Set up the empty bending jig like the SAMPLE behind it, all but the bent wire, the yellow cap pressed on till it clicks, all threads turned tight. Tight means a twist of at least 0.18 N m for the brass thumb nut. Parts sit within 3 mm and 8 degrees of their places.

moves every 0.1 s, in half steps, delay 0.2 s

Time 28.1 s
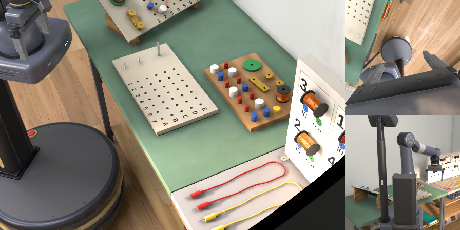C543 R399696529501600499470500404110e360606597

hold
B502498500
B507493500
B513487500
B520480500
B527473500
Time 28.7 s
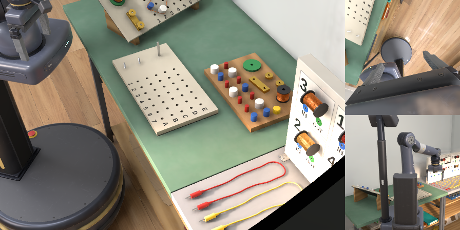C543 R400695527501600499470499404110e361606596

B532467500
B537463500
B541459500
B545455500
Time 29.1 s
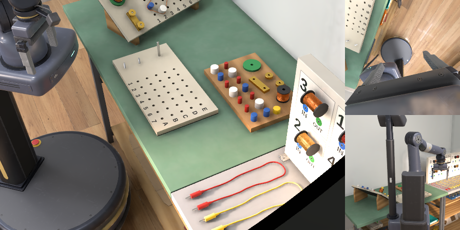C543 R408696512501600499470500404110e368606582

B546454500
B547452500
B549451500
B548452499
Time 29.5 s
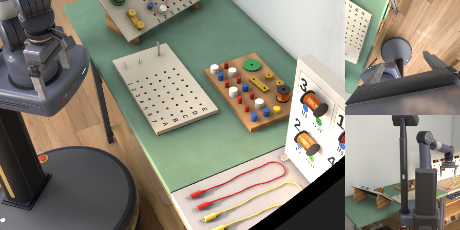C543 R421696487501600499470500404110e380606558

B547453499
B543456500
B540459500
B536463500
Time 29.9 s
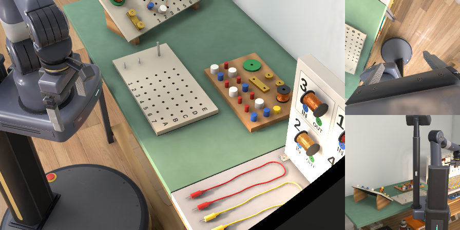C543 R435696461501600500470500405110e394606532

B532469500
B527474500
B520480500
B513486500
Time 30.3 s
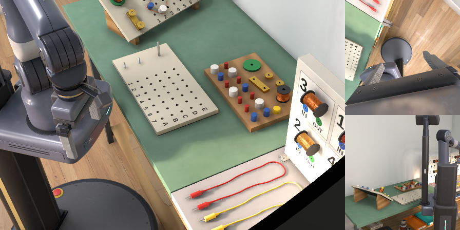C543 R445696441501600500470500405110e404606511

B507493500
B502498504
B500500515
B500500529
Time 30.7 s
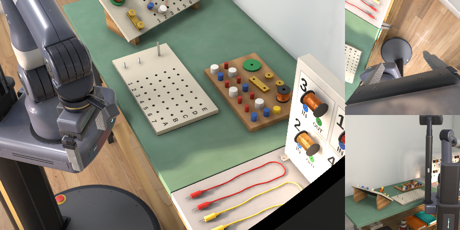C543 R448696435500600500470500405110e408606503

B500500543
B500500555
B500500564
B500500569
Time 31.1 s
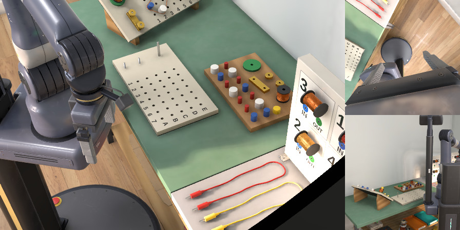C543 R453696440501600500478500402110e409606504

B500500571
B500500573
B500500568
B500500563
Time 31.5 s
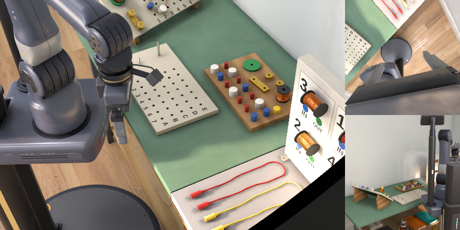C543 R467696455501600500501500400110e408606507

B500500551
B500500541
B500500528
B500500513
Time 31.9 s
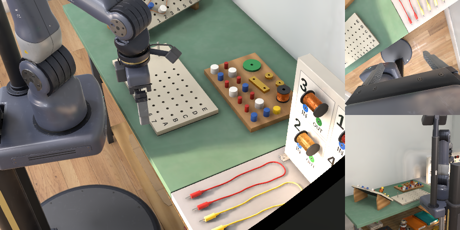C543 R474696467501600500517500401110e408606509

hold
hold
R510506513500500500460 B500500500
R522512528500500500460
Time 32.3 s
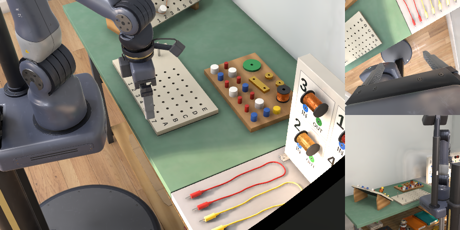C543 R476696471501600500522500403110e407606510

R537518547500498500460
R549524563
R560530575500496500500
R564534579500494500500
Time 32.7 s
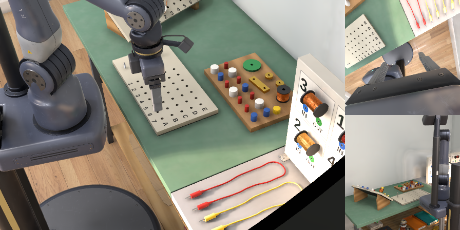C543 R482699479501600500523499403083e410605508

R565534581502494499500
R566534585502494499500
R565534584502494499500
R566532583502494499500
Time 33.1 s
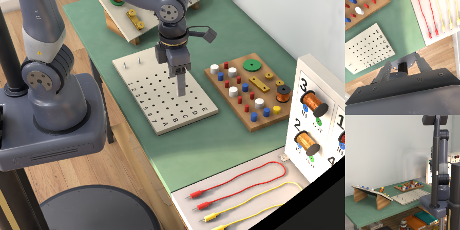C543 R496706496500600500527499404066e421606506

R566532583500494500500
R565534581500494500500
R566534583502494499500
R566534583502496499500
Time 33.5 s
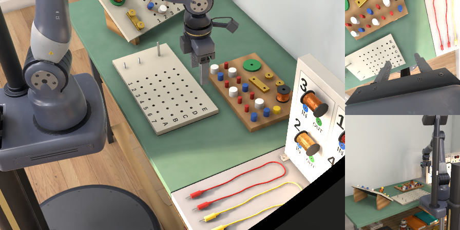C543 R510713514500600499531499405066e436609509

R565532581502496499500
R565532581502494499500
R565532581502494499500
R565534584502494499500
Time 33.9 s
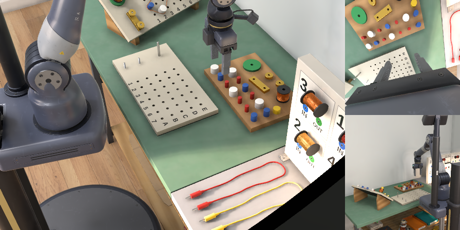C543 R523720530499600499534500406066e453616517

R564534582502494499500
R565534581502494499500
R565534581502494499500
R561534579
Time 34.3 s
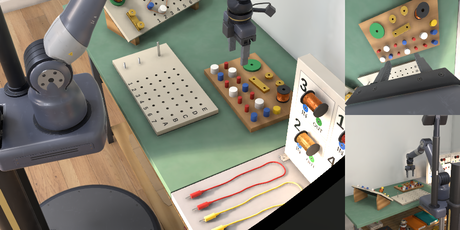C543 R539729551500600500539500408066e467627526

R555534571500496500500
R548532562
R536532543
R520530525
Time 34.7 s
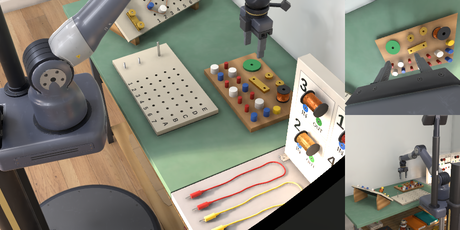C543 R551735566499600500541500409066e479643536

R507520509
R502510503
R500502497
hold
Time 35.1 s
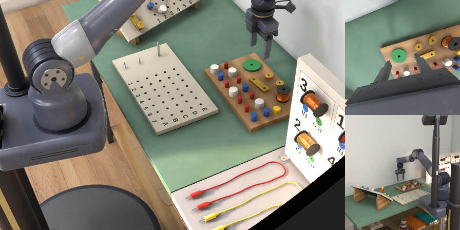C543 R556742573499600500542500409066e484654541

hold
R499498498
hold
hold
R498496497
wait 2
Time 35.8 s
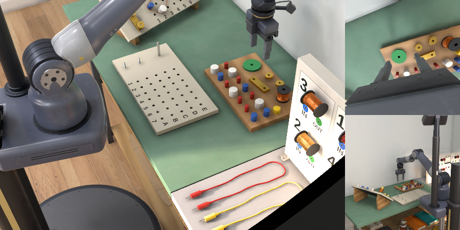C543 R556743573499600500542500409066e484654541

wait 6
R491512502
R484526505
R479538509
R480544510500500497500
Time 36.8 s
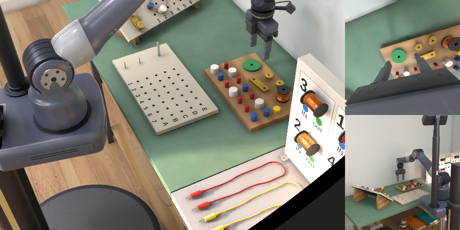C543 R556743573499600500542500409066e484654541

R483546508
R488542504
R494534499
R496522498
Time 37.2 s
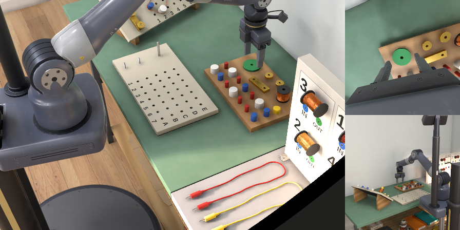C543 R552753575500600500542500409066e484655543

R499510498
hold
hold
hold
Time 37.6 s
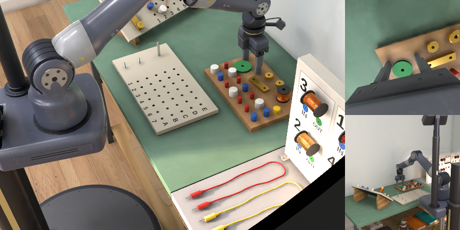C543 R551759576500600500542500409066e485657544

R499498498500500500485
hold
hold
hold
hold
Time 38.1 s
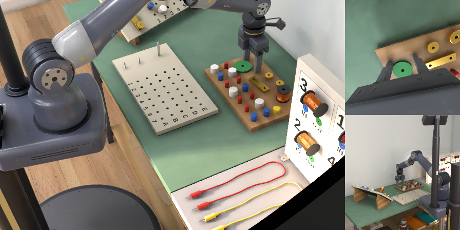C543 R551759576500600500542500409057e485658544

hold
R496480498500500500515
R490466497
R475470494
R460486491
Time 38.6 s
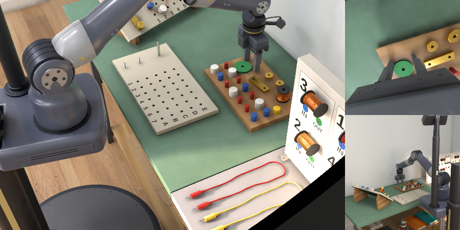C543 R551758576500600500542500409051e484657544

R465492491
R481496495
hold
R497498500
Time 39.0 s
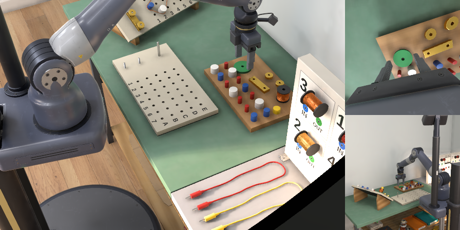C543 R544753574500600500542500409065e480649543

hold
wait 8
R498510497
R496522495
R498522494
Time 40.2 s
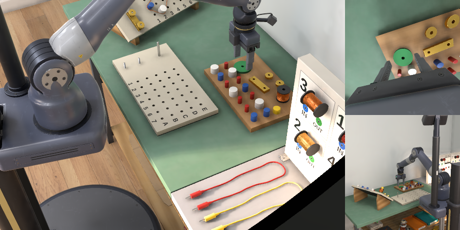C543 R544754574500600500542500409066e480649543

R498516497
R499508498
R499502498
hold
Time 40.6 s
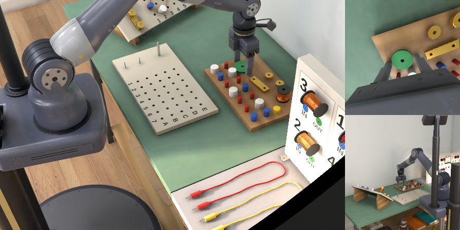C543 R544758574500600500542500409066e481651543

hold
R499498498500500500485
hold
hold
hold
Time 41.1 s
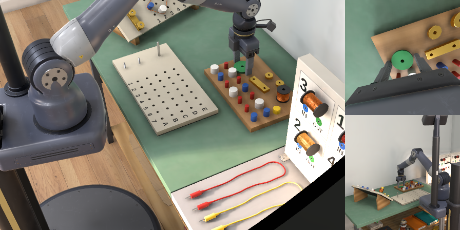C543 R544758574500600500542500409061e481651543

hold
hold
R499480498500500500496
R499462498
R493444501
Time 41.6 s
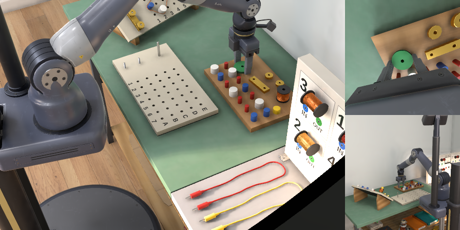C543 R544758574500600499542499409054e481651543

R487438503
R474438505
R462446509
R450456514
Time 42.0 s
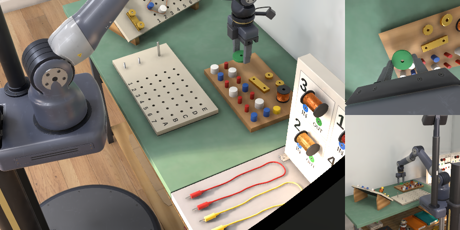C543 R542746575500600500542499409053e478645542

R439466516
R427474521
R416480525
R405488528
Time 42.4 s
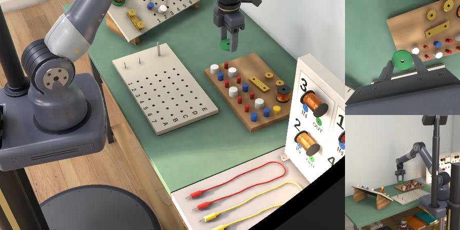C543 R532738578500600499542499409053e469636542

R398494528
R395496528500500500500
R396498530
R396500530
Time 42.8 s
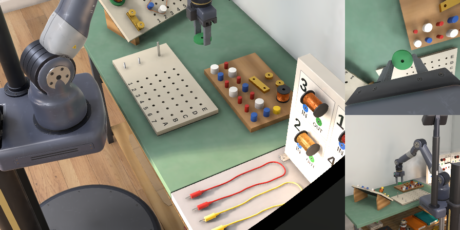C543 R509736585500600499542499409053e457627543

R399502530
R405504528500500500500
R419506522
R441514515
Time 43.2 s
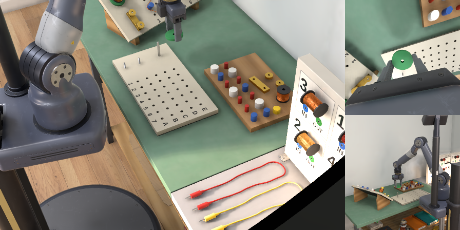C543 R489736591501600499542499409053e446621545

R466518509
R485516504
R494510499
hold
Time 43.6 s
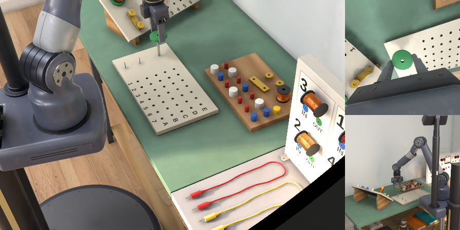C543 R476739595501600499542499409053e440620548

hold
hold
hold
hold
hold
R500498497
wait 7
R500502497
R499506498
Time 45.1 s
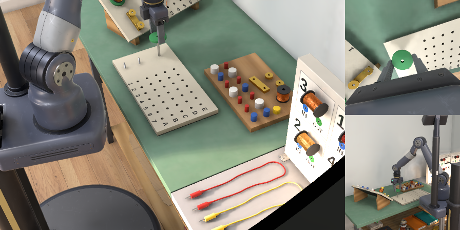C543 R476740596501600499542499409053e441621549

R499510498
R499510498
R498510497
R498510497
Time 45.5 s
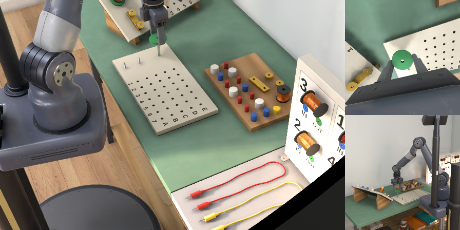C543 R476742596501600499542499409053e441621549

R499510498
R499508498
R499510498
hold
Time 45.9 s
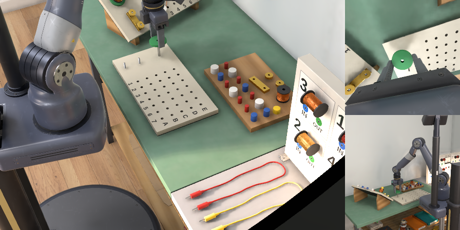C543 R475744596501600499542499409053e442622551

R500502497
hold
hold
R499498498500500500505
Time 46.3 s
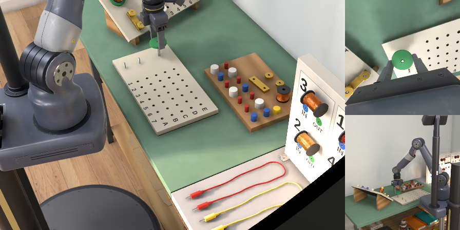C543 R475746596501600499542499409054e443623552

R499508498
R499526498
R500540497
R500548497
R499542498
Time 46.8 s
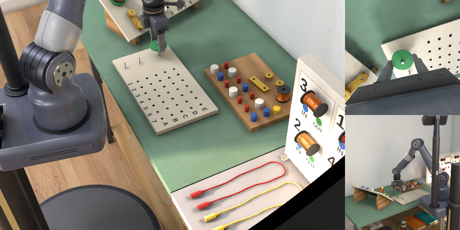C543 R475749596501600499542499409055e444625553

R499530498
R499516498
R500506497
hold
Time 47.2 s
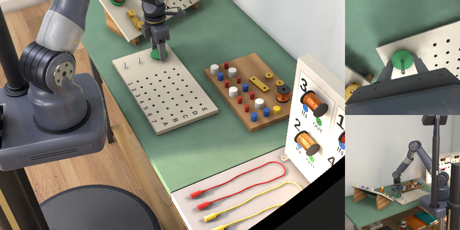C543 R475758596501600499542499409055e447629558

hold
R500500497500500500510
R499500498500500500509
hold
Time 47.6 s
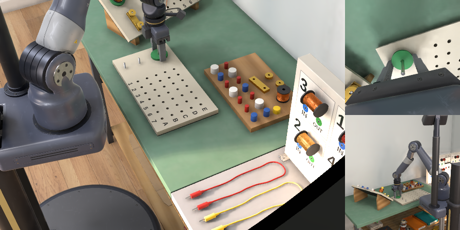C543 R475759596501600499542499409056e447630558

hold
R500490497
R500474497
R502454496
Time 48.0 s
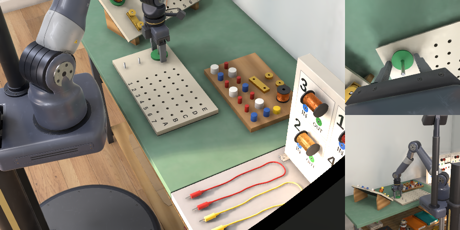C543 R475759596501600499542499409064e447630558

R505434494
R517428487
R534438476
R556458464
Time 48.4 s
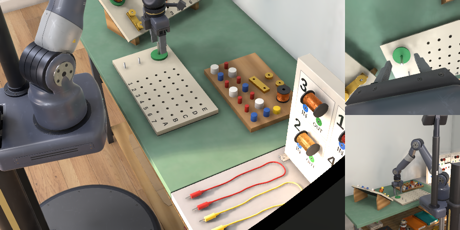C543 R477747595501600499542499409064e444625553

R575476452
R586488444
R589496441
R592500442
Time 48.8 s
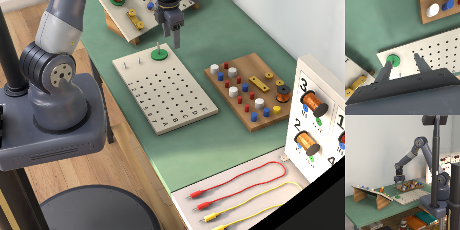C543 R490739586501600499542499409064e446621545

R592500442500500500500
R590498440
R590498440
R590500440
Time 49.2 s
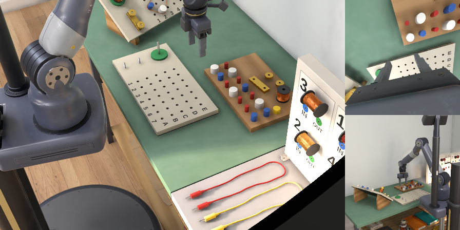C543 R507739575500600499542499409064e456624540

R589500441
R590498443
R592498442502500499500
R589498441
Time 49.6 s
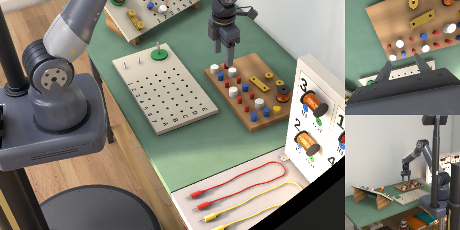C543 R530739561500600499542499409064e466629534

R589498441
R587500443
R589500441
R584506445
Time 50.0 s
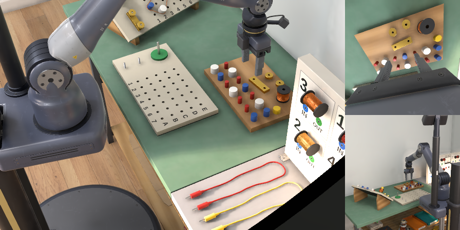C543 R550739548500600500542500409064e477638528

R575516452500500500500
R554526466
R530532480
R511530491
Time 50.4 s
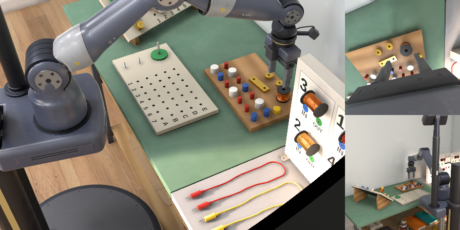C543 R568742537499600500542500409064e489652523

R502518496
R499508498
hold
hold
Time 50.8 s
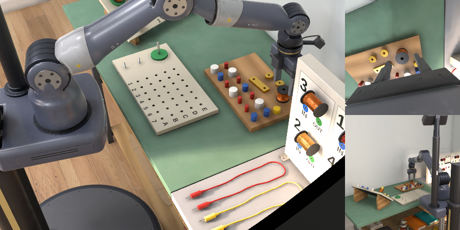C543 R570747535500600500542500409064e492658522

hold
hold
hold
R497498500
R496498501
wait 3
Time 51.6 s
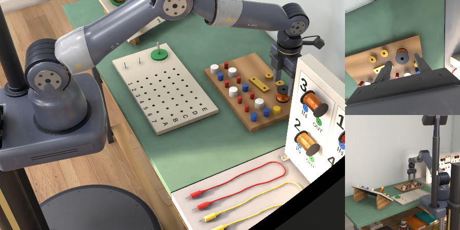C543 R570748536500600500542500409064e492658522

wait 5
R500512500500500500484
R500526500
R500538500
R499542498
R499536498
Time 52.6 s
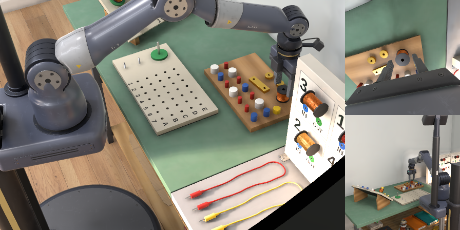C543 R570750536500600500542500409054e493660522

R499522498
hold
R497502500
R497498500
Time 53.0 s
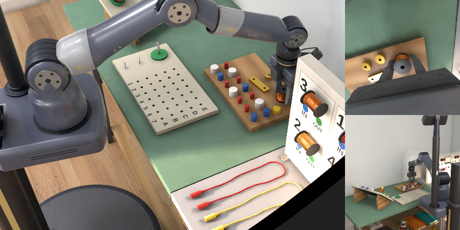C543 R570758536500600500542500409048e495664522

hold
R499498498500500500487
hold
hold
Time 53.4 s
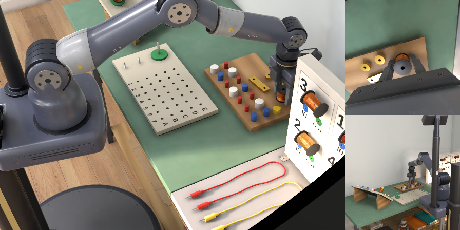C543 R570758536500600500542500409048e495664523

hold
R500498500500500500494
hold
hold
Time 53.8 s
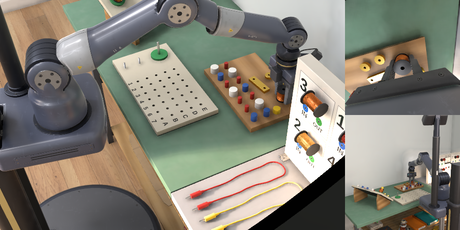C543 R570759536500600500542500409038e495664523

hold
R497482500
R497462500
R494444502
R485436507
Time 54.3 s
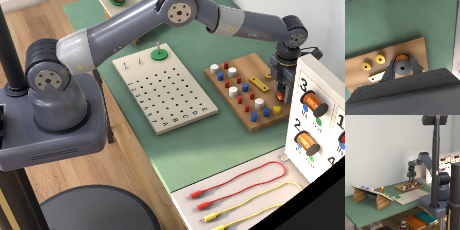C543 R570756536500600500542500409038e494664523

R469434516
R452444527
R437456539
R424468546
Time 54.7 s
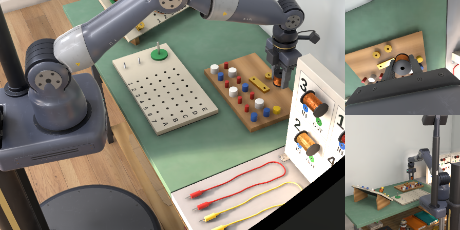C543 R566743539500600500542500409038e490654523

R414478552
R410486554
R409494555
R408498554
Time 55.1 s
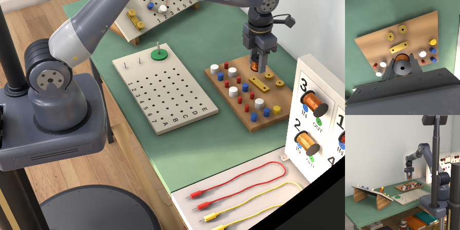C543 R551738548500600500542500409038e479640527

R408498554
R409496555
R410498554
R408498554
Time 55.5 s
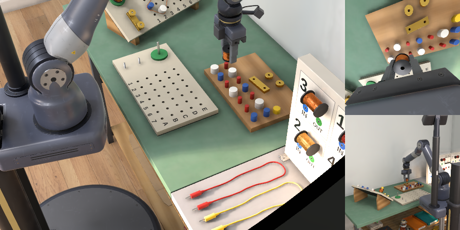C543 R531737560500600500542500409038e468630533

R409498555
R409498555
R409498555
R410498554
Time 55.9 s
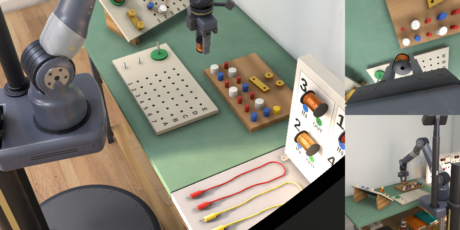C543 R509737575500600500542500409038e457624538

R409500553
R412500553
R421504548
R431508541
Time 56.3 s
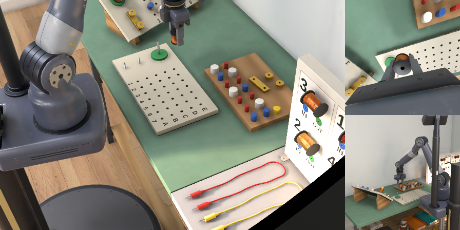C543 R490737587500600500542500409038e447621543

R452512527
R471518515
R485516507
R496510501
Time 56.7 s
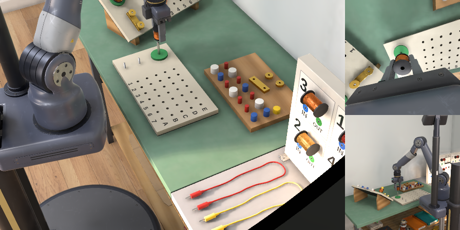C543 R477740595500600500542500409038e441620548

hold
hold
hold
hold
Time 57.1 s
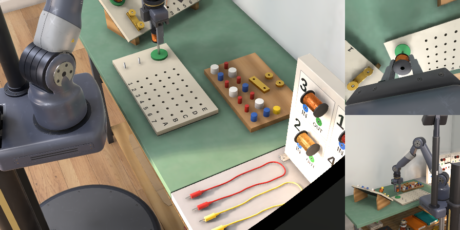C543 R475742596499600500542500409038e441622549

hold
R500498497
R502498496
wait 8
R499500498
R498506497
R498508497
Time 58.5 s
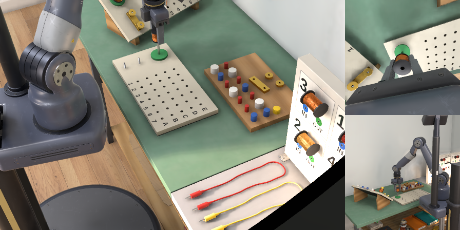C543 R476742596499600500542500409038e442622549

R499508498
R499510498
R500510497
R499508496
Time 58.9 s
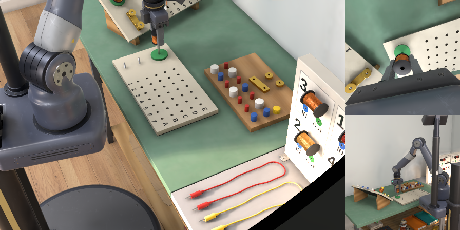C543 R476744596499600500542500409038e442622550

hold
R499500498
hold
hold
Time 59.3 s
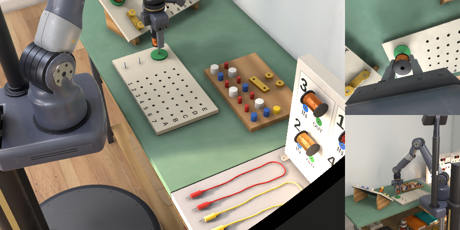C543 R475746596499600500542500409038e443623551

R500514497
R500530497
R499538498
R499538498
R500530497
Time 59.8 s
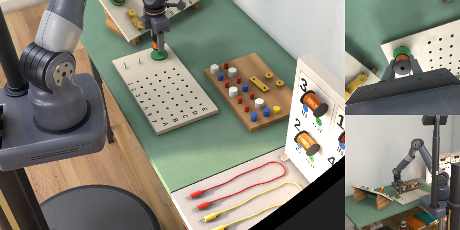C543 R476751596499600500542500409038e444625553

R500518497502500499500
hold
R499500498
hold
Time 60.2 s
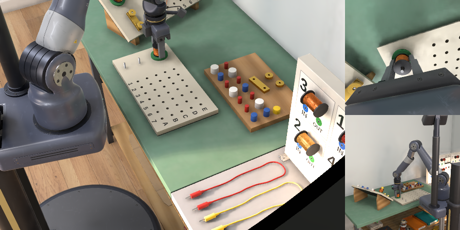C543 R476757596500600501542501409038e447628556

hold
R499500498500500500510
R499500498500500500509
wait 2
R500488497
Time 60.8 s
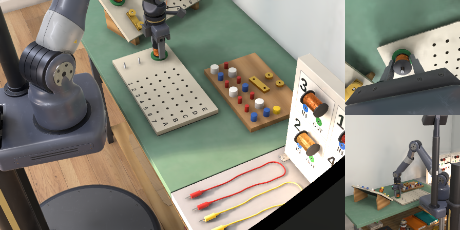C543 R476757596500600500542500409044e447629557

R500472497
R500454497
R502438496
R518438484
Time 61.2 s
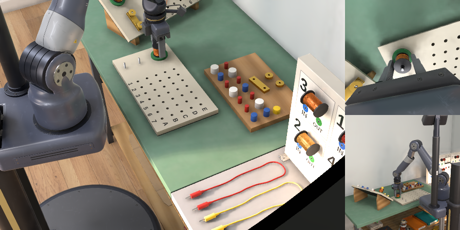C543 R476754596500600500542500409047e446627555

R540452464
R561470445
R575486434
R583496428
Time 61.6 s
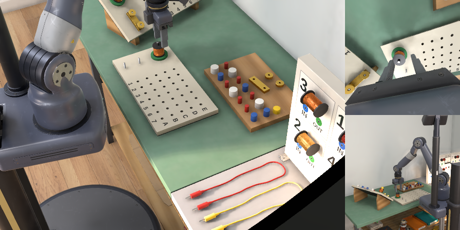C543 R480742592500600500542501409047e443621547

R586498428
R583498428
R583500428
R585500427
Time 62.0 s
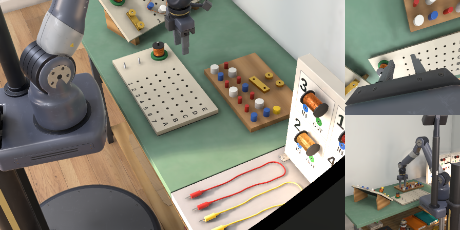C543 R498740577500600501542501409047e451621540

R583498428
R585498427
R583500428
R583500428
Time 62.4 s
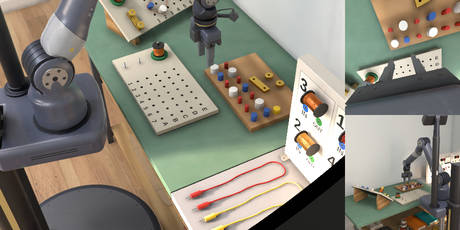C543 R514740563500600501542501409047e461625533

R583498428
R583498428
R585498427
R585500430
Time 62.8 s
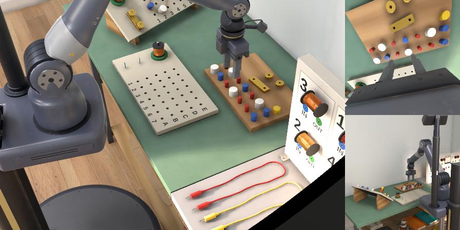C543 R535740546500600500542501409047e470630526

R581502432
R575512434
R560528446
R542538463
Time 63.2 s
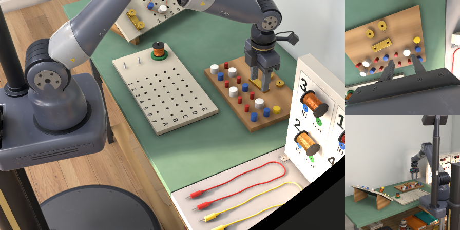C543 R554741530500600500542500409047e481640519

R521542481
R507536492
R499520498
R498506501
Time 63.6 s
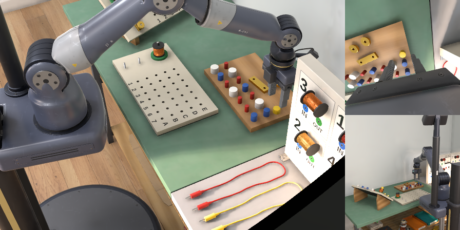C543 R563748521500600500542500409047e489650515

hold
hold
hold
hold
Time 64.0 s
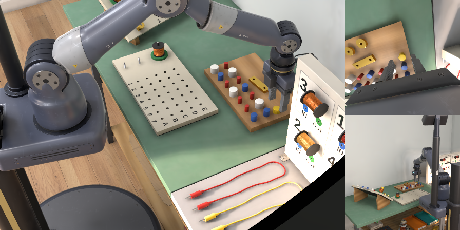C543 R564751521500600500542500409047e490652515

hold
R497498500
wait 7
R498514501500500500482
R500530500
R500532500
R499522498
R499510498
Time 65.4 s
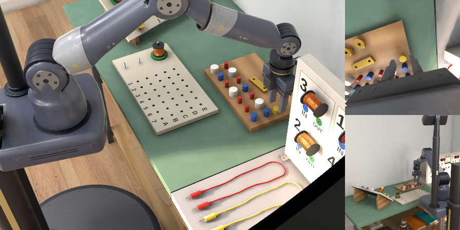C543 R564755522500600500542500409035e491653515

hold
hold
R497498500
R497498500500500500483
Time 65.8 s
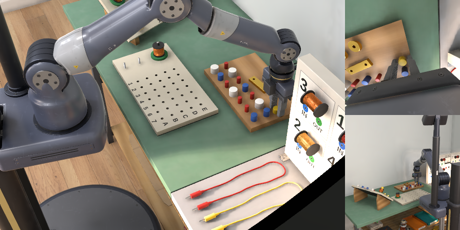C543 R564758522500600500542500409029e492655515

hold
hold
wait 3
R499482498
R497464500
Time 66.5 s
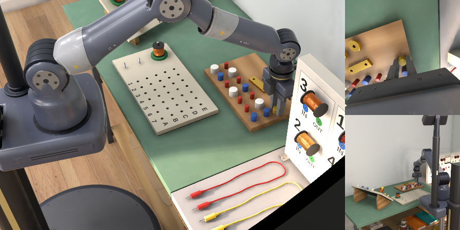C543 R564758522500600500542500409020e492655515

R492444503
R486434511
R473438521
R459446532
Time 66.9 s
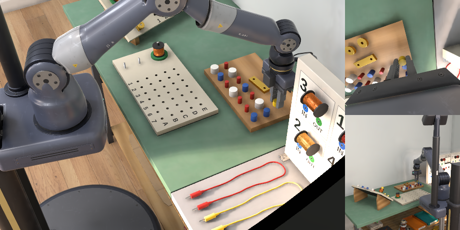C543 R563749522500600500542500409020e489651515

R441458545
R428468558
R421480564
R417488566
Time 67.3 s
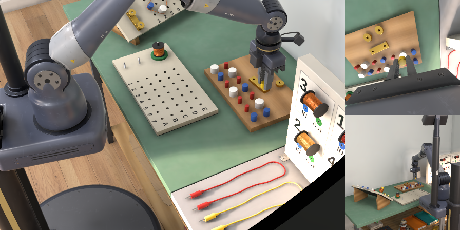C543 R555739529500600500542500409020e481640518

R414494569
R414498569
R416498568
R414498569
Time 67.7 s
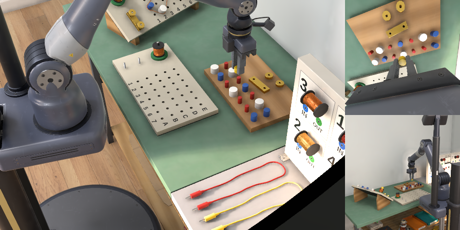C543 R537737544500600500542500409020e470630525

R416498568
R416498568
R413498567
R413500567
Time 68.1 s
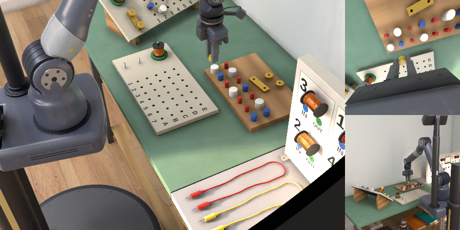C543 R516737561500600500542500409020e460624532

R414500569
R416500568
R416500568
R417500566
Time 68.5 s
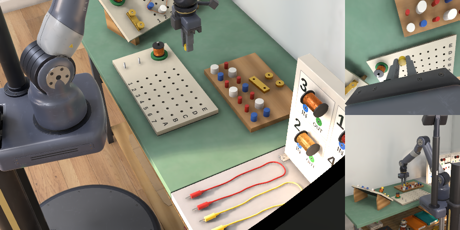C543 R498737577500600500542500409020e451620538

R424504562
R435508553
R453514537
R470520523
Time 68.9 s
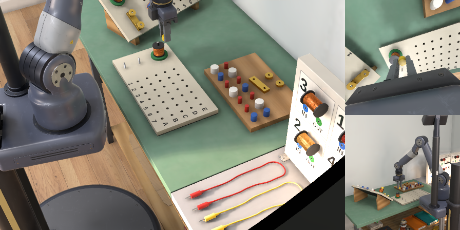C543 R481738591500600500542500409020e443619544

R486516508
R497510500502500499500
R500504497
hold
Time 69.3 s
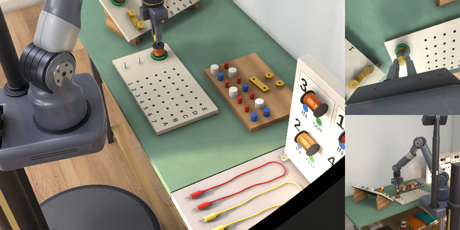C543 R475741596500600500542500409020e441621549

hold
hold
hold
R502498496
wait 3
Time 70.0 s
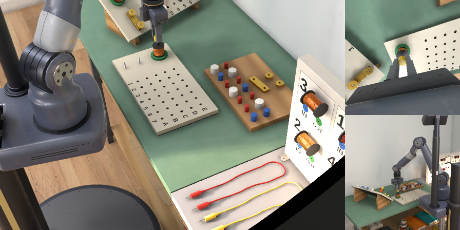C543 R475742596500600501542500409020e441621549

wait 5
R499502498
R499506498
R500510497
R500510497
R499510498
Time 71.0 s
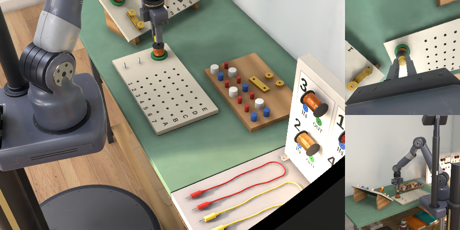C543 R476742596500600500542500409020e441621549

R499508498
R499508498
hold
hold
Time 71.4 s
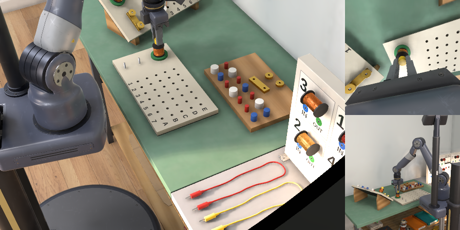C543 R476744596500600501542500409020e442622551

hold
R500506497
R500514497
R500514497
R500514497
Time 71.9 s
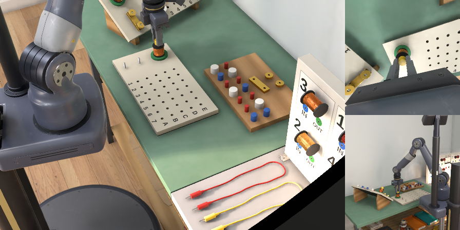C543 R476746596500600501542500409020e443623551

R500518497
R500522497
hold
hold
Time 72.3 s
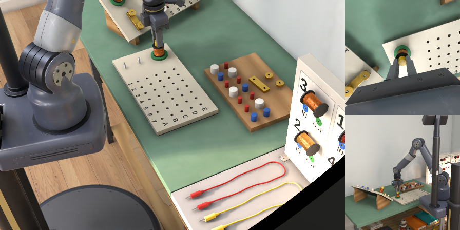C543 R476747596500600501542501409021e443623552

hold
R499508496
R499502496
R499498496
R500496497
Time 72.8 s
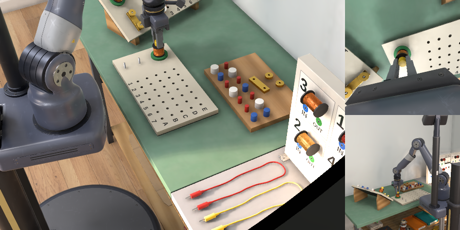C543 R476747596500600501542501409020e443624552

hold
hold
R500494497500500500510
R500494497500500500509
hold
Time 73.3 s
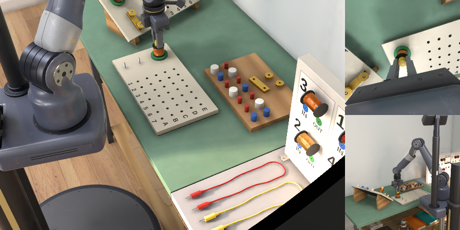C543 R476747596500600501542501409020e443624552

R499500498
R499492498
R499474498
R509466493500502500500
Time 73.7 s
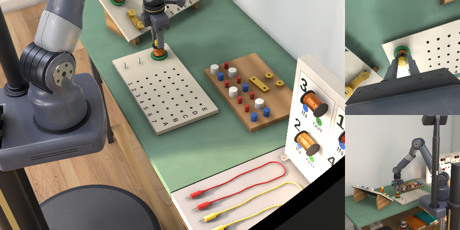C543 R476747596500600501542501409029e443623552

R530470480
R551478468500510500500
R566486461500524500500
R569492462500532500500
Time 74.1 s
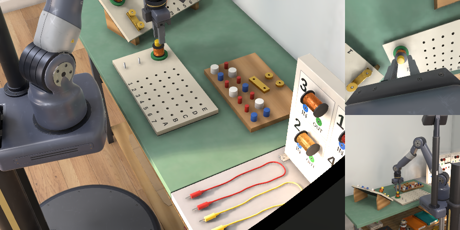C543 R479741594500600501541500409029e442621548

R565496463500534500500
R560498464500536500500
R559498465499536498500
R559498465499536498500
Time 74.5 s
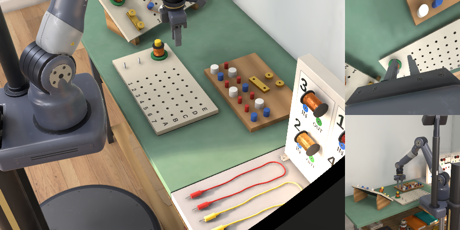C543 R492739587500600501524501403029e449622544

R559500465499538498500
R559500465500538500500
R559498465500536500500
R559498465500536500500
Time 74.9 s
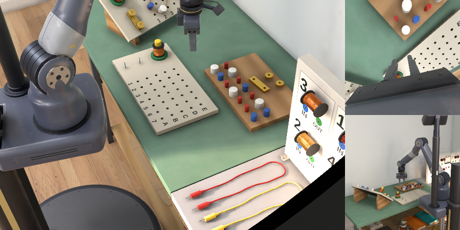C543 R505739579500600500497500400029e455624541

R559498465499536498500
R557500466499536498500
R560498466502536499500
R559500465502536499500
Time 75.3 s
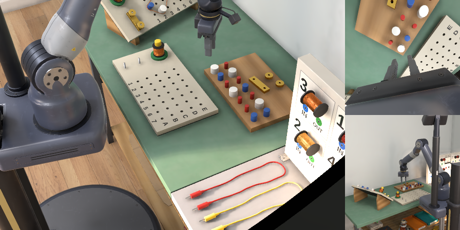C543 R519739571500600500466500406029e462628538

R559500465499536498500
R557502466499536498500
R560504466500536500500
R559506465500536500500
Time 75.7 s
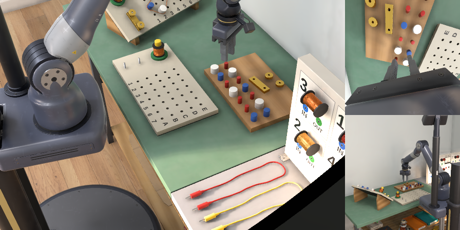C543 R532739563500600500441500419029e469632535

R559512465500536500500
R556518467499530498500
R551528471499520498500
R540536477502510499500
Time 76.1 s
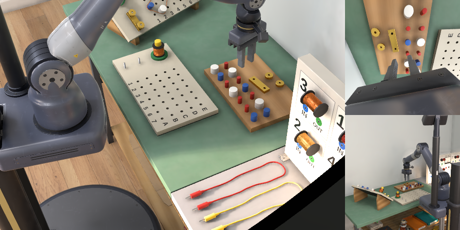C543 R546741556500600500421500438029e477639532

R522540486502504499500
R507532492
R500518497
R499508498
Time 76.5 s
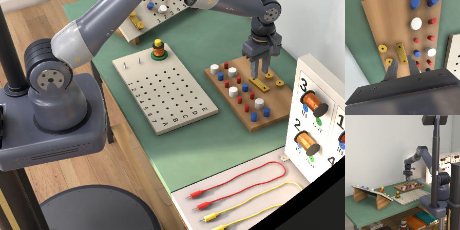C543 R554749551500600500416500446029e484647530

hold
hold
hold
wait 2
R497498500
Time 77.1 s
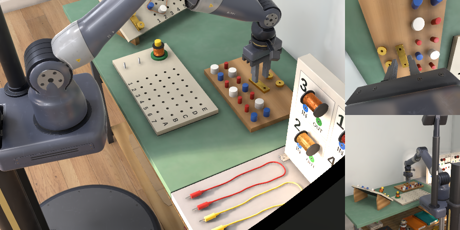C543 R555751551500600500416500446029e485649530

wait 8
R499516498
R500532500
R500534500
R497524500
R496512498
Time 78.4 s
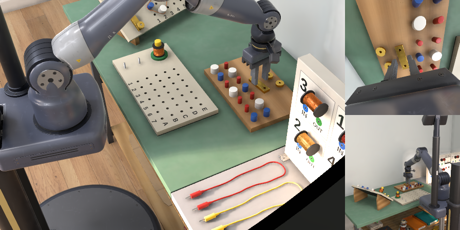C543 R555755551500600500416500446029e486651531

hold
hold
hold
R499498498500500500487
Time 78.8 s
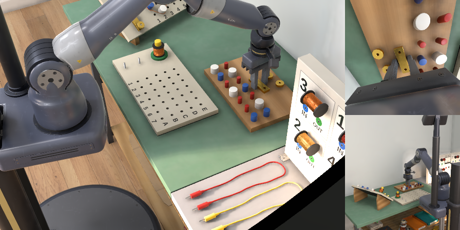C543 R554759551500600500416500446029e487652531

hold
hold
hold
hold
R499498498500500500493
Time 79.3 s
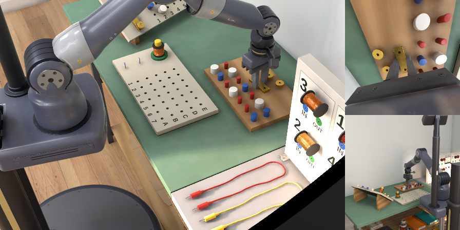C543 R554758551500600500416500446022e487652531

R499498498500500500504
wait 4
R499482498
R497464500
R485452504500498500500
R469452509500496500500
R444458516500488500500
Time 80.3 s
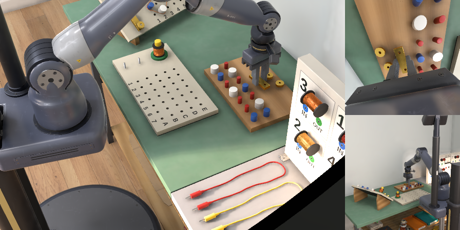C543 R554754551500600500416500446021e486651531

R422470523500478500500
R416482525500468500500
R420488524500464500500
R423494522501464502500
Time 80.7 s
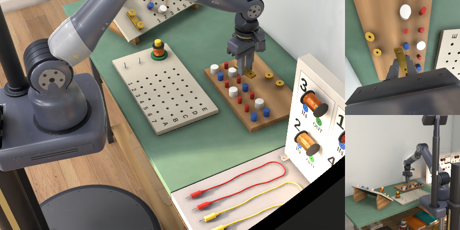C543 R541746556501600500423501436021e478639532

R423496522501464502500
R423496522500464500500
R422496523500462500500
R423498522500464500500
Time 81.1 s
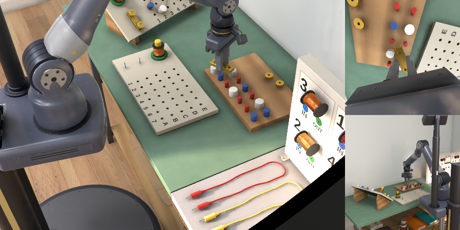C543 R524746561500600500444500417021e468631534

R422498523501462502500
R422498523501462502500
R422498523500464500500
R423498522500464500500
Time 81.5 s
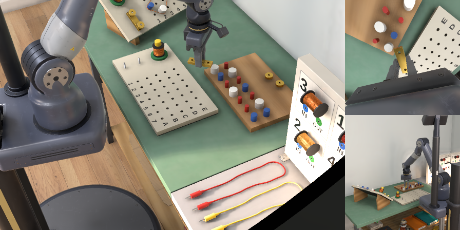C543 R507745567500600500469501405021e459625536

R426498522501464502500
R426498522501464502500
R423498522500462500500
R423498522500462500500
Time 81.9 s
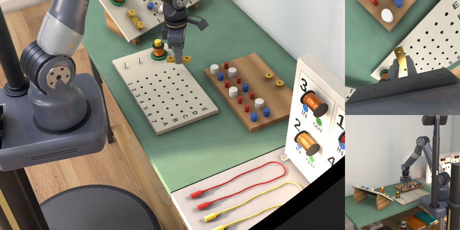C543 R491746572500600501497501400021e451621539

R422498523501464502500
R420498524501464502500
R417500524500464500500
R419504522500472500500
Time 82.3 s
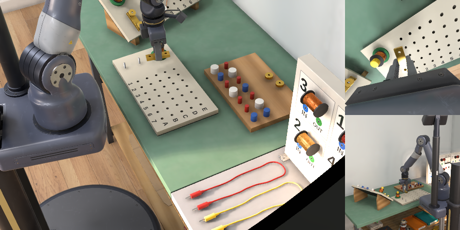C543 R474746578500600501525501403021e442618541

R423508522501482502500
R441514515
R463518508500498500500
R482516503
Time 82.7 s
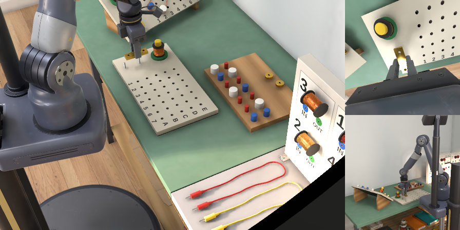C543 R457747583500600501543500409021e434616544

R496510501
hold
hold
hold
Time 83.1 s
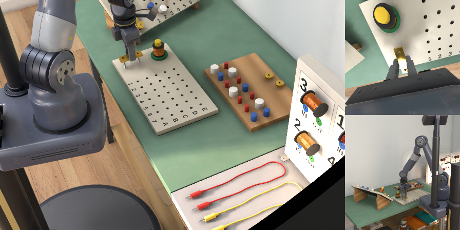C543 R453750584501600501543500410021e433618548

hold
hold
R502498496
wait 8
R500502500
R500506500
R500508500
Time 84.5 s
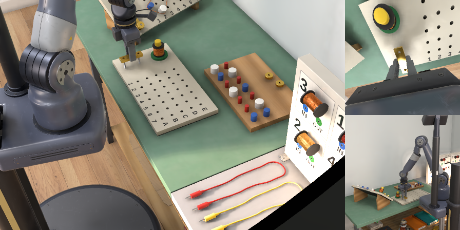C543 R454750584500600501543500410021e433618548

R499510498
R499510498
R499510498
R500510497
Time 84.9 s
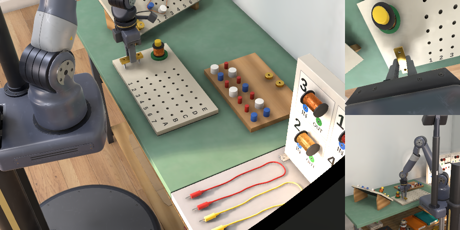C543 R454752584500600500543500410021e434619550

R500508497
R500508497
R499510498
R499510498
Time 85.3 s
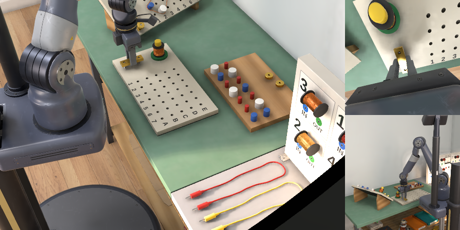C543 R453755584500600501543500410021e435620551

R499510498
R502508499
R502506499
hold
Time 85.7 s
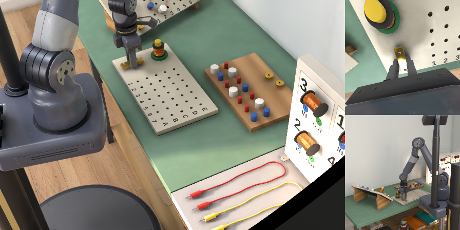C543 R453758584500600500543500410021e436622553

hold
R499500498500500500511
hold
hold
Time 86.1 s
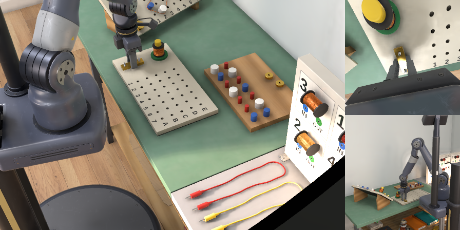C543 R454759584501600501543500410022e437622554

R500498497
R500496497
R500482497
R500466497
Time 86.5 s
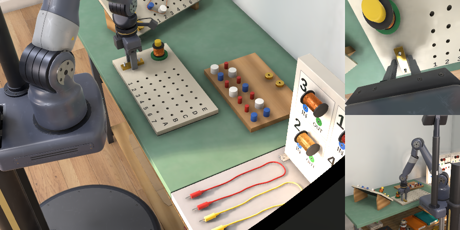C543 R453759584501600500543500410033e437623554

R514456495
R531456491
R557466486
R584476481
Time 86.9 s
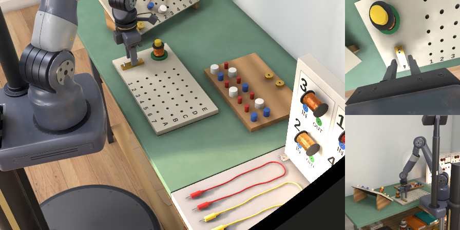C543 R455753584501600501543500410033e435619549

R600486476500498500500
R604492475
R606496476500498500500
R607498475500496500500
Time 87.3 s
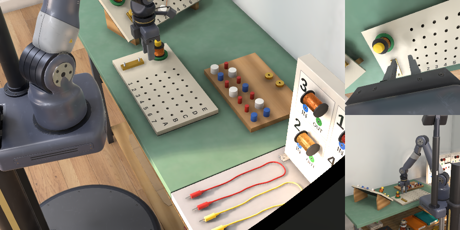C543 R469747581500600501543500410033e441618543

R609500474
R609500474499498498500
R606500476499498498500
R606500476
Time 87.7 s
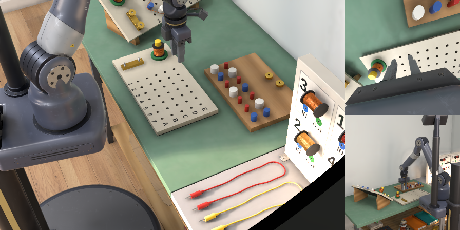C543 R492746575500600501545501411033e453623541

R607498475500498500500
R607498475500496500500
R606500476
R607500475500498497500
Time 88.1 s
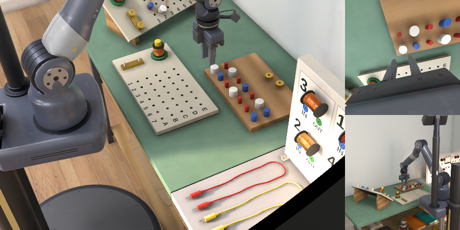C543 R519746570499600500546501411033e465630539

R609500474
R603502476499498498500
R595504479
R587506481
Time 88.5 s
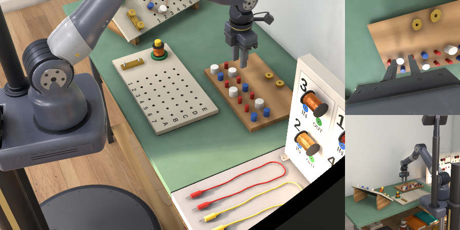C543 R543747564500600500548500412033e478642536

R560514486
R538520491
R516516495
R505508496
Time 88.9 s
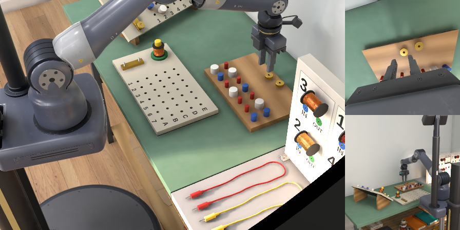C543 R561749560500600500549500413033e488656535

hold
hold
hold
hold
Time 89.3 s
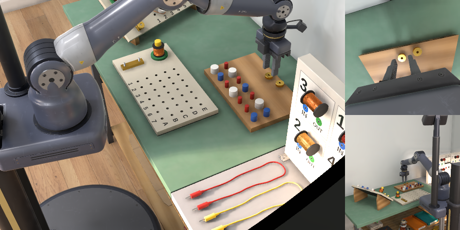C543 R564751560500600500549500413033e490660535

hold
R496498501
hold
hold
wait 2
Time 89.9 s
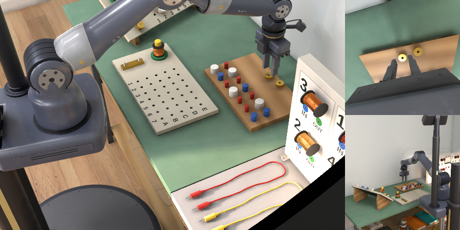C543 R563751560500600500549500413033e489659535

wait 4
R498514497500498500500
R496528498500496500500
R496530498
R497522500502498499500
R499510498
hold
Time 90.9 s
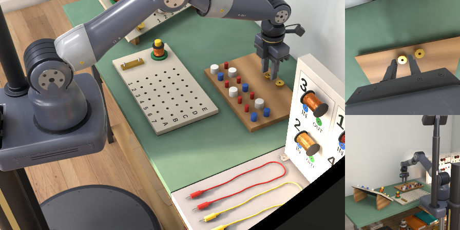C543 R563755560500600499550500414033e490661535

R500498500500500500500
hold
hold
R498498497500500500487
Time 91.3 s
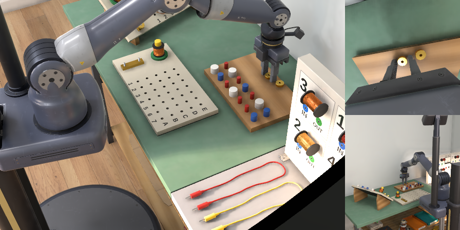C543 R563758560500600500551500414033e491662535

hold
R499498498
hold
hold
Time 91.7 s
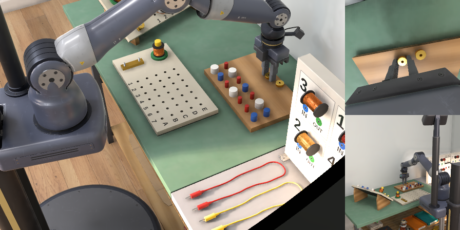C543 R563758560500600500551500414025e491662535

R499498498500500500493
R499498498500500500504
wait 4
R499482498
R496466498
R486454501
R471454505500498500500
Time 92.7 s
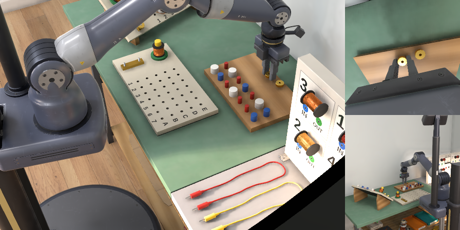C543 R563755560500600500551500414024e490662535

R445460514500496500500
R419472520500494500500
R404480523500492500500
R399486523501490502500
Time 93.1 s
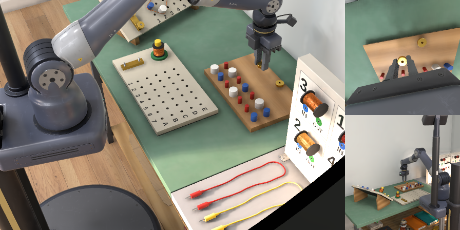C543 R554747562500600500553500415024e485651535

R393494525501490502500
R396496525500490500500
R396498525500488500500
R396498525501488502500
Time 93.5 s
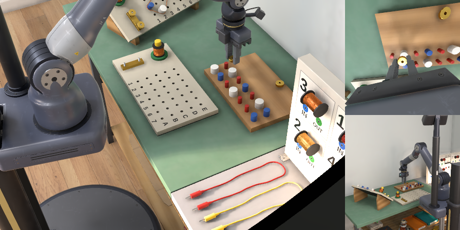C543 R532745568501600500558500419024e473637537

R397498524501488502500
R394498524500488500500
R394498524500488500500
R397498524501488502500
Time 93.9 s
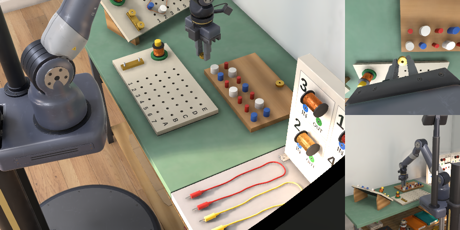C543 R509745574501600500566500425024e461628540

R397498524501490502500
R397498524500490500500
R396500525500488500500
R397502524501490502500
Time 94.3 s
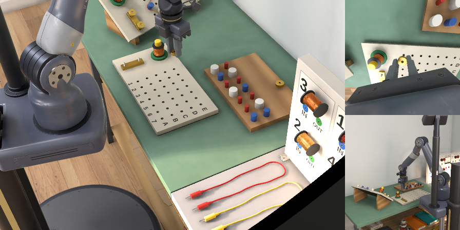C543 R487745580501600500572500430024e449621542

R409504520501494502500
R421508518501496502500
R444514513
R466518506
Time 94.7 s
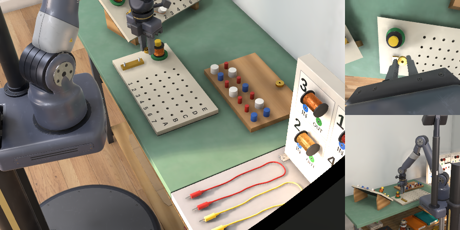C543 R468746585501600501576500435024e438618545

R486516501
R496510501500500500500
R500504500
hold
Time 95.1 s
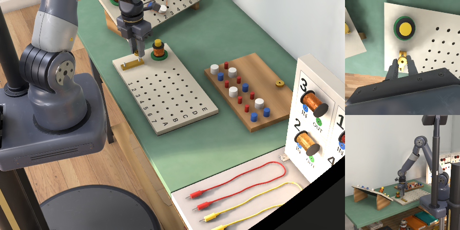C543 R459750587500600501576500435024e435619548

hold
hold
hold
R502498496
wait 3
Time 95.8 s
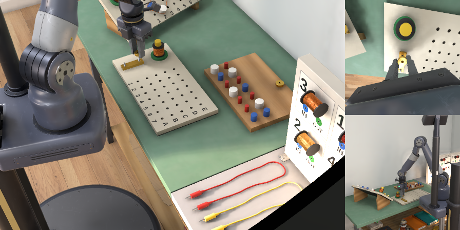C543 R459750587500600501576500435024e436619549

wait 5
R500502497
R500506497
R500510497
R499510498
R499510498
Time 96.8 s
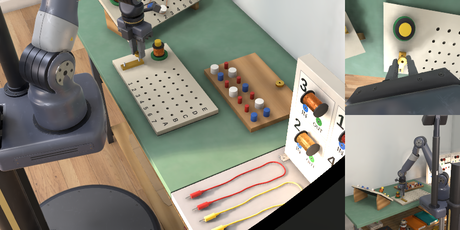C543 R459750587500600501576500435024e436619549

R500510497
R500510497
R500510497
R499510498
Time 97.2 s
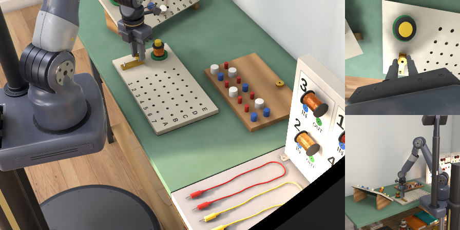C543 R459753587500600501576500435024e437621551

R500498497
hold
R500498497500500500504
hold
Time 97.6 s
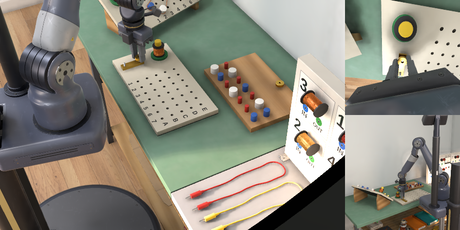C543 R459754587500600501576500435023e438621552

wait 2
R500498497500542500500
R500498497500584500500
R500500497500598500500
R500500497500602500500
R500500497500602500500
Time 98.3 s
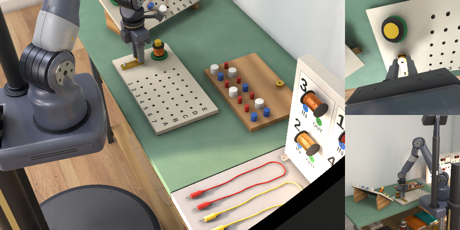C543 R459754587500600501546500411023e438621552

R500500497500602500500
R500500497500600500500
R500500497500594500500
R500500497500560500500
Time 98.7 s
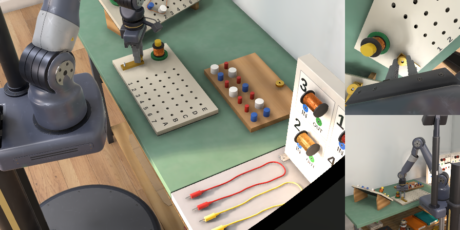C543 R459754587500600501473501404023e438621552

hold
hold
hold
R500500497500486500510
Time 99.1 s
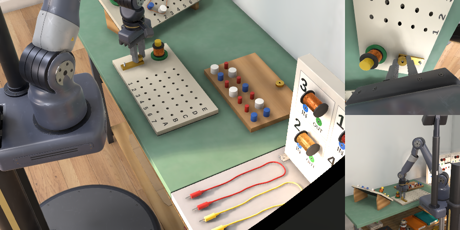C543 R459755587500600500441501419023e438622552

R500500497500466500507
R500500497500434500500
R499500498500404500500
R499498498500392500500
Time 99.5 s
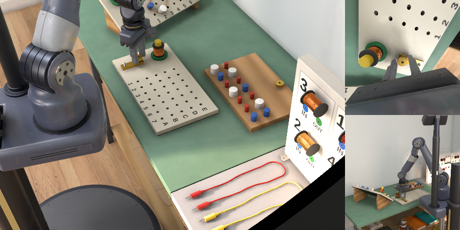C543 R459755587500600500457500410030e438622552

R500498497500390500500
R500498497500390500500
R500500500500390500500
R500498500500388500500
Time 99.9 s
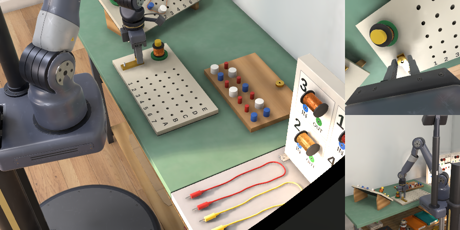C543 R459755587500600500526500403030e438622552

R500498497500390500500
R500498497500388500500
R499500498500390500500
R499500498500388500500
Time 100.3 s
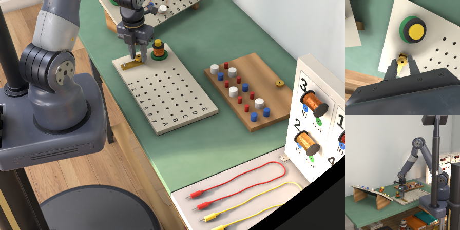C543 R459755587501600500593500463030e438622552

R500498497500390500500
R502498499500390500500
R500500497500388500500
R499500498500390500500
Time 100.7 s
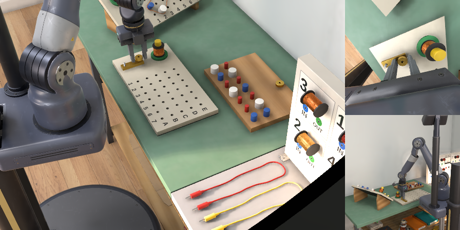C543 R459755587501600501589499545030e438622552

R499498498500390500500
R499498498500388500500
R500498497500390500500
R500500497500388500500
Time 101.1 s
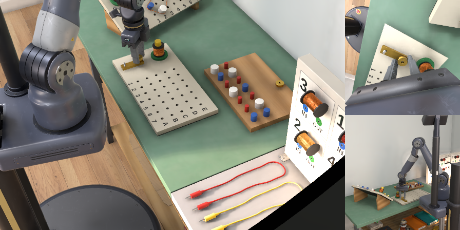C543 R459755587501600501527499596030e438622552

R502500499500396500500
R500498500500436500500
hold
hold
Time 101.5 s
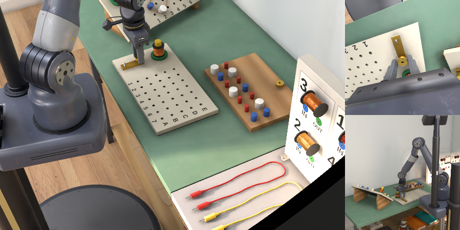C543 R459755587500600501452500588030e438622552

R500500497
R500500497500500500500
hold
R500498497500508500491
R500498497500522500500
R499498498500548500500
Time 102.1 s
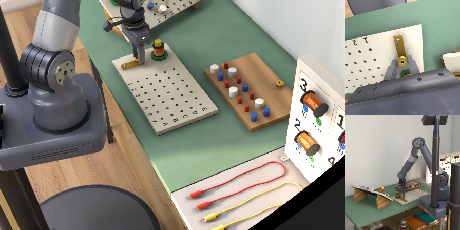C543 R459755587500600500448500586030e438622552

R499498498500582500500
R499498498500604500500
R499498498500612500494
R499498498500612500500
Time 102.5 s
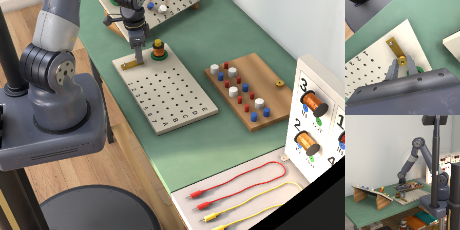C543 R459755587500600500493500600025e438622552

R499498498500612500500
R499498498502610499500
R499498498502608499500
R499498498500612500500
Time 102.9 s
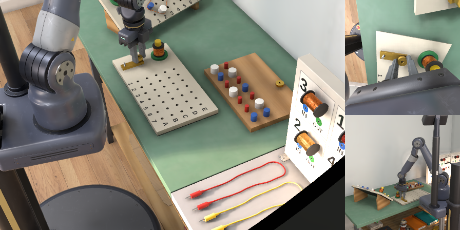C543 R459755587500600500569500572025e438622552

R500498500500610500500
R500498500500612500500
R500498500500610500500
R502498499502610499500
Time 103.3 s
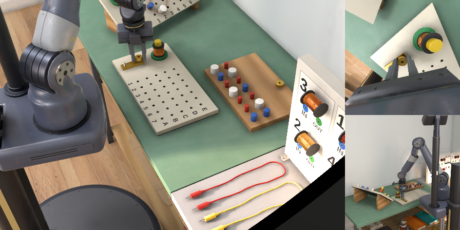C543 R459755587500600500600500497025e438622552

R502498499502610499500
R502498499502610499500
R502498499502612499500
R502498499500612500500
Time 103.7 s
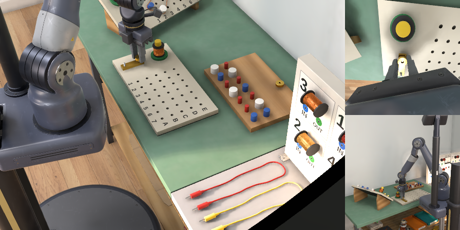C543 R459755587500600500565500424025e438622552

R502498499500612500500
R502498499502612499500
R502498499502612499500
R500498497500588500500
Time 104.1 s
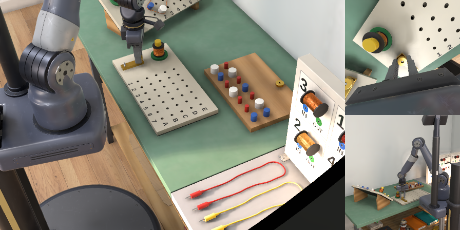C543 R459755587500600500487500401025e438622552

R500498497500542500500
hold
hold
R500498497500484500510
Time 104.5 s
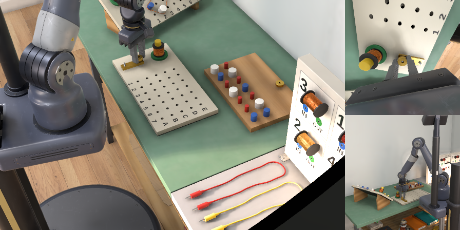C543 R459755587500600501441501419025e438622552

R500498497500464500506
R500500497500434500500
R500500500500404500500
R500500500500392500500
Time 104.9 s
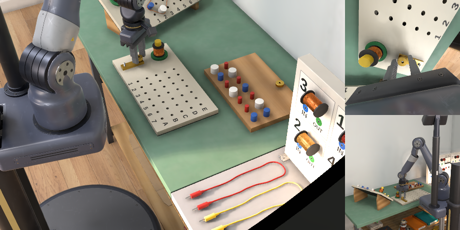C543 R459755587500600501457500410031e438622552

R500498497500390500500
R499498496500390500500
R499498498500390500500
R499500498500388500500
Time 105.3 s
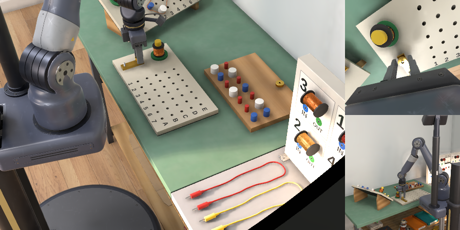C543 R459755587500600500535500406031e438622552

R500500497500388500500
R500498497500388500500
R500498497500388500500
R499498498500388500500
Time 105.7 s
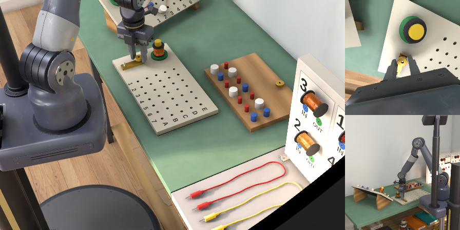C543 R459755587500600500593500464031e438622552

R499500498500388500500
R499500498500388500500
R500498497500388500500
R502498499500390500500
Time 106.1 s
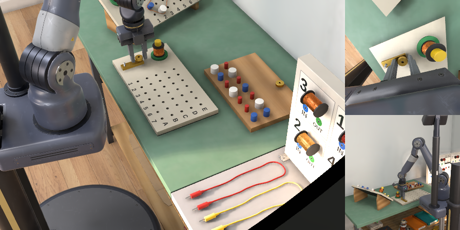C543 R459755587501600500589499546031e438622552

R500498497500390500500
R500500497500390500500
R499500498500388500500
R499498498500390500500
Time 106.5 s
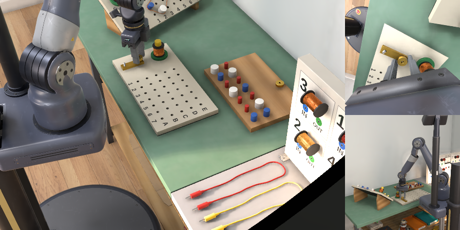C543 R459755587501600500526499597031e438622552

R500498497500398500500
R500498497500434500500
hold
hold
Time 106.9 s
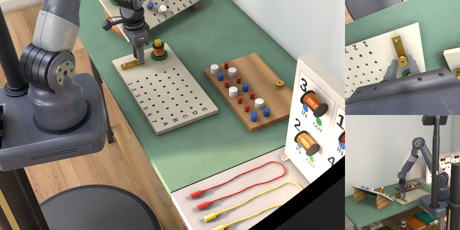C543 R459755587501600500452500588031e438622552

R500500500500500500500
hold
R500498497500502500490
R500498497500514500500
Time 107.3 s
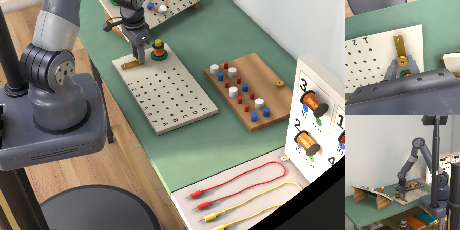C543 R459755587501600500448500585031e438622552

R500500497500532500500
R500500497500566500500
R499500498500596500500
R499500498500608500496
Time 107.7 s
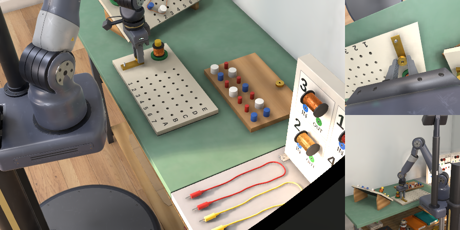C543 R459755587501600500458500591024e438622552

R499500498502610499500
R499500498502610499500
R499500498500612500500
R499500498501612502500
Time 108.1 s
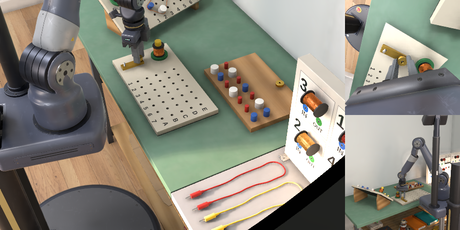C543 R459755587501600500543499590024e438622552

R499500498500610500500
R499500498500610500500
R500500500502610499500
R500500500502612499500
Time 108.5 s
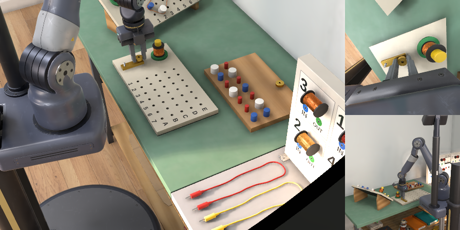C543 R459755587500600500596500529024e438622552

R502500499500612500500
R502500499500610500500
R500500497502612499500
R500500497502612499500
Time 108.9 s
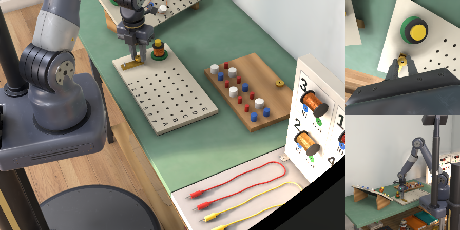C543 R459755587500600500586500449024e438622552

R499500498500610500500
R499500498500612500500
R499500498500612500500
R499500498500612500500
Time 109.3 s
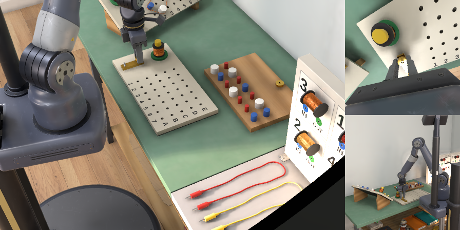C543 R459755587501600500519500402024e438622552

R499500498502604499500
R499500498502566499500
R499500498500524500500
hold
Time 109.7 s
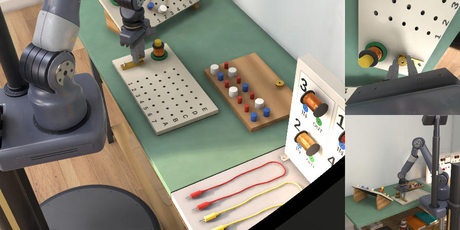C543 R459755587501600500445501416024e438622552

hold
R499500498501484502510
R499500498501464502507
R500498497500434500500
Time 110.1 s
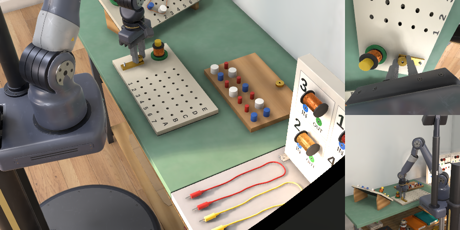C543 R459755587501600500443500418024e438622552

R502498499500406500500
R500498500500390500500
R500500497500388500500
R500498497500388500500
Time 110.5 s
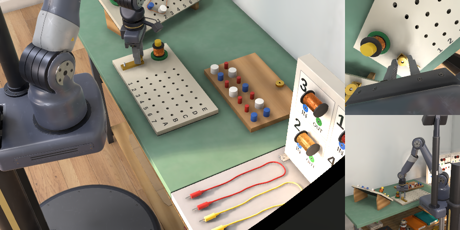C543 R459755587500600500495500400031e438622552

R500498497500388500500
R499498498500388500500
R499500498500388500500
R500500497500390500500
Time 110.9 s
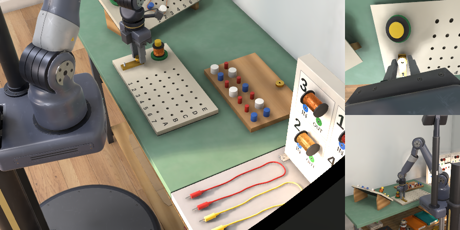C543 R459755587501600500571500430031e438622552

R500500497500388500500
R500498497500388500500
R499498498498390501500
R499498498498390501500
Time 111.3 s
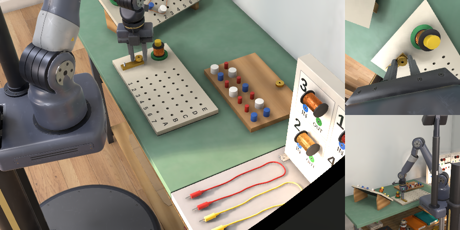C543 R459755587501600501600499506031e438622552

R500500500500388500500
R500500497500390500500
R500498497500388500500
R500498497501388502500
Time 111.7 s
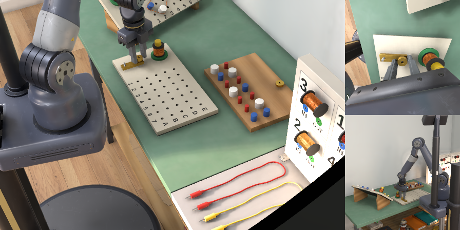C543 R459755587500600500563500578031e438622552

R500498497501388502500
R499500498500388500500
R499500498500396500500
R499498498500434500500
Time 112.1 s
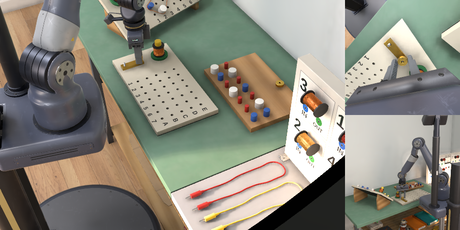C543 R459755587500600500495500600031e438622552

R500498497
hold
hold
R500500500502516499491
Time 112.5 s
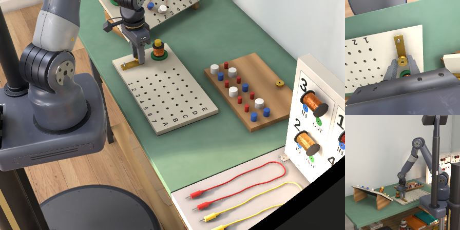C543 R459755587500600500447500585031e438622552

R500500500502536499500
R500498497500568500500
R500498497500596500494
R499498498500608500500
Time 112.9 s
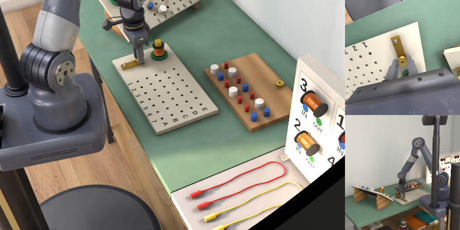C543 R459755587501600501459500591025e438622552

R499498498500610500500
R499498498500612500500
R499498498500612500500
R499498498500612500500
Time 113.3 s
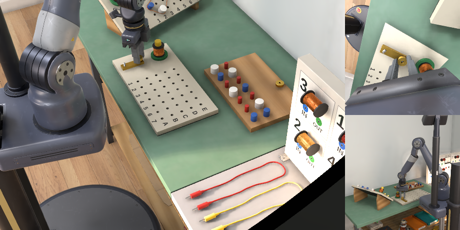C543 R459755587500600500543500590025e438622552

R499498498502610499500
R500498500502610499500
R500498500500610500500
R500498500500610500500
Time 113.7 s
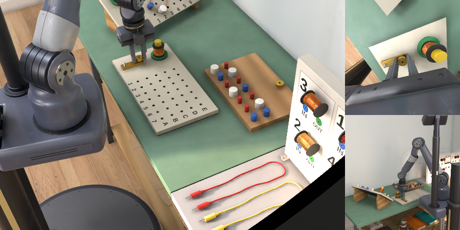C543 R459755587501600500596499527025e438622552

R500498500502612499500
R502498499502610499500
R502498499502612499500
R502498499500612500500
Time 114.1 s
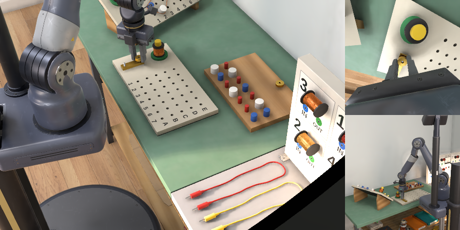C543 R459755587500600500590500457025e438622553

R502498499500610500500
R502498499502610499500
R499498498502612499500
R498498497500612500500
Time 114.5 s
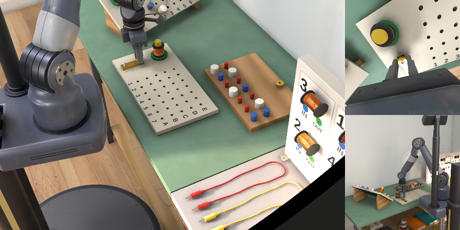C543 R459755587500600500529500404025e438622553

R499498498500604500500
R499498498500564500500
hold
hold
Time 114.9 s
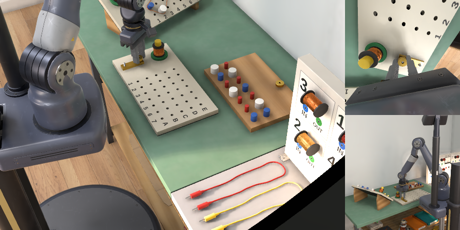C543 R460755587500600500444500417024e438622552

R499498498500500500500
hold
R499498498500498500510
R499498498500486500507
R499498498500466500500
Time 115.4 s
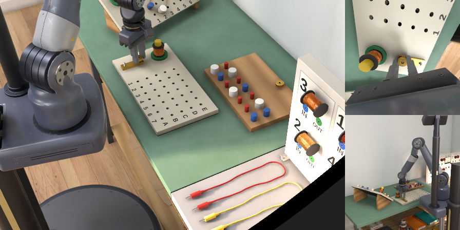C543 R460755587500600500441500419024e438622552

R499500498500432500500
R499500498500404500500
R500500497500392500500
R500498497500390500500
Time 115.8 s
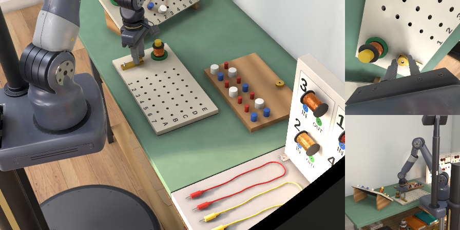C543 R459755587501600500474500403031e438622553

R500498497500390500500
R499498498500390500500
R499498498500390500500
R500500497498390501500
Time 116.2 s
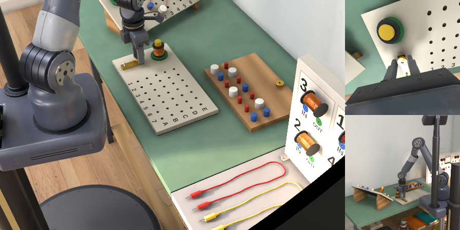C543 R459755587501600501554500416031e438622552

R500500497498390501500
R502498499500388500500
R500498500501388502500
R499500498500390500500
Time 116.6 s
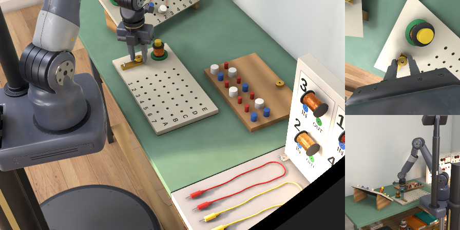C543 R459755587500600500596500473031e438622553

R500500497500390500500
R500498497500388500500
R500498497500390500500
R499498498500388500500
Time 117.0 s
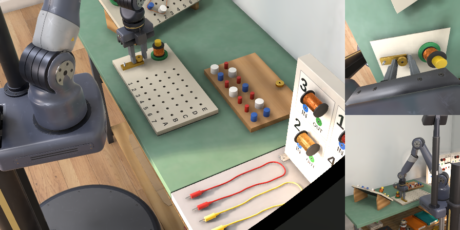C543 R459755587500600500584500554031e438622553

R499498498500388500500
R500498497500390500500
R500500497500390500500
R500500497500394500500
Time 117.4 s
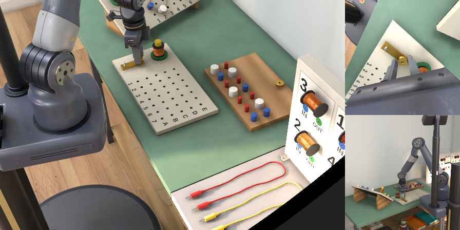C543 R459755587501600500506500600031e438622552

R499500498501434502500
R499498498501478502500
hold
hold
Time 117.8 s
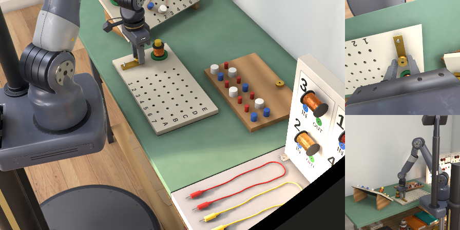C543 R459755587500600500448500586031e438622552

R500500497500518500491
R500500497500538500500
R500498500500568500500
R500498497500596500494
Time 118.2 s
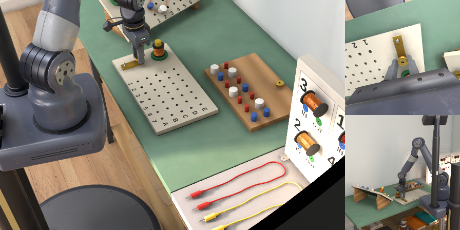C543 R459755587500600500452500588028e438622552

R500498497499608498500
R500498497499610498500
R500498497500610500500
R500498497500612500500
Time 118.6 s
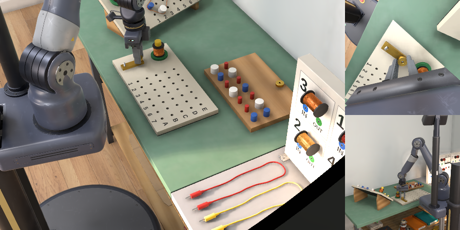C543 R459755587500600500515500599025e438622552

R500498497500612500500
R500498497500612500500
R500498497500610500500
R500498497499612498500
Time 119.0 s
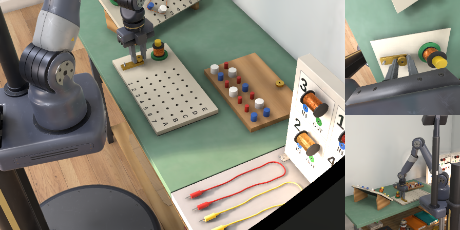C543 R459755587500600500584500555025e438622552

R500498497499610498500
R500498497500610500500
R500498497502612499500
R502498499502610499500
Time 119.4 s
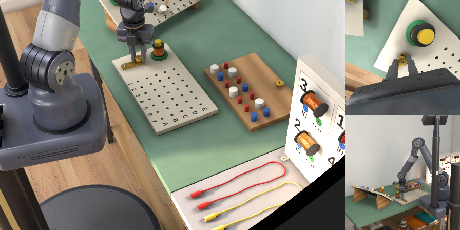C543 R459755587500600500597500475025e438622553

R500498497500610500500
R500498497500612500500
R500498497500612500500
R500498497500612500500
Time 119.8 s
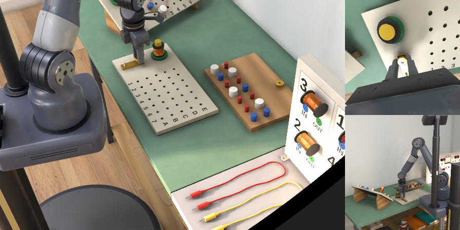C543 R459755587500600501537500407025e438622552

R500498497500610500500
R500498497500604500500
R500498497500566500500
R500498497500524500500
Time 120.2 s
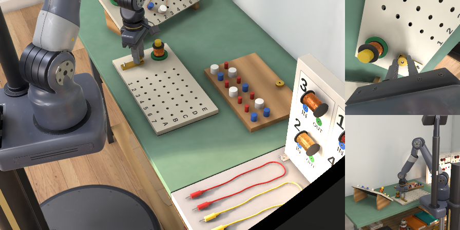C543 R459755587500600501466501406025e438622552

hold
hold
R500498497500484500510
R500498497500464500506
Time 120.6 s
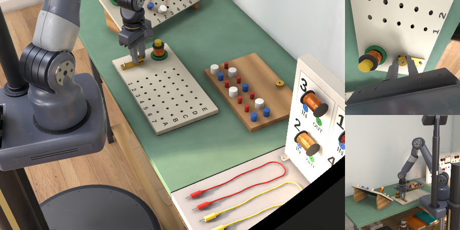C543 R459755587500600501439501421025e438622552

R500498497500432500500
R500500500500402500500
R500500500500390500500
R499498498500390500500
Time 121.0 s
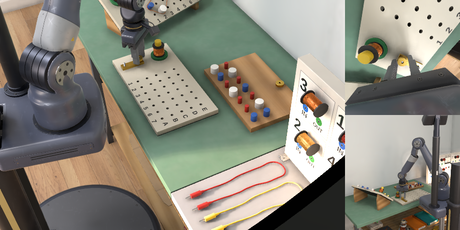C543 R459755587500600501473501404031e438622552

R500498497500390500500
R500500497500390500500
R500500497500388500500
R499498498500390500500
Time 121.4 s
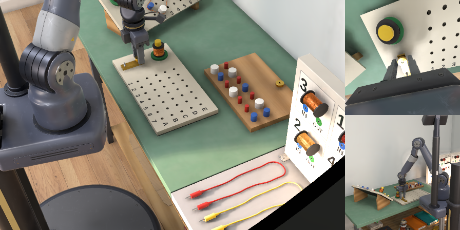C543 R459755587500600500553500415031e438622553

R499498498500388500500
R500498497500388500500
R500498497500390500500
R500500497500388500500
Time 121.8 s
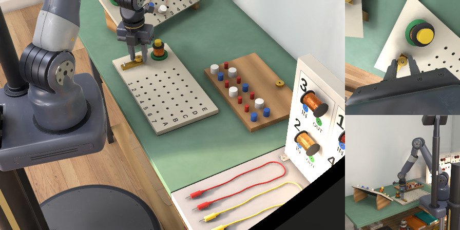C543 R459755587500600500598500483031e438622553

R499500498500390500500
R499498498500390500500
R499498498500390500500
R500498497500388500500
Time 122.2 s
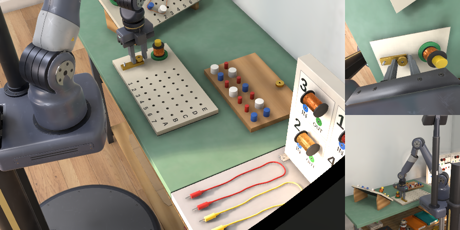C543 R459755587501600500579499561031e438622553

R500500497500390500500
R500500497500390500500
R499498498500390500500
R500498500500398500500
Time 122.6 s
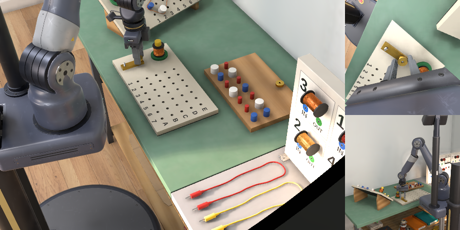C543 R459755587501600500507499600031e438622553

R502498499500436500500
R500500497500476500500
hold
hold
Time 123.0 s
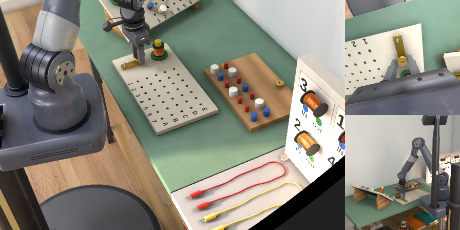C543 R459755587501600500449500586031e438622553

R499498498500516500490
R500498497500534500500
R502498499500566500500
R502498499500594500500
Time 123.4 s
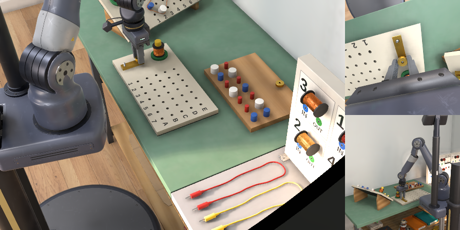C543 R459755587501600500453500588027e438622553

R502498499502608499500
R502498499502612499495
R500498497500612500500
R500498497500610500500
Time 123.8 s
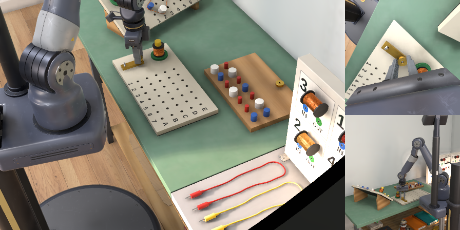C543 R459755587501600500524500597025e438622553

R500498497500610500500
R500498497500612500500
R500498497500610500500
R500498497500610500500
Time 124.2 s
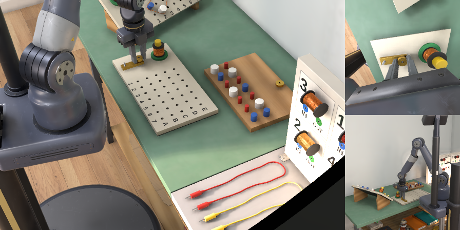C543 R459755587500600500588500547024e438622553

R500498497500612500500
R500498497500612500500
R500498497500612500500
R500498497500612500500
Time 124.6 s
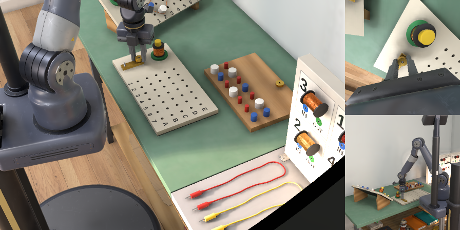C543 R459755587500600501597500477024e438622553

R500498497499610498500
R500498497499610498500
R500498497500612500500
R500498497500612500500
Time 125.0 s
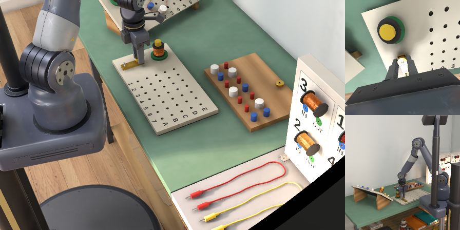C543 R459756587500600500538500407024e438622553

R500498497500612500500
R500498497502604499500
R499498498502566499500
R499498498500522500500
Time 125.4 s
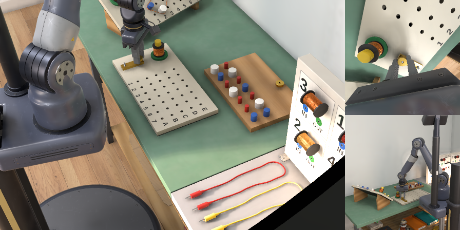C543 R459756587500600500457500410024e438622553

hold
hold
R500498497500500500500
R500498497500498500510
R500498497500486500506
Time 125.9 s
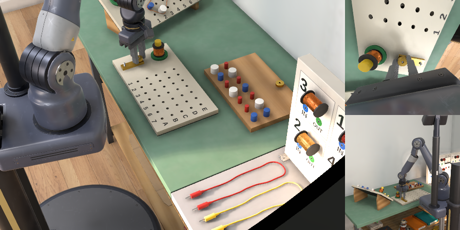C543 R459756587500600501441501419024e438622553

R499498498500466500500
R500500500500434500500
R500500500500406500500
R500498497500392500500
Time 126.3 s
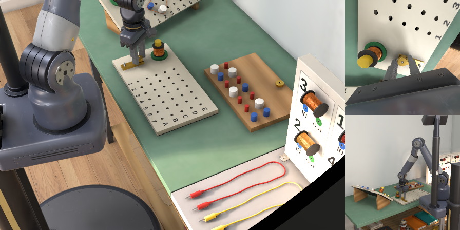C543 R459755587500600500457501410030e438622553

R500498497500388500500
R500500497500388500500
R499500498500388500500
R499498498500390500500
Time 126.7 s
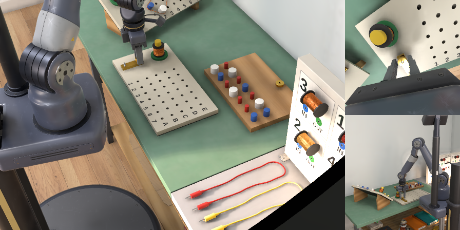C543 R459756587500600500536500407030e438622553

R500498497500390500500
R500498497500390500500
R500498497500390500500
R499500498500388500500
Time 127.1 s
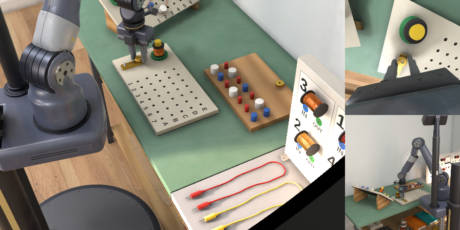C543 R459756587501600501593500463030e438622553

R499500498500388500500
R499498498500388500500
R500498497500390500500
R500498497500390500500
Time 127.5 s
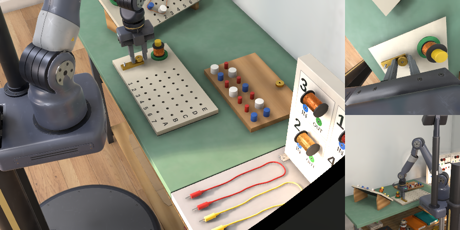C543 R459756587500600501589499545030e438622553

R500500497500390500500
R499500498500390500500
R499498498500388500500
R502498499500390500500
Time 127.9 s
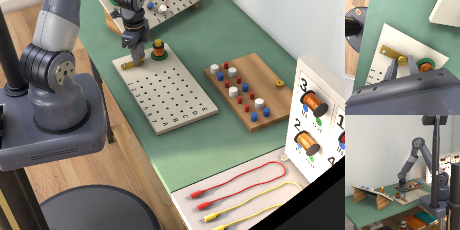C543 R459756587500600501526499597030e438622553

R502498499500396500500
R500500497500436500500
hold
hold
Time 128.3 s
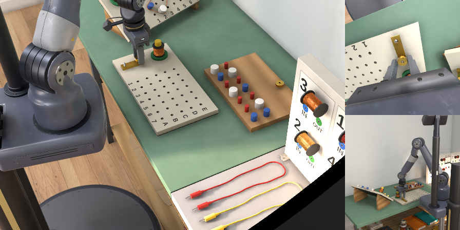C543 R459755587500600500452500588030e438622553

R499498498500500500500
R499498498500502500491
R499498498500514500500
R500498497500534500500
R500500497500566500500
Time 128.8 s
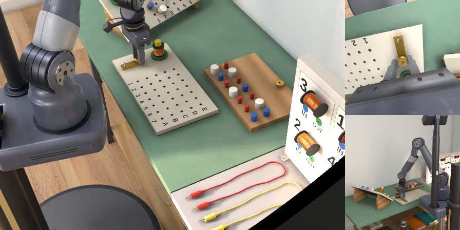C543 R459756587500600500449500586029e438622553

R500500497502596499500
R500500497502608499494
R500498497500606500500
R500498497500580500500
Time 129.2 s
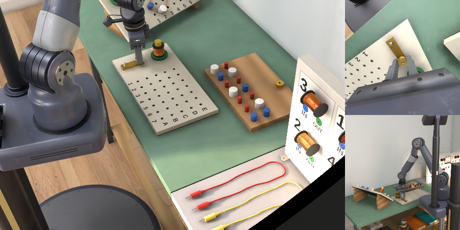C543 R459756587500600500482500598025e438622553

R500498497500552500500
R499498498500540500500
R499498498500536500500
R499498498500536500500
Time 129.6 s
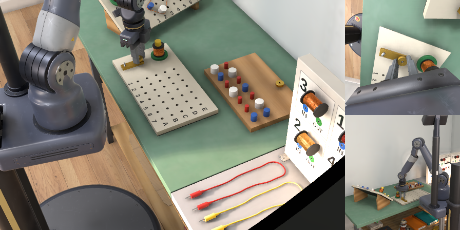C543 R459756587500600501552499586025e438622553

R500498497500542500500
R500500497500566500506
R500500497500594500500
R500500497500608500500
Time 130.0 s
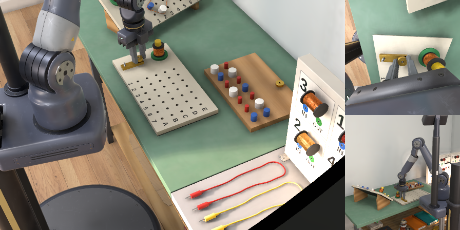C543 R459756587500600500571499570024e438622553

R500500497500610500500
R500500497500612500500
R500500497500606500500
R500500497500582500500
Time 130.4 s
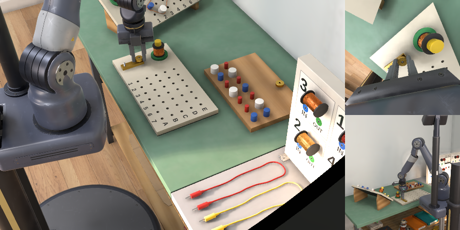C543 R459756587500600500600500507024e438622553

R500498497500552500500
R500498497500538500500
R500498497500494500500
hold
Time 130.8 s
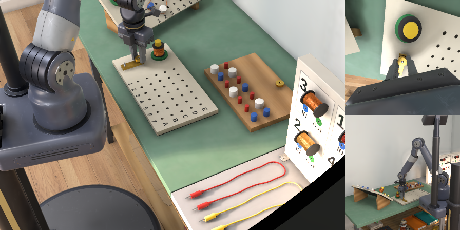C543 R459756587500600500582500443024e438622553

hold
hold
hold
R500498497500512500490
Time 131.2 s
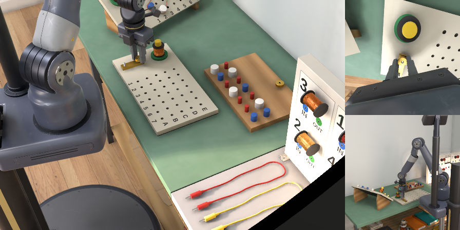C543 R459756587500600500581500441024e438622553

R500498497500522500500
R500498497500518500500
hold
hold
hold
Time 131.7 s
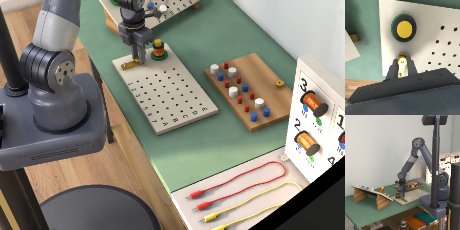C543 R459756587500600501574500433023e438622553

hold
R500498497500522500500
R500498497500538500500
R500498497500528500500
R500498497500512500500
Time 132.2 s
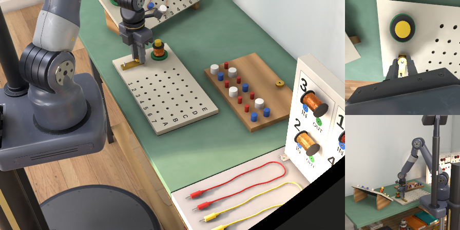C543 R459756587500600501572500431023e438622553

hold
hold
R502498499500502500510
hold
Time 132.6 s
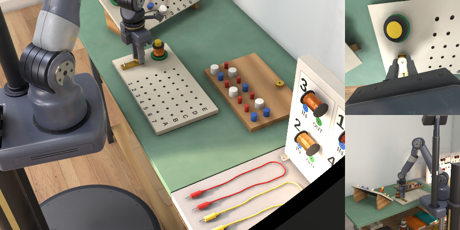C543 R459756587500600501560501420023e438622553

hold
R499500498
R499490498
R500474497
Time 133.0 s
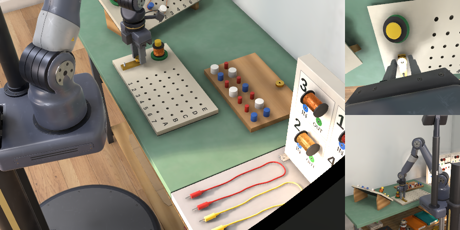C543 R459755587500600501560501420033e439622553

R515464493
R539466485
R567472479
R588482470
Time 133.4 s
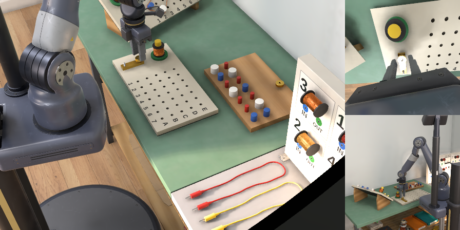C543 R461751586500600501560501420033e437620549

R601488467
R604494465
R604498465
R606498466
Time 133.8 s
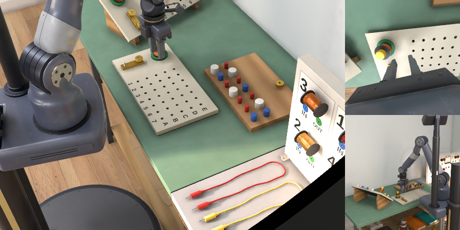C543 R478747581499600501560501420033e444620544

R606500466
R603500466
R603500466
R604498465
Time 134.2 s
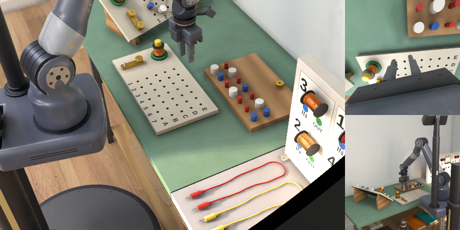C543 R499746574499600501560501420033e456625540

R603498466
R604498468
R603500466499498498500
R604500465
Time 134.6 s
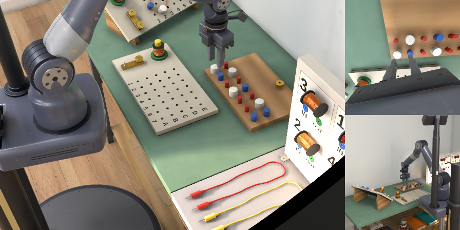C543 R525746566499600500560501420033e468632537

R606500466
R604500468
R598502467
R586506471
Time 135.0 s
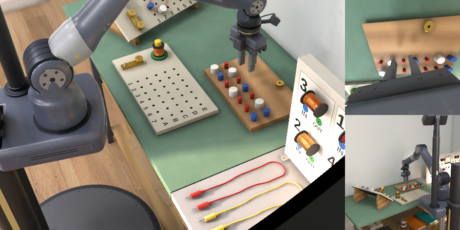C543 R545747560500600500560500420033e480644534

R571510478
R551518484
R525518490
R509512495
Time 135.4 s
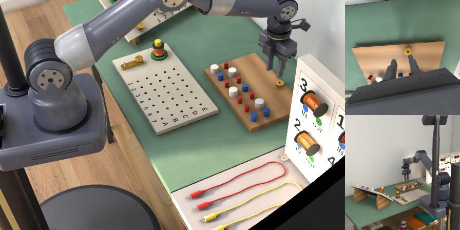C543 R567748552499600500560500420033e491660531

R502504499
hold
R497500500
hold
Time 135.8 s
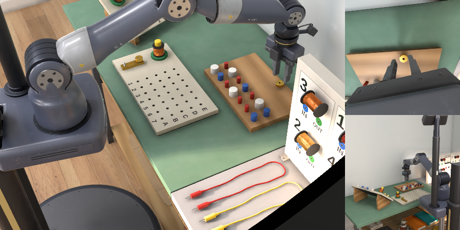C543 R571751551500600500560500420033e493665530

hold
hold
hold
R497498500
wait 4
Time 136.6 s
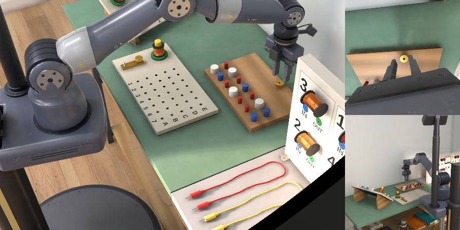C543 R570752552500600500560500420033e493665530

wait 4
R497512492
R495524486500502500500
R494528489
R496524495
R497512500
hold
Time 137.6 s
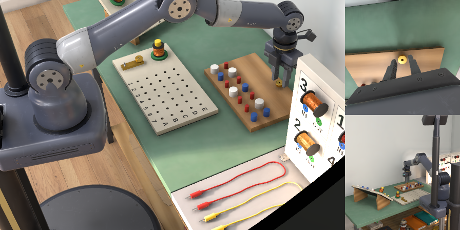C543 R570756550500600500560500420033e494666530

R500498500502502499500
R499498498
hold
hold
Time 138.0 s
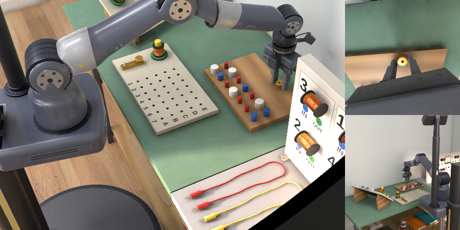C543 R570758550500600500560500420033e494667530

R499498498500500500486
hold
hold
hold
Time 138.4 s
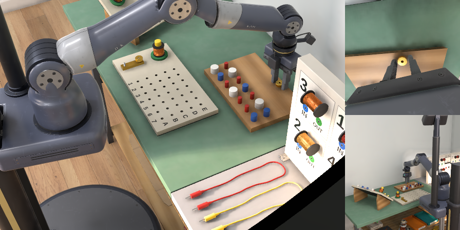C543 R570758550500600500559500419029e494666530

hold
R497500500500500500493
R497500500500500500504
hold
hold
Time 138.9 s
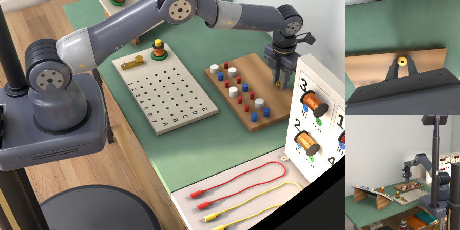C543 R570758550500600500559500419024e494666530

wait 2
R499482498
R497464500
R482452503
R462452507
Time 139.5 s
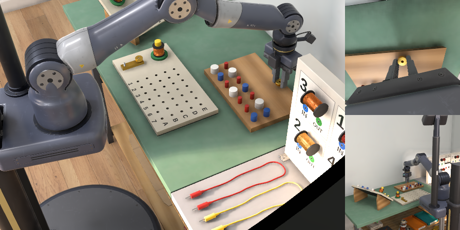C543 R570755550500600500559500419023e494666530

R435458515500498500500
R410470521
R396484525501496502500
R390490524501494502500
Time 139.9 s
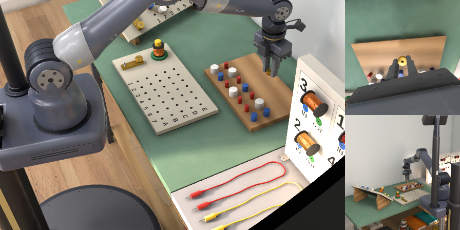C543 R562747552500600500559500420023e488653530

R390494524
R388496526498496501500
R392498523498494501500
R390498524
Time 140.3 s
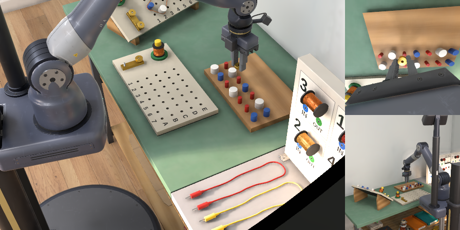C543 R536745559500600501562500421023e474636533

R390498524501496502500
R393498525501496502500
R390498524501496502500
R390498524500494500500
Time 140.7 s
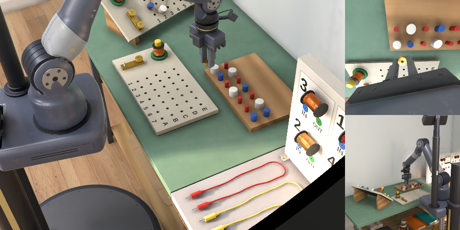C543 R512745564500600500565500424023e462627535

R393498525
R391498526501496502500
R393498525503496500500
R393498525501496502500
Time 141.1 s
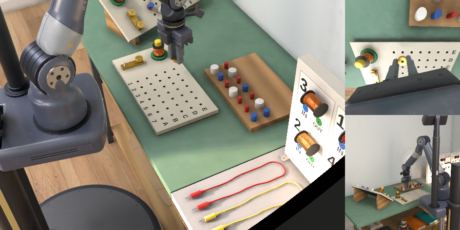C543 R488745571500600500567500426023e449620538

R393500525501496502500
R394502524500496500500
R402504523500496500500
R415506520
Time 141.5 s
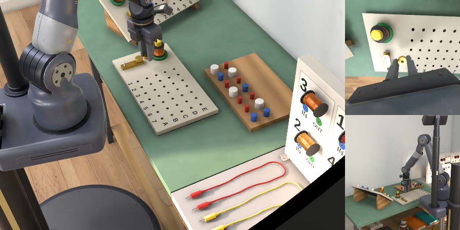C543 R465745576500600501570500428023e438616540

R440514514
R461520508
R482516503
R496510501
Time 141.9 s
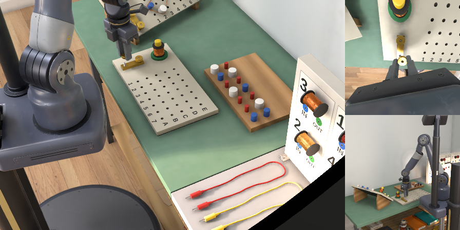C543 R449747580501600500571500429023e429615543

hold
hold
hold
hold
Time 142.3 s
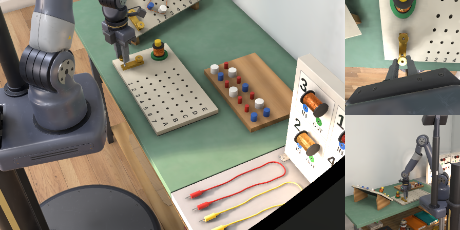C543 R447750581500600501571500429023e430616546

hold
hold
R500500497
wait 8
R502502499
R502506499
R502508499
R500510500
R500510500
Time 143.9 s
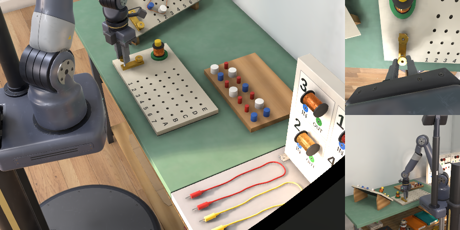C543 R447750581500600501571500429023e430616546

R500510497
R500510497
R500510497
R499510498
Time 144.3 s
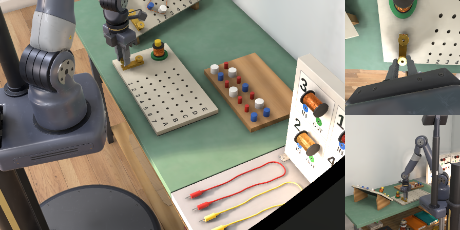C543 R447753581500600501571500429023e431618549

R502508499
R500498497
hold
hold
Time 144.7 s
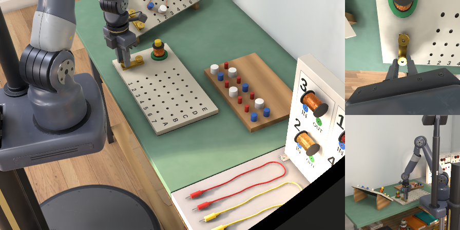C543 R447754581500600501571501429024e432618550

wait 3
R502498499500544500500
R502500499500588500500
R502500499500604500500
R502500499500604500500
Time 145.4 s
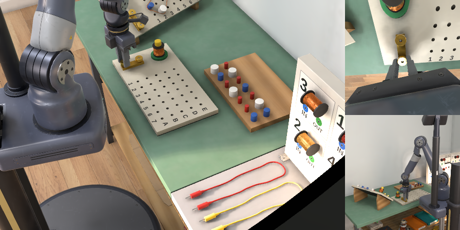C543 R447754581500600501553501415023e432618550

R502500499500606500500
R500500497500606500500
R500500497500608500500
R500500497500606500500
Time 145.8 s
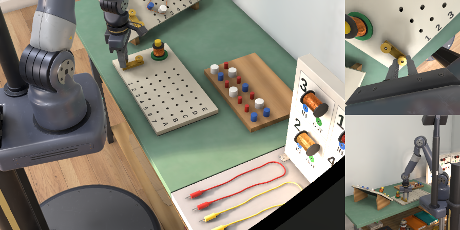C543 R447754581500600501477501403023e432618550

R500500497500606500500
R500502497500600500500
R500502497500560500500
R500502497500522500500
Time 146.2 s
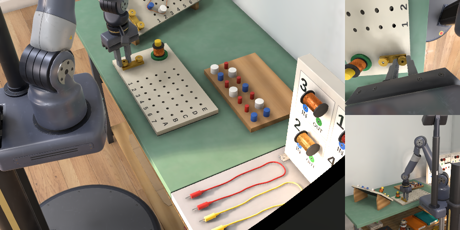C543 R447754581500600501420501441023e432618550

hold
hold
R500498497500500500500
hold
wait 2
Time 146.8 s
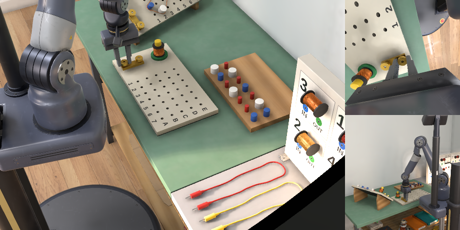C543 R447754581500600501406501465023e432618550

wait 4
R500498497500498500510
R500500497500490500507
R500502497500474500500
R500500497500440500500
R500498500500408500500
R500498500500392500500
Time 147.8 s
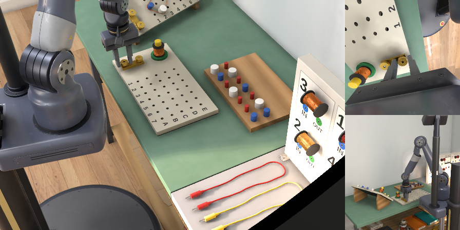C543 R447755581500600501410501456030e432619550

R499500498500388500500
R500500497500388500500
R500500497500390500500
R500498497500390500500
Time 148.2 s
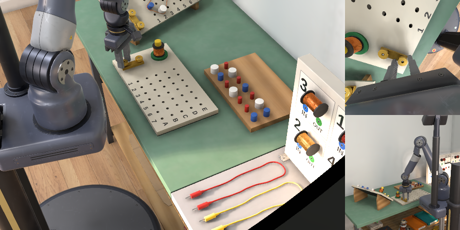C543 R447755581500600501465501406030e432619550

R499498498500390500500
R499500498500388500500
R502500499501390502500
R502498499501390502500
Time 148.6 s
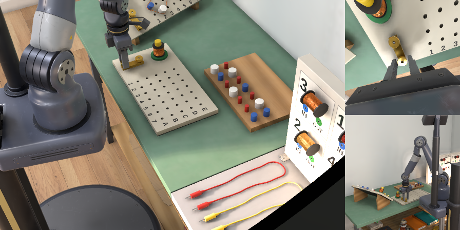C543 R447755581500600501546500411030e432619550

R500498497502390499500
R499500498502390499500
R499500498500388500500
R500498497500390500500
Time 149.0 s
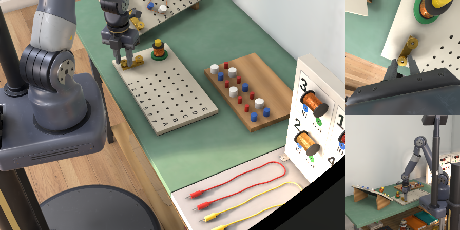C543 R448755581500600501593501464030e432619550

R500498497502388499500
R500500497502390499500
R502500499499390498500
R502498499499388498500
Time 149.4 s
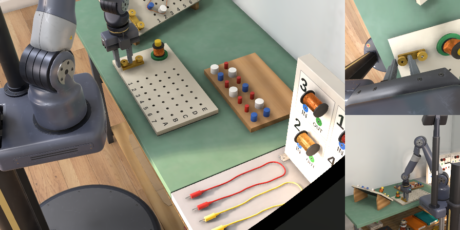C543 R447755581500600501584499555030e432619550

R499498498500388500500
R499500498501390502500
R499500498500390500500
R500498497502388499500
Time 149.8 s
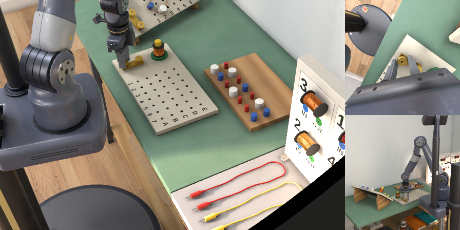C543 R448755581500600501526499597030e432619550

R500498497502396499500
R500500497500436500500
R499500498500476500500
hold
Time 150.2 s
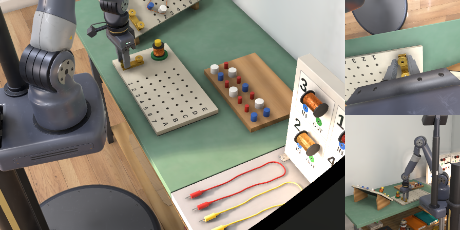C543 R448755581500600501439499579030e432619550

hold
R502498499500512500490
R502498499500526500500
R500500497500560500500
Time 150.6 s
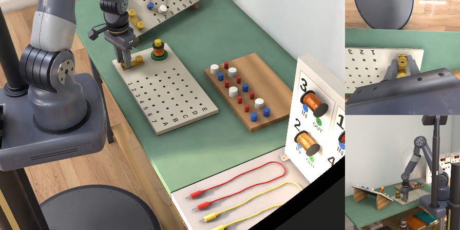C543 R447755581500600501431500572030e432619550

R500500497500592500500
R500500497500606500493
R499500498501610502504
R499500498501610502500
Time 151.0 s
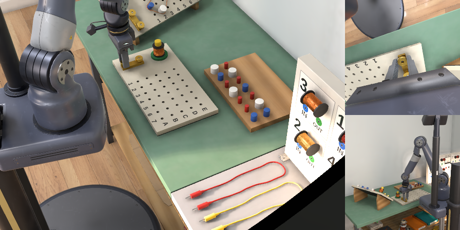C543 R448755581500600501458499591025e432619550

R499500498500612500500
R499500498500612500500
R500500500500612500500
R500500500501612502500
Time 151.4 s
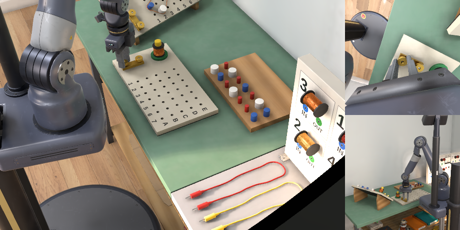C543 R448755581500600501548499588025e432619550

R500500500501610502500
R500500500501612502500
R500500500500612500500
R500500500500614500500
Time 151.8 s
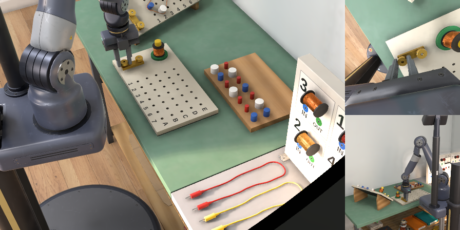C543 R447755581500600501597500523025e432619550

R502500499501610502500
R502500499501610502500
R502500499500612500500
R502500499500610500500
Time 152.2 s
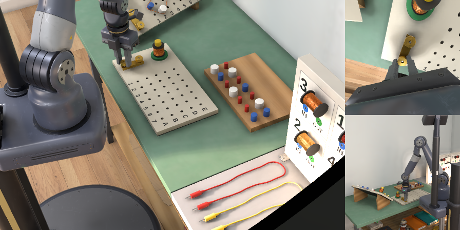C543 R447755581500600501588500452025e432619550

R502498499500610500500
R502498499500610500500
R502500499500612500500
R502500499500612500500
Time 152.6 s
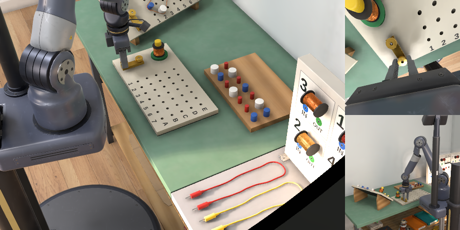C543 R447755581500600501513501401025e432619550

R502500499500612500500
R502500499500612500500
R502498499500604500500
R502498499500566500500
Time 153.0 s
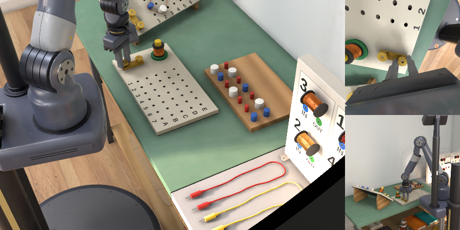C543 R447755581500600501444501417025e432619550

hold
hold
hold
R500498497500490500510
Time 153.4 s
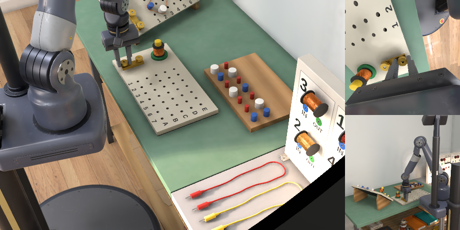C543 R447755581500600501406500465025e432619550

R500498497500476500505
R500500497500440500500
R500500497500406500500
R500498497500392500500
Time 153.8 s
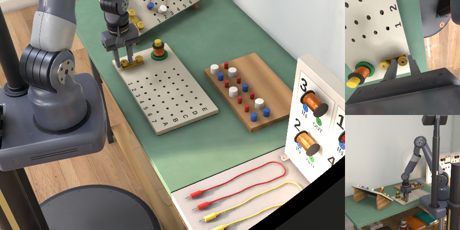C543 R448755581500600501412500452030e432619550

R499498498502390499500
R500500500502390499500
R500500497500390500500
R500498497500390500500
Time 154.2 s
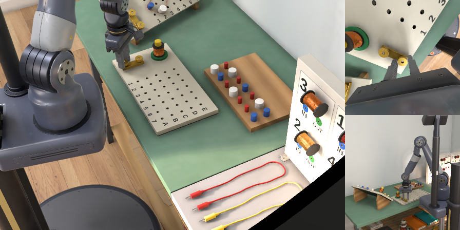C543 R447755581500600501474501403030e432619550

R499498498500388500500
R499500498500388500500
R500500497500390500500
R502498499500388500500
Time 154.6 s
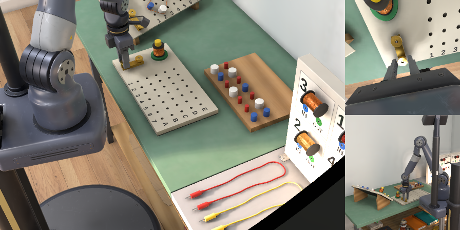C543 R447755581500600501554501416030e432619550

R502498499500390500500
R499500498502388499500
R499500498502390499500
R500498497500388500500
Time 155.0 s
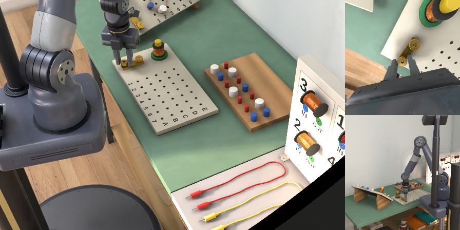C543 R448755581500600501597500474030e432619550

R500498497500388500500
R500500497502390499500
R499500498502390499500
R499498498500388500500
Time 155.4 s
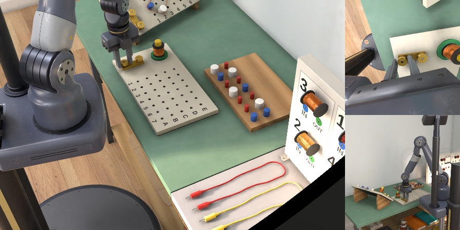C543 R448755581500600501578499563030e432619550

R502498499499390498500
R502500499502392499500
R499500498500388500500
R500498497500388500500
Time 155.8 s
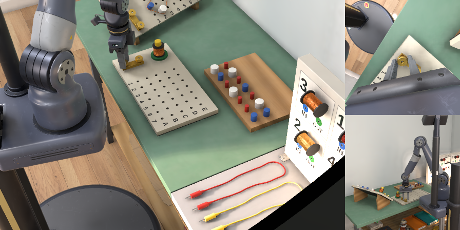C543 R448755581500600501506499600030e432619550

R500498497500396500500
R500500497502434499500
hold
R499498498500498500500
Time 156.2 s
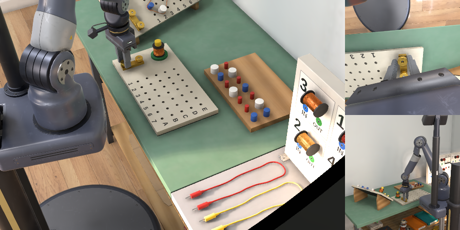C543 R448755581500600501434500575030e432619550

hold
hold
R500500497500508500491
R500500497500524500500
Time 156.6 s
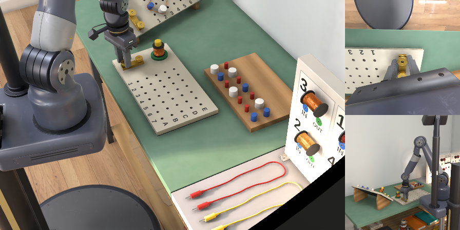C543 R447755581500600501431500573030e432619550

R500500497500558500500
R500498497500592500494
R500498497501608502500
R500498497501610502500
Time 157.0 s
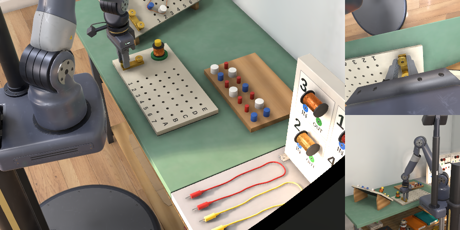C543 R448755581500600501457499590024e432619550

R499498498500610500500
R499498498500610500500
R499498498500612500500
R500498500500610500500
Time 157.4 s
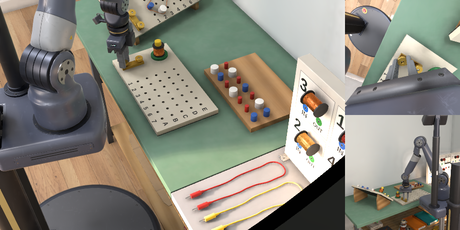C543 R448755581500600501538499592024e432619550

R500498500500612500500
R500500500501610502500
R500498500501610502500
R500498500500612500500
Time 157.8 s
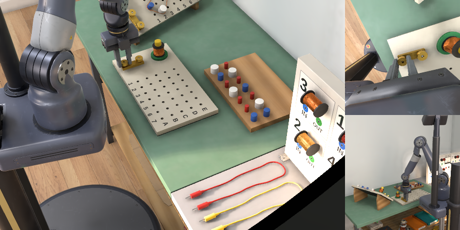C543 R448755581500600501594499534023e432619550

R500498500500612500500
R500498500501612502500
R502498499501612502500
R502500499500612500500
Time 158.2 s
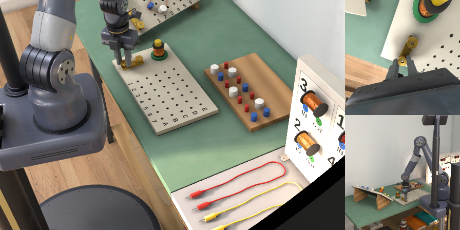C543 R447755581500600501588500453023e432619551

R502498499500610500500
R502498499500610500500
R502498499500610500500
R502498499500610500500
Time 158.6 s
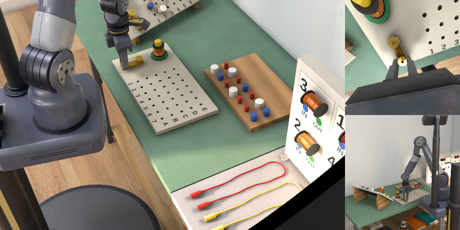C543 R447755581500600501533501406023e432619551

R502498499500612500500
R502498499500612500500
R502498499500612500500
R502498499500604500500
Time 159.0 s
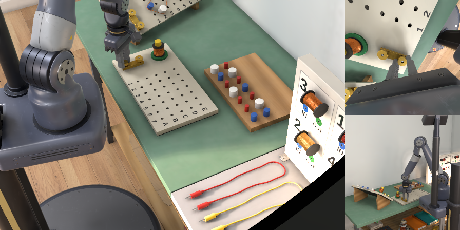C543 R447755581500600501444501417023e432619551

R500498497500564500500
hold
hold
hold
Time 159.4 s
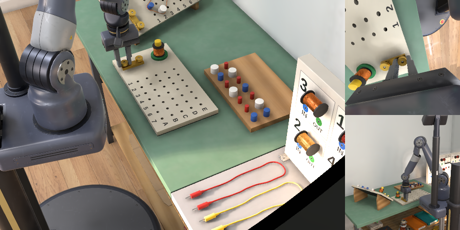C543 R447755581500600501407500463023e432619551

R500498497500490500510
R500498497500476500507
R502498499500440500500
R502500499500408500500
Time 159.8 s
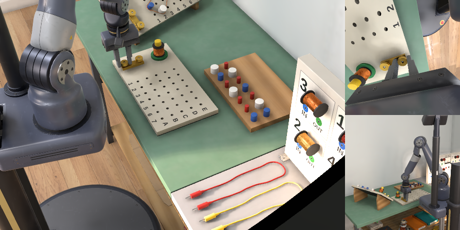C543 R447755581500600501409500459030e432619550

R499500498500394500500
R499500498502390499500
R500498497502388499500
R500498497500388500500
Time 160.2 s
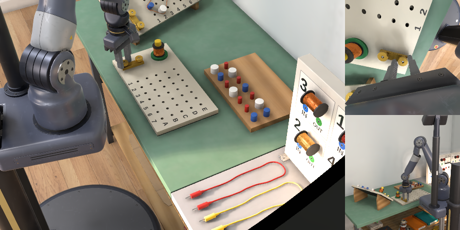C543 R448755581500600501454501411030e432619551

R500500497500388500500
R499500498500390500500
R499498498500388500500
R499498498500388500500
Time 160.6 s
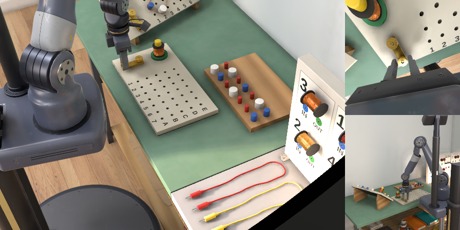C543 R448755581500600501536501407030e432619550

R500500497500390500500
R500500497502390499500
R502498499502390499500
R500498497500388500500
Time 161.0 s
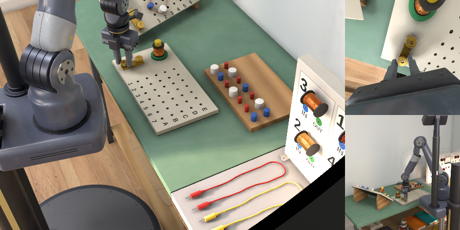C543 R447755581500600501593500464030e432619551

R500500497500390500500
R499500498500390500500
R499498498502388499500
R502498499502390499500
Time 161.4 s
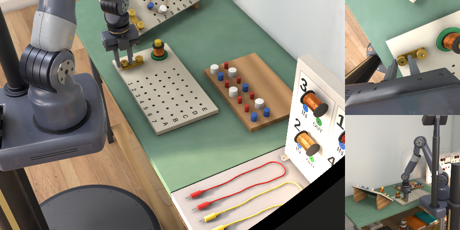C543 R448755581500600501589500546030e432619550

R500500497500390500500
R499500498500390500500
R499498498502388499500
R500498497502390499500
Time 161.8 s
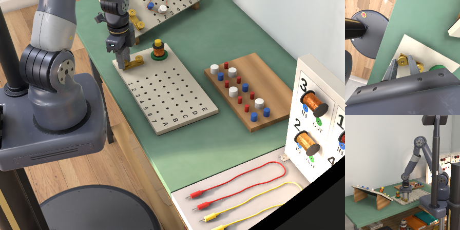C543 R447755581500600501525499597030e432619551

R500498497500388500500
R502500499500398500500
R502500499502436499500
R500498497502476499500
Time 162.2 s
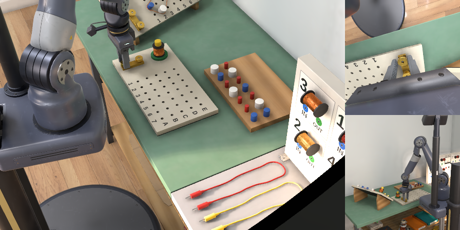C543 R447755581500600501454499589030e432619550

R499498498500496500500
hold
hold
R500500497500512500490
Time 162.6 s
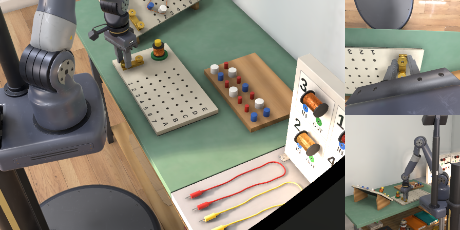C543 R448755581500600501431499572030e432619550

R500500497500528500500
R500498497500562500500
R499498498500594500500
R499500498500606500500
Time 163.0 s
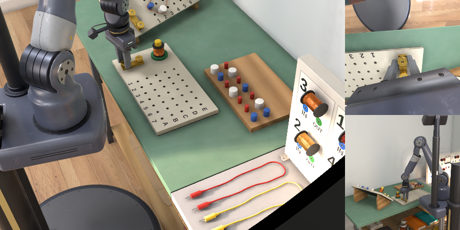C543 R448755581500600501438499579030e432619551

R499500498500608500500
R499500498500610500500
R499500498500612500496
R499500498501610502500
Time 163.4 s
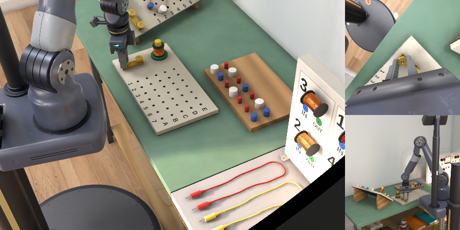C543 R448755581500600501520499598024e432619550

R500500500501612502500
R500500500500610500500
R500500500500610500500
R500500500501612502500
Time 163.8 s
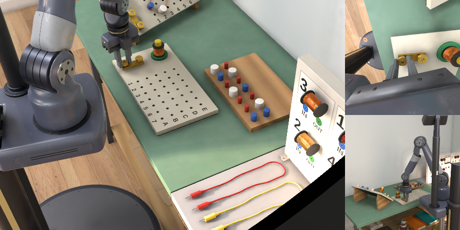C543 R448755581500600501586499551024e432619550

R500500500501612502500
R500500500500612500500
R500500500500612500500
R502500499500610500500
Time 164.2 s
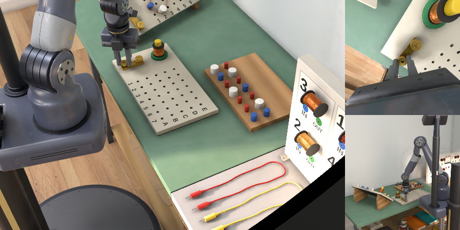C543 R447755581500600501596500470024e432619551

R502500499500612500500
R502500499500610500500
R502500499500610500500
R502500499500612500500
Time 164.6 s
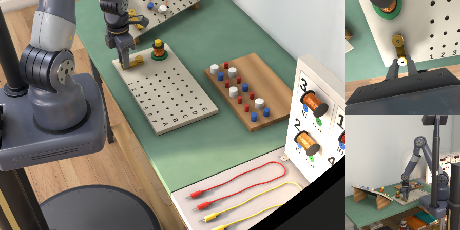C543 R447755581500600501542500409024e432619551

R502500499500612500500
R502500499500612500500
R502500499500612500500
R502500499500612500500
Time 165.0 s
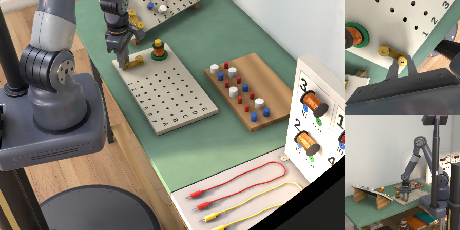C543 R447755581500600501471501404024e432619551

R502500499500602500500
R500500497500566500500
hold
R500500497500504500500
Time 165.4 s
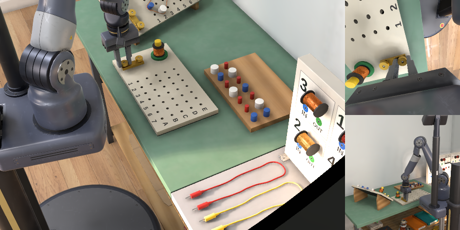C543 R447755581500600501410500456024e432619551

hold
hold
R500500497500490500510
R500500497500474500506
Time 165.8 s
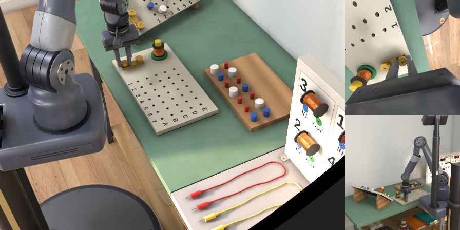C543 R447755581500600501406500465024e432619551

R500500497500440500500
R502498499502408499500
R500498500502392499500
R499498498500390500500
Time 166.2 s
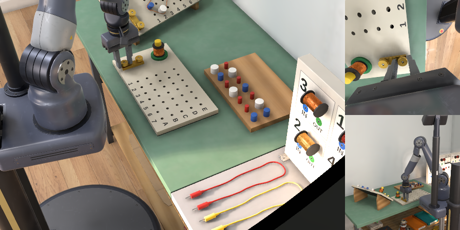C543 R448755581500600501422500437030e432619551

R500500497500388500500
R500500497500388500500
R500498497500388500500
R499498498500388500500
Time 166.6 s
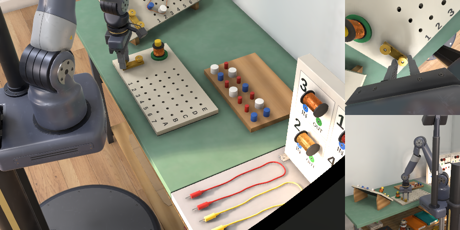C543 R448755581500600501483501401030e432619551

R500500500500390500500
R500500500500390500500
R500498497500388500500
R500498497502388499500
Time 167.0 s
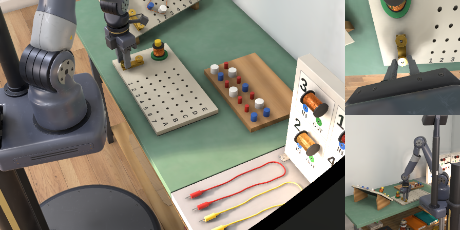C543 R448755582500600501570501429030e432619551

R500500497502390499500
R500500497500390500500
R500498497500392500500
R499498498500390500500
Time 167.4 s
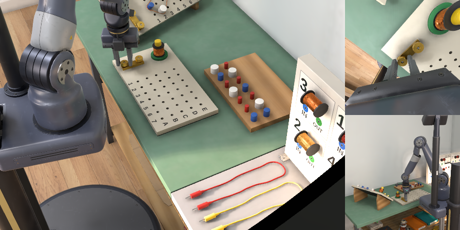C543 R448755581500600501600500505030e432619551

R499500498500390500500
R500500497502388499500
R500498497502388499500
R500498497500388500500
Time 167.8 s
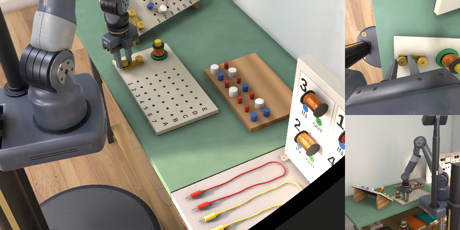C543 R447755581500600501564499577030e432619551

R500500500500388500500
R500500500502390499500
R500498497502390499500
R500498497500398500500
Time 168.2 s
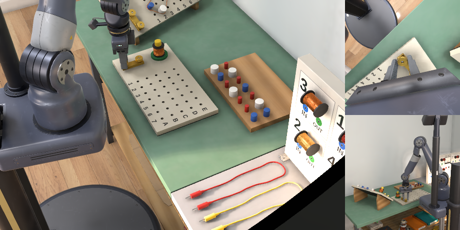C543 R448755581500600501485499599030e432619551

R500500497500436500500
R499500498500476500500
hold
hold
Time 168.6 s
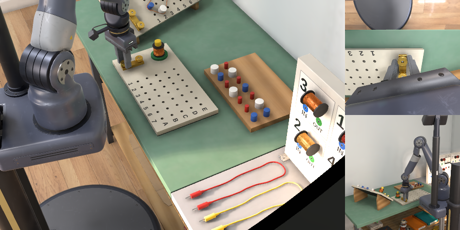C543 R448755581500600501433499574030e432619551

R500498497500512500491
R500498497500526500500
R500500497500560500500
R502500499500592500500
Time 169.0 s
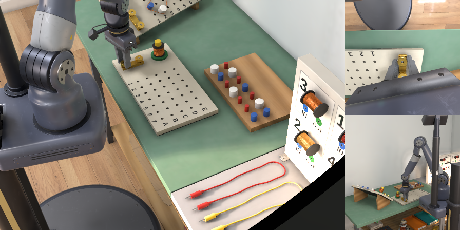C543 R447755581500600501436499577026e432619551

R502500499500610500500
R502500499500612500493
R502500499500610500504
R502500499500610500500
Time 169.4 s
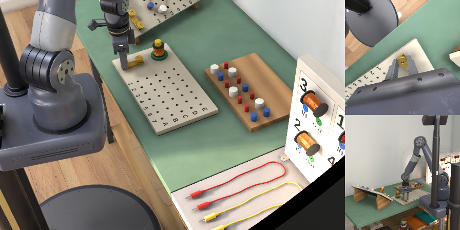C543 R447755581500600501499499600025e432619551

R502500499500610500500
R500500500500612500500
R500500500500612500500
R502500499500610500500
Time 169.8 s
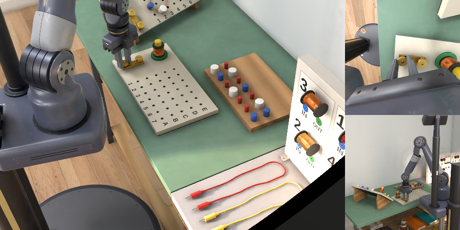C543 R447755581500600501574499568025e432619551

R502500499500612500500
R502500499500612500500
R502500499500612500500
R502500499501610502500
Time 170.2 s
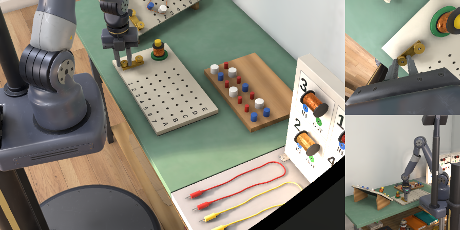C543 R447755581500600501600500490025e432619551

R502500499501612502500
R502500499500612500500
R502500499500612500500
R502500499500612500500
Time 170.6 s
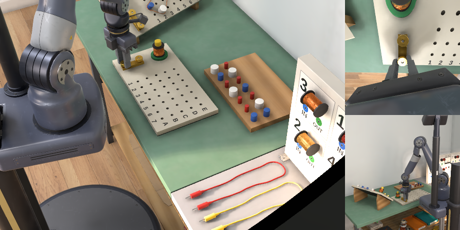C543 R447755581500600501568501427025e432619551

R502500499500612500500
R502500499500610500500
R502500499500612500500
R502500499500612500500
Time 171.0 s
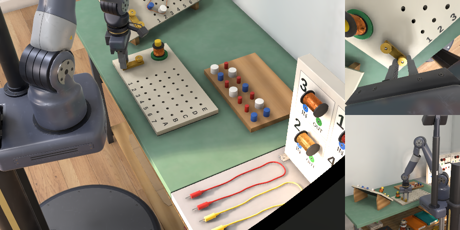C543 R447755581500600501480501402025e432619551

R502500499500612500500
R502498499500604500500
R502498499500566500500
R502498499500522500500
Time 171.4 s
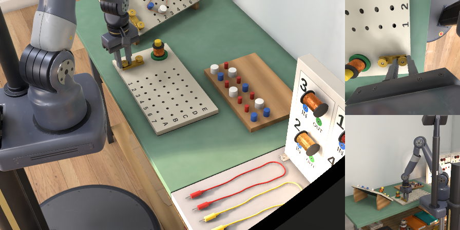C543 R447756581500600501415500448025e432619551

hold
hold
R502498499500490500510
R502498499500474500505
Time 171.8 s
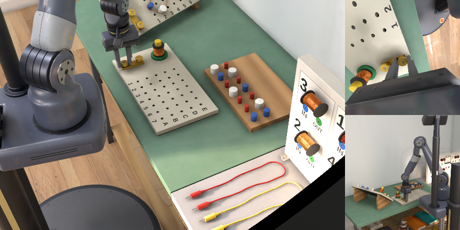C543 R447756581500600501406500466025e432619551

R500498497500440500500
R499500498502406499500
R499500498502392499500
R500500497500390500500
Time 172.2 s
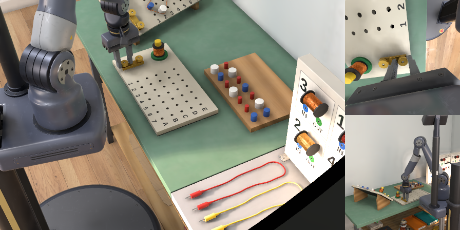C543 R448755581500600501416500445030e433619551

R500498497500390500500
R500498497500388500500
R499500498500390500500
R499500498500392500500
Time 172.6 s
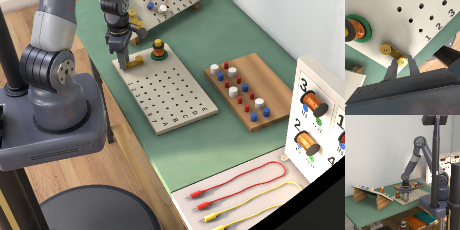C543 R448755581500600501494501400030e432619551

R500498497502390499500
R500498497502388499500
R500500497500390500500
R500500500500390500500
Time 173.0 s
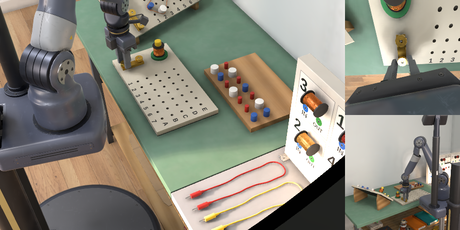C543 R448755581500600501562501422030e432619551

R500498500500390500500
R500498497500388500500
R500500497502390499500
R500500497502390499500
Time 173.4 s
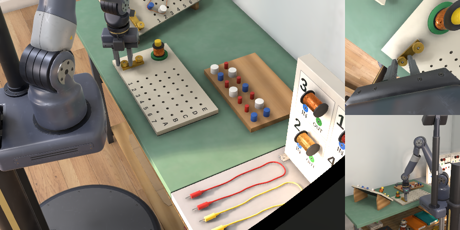C543 R448755581500600501600500504030e432619551

R499498498500388500500
R499498498500388500500
R500500497502390499500
R500500497502390499500
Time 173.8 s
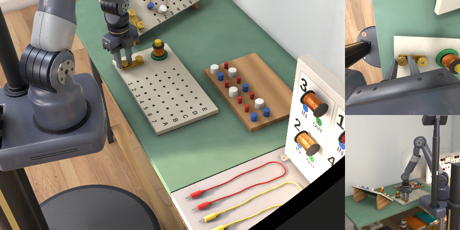C543 R447755581500600501564500577030e433619551

R500498497500390500500
R500498500500390500500
R500500500502388499500
R500500497502398499500
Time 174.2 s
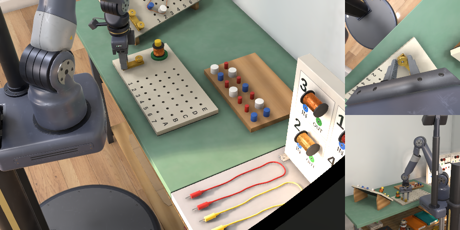C543 R448755581500600501486499599030e433619551

R500498497500436500500
R500498497500476500500
hold
hold
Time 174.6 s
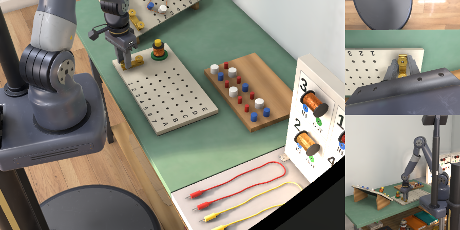C543 R448755581500600501432499574030e432619551

R499500498500510500491
R499500498500524500500
R499498498500558500500
R502498499500594500494
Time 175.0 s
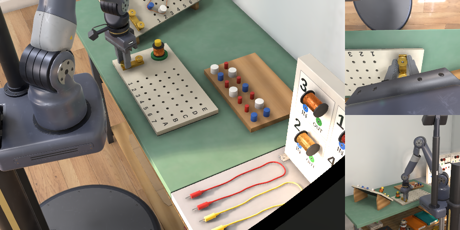C543 R447756581500600501436499577025e432619551

R502498499500608500500
R502498499500610500500
R502498499500612500500
R502498499500608500500
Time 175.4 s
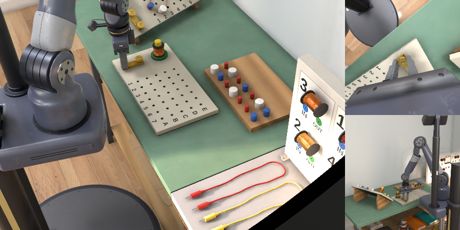C543 R447756581500600501488499599024e432619551

R500498500500580500500
R500498500500552500500
R500498500500538500500
R502498499500536500500
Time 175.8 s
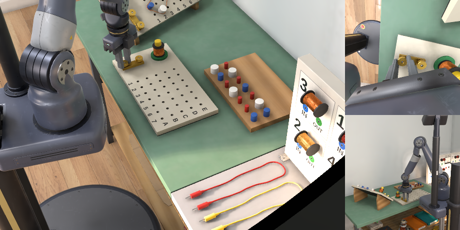C543 R447756581500600501562499578024e432619551

R502498499500538500500
R502498499500542500500
R500498500500568500500
R500498500500590500500
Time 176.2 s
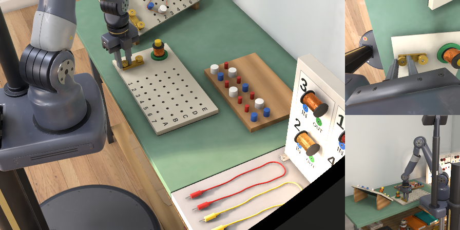C543 R447756581500600501582500558024e432619551

R500498500503578500500
R502498499503552500500
R500498497500538500500
R500498497500536500500
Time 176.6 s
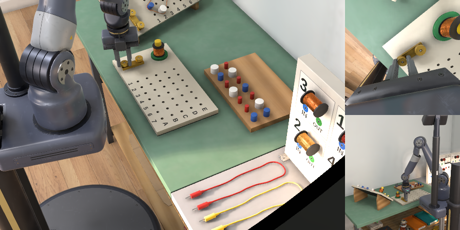C543 R447756581500600501600500506024e432619551

R500498497500536500500
R500498497500542500500
R500498497500568500500
R500498497500590500500
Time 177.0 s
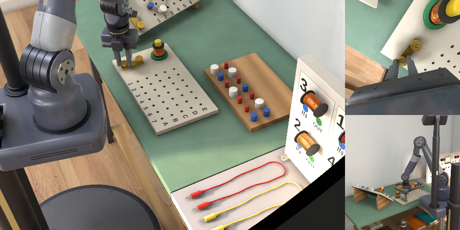C543 R447756581500600501598500478024e432619551

R500498497500578500500
R500498497500550500500
R500498497500540500500
R500498497500538500500
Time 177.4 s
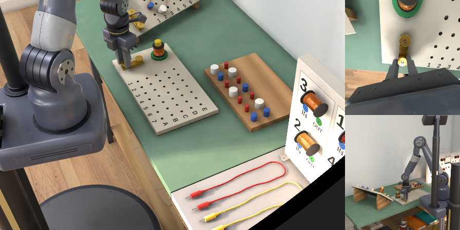C543 R447756581500600501572500430024e432619551

R500498497500494500500
R500500497500478500500
hold
hold
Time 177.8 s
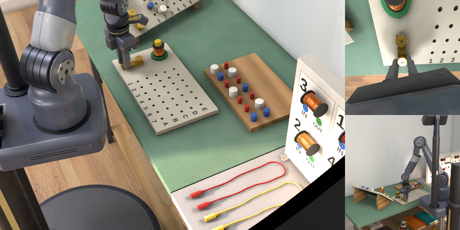C543 R448756581500600501563501422024e432619551

hold
R500500497500510500490
R500500497500518500500
R500500497500514500500
hold
R500500497500504500500
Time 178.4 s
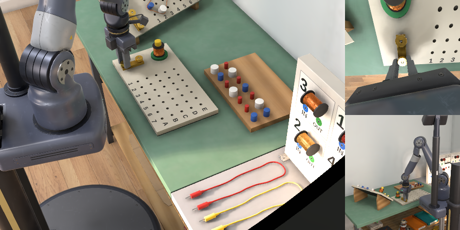C543 R448756581500600501562501422023e432619551

hold
hold
hold
R500500497500502500510
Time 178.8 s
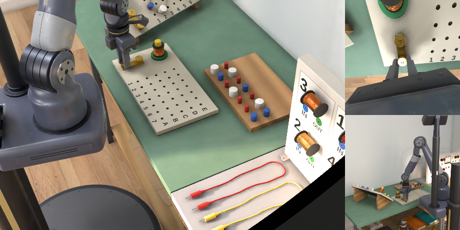C543 R448756581500600501559501419023e432619551

R500500497500502500508
hold
R500498500
R500490500
R499474498
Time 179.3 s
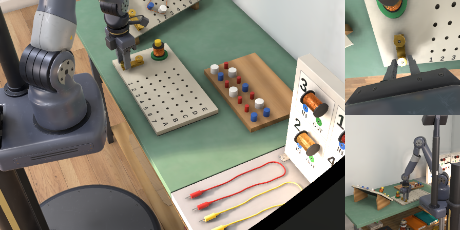C543 R448756581500600501558501419031e432619551

R512466496
R532468493
R557472492500502500500
R579480487500506500500
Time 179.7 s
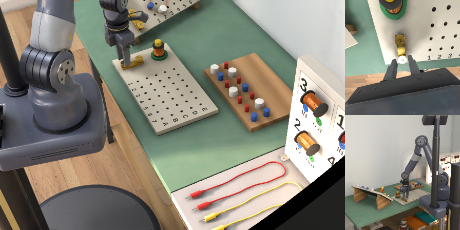C543 R448751581500600501558501419031e431617547

R595486485500508500500
R602492484500508500500
R605496485499508498500
R605500485497510500500
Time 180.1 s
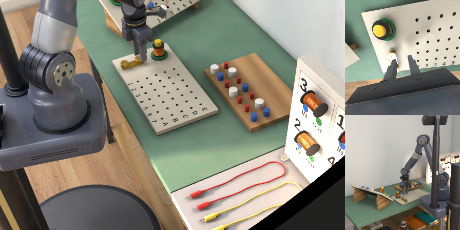C543 R462747579500600501556501417031e437616542

R606500484497510500500
R603500483500510500500
R603500483502510499500
R603502483499510498500
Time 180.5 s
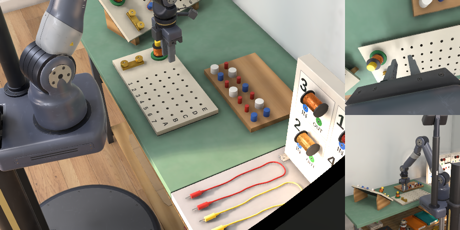C543 R488746576500600500550500413031e449621541

R597504485499508498500
R586506487
R567510489500504500500
R544516494
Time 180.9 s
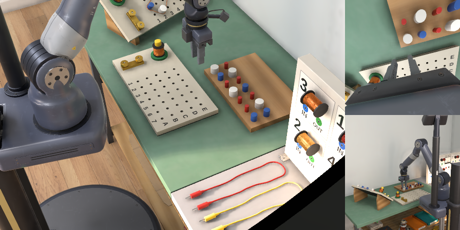C543 R510747572499600500543500410031e461628540

R523518497500500497500
R508514497
hold
R499500498500500500500
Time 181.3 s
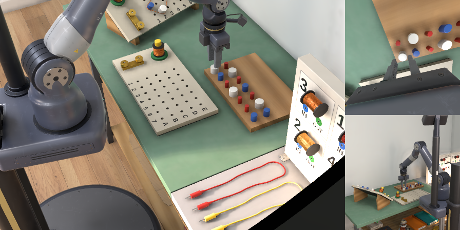C543 R521750571499600500542500409031e468634540

hold
hold
hold
hold
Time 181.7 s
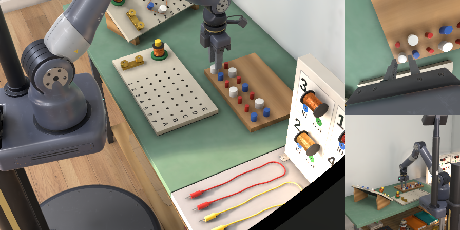C543 R521751571500600500542500409031e468634541

hold
R496498498
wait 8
R499516498
R497530500
R497530500
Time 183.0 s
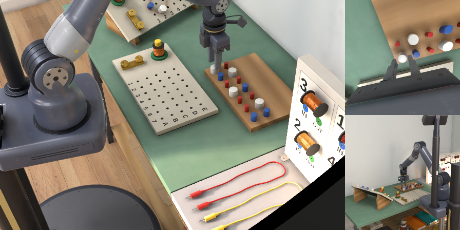C543 R521751571500600500542500409031e468634541

R499522498
R499512498
hold
hold
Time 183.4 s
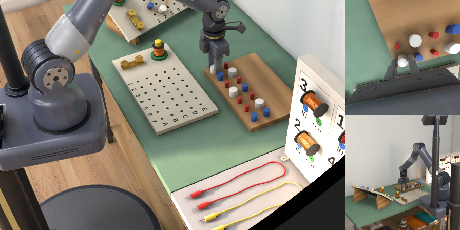C543 R521757571500600500542500409031e471637542

R499498498500500500490
hold
hold
R499498498500500500493
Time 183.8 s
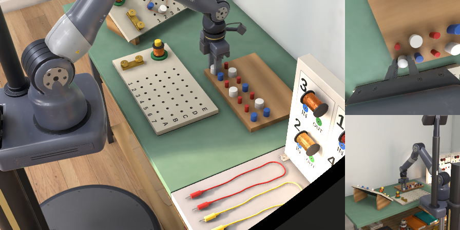C543 R521758571500600500542500409025e471637542

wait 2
R498482497
R496464498
R487456500
R474460502
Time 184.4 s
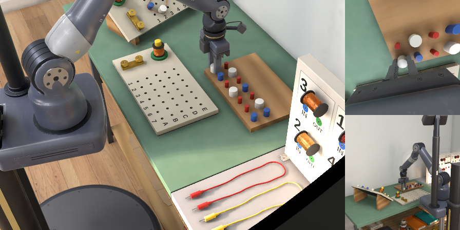C543 R521756571500600500542500409025e470637542

R455468507
R435480510
R415490515
R404496516
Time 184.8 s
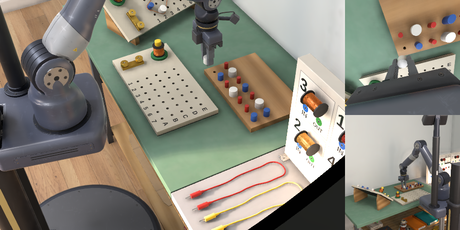C543 R514748572500600500542500409025e464630541

R408502515
R423506512
R445514507
R465520504
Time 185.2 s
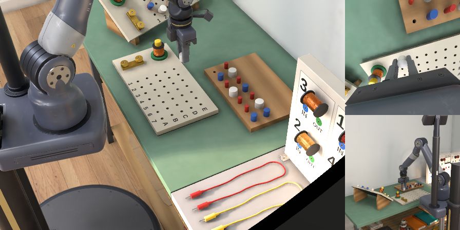C543 R494748576500600500542499409025e454624542

R483518501
R494512499
hold
hold
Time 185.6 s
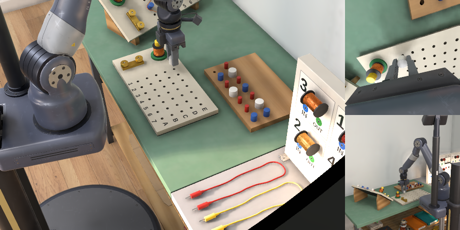C543 R488752577500600500542500409025e452624545

hold
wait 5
R500502497
R500506497
R500508497
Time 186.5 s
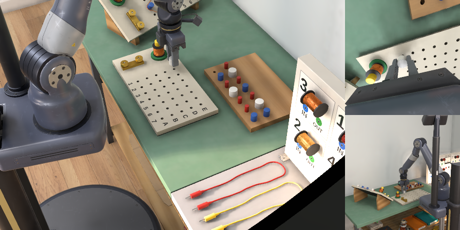C543 R488752577500600500542500409025e452624545

R500508497
R500510497
R499510498
R499510498
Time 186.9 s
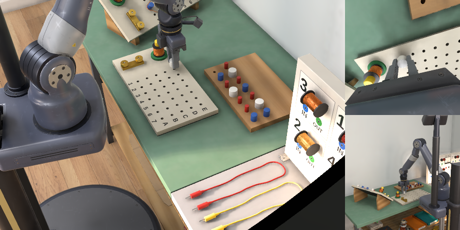C543 R488755577500600500542500409025e453625546

R499510498
R500510497
R499508498
R499504498
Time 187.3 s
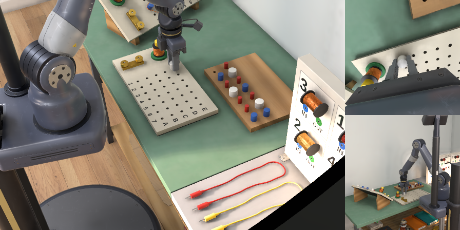C543 R488757577500600500542500409025e454627547

hold
hold
R499500498500500500510
R499500498500500500507
hold
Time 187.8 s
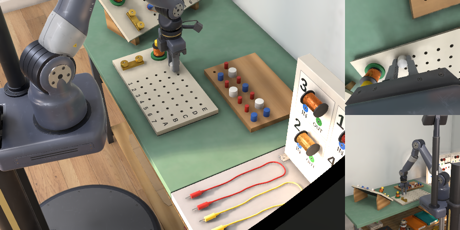C543 R488758577500600500542500409025e455627547

R500498497
R500494497
R499480498
R502466499
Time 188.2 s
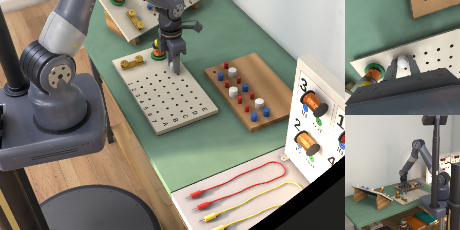C543 R488758577500600500542500409032e455628548

R512458496
R527456492
R549466485
R571478481
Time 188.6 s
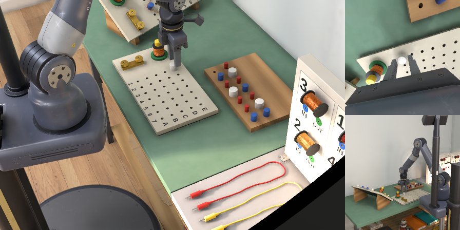C543 R489752577500600500542500409032e453624545

R588488477
R602494474
R606498474
R602502474
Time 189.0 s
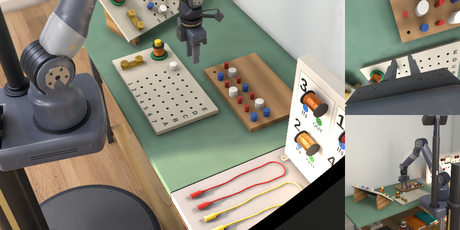C543 R507746572500600500542500409032e457625541

R594504475
R580508479
R555516486
R533520490
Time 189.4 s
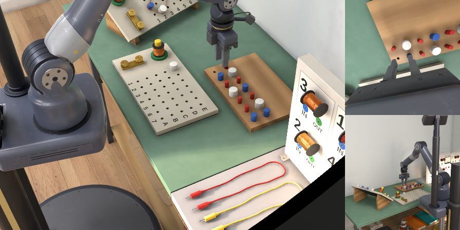C543 R528747567499600500542500409032e469634538

R514516495
R502508499502500499500
hold
hold
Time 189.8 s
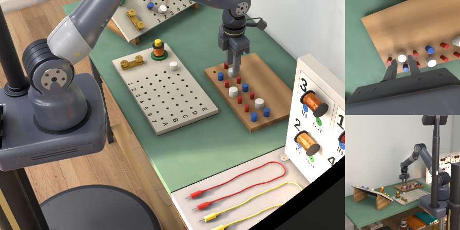C543 R535751565499600500542500409032e475639538

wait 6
R499514498
R499530498
R499532498
R499522498
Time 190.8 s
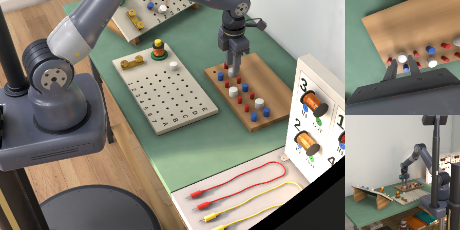C543 R535752566500600500542500409032e476640538

R499510498
hold
hold
R497498500500500500489
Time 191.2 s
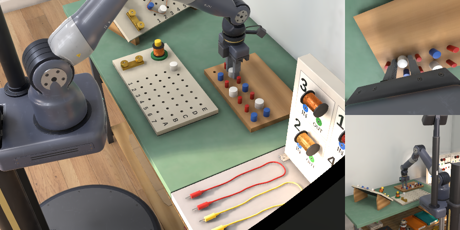C543 R535758566500600500542500409032e478643539

hold
hold
hold
hold
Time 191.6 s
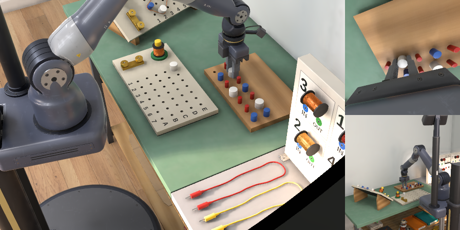C543 R535758566500600500542500409025e478643539

R499498498500500500494
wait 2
R499484498
R498468497
R495456494
R491454489
R483460478
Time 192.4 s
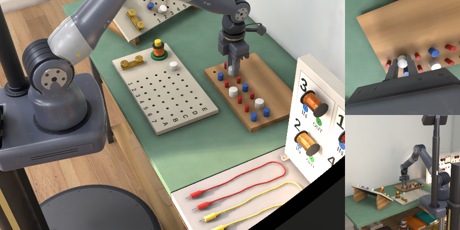C543 R535755566500600500542500409025e476641538

R473468465
R460476452
R451482440
R443490430
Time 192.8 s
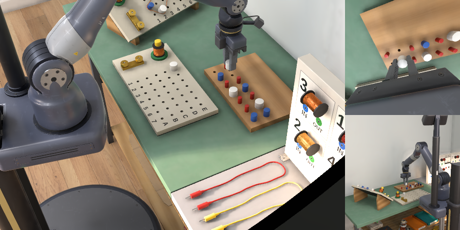C543 R531747561500600500542500409025e471634535

R438496424
R441502427
R446506433501500502500
R454514444
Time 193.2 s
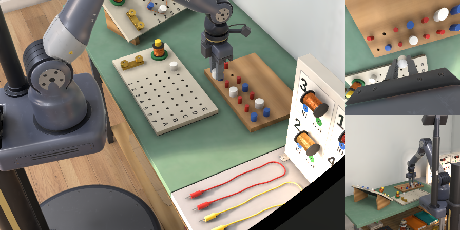C543 R520744547500600500542500409025e464625527

R464520457
R478526474
R489530486
R495522494
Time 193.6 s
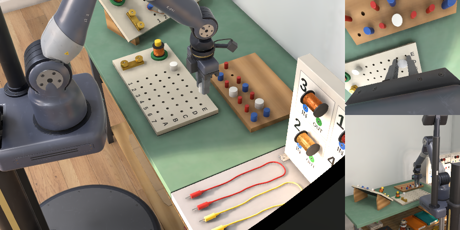C543 R510747535500600501542501409025e461622521

R498510497
R500502500
hold
hold
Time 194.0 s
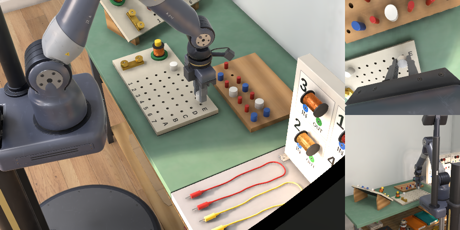C543 R509752533499600501542501409025e463623521

hold
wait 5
R499502498
R498504497
R499508496
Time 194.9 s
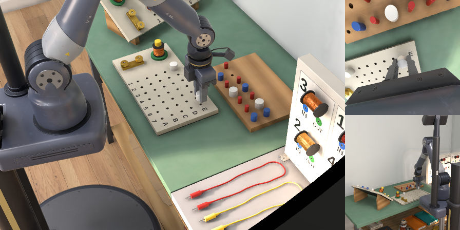C543 R509752534499600501542501409025e463624521

R499510498
R500510500
R499510498
R499510498
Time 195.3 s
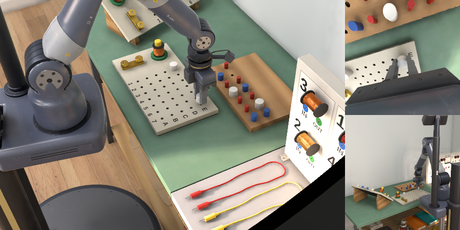C543 R509754533499600501542501409025e465624521

R499510498
R499510498
R499510498
hold
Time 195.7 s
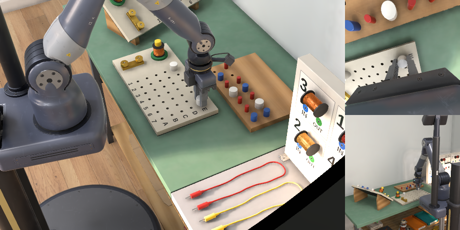C543 R509757533499600501542501409025e466626522

hold
R500500500500500500510
R500500500500500500507
hold
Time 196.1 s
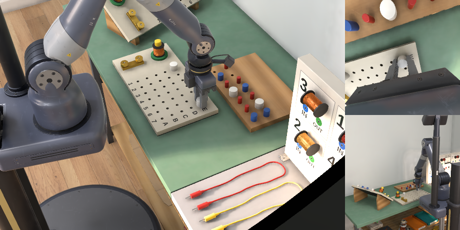C543 R509758533499600501542501409025e467627522

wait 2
R499488498
R499472498
R503462500
R510454503
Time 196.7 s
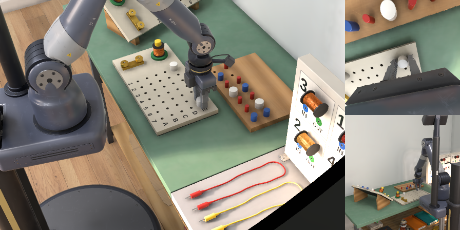C543 R509757533499600501542501409032e467626522

R522460508
R537472515
R553486520
R565492525499500498500
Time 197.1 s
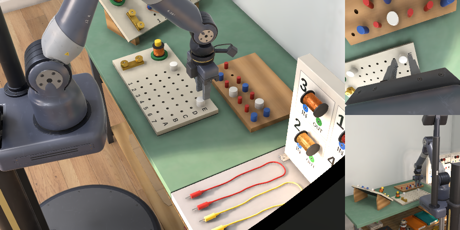C543 R512748534500600501542501409032e462623521

R569498527
R568504526
R555514518
R534522511
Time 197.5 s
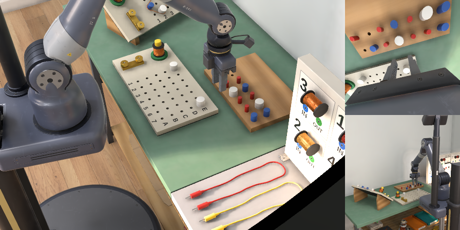C543 R523746539500600500542500409032e468627524

R516520505
R504512502
hold
R497502500
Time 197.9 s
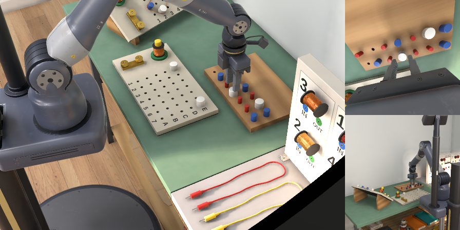C543 R534751543500600500542500409032e474634526

R499500498
hold
hold
hold
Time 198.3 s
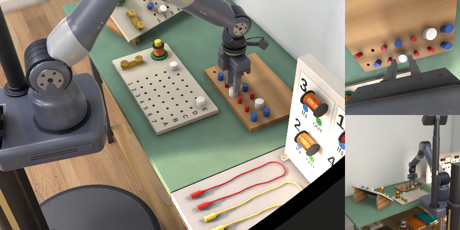C543 R534752543500600500542500409032e475634526

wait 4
R499514498
R500528497
R500530497
R499522498
hold
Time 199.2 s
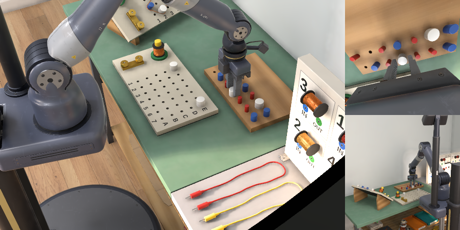C543 R534756542500600500542500409032e476636526

hold
R499498498
hold
R499500498500500500489
hold
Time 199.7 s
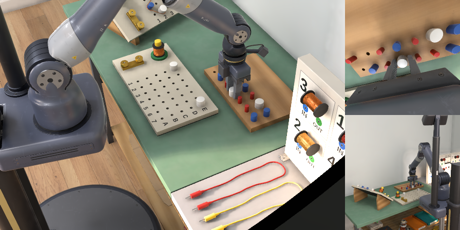C543 R534758542500600500542500409032e478638527

hold
hold
hold
R497498500500500500494
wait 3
R500482500
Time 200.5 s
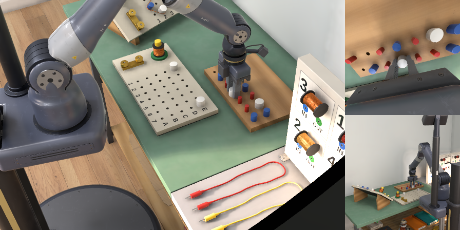C543 R534758543500600500542500409025e478638527

R497466500
R486458501
R467462503
R441470508
R417480514
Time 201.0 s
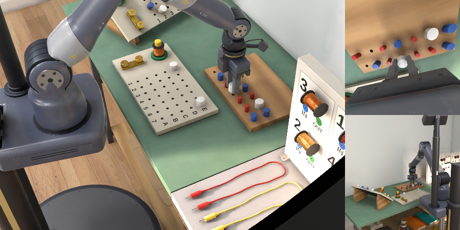C543 R533752543500600500542500409025e475634526

R401486516
R394492516
R395496518
R395498518
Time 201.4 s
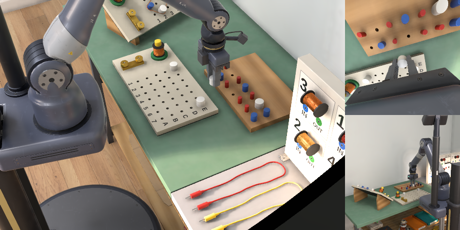C543 R519748545500600500542500409025e464625527

R397498517
R394498516
R394500516
R398502516
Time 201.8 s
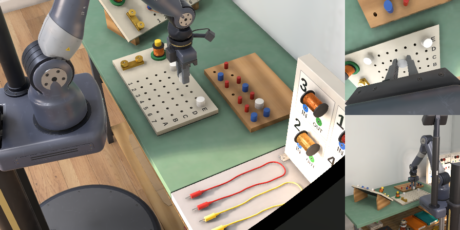C543 R496747550500600500542500409025e452618529

R405504515
R419508512
R443516508
R466520506
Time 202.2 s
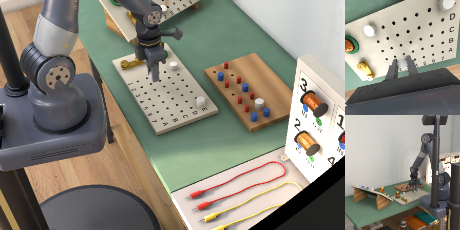C543 R471748554500600500542500409025e441614531

R484516502
R494510499
hold
R502500499
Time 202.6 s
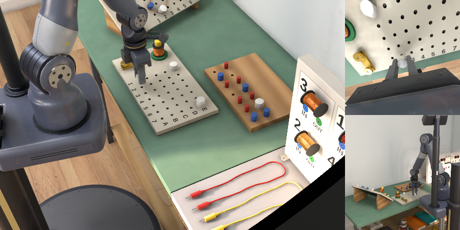C543 R462752556500600500542500409025e439614534

hold
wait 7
R500502500
R500506500500500497500
R500510503
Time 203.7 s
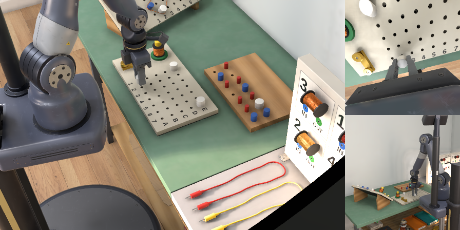C543 R462752556500600500542500409025e440615535

R498510501502500499500
R500510500
R500510497
R500510497
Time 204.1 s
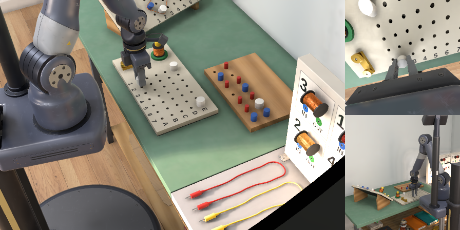C543 R462754556501600500542500409025e441616537

R499512498
R500512500
R500510500
R499506498
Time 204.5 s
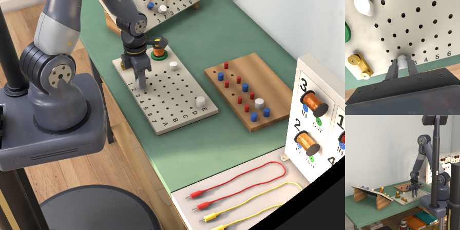C543 R463757556501600501542500409025e443617538

R499502498
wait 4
R502500499
hold
hold
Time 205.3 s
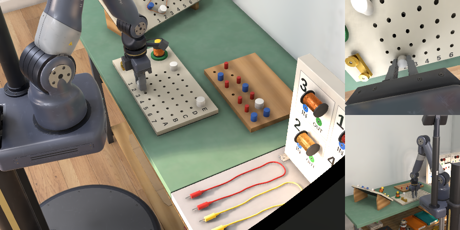C543 R463758556501600501542500409025e445618540

hold
R500502500500500500510
R500502500500500500507
hold
hold
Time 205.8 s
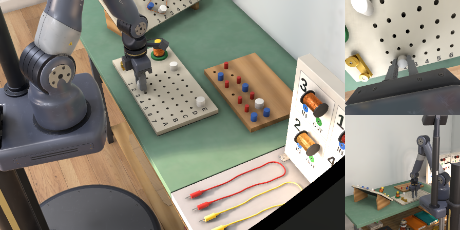C543 R463758556501600501542500409030e445618540

R500490497
R500476497
R505464496
R515458493
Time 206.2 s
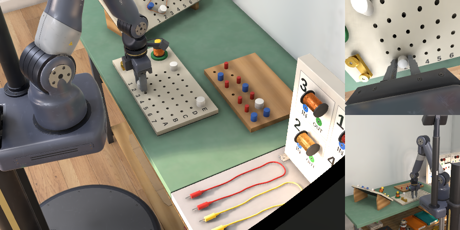C543 R463758556501600500542500409032e445618539

R534462489
R558472480
R580482473
R595488469
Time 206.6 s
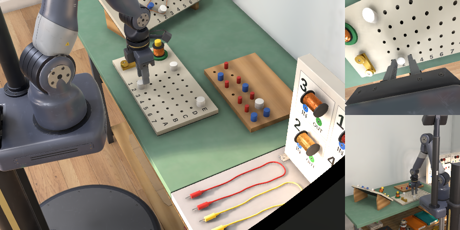C543 R465750556501600501542500409032e440614532

R600494469
R600496469
R597498468
R600500469
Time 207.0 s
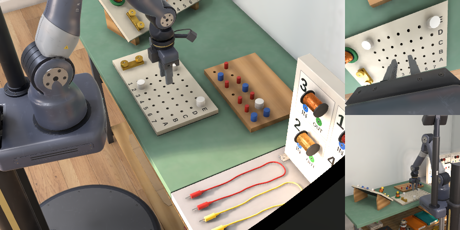C543 R486747549501600501542500409032e448616528

R601500467
R598500470500500500500
R600500469
R601500467
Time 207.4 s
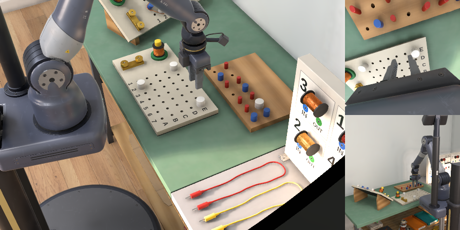C543 R508747542500600501542500409032e459621525

R600500469
R595502469
R591504470
R583506474
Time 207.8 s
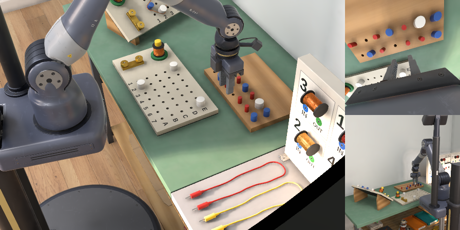C543 R531747535500600501542501409032e471630521

R567510479
R543516484
R524518492
R508512497
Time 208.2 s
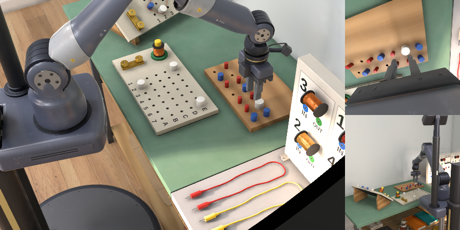C543 R547748530500600501542501409032e481640519

R502506499
R497502500
hold
hold
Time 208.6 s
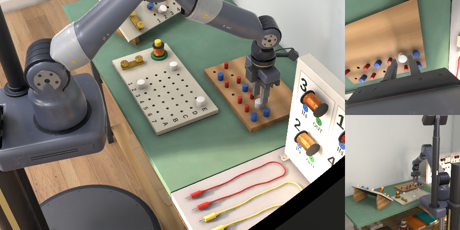C543 R552751528500600501542500409032e484643518

hold
R499498498498500501500
hold
hold
hold
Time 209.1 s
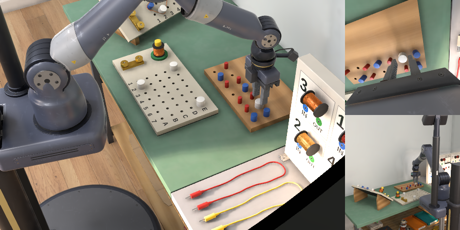C543 R552752528500600500542500409032e484643518

hold
hold
hold
hold
hold
R497498500
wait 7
R499514498
R499528498
R499528498
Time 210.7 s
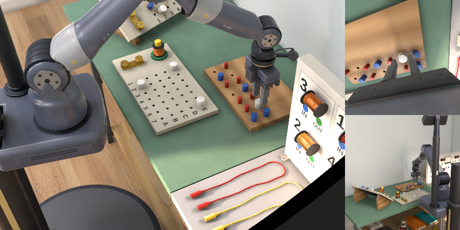C543 R552752528500600500542500409032e484643519

R499520498
R497512500
hold
hold
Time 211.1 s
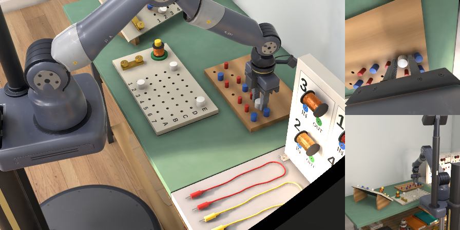C543 R552758528500600500542500409032e486646519

hold
R499498498502500499489
hold
R499498498500500500500
hold
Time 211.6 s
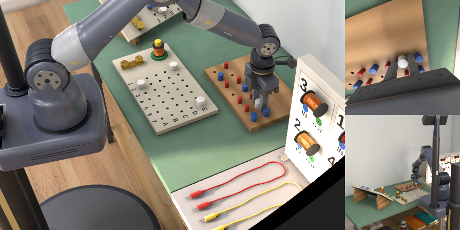C543 R552758528500600500542500409026e486647519

hold
R499498498500500500494
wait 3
R497482500
R497466500
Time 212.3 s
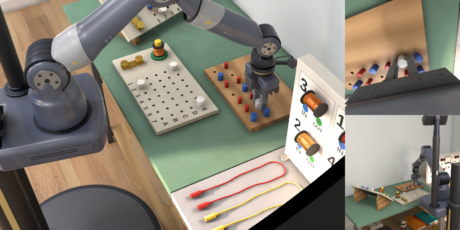C543 R552758528500600500542500409025e486647519

R490456500
R479454499
R460458498
R438468498
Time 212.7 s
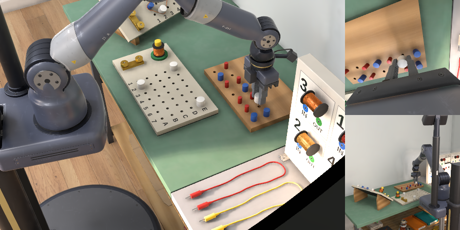C543 R551752528500600500542500409025e484643518

R418478498
R403484499
R396490497
R396494497
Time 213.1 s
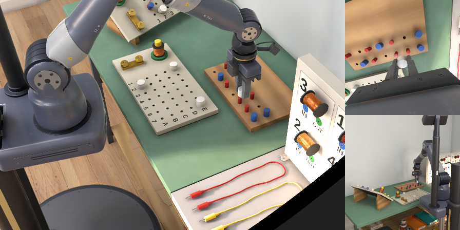C543 R536745528500600500542500409025e474632518

R395496498
R395498498
R394500496
R396502497
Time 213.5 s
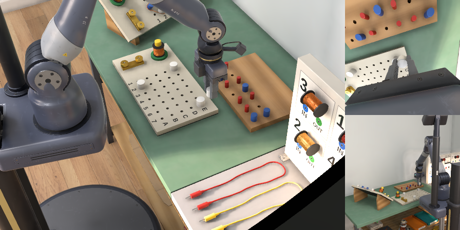C543 R513744528500600500542500409025e461621517

R399504497
R400508499
R410514499
R426518496
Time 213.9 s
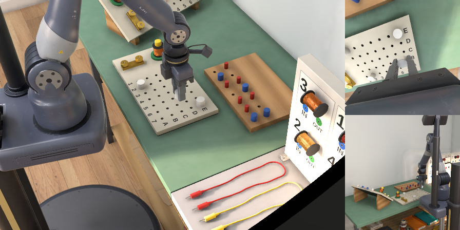C543 R491745528500600500542500409025e449615517

R452526497
R476530498
R490522500
R497512500
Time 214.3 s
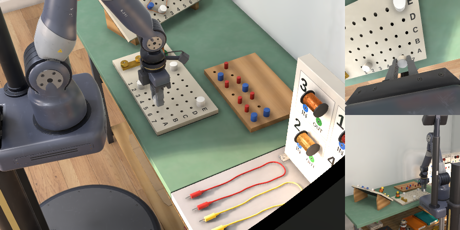C543 R477750527500600500542500409025e445613518

hold
hold
hold
hold
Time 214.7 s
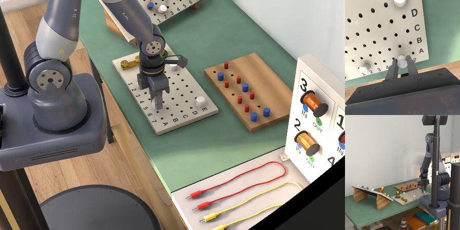C543 R476752527500600500542500409025e448614519

hold
hold
R502500499
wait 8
R499502498502500499500
R498506497
R499508496500500497500
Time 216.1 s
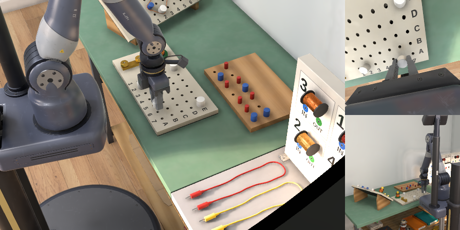C543 R477752527500600500542500409025e449614519

R500510497
R499512498
R499512498
R500510500
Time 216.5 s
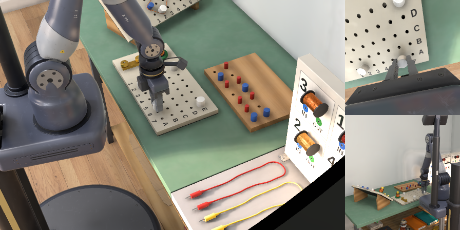C543 R477754527501600501542500409025e450615519

R500510500
R499510498
R499510498
hold
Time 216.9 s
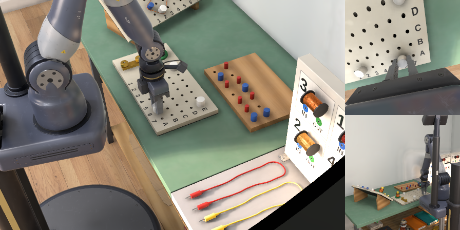C543 R476757527501600500542500409025e453617520

hold
R500500500
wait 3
R500500500500500500510
R500500500500500500507
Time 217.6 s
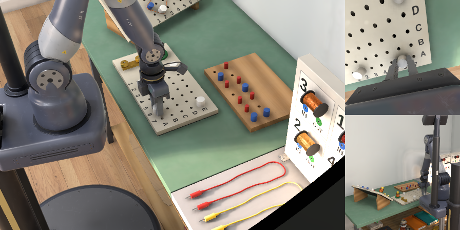C543 R476758527501600500542500409025e455618521

hold
hold
R499492498
R499476498
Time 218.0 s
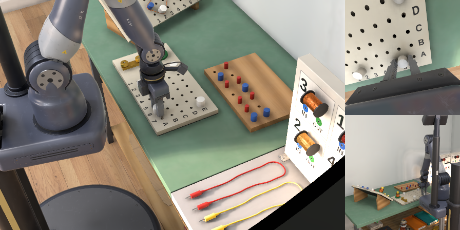C543 R477758527501600500542500409032e455618521

R506464498
R515458496
R536462495
R561472494
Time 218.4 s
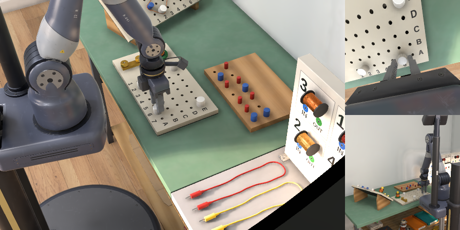C543 R477753527501600500542500409032e450615519

R582482492
R595490489
R600494489
R605498489500500500500
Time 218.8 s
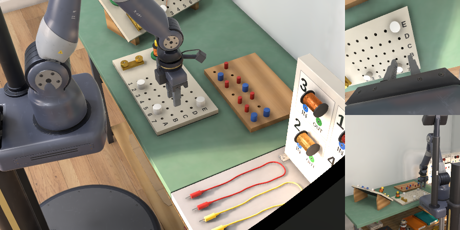C543 R492747525501600500542500409032e449614516

R605500489
R604500488
R601498490500500500500
R604498490
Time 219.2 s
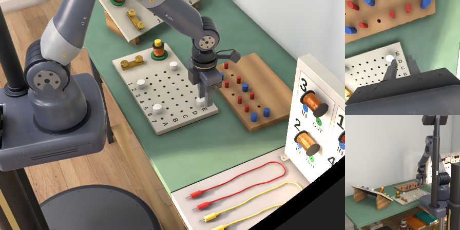C543 R515747523501600501542500409032e461621515

R601500490
R600502489
R595504489
R582506492499500498500
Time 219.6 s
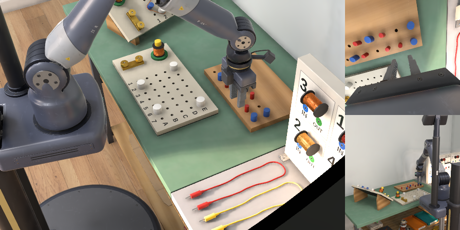C543 R538747521500600501542501409032e473630514

R565512493
R542518495
R520518497
R506512498
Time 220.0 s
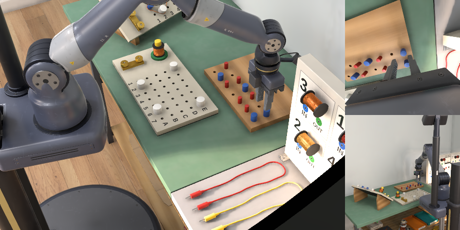C543 R553748519500600500542500409032e483642514

R502504499
hold
hold
hold
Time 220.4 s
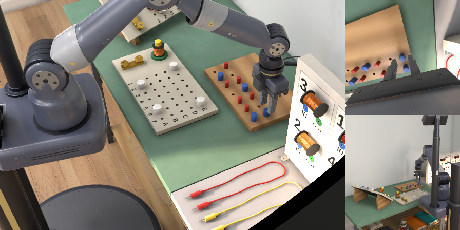C543 R556751519500600500542500409032e486645514

hold
hold
R497498500
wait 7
R497514500500500500493
R499528498
R500530500
R500522500
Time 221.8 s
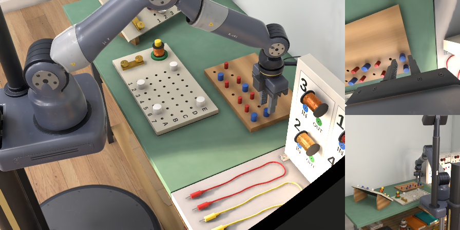C543 R556752519501600500542500409032e486646514

R497510500
hold
R499498498
hold
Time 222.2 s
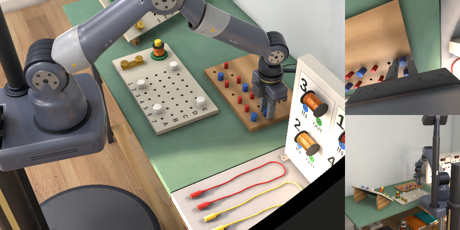C543 R556758519500600500542500409025e488649514

R499498498500500500489
hold
hold
hold
hold
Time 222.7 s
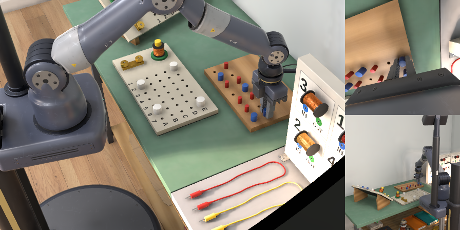C543 R556758519500600500542500409018e488649514

R498500501500500500494
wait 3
R499484498
R497466500
R491454502
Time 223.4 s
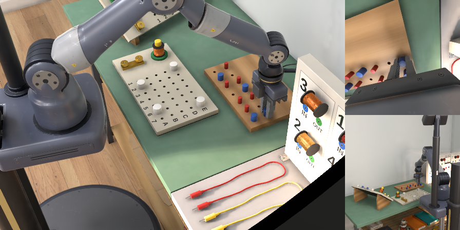C543 R556758519500600500542500409018e488649514

R482454509
R467458523
R450468534
R433478547
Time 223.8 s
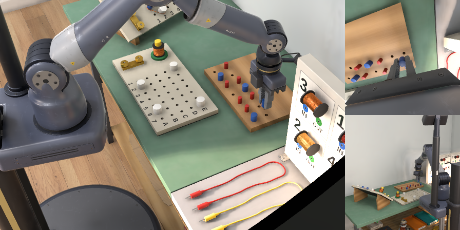C543 R554749520500600500542500409018e484643514

R420484554
R416490558
R414494559
R412496560
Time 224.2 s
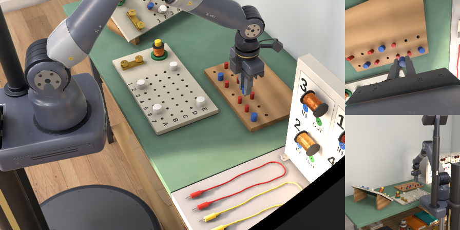C543 R539744531500600500542499409018e475633519

R412498560
R411500559
R413500557
R417504556
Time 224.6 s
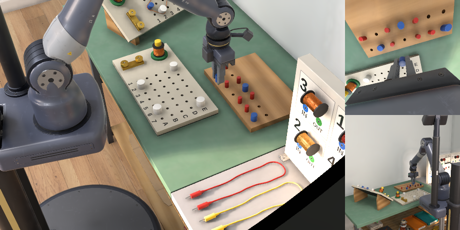C543 R520744545500600500542499409018e465625525

R419508555
R430512547500500500500
R444518538
R462526527
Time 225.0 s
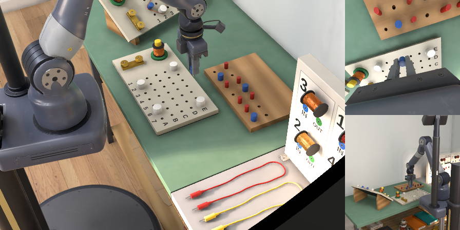C543 R502745557501600500542499409018e456621531

R480530510
R492522503
R497510500
hold
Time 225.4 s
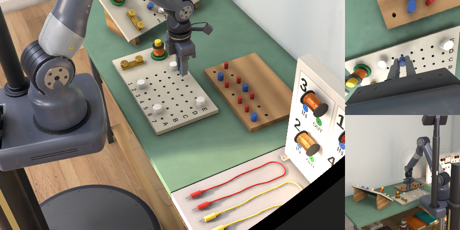C543 R495751562500600499542499409018e455622536

R500500497
hold
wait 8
R499502498
R497506500
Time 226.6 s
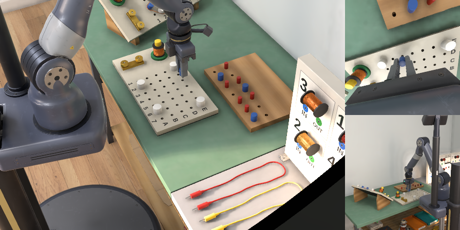C543 R495752562500600500542500409018e456623537

R497510500
R499510498
R499510498
R499510498
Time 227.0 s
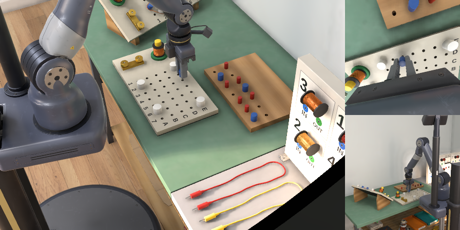C543 R495754563500600500542499409018e456624538

R499510498
R499512498
R499510498
R499508498
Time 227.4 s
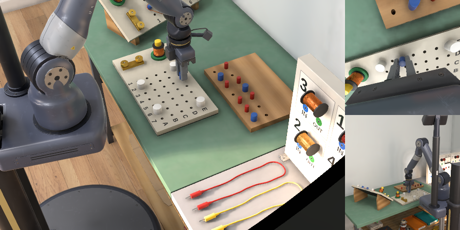C543 R495756563500600499542499409018e458625539

R499506498
hold
hold
hold
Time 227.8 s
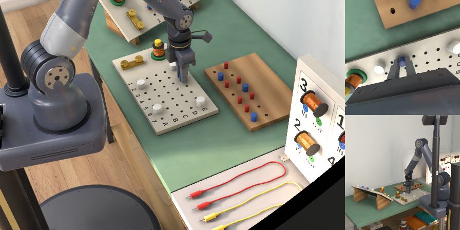C543 R495758563500600500542499409018e459626539

hold
R499500498500500500510
R499500498500500500507
hold
R500498500
R500488500
R499474498
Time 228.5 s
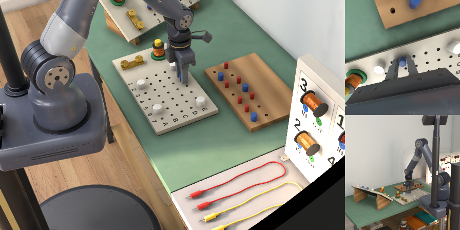C543 R495758563500600500542499409025e459626540

R505462496
R515456496
R529460498
R547470499
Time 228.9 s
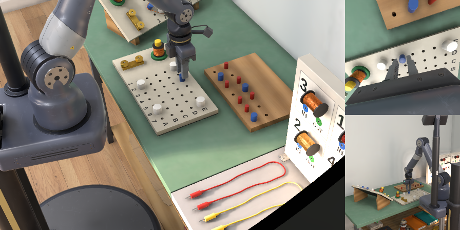C543 R496752562500600500542499409025e457624538

R564484498
R580492496
R585500495
R582504495
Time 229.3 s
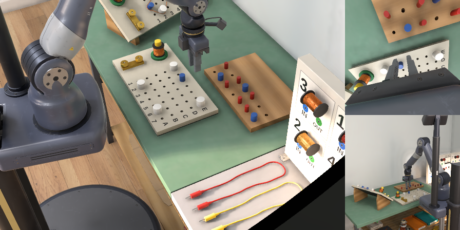C543 R505747562500600500542500409025e458624535

R566512497
R543520497
R522520498
R506514498502500499500
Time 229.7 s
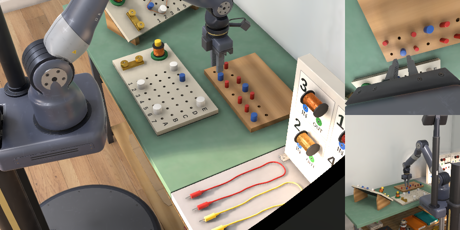C543 R523748562500600500542500409025e467631535

R502506499
R499502498
R497500500500500500500
hold
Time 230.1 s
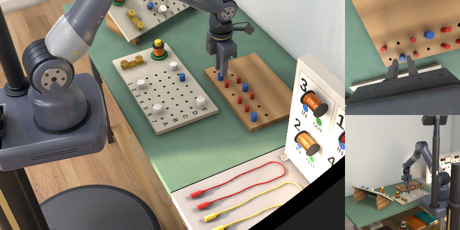C543 R526751561500600500542500409025e470634536

R499498498
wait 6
R497514500
R497528500
R496530498
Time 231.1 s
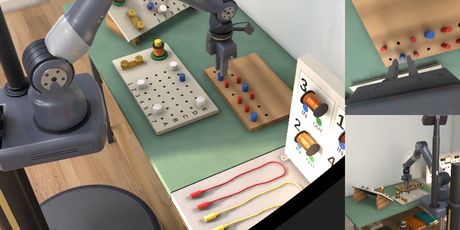C543 R526752562500600500542500409025e471634536

R499520498
R499512498
hold
hold
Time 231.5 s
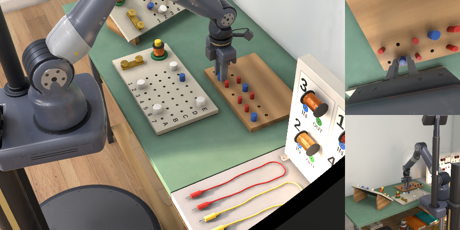C543 R525757562500600500542500409025e473637537

hold
R499498498500500500489
hold
hold
hold
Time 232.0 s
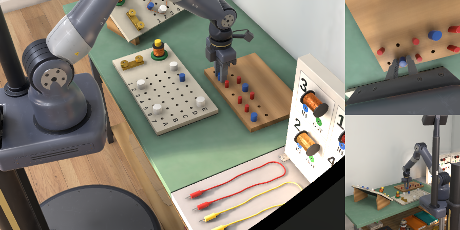C543 R525758562500600500542500409022e473637537

hold
R499498498500500500494
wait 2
R499482498
R498466497
R489458493
R481460489
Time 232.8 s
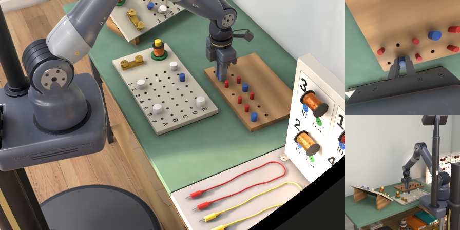C543 R525757562500600500542500409018e473636537

R468468482
R455478471
R442488464
R434496460
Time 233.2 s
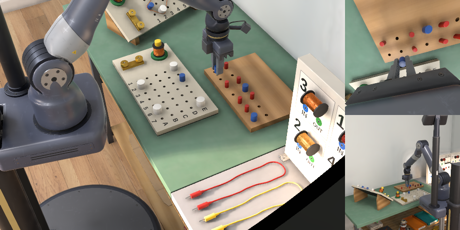C543 R522749560500600500542500409018e467630534

R435502462
R442506464
R456516473
R475522484
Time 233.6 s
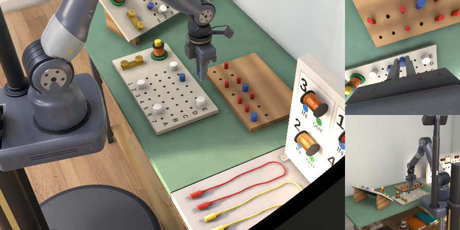C543 R508748552500600500542500409018e460623530

R489518493
R496510498
hold
hold
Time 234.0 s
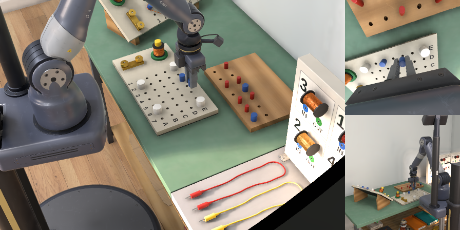C543 R502752548500600500542500409018e459622529

R499500498502500499500
hold
hold
hold
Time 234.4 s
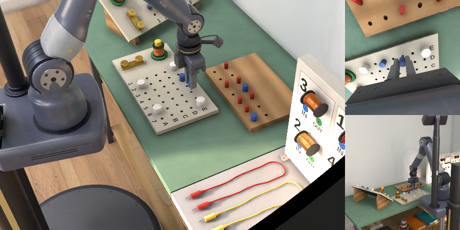C543 R502752548500600500542500409018e460623529

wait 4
R499502498
R499506498
R499508498
R499510498
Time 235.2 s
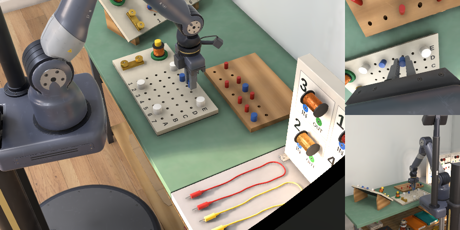C543 R502753548500600500542500409018e460623529

R499510498
R499510498
R499510498
R499512498
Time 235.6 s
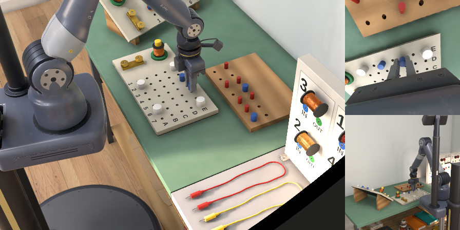C543 R502755548500600500542500409018e461624530

R499510498
R499508498
R500504500
hold
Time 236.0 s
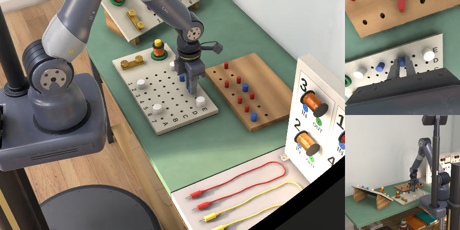C543 R502757548500600500542500409018e463625531

hold
R499500498500500500510
R499500498500500500507
hold
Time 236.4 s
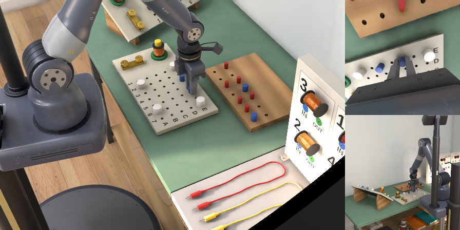C543 R502758548500600500542500409018e463626531

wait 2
R499488498
R499474498
R504462499
R514456499
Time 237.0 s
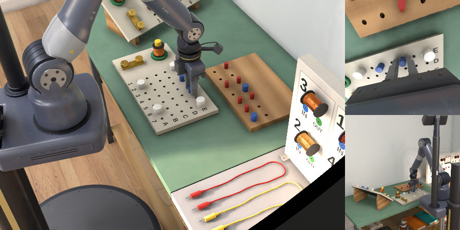C543 R502757548500600500542500409025e463625531

R532462498
R549474498
R569484497
R583490496
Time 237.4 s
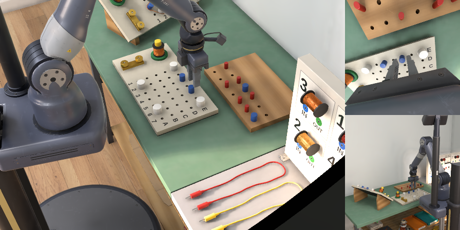C543 R506749548500600500542500409025e459622528

R593494496
R599500497
R592504497
R582506498
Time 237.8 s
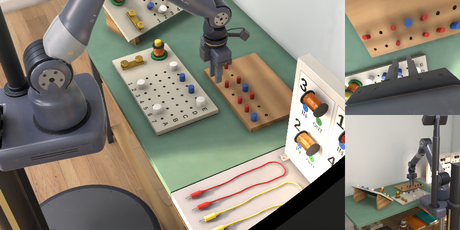C543 R521746548500600500542500409025e467628528

R562512498
R537520499
R516518498
R504512499
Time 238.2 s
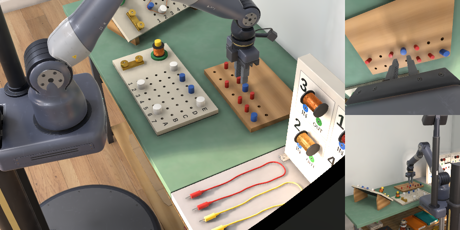C543 R541748547500600500542500409025e477638528

hold
hold
hold
hold
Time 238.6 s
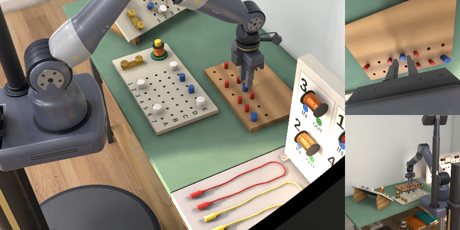C543 R543751547500600500542500409025e479640528

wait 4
R499514498
R498528497
R498532497
R499522498
hold
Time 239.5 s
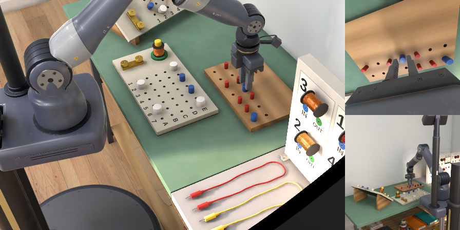C543 R543754547500600500542500409025e481642529

R497502500
hold
R499498498
hold
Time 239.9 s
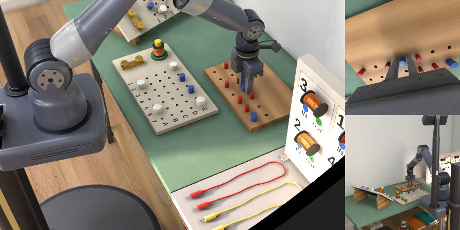C543 R543758547500600500542500409025e482644529

hold
R499498498500500500489
hold
hold
hold
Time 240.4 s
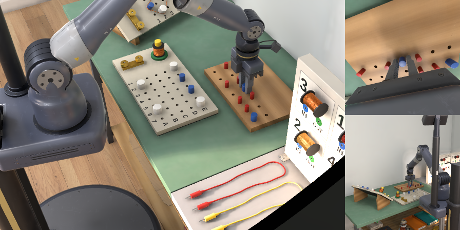C543 R543758547500600500542500409020e482644529

hold
R497498500500500500494
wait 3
R499482498
R497466500
R490454500
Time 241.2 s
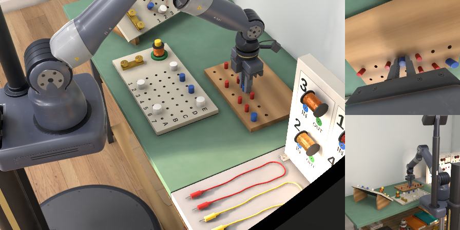C543 R543758547500600500542500409018e482644529

R478452504
R456458509
R435470515
R416478519
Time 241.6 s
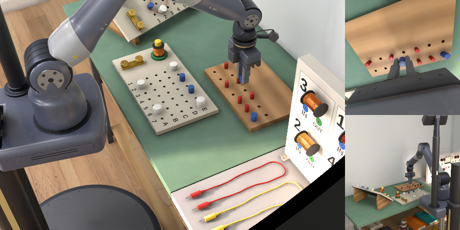C543 R540748548500600500542500409018e477638528

R403486522
R394490524
R393494525
R394498524
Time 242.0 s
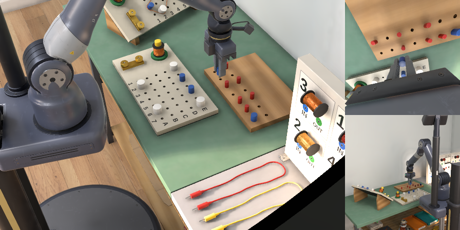C543 R521744553501600500542500409018e466628530

R394500524
R394500524
R396500525
R397502524
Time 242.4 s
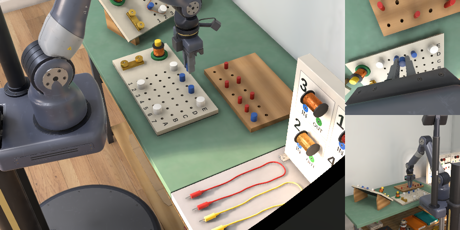C543 R498744559500600500542500409018e454620532

R399506523
R412512520
R427518516
R450526511
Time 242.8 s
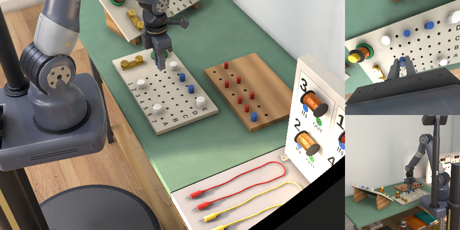C543 R478745564500600500542500409018e443615534

R474530505
R488524501
R497512500
R499504498
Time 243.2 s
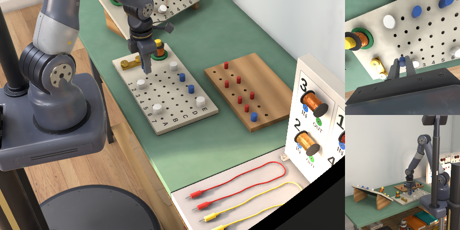C543 R467751567500600500542500409018e440616539

hold
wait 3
R502500499
hold
R500500497
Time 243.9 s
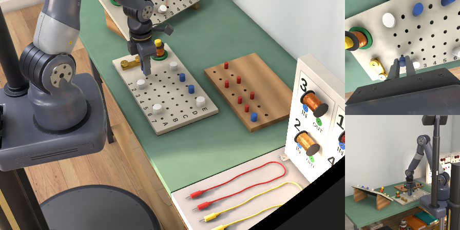C543 R466752567500600500542500409018e441617540

hold
R500498497
hold
hold
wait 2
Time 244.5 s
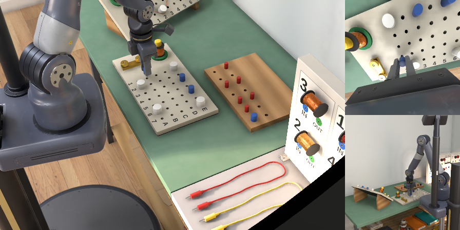C543 R467752567500600500542500409018e442617540

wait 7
R499502498
R500506500
R498510501
R500510500
R499510498
R499510498502500499500
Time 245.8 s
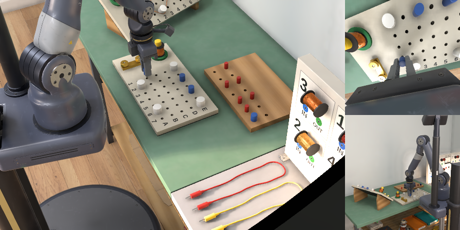C543 R467754567500600500542500409018e442618541

R499510498
R500510497
R502510499
R499510498
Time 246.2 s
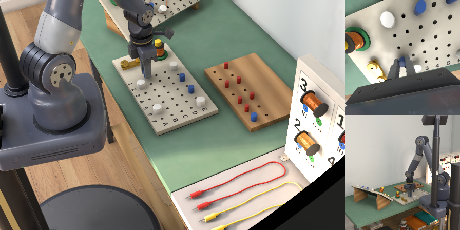C543 R467756567500600500542500409018e444619543

R499506498
hold
hold
R502500499500500500510
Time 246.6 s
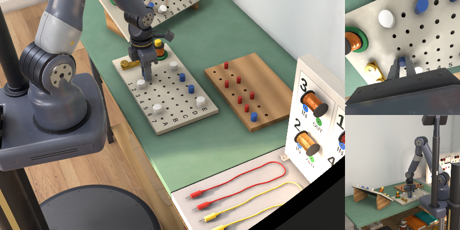C543 R467758567500600500542500409018e445621544

R502500499500500500507
hold
R499498498
R499494498
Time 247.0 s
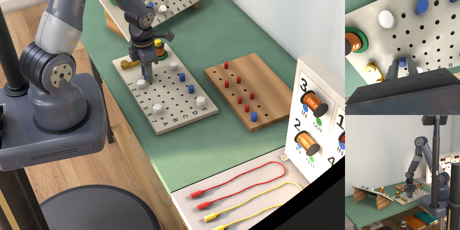C543 R467758567500600500542500409025e445621544

R499482498
R502468496
R510458490
R525458480
R550468466
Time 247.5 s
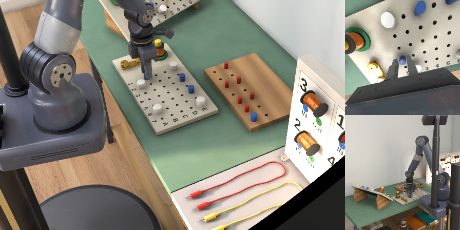C543 R467755567500600500542500409025e443618542

R570478453
R584486445
R587492443
R588498440
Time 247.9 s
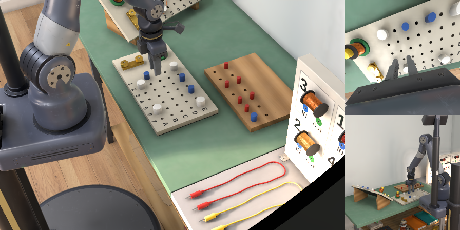C543 R477747560500600501542500409025e443616534

R588500440
R590500440
R589500441
R590500440
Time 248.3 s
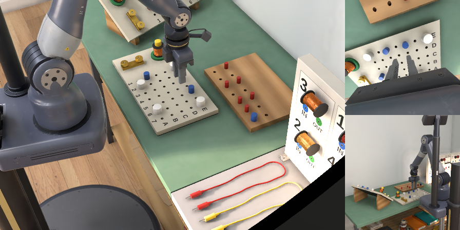C543 R496746547500600501542501409025e453618527

R589500441
R587500443
R587500443
R586500441
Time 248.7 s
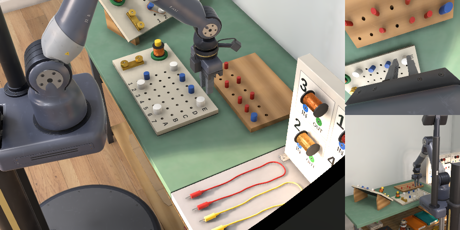C543 R513747536500600501542500409025e463623521

R586502441500500500500
R578506447
R565510457
R545516470
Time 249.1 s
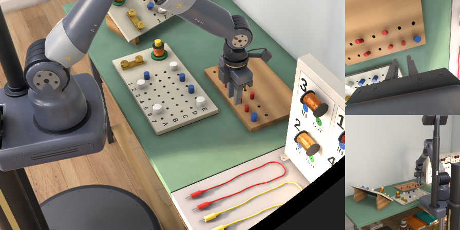C543 R535747522500600501542501409025e473631515

R527518482
R511514491
R502508496
hold
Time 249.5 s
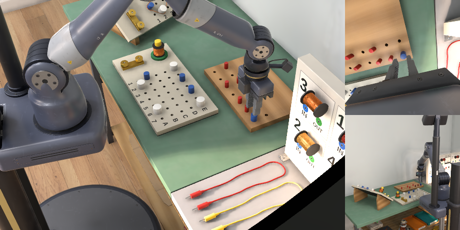C543 R546750515500600500542501409025e480638511

R497500500
hold
hold
hold
hold
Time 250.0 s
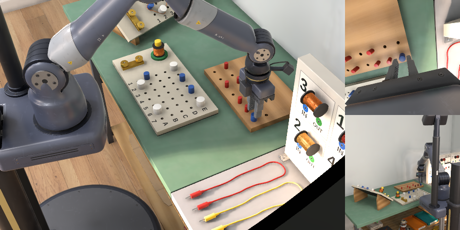C543 R546752514500600500542500409025e481639511

hold
R498498501
hold
R497498500
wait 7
R500514500
R500528500
R500530500
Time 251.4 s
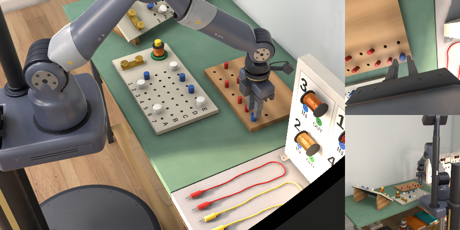C543 R546752515500600500542500409025e481639511

R499522498
R499510498
hold
hold
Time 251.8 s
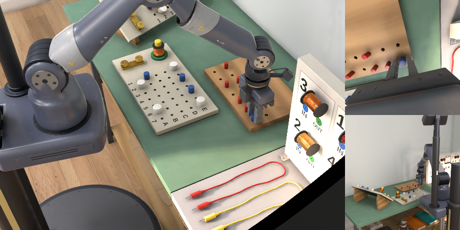C543 R547758515500600500542500409025e484642511

hold
R497498500500500500489
hold
hold
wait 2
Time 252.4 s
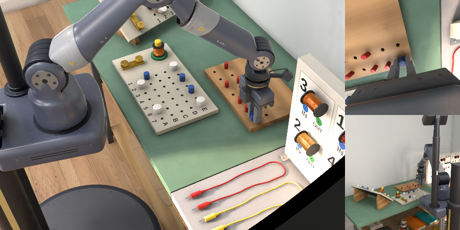C543 R547758515500600500542500409018e484642511

R499500498500500500494
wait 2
R497482500
R494466499
R486460501
R470462503
R443468508
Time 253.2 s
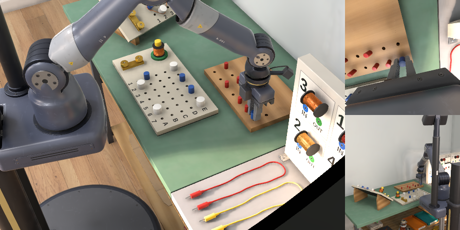C543 R546754515500600500542500409018e482640511

R420480511
R404488513
R394492514
R393496515
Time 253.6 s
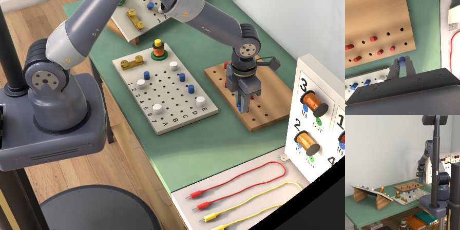C543 R535748516500600500542500409018e474631512

R395498515
R394500514501500502500
R393502515
R406504512
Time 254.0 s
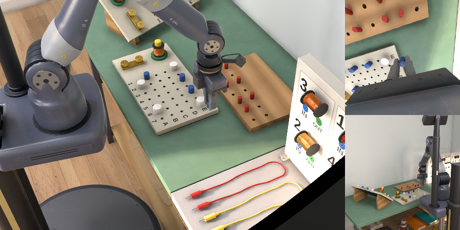C543 R515747519500600500542500409018e462621514

R417508511
R441514508
R465520504
R483518501
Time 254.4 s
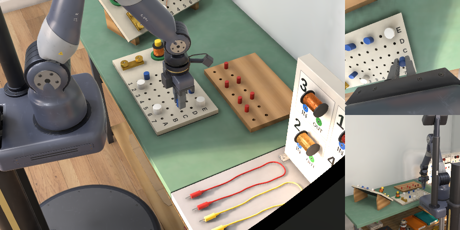C543 R492749523500600501542500409018e452616515

R494510499
hold
hold
R500500500
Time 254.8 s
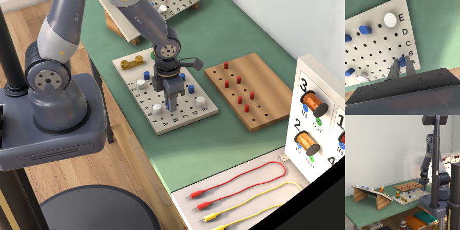C543 R487752523500600501542501409018e453616516

hold
hold
hold
R500500497
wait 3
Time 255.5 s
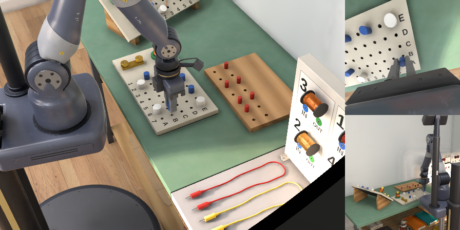C543 R487752524500600501542501409018e453617516

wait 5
R499502498
R500506497
R502508496
R500510497
R499510498
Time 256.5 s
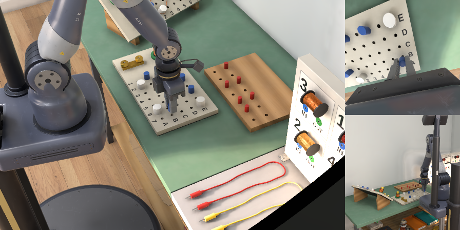C543 R487753523500600501542501409018e454617516

R497510500
R500510500
R500512500
R499512498
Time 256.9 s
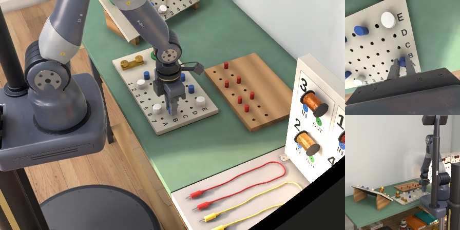C543 R487756523500600501542501409018e456618517

R499510498502500499500
hold
hold
R500500500500500500510
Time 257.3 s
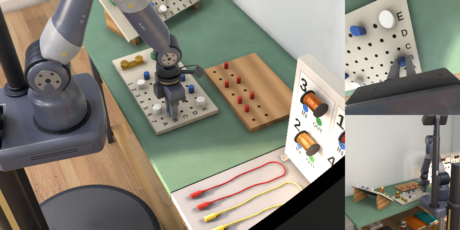C543 R487758523500600501542501409018e459620517

R500500500500500500507
hold
R499500498
R499496498
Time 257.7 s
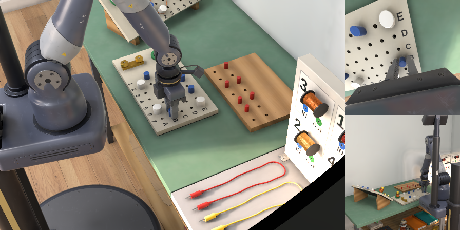C543 R487758523500600501542501409025e459620517

R499480498
R503466500
R514458502
R531462507
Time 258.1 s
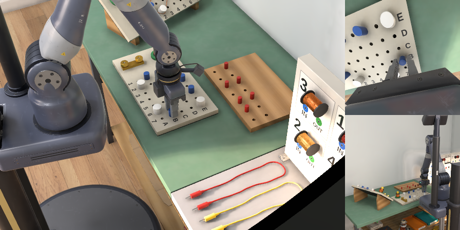C543 R487756523500600501542501409025e457619517

R555470513
R577480518
R596488522
R602492524
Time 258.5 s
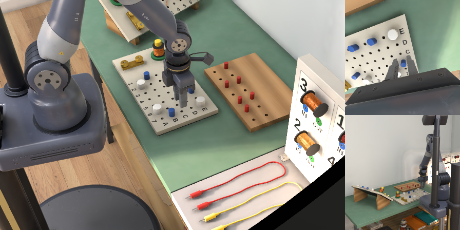C543 R494748525500600501542501409025e453616516

R606496526
R608500525499500498500
R607502524
R602502524
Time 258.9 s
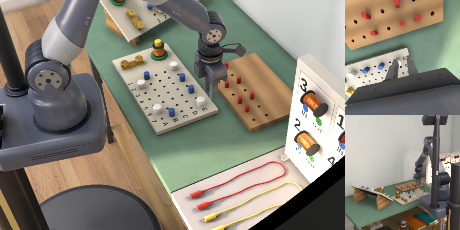C543 R519747531500600501542501409025e463623519

R594504523
R580508519499500498500
R558516513
R535520509
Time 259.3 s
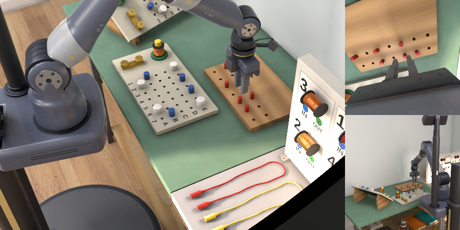C543 R541748536500600500542500409025e476634522

R515514503
R503508500
hold
hold
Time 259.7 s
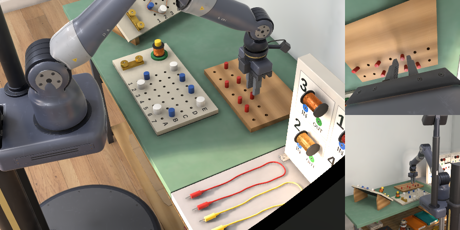C543 R548751538500600500542500409025e482641523

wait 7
R499514498500500500494
R499528498
R498530497
R497520500
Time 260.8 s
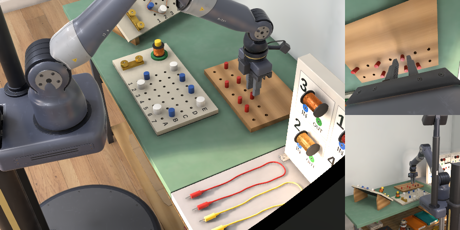C543 R548753538500600500542500409024e482642523

R497510500
hold
R499500498
hold
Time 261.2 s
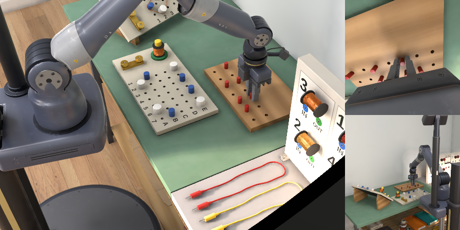C543 R548758538500600500542500409019e484645524

R499498498500500500490
hold
hold
hold
hold
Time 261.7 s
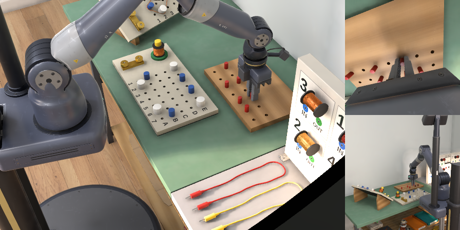C543 R548758537500600500542500409012e484645524

R497500500500500500496
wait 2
R499482498
R497464500
R490452503
R476452508
R458460517
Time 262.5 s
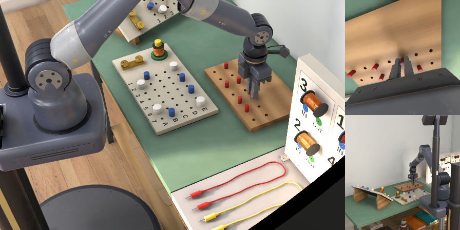C543 R548754538500600500542500409012e483643524

R441470525
R420478534
R407484539
R399492543
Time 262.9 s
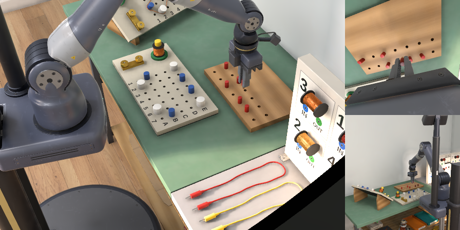C543 R539746541500600500542500409012e475634525

R399496543
R399498543
R399500543
R396502542
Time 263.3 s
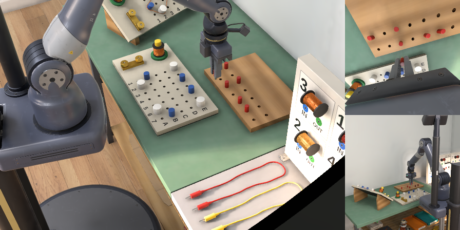C543 R518744551501600500542499409012e463625529

R401506541
R414512536
R428518531500500500500
R450526521
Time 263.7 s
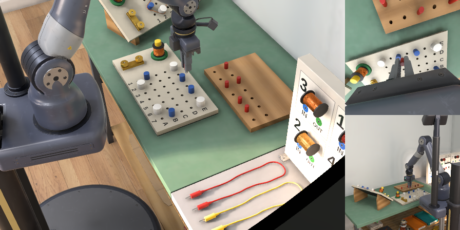C543 R497745561501600500542499409012e452620534

R473530511
R490524503
R497512500
hold
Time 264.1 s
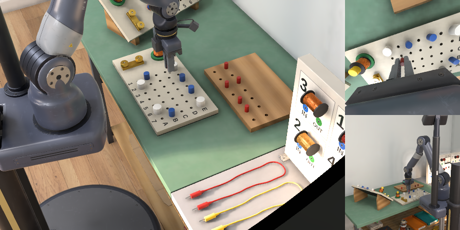C543 R485751566501600499542499409012e450620539

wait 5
R499500498
hold
hold
hold
R499502498
R500506500
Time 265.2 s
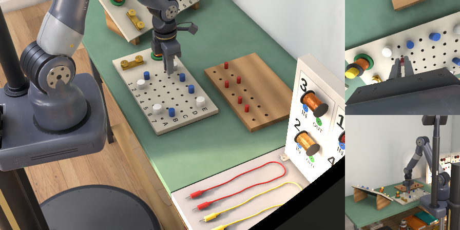C543 R485752566500600499542499409012e450621539

R498508501
R498510501
R499510498
R500510497
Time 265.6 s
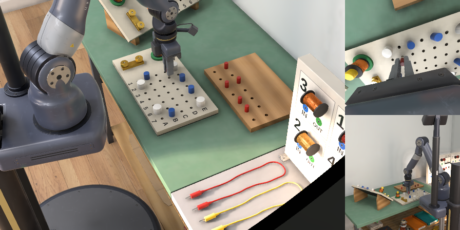C543 R484754567500600499542499409012e451622540

R500510497
R499510498
R499510498
R499510498
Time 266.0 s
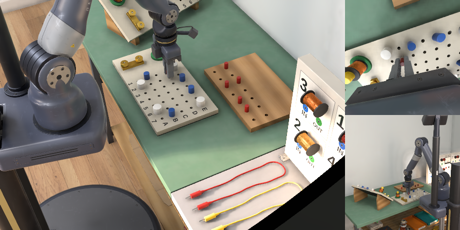C543 R485756566500600499542499409012e453623542

hold
R499502498
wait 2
R499500498500500500510
R499500498500500500507
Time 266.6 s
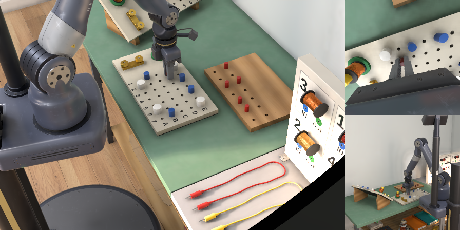C543 R485758566501600500542499409012e454624542

hold
hold
R500494497
R500478497
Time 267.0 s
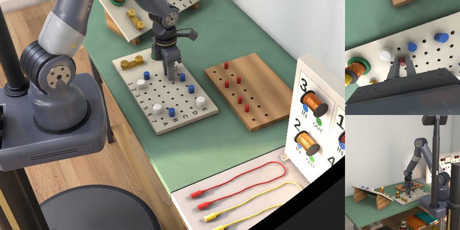C543 R484758566501600499542499409019e454624543

R504462499
R514456502
R532460506
R552470508
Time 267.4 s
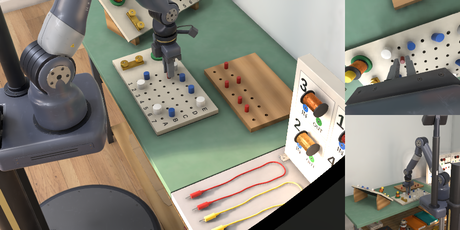C543 R485755566501600499542499409019e452622540

R571480513
R588488516
R602494517
R606498519
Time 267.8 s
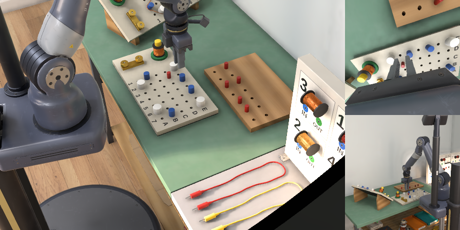C543 R496747568500600500542499409019e453622538

R603502519
R593506516503500500500
R578510513
R553516510
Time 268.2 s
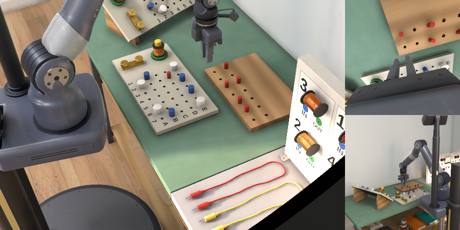C543 R518747573500600499542499409019e465631541

R531520504
R510514500
R502508499
hold
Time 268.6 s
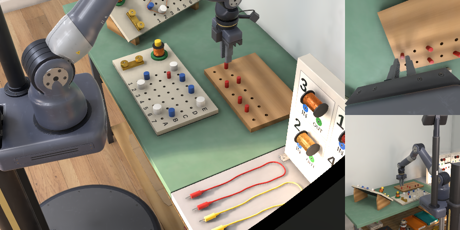C543 R531750575499600500542501409019e473639542

hold
hold
hold
hold
hold
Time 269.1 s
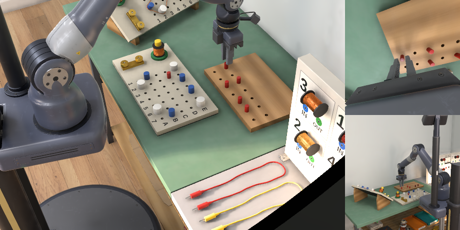C543 R531752575500600500542500409019e473640543

R496496498
hold
R499498498
hold
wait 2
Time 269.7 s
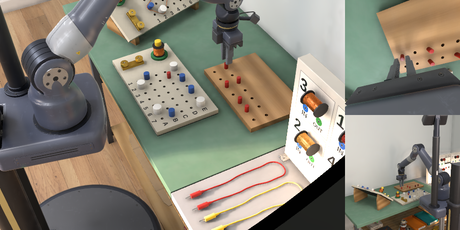C543 R531751575500600500542500409019e473640543

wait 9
R497514500
R496528498
R496530498
R499520498
R499510498
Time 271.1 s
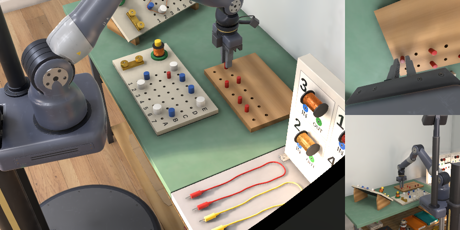C543 R531755575500600500542500409019e474642543

R499502498
hold
hold
R499498498500500500490
hold
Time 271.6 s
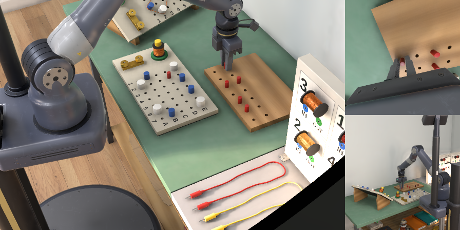C543 R531758575500600500542500409019e475643544

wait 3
R498498497500500500496
hold
R499498498
hold
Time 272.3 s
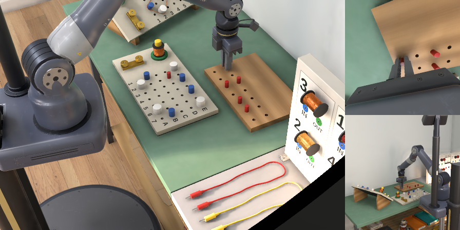C543 R531758575500600500542500409012e475643544

R499496498
R499482498
R496466498
R488460491
R476462486
R456470473
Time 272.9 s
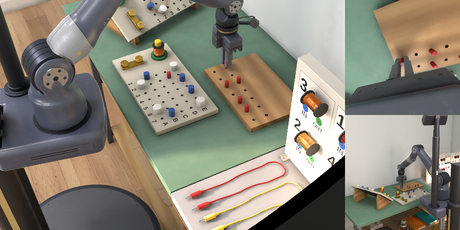C543 R531754575500600500542500409012e474641543

R439478464
R423486453
R413492446
R409498444
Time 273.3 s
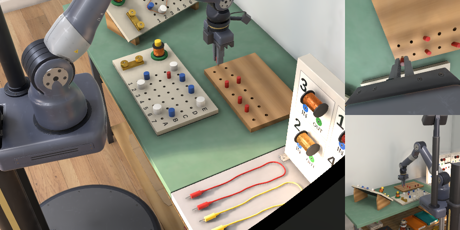C543 R522748570500600500542500409012e467632539

R409500444
R416504451
R430508458
R451514470
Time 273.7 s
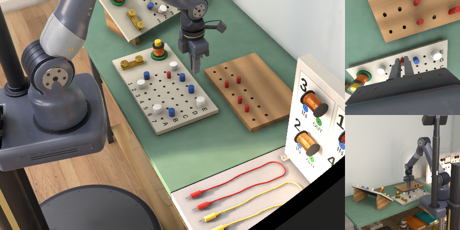C543 R503748559500600500542500409012e457622533

R470520480
R485518491
R495510496
R499504498
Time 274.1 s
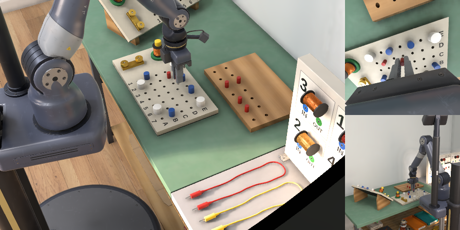C543 R491751552500600500542500409012e453619531

hold
hold
hold
hold
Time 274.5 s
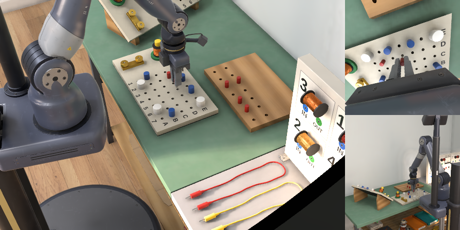C543 R491752552500600500542500409012e454620532

hold
R502500499
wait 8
R500500500
R502504499
R502508499
R502510499
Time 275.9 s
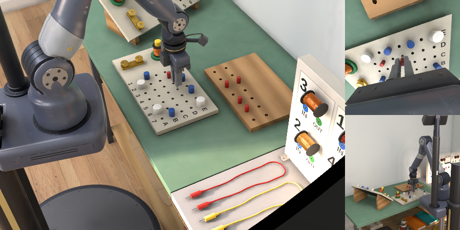C543 R491753552500600500542500409012e455620532

R499510498
R499512498
R499510498
R499510498
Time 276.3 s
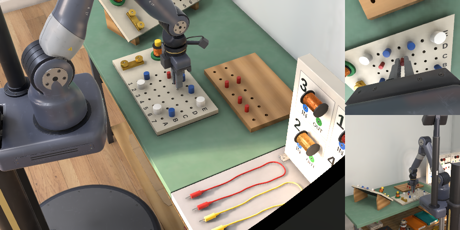C543 R492755552500600500542500409012e456622532

R499510498
R499510498
hold
hold
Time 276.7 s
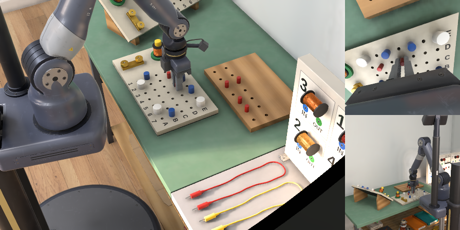C543 R492758552500600500542500409012e458623533

R499500498502500499510
R499500498502500499507
hold
R500490500
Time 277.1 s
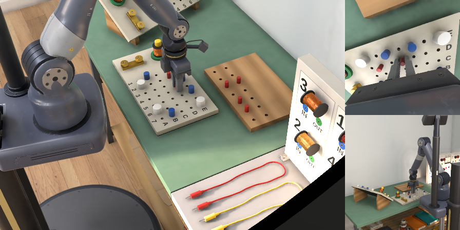C543 R491758552500600501542501409019e459624534

R500476500
R505464496
R509458493
R526462488
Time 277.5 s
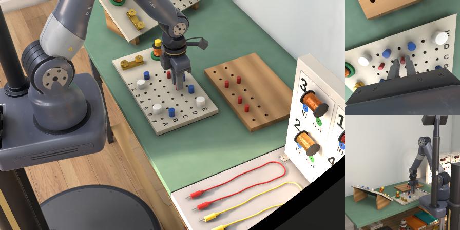C543 R492755552500600501542501409019e457622533

R544472481
R562482475
R577490468
R584494465
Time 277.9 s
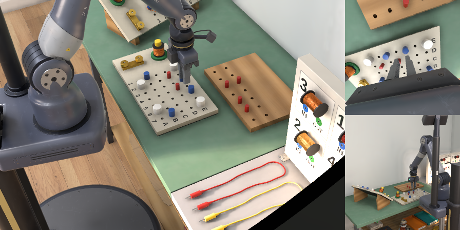C543 R499748549500600501542501409019e454619529

R590496463
R590500463
R590502463
R581504465497500500500
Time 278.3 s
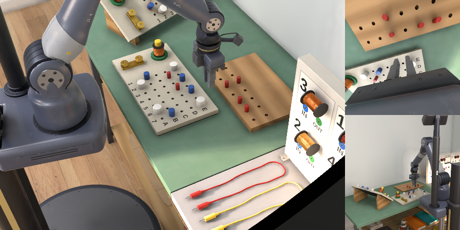C543 R515746542500600501542501409019e463624525

R569506472
R550512479
R532518486
R515518493
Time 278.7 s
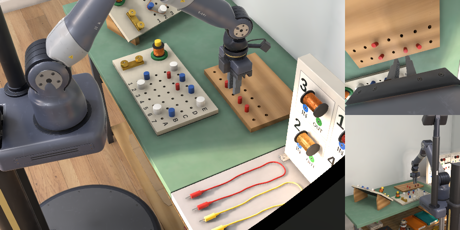C543 R535748534500600500542500409019e473632522

R503512498
R499504498
hold
hold
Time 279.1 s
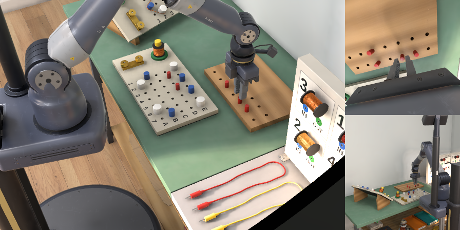C543 R538751533500600500542500409019e477636521

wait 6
R499514498
R500528500
R500530500
R499522498
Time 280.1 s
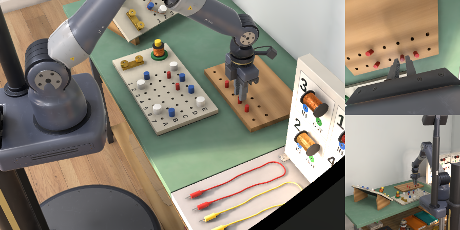C543 R538754533500600500542500409019e478636521

R499512498
hold
hold
hold
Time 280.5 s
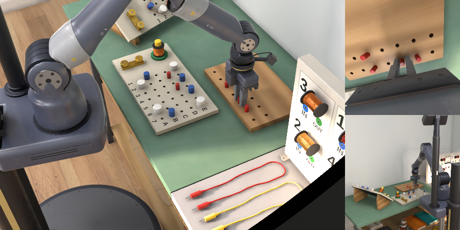C543 R538758533500600500542500409019e480639522

hold
R499498498502500499490
hold
R499498498500500500500
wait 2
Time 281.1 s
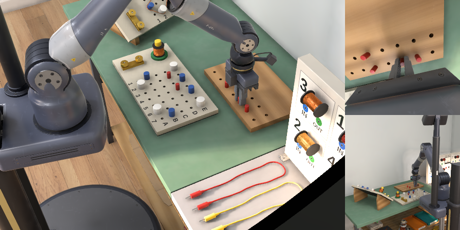C543 R538758533500600500542500409012e480639522

R497498500500500500496
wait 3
R499484498
R499468498
R493456498
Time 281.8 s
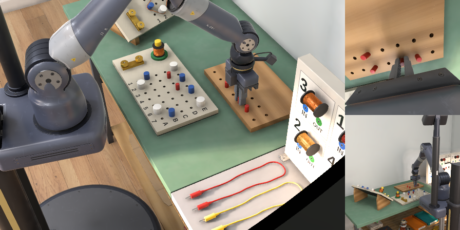C543 R538758533500600500542500409012e480639522

R486452501
R471458502
R458468502
R445478504
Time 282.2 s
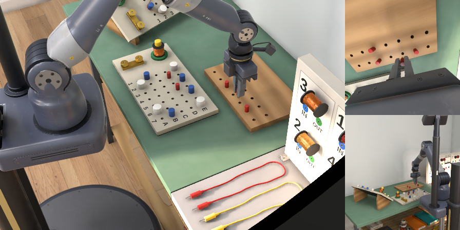C543 R536748533500600500542500409012e476634521

R434484506
R419490507
R408494508
R406502507
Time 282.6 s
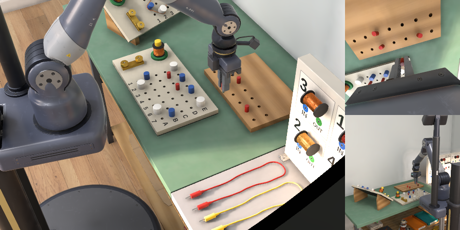C543 R524744535500600500542500409012e467626521

R416508506
R428514505
R445518504
R466526501
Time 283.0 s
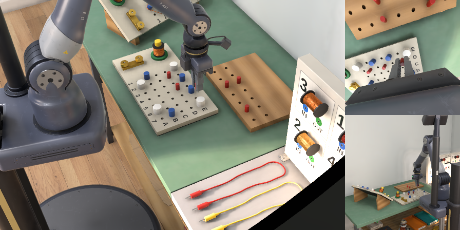C543 R505745537500600500542500409012e457619522

R481530502
R493524501
R497512500
hold
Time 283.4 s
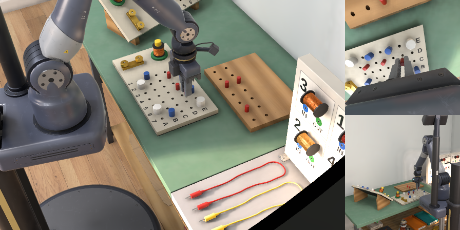C543 R498751537500600500542500409012e457619523

hold
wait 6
R500502497502500499500
R500506497
R500510497500500497500
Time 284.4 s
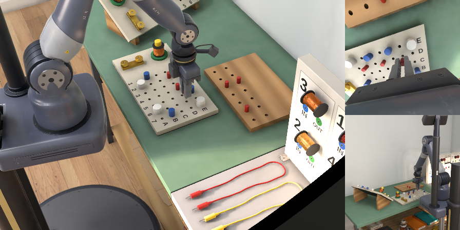C543 R498752537500600500542500409012e458620524

R499512498
R497510500
R499510498
R499510498
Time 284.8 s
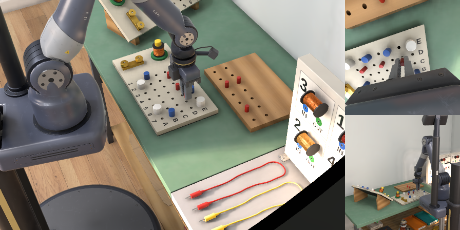C543 R498754537501600500542500409012e459621524

R499510498
R500510500
R500510500
R499506498
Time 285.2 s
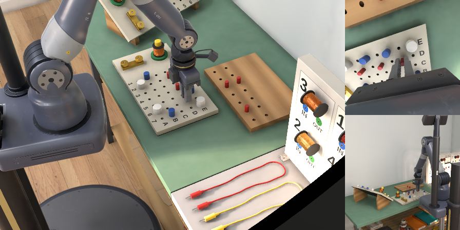C543 R498756537501600500542500409012e461622525

hold
hold
R499498498500500500510
R500498500500500500507
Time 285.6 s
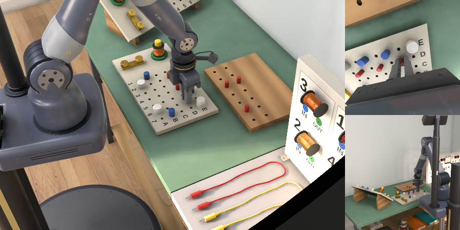C543 R498758537502600500542500409012e462623525

hold
R499492498
R499478498
R503464500
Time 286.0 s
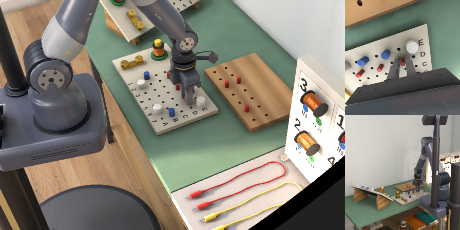C543 R498758537501600500542500409019e462623525

R508458504
R520462510
R535472516
R550482522
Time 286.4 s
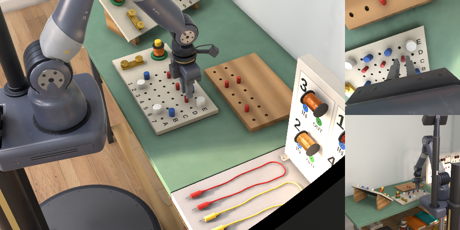C543 R499751538502600500542500409019e457620524

R562490528
R573494535501500502500
R579500537500500503500
R574504534
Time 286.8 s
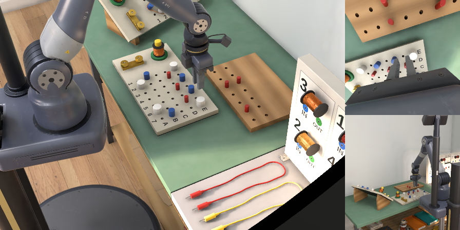C543 R510747542501600500542500409019e459622525

R563508529
R547512522
R528520514
R512518506
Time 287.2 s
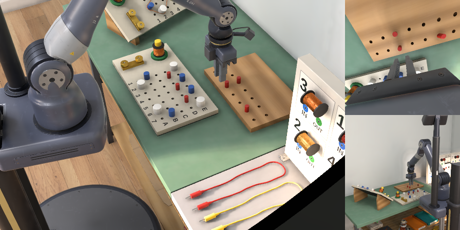C543 R526748550500600500542500409019e469630529

R503512500
hold
hold
hold
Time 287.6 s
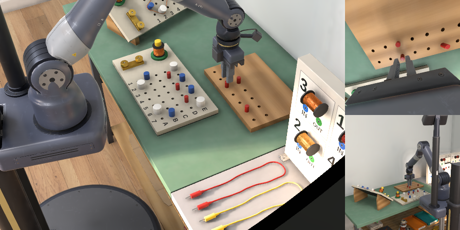C543 R530751552500600500542500409019e473634531

hold
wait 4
R499514498
R499530498
R499530498
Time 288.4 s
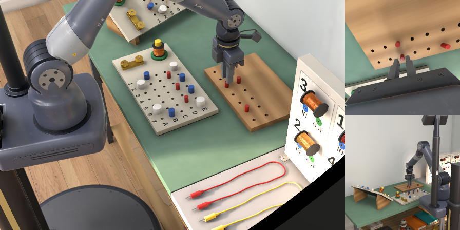C543 R530752552500600500542500409019e473634531

R499522498
hold
R497502500
hold
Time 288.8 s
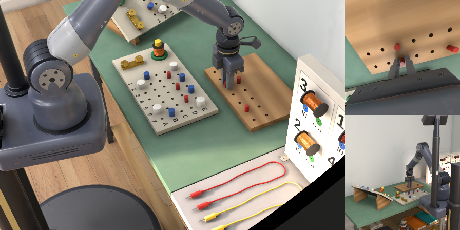C543 R530758552500600500542500409019e476637532

R499498498
R499498498500500500490
R499498498
hold
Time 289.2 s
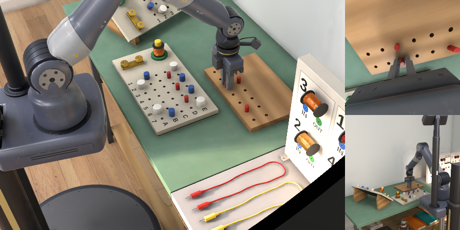C543 R530758552500600500542500409019e476637532

hold
hold
R499498498500500500496
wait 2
R499482498
R497464500
R490454500
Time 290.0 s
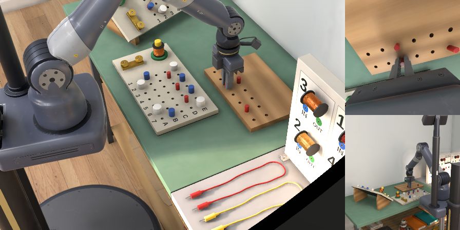C543 R530758552500600500542500409012e476637532

R478452502
R459460506
R440468511
R420478514
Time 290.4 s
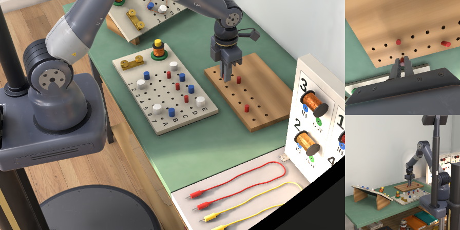C543 R528751552500600500542500409012e471632531

R404486516
R395492518
R392496520
R396502520
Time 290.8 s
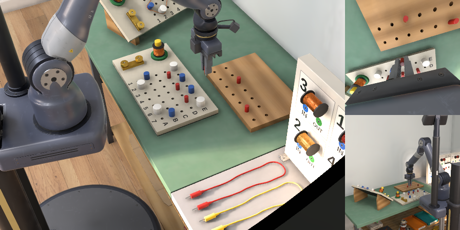C543 R514745555500600500542500409012e460623531

R398506518
R413512514
R430518511
R455526507
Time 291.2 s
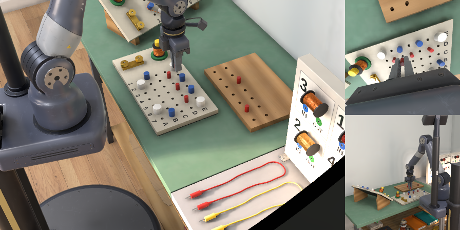C543 R489745560500600500542500409012e448617533

R474532502
R490524500502500499500
R497512500
R499504498500500500500
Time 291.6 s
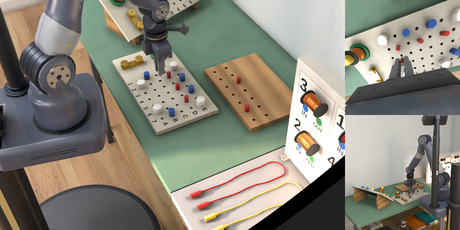C543 R478750562500600500542500409012e446618537

hold
hold
hold
hold
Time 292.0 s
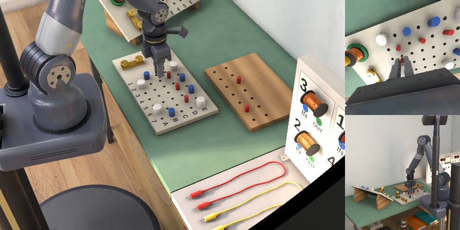C543 R477752563500600500542500409012e447618538

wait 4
R500502500
R498506501
R498510501
R499510498
R499510498
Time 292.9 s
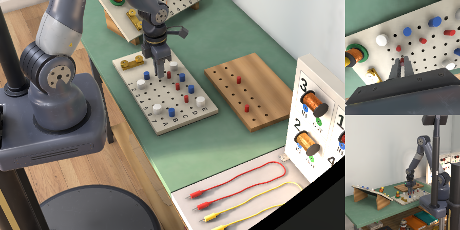C543 R477753563500600500542500409012e447619538

R499510498
R499510498
R500510497
R500510497
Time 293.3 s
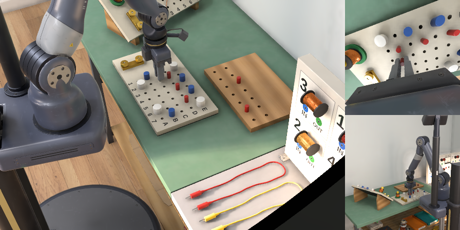C543 R477755563500600500542500409012e449620540

R500510500
R500506500
hold
hold
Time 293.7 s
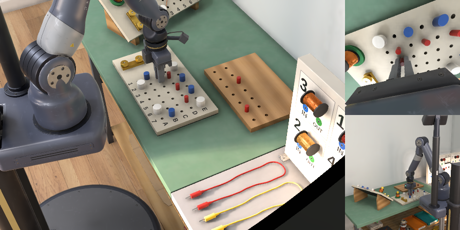C543 R477758563500600500542500409012e451622541

R499498498500500500510
R499498498500500500507
hold
hold
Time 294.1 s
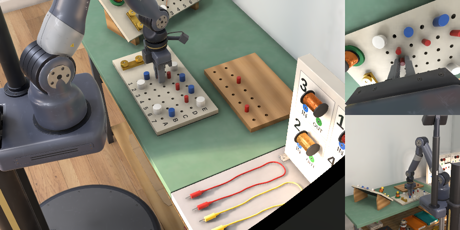C543 R477758563500600500542500409020e451622541

R500496497
R500482497
R503466498
R513458497
R532460496
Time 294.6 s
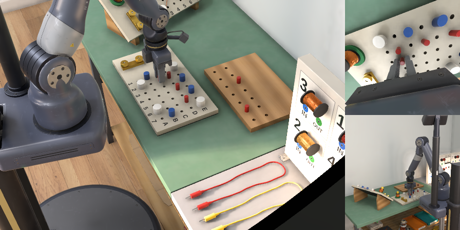C543 R477756563500600500542500409019e450621540

R558470493
R578480490
R597488488
R604494488
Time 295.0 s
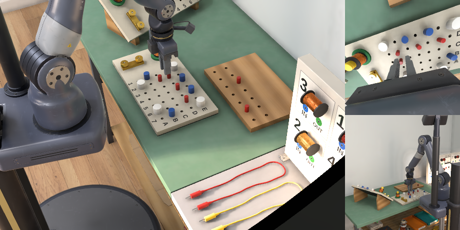C543 R484748562500600500542500409019e448618535

R611498487
R609498487
R607500488
R607502488
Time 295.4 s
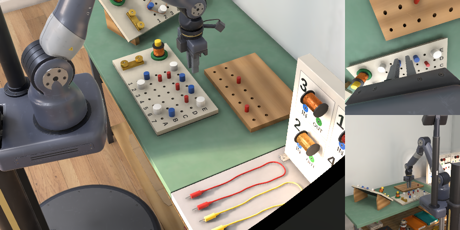C543 R507747560500600500542500409019e459624534

R600506489
R583508489
R558514493
R535520496
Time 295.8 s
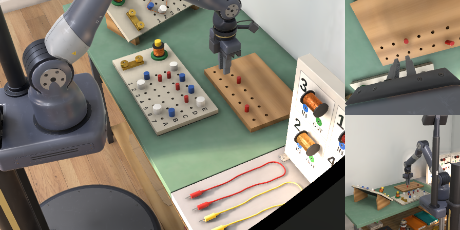C543 R530747557500600500542500409019e471633533

R513516497
R503508498
R499502498
hold
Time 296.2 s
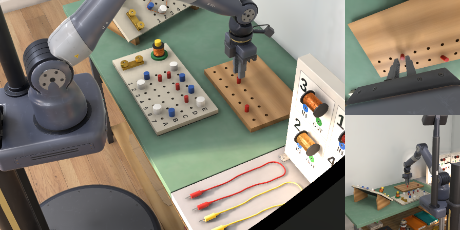C543 R539751556500600500542500409019e477640533

hold
hold
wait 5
R499514498
R499528498
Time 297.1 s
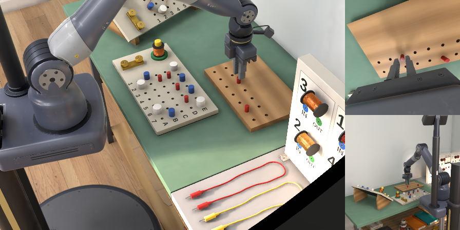C543 R539752556500600500542500409019e477640533

R499528498
R499520498
R499510498
R497504500
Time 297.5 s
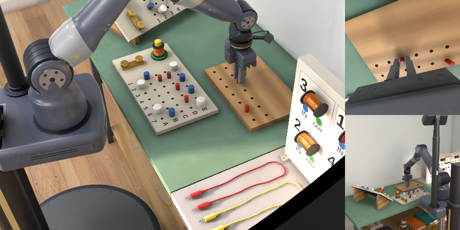C543 R539757556500600500542500409019e479642534

hold
hold
R499498498500500500490
hold
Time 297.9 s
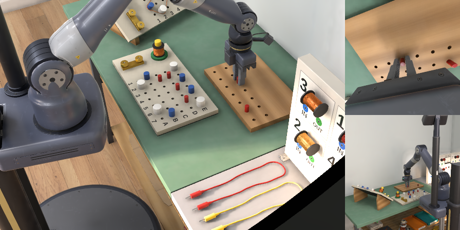C543 R539758556500600500542500409019e480643534

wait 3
R498498497500500500496
hold
R499498498
hold
R499496498
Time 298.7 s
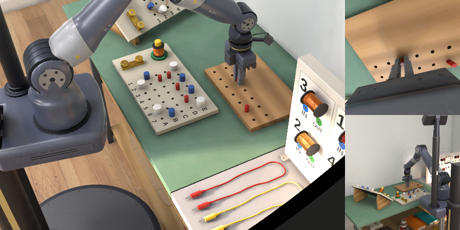C543 R539758556500600500542500409012e480643534

R499484498
R497468500
R493456498
R488450494
R475456487
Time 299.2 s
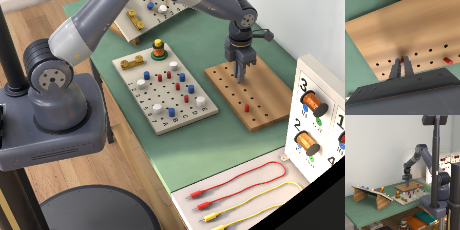C543 R539754556500600500542500409012e479641534

R461466479
R444476473
R429486467
R417492461
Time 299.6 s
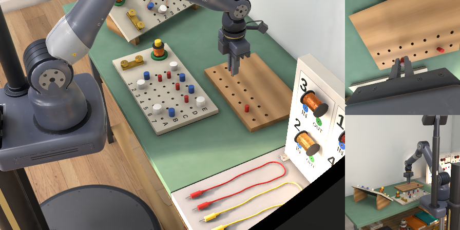C543 R533745553501600500542500409012e472634531

R411496457
R407498455
R409500457
R413502459
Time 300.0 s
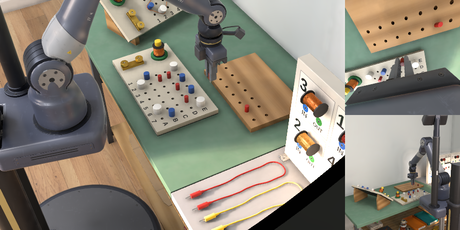C543 R517744546501600500542500409012e462624526

R419506461
R432514467
R450520475
R471528485
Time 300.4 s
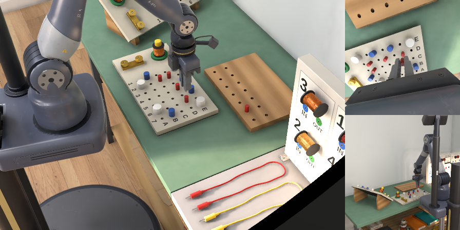C543 R496745537501600500542500409012e452617522

R487530493
R496524498
R499512498
hold
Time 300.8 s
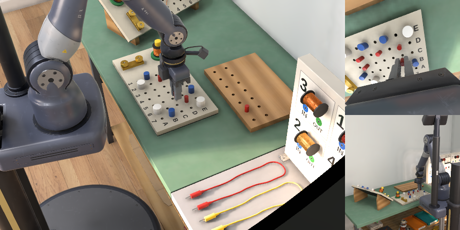C543 R491751534500600500542500409012e453617522

hold
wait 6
R500502500
R500506500
R502510499
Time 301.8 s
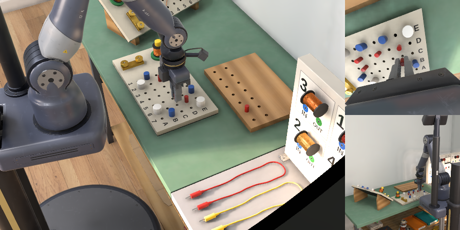C543 R491752534500600500542500409012e455618522

R500510497
R499510498502500499500
R499510498
R499512498
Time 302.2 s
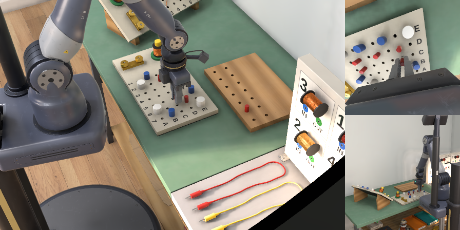C543 R491754534500600500542500409012e456619523

R500512500
R500510500
R499508498
R499504498
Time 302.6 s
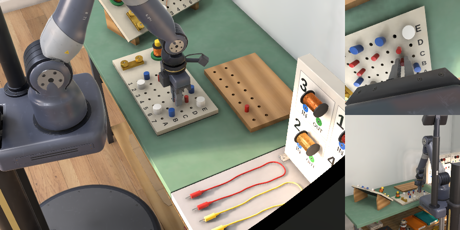C543 R491757534501600500542500409012e459621523

hold
hold
R499500498500500500510
R499500498500500500507
hold
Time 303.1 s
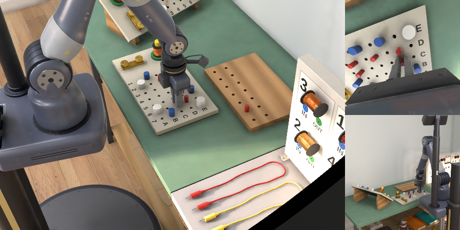C543 R491758534501600500542500409012e460621524

hold
R500496500
R500482500
R502470499
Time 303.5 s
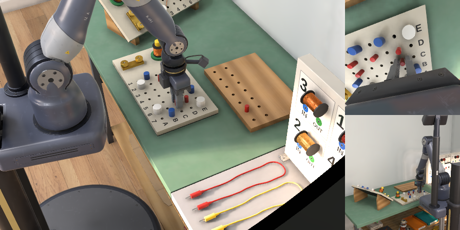C543 R491758534501600500542500409019e460621524

R508462497
R521460494
R541466491
R559478488
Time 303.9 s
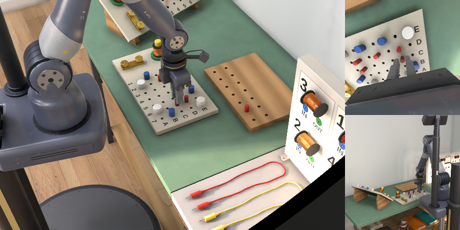C543 R492753534501600500542500409019e455618522

R576486484
R592490482
R597496481
R597500481500500500500
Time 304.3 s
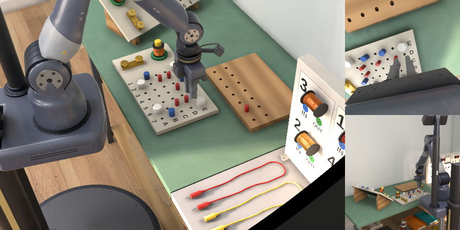C543 R504747531500600500542500409019e457619519

R595502479
R591502480
R583504484
R569510487
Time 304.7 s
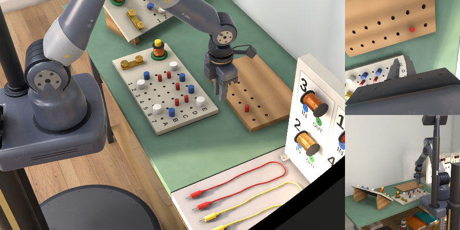C543 R526747527500600500542500409019e468627517

R545516490
R524520494
R510514497
R502508499
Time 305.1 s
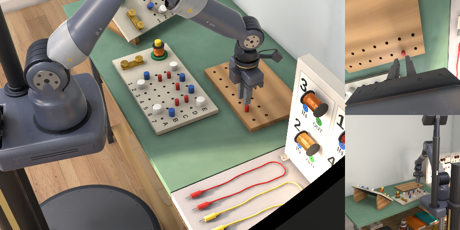C543 R541749524500600500542500409019e477635516

hold
R497500500
hold
hold
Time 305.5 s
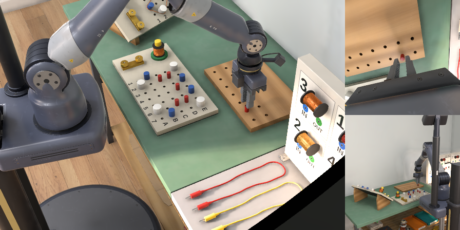C543 R542752524500600500542500409019e479637516

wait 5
R499514498
R499528498
R499530498
R499522498
R499512498
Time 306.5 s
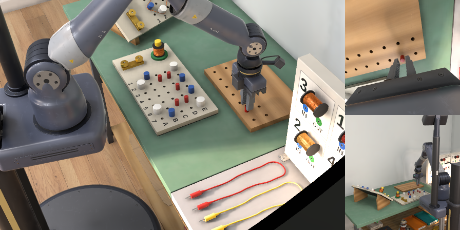C543 R542754524500600500542500409019e480639516

hold
hold
hold
R497498500500500500490
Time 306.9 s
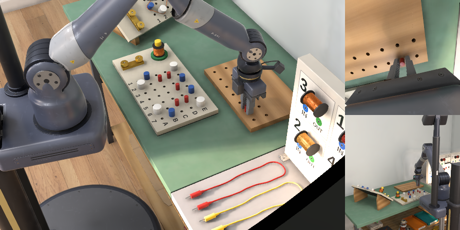C543 R542758524500600500542500409019e482640516

hold
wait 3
R500498500500500500496
hold
hold
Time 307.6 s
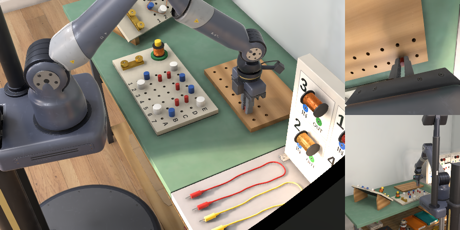C543 R542758524500600500542500409012e482640516

hold
R499482498
R497464500
R488454501
R476452506
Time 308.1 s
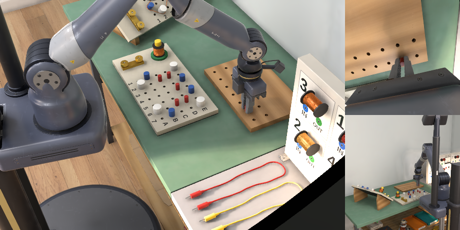C543 R543757524500600500542500409012e481640516

R459460512
R438468518
R417478524
R402484530
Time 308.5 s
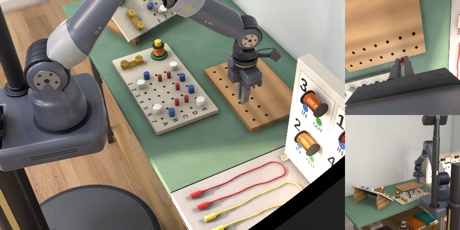C543 R538747525500600500542500409012e475632517

R396490532
R393494532
R395498531
R396500530
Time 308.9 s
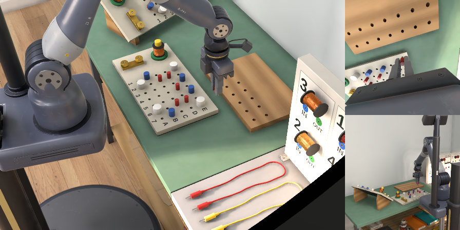C543 R518744532500600500542500409012e462622519

R395504531
R396506532
R408512528
R423518522
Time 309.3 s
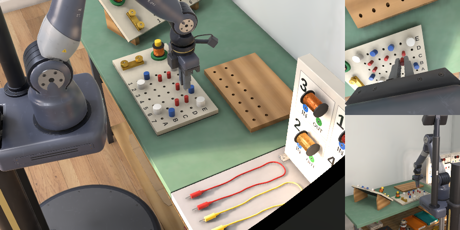C543 R498744538500600500542500409012e450616522

R448528515
R471532508
R487524503
R497512500
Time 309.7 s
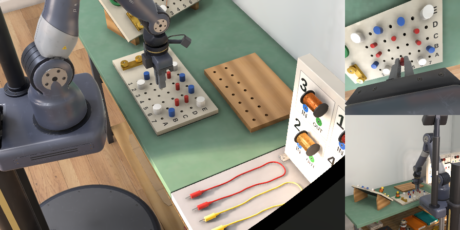C543 R479747544500600500542500409012e445614526

hold
hold
hold
hold
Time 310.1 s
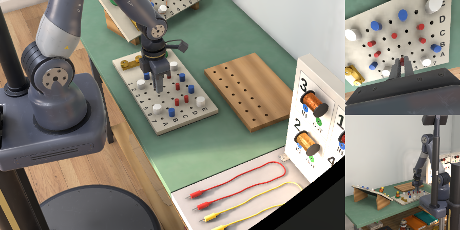C543 R477752545500600500542500409012e448616528

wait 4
R499502498502500499500
R497506500
R497510500500500497500
R500510500
R499510498
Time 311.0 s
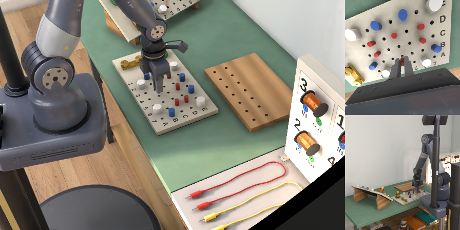C543 R477753545500600501542501409012e448616529

R499510498
R499512498
R500512500
R500510500
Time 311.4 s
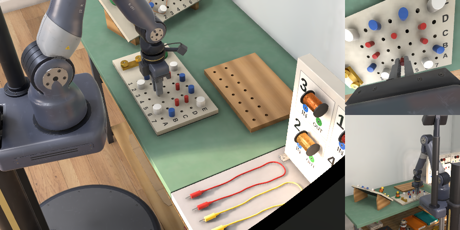C543 R477755545501600501542500409012e450617530

R499508498
R499506498
hold
hold
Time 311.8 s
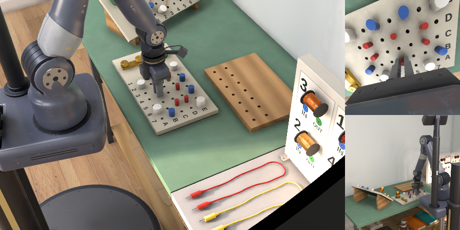C543 R477757545502600501542500409012e452619531

hold
R499498498500500500538
hold
hold
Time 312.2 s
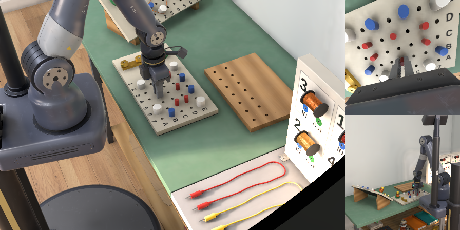C543 R477758545501600501542500409012e452619531

hold
hold
hold
hold
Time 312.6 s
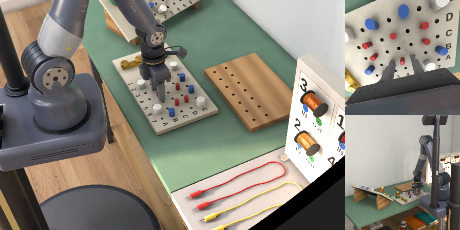C543 R477758545501600501542500409047e452619531

hold
R500492500
R502478499
R500458497
R499442498
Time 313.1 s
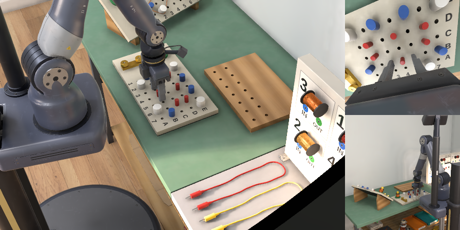C543 R477757545501600501542500409050e452619531

R493430498
R488428494
R481426489
R475422487
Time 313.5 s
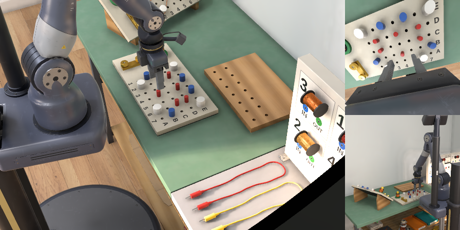C543 R476743545502600501542500409050e441612525

R469424483
R467430483
R471442485
R476456488
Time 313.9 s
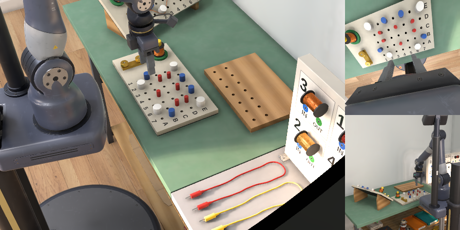C543 R470727542502600501542500409050e422606514

R484472492
R492486496
R499494498
hold
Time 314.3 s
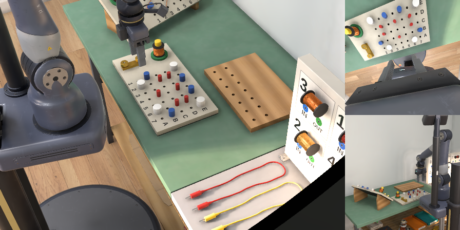C543 R465718540502600501542500409050e409606507

hold
hold
hold
hold
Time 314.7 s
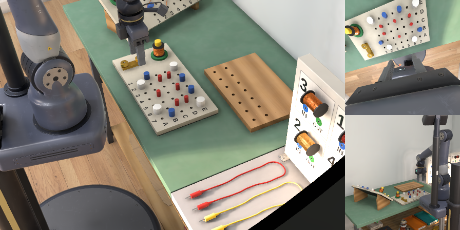C543 R465718540501600501542500409050e408606507

hold
hold
hold
hold
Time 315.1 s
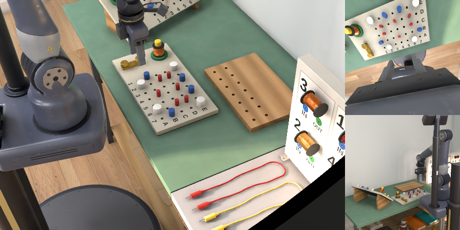C543 R465718540501600501542500409050e408606507

hold
hold
hold
hold
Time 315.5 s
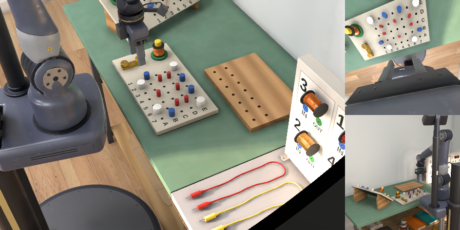C543 R465718540501600501542500409050e408606507

done
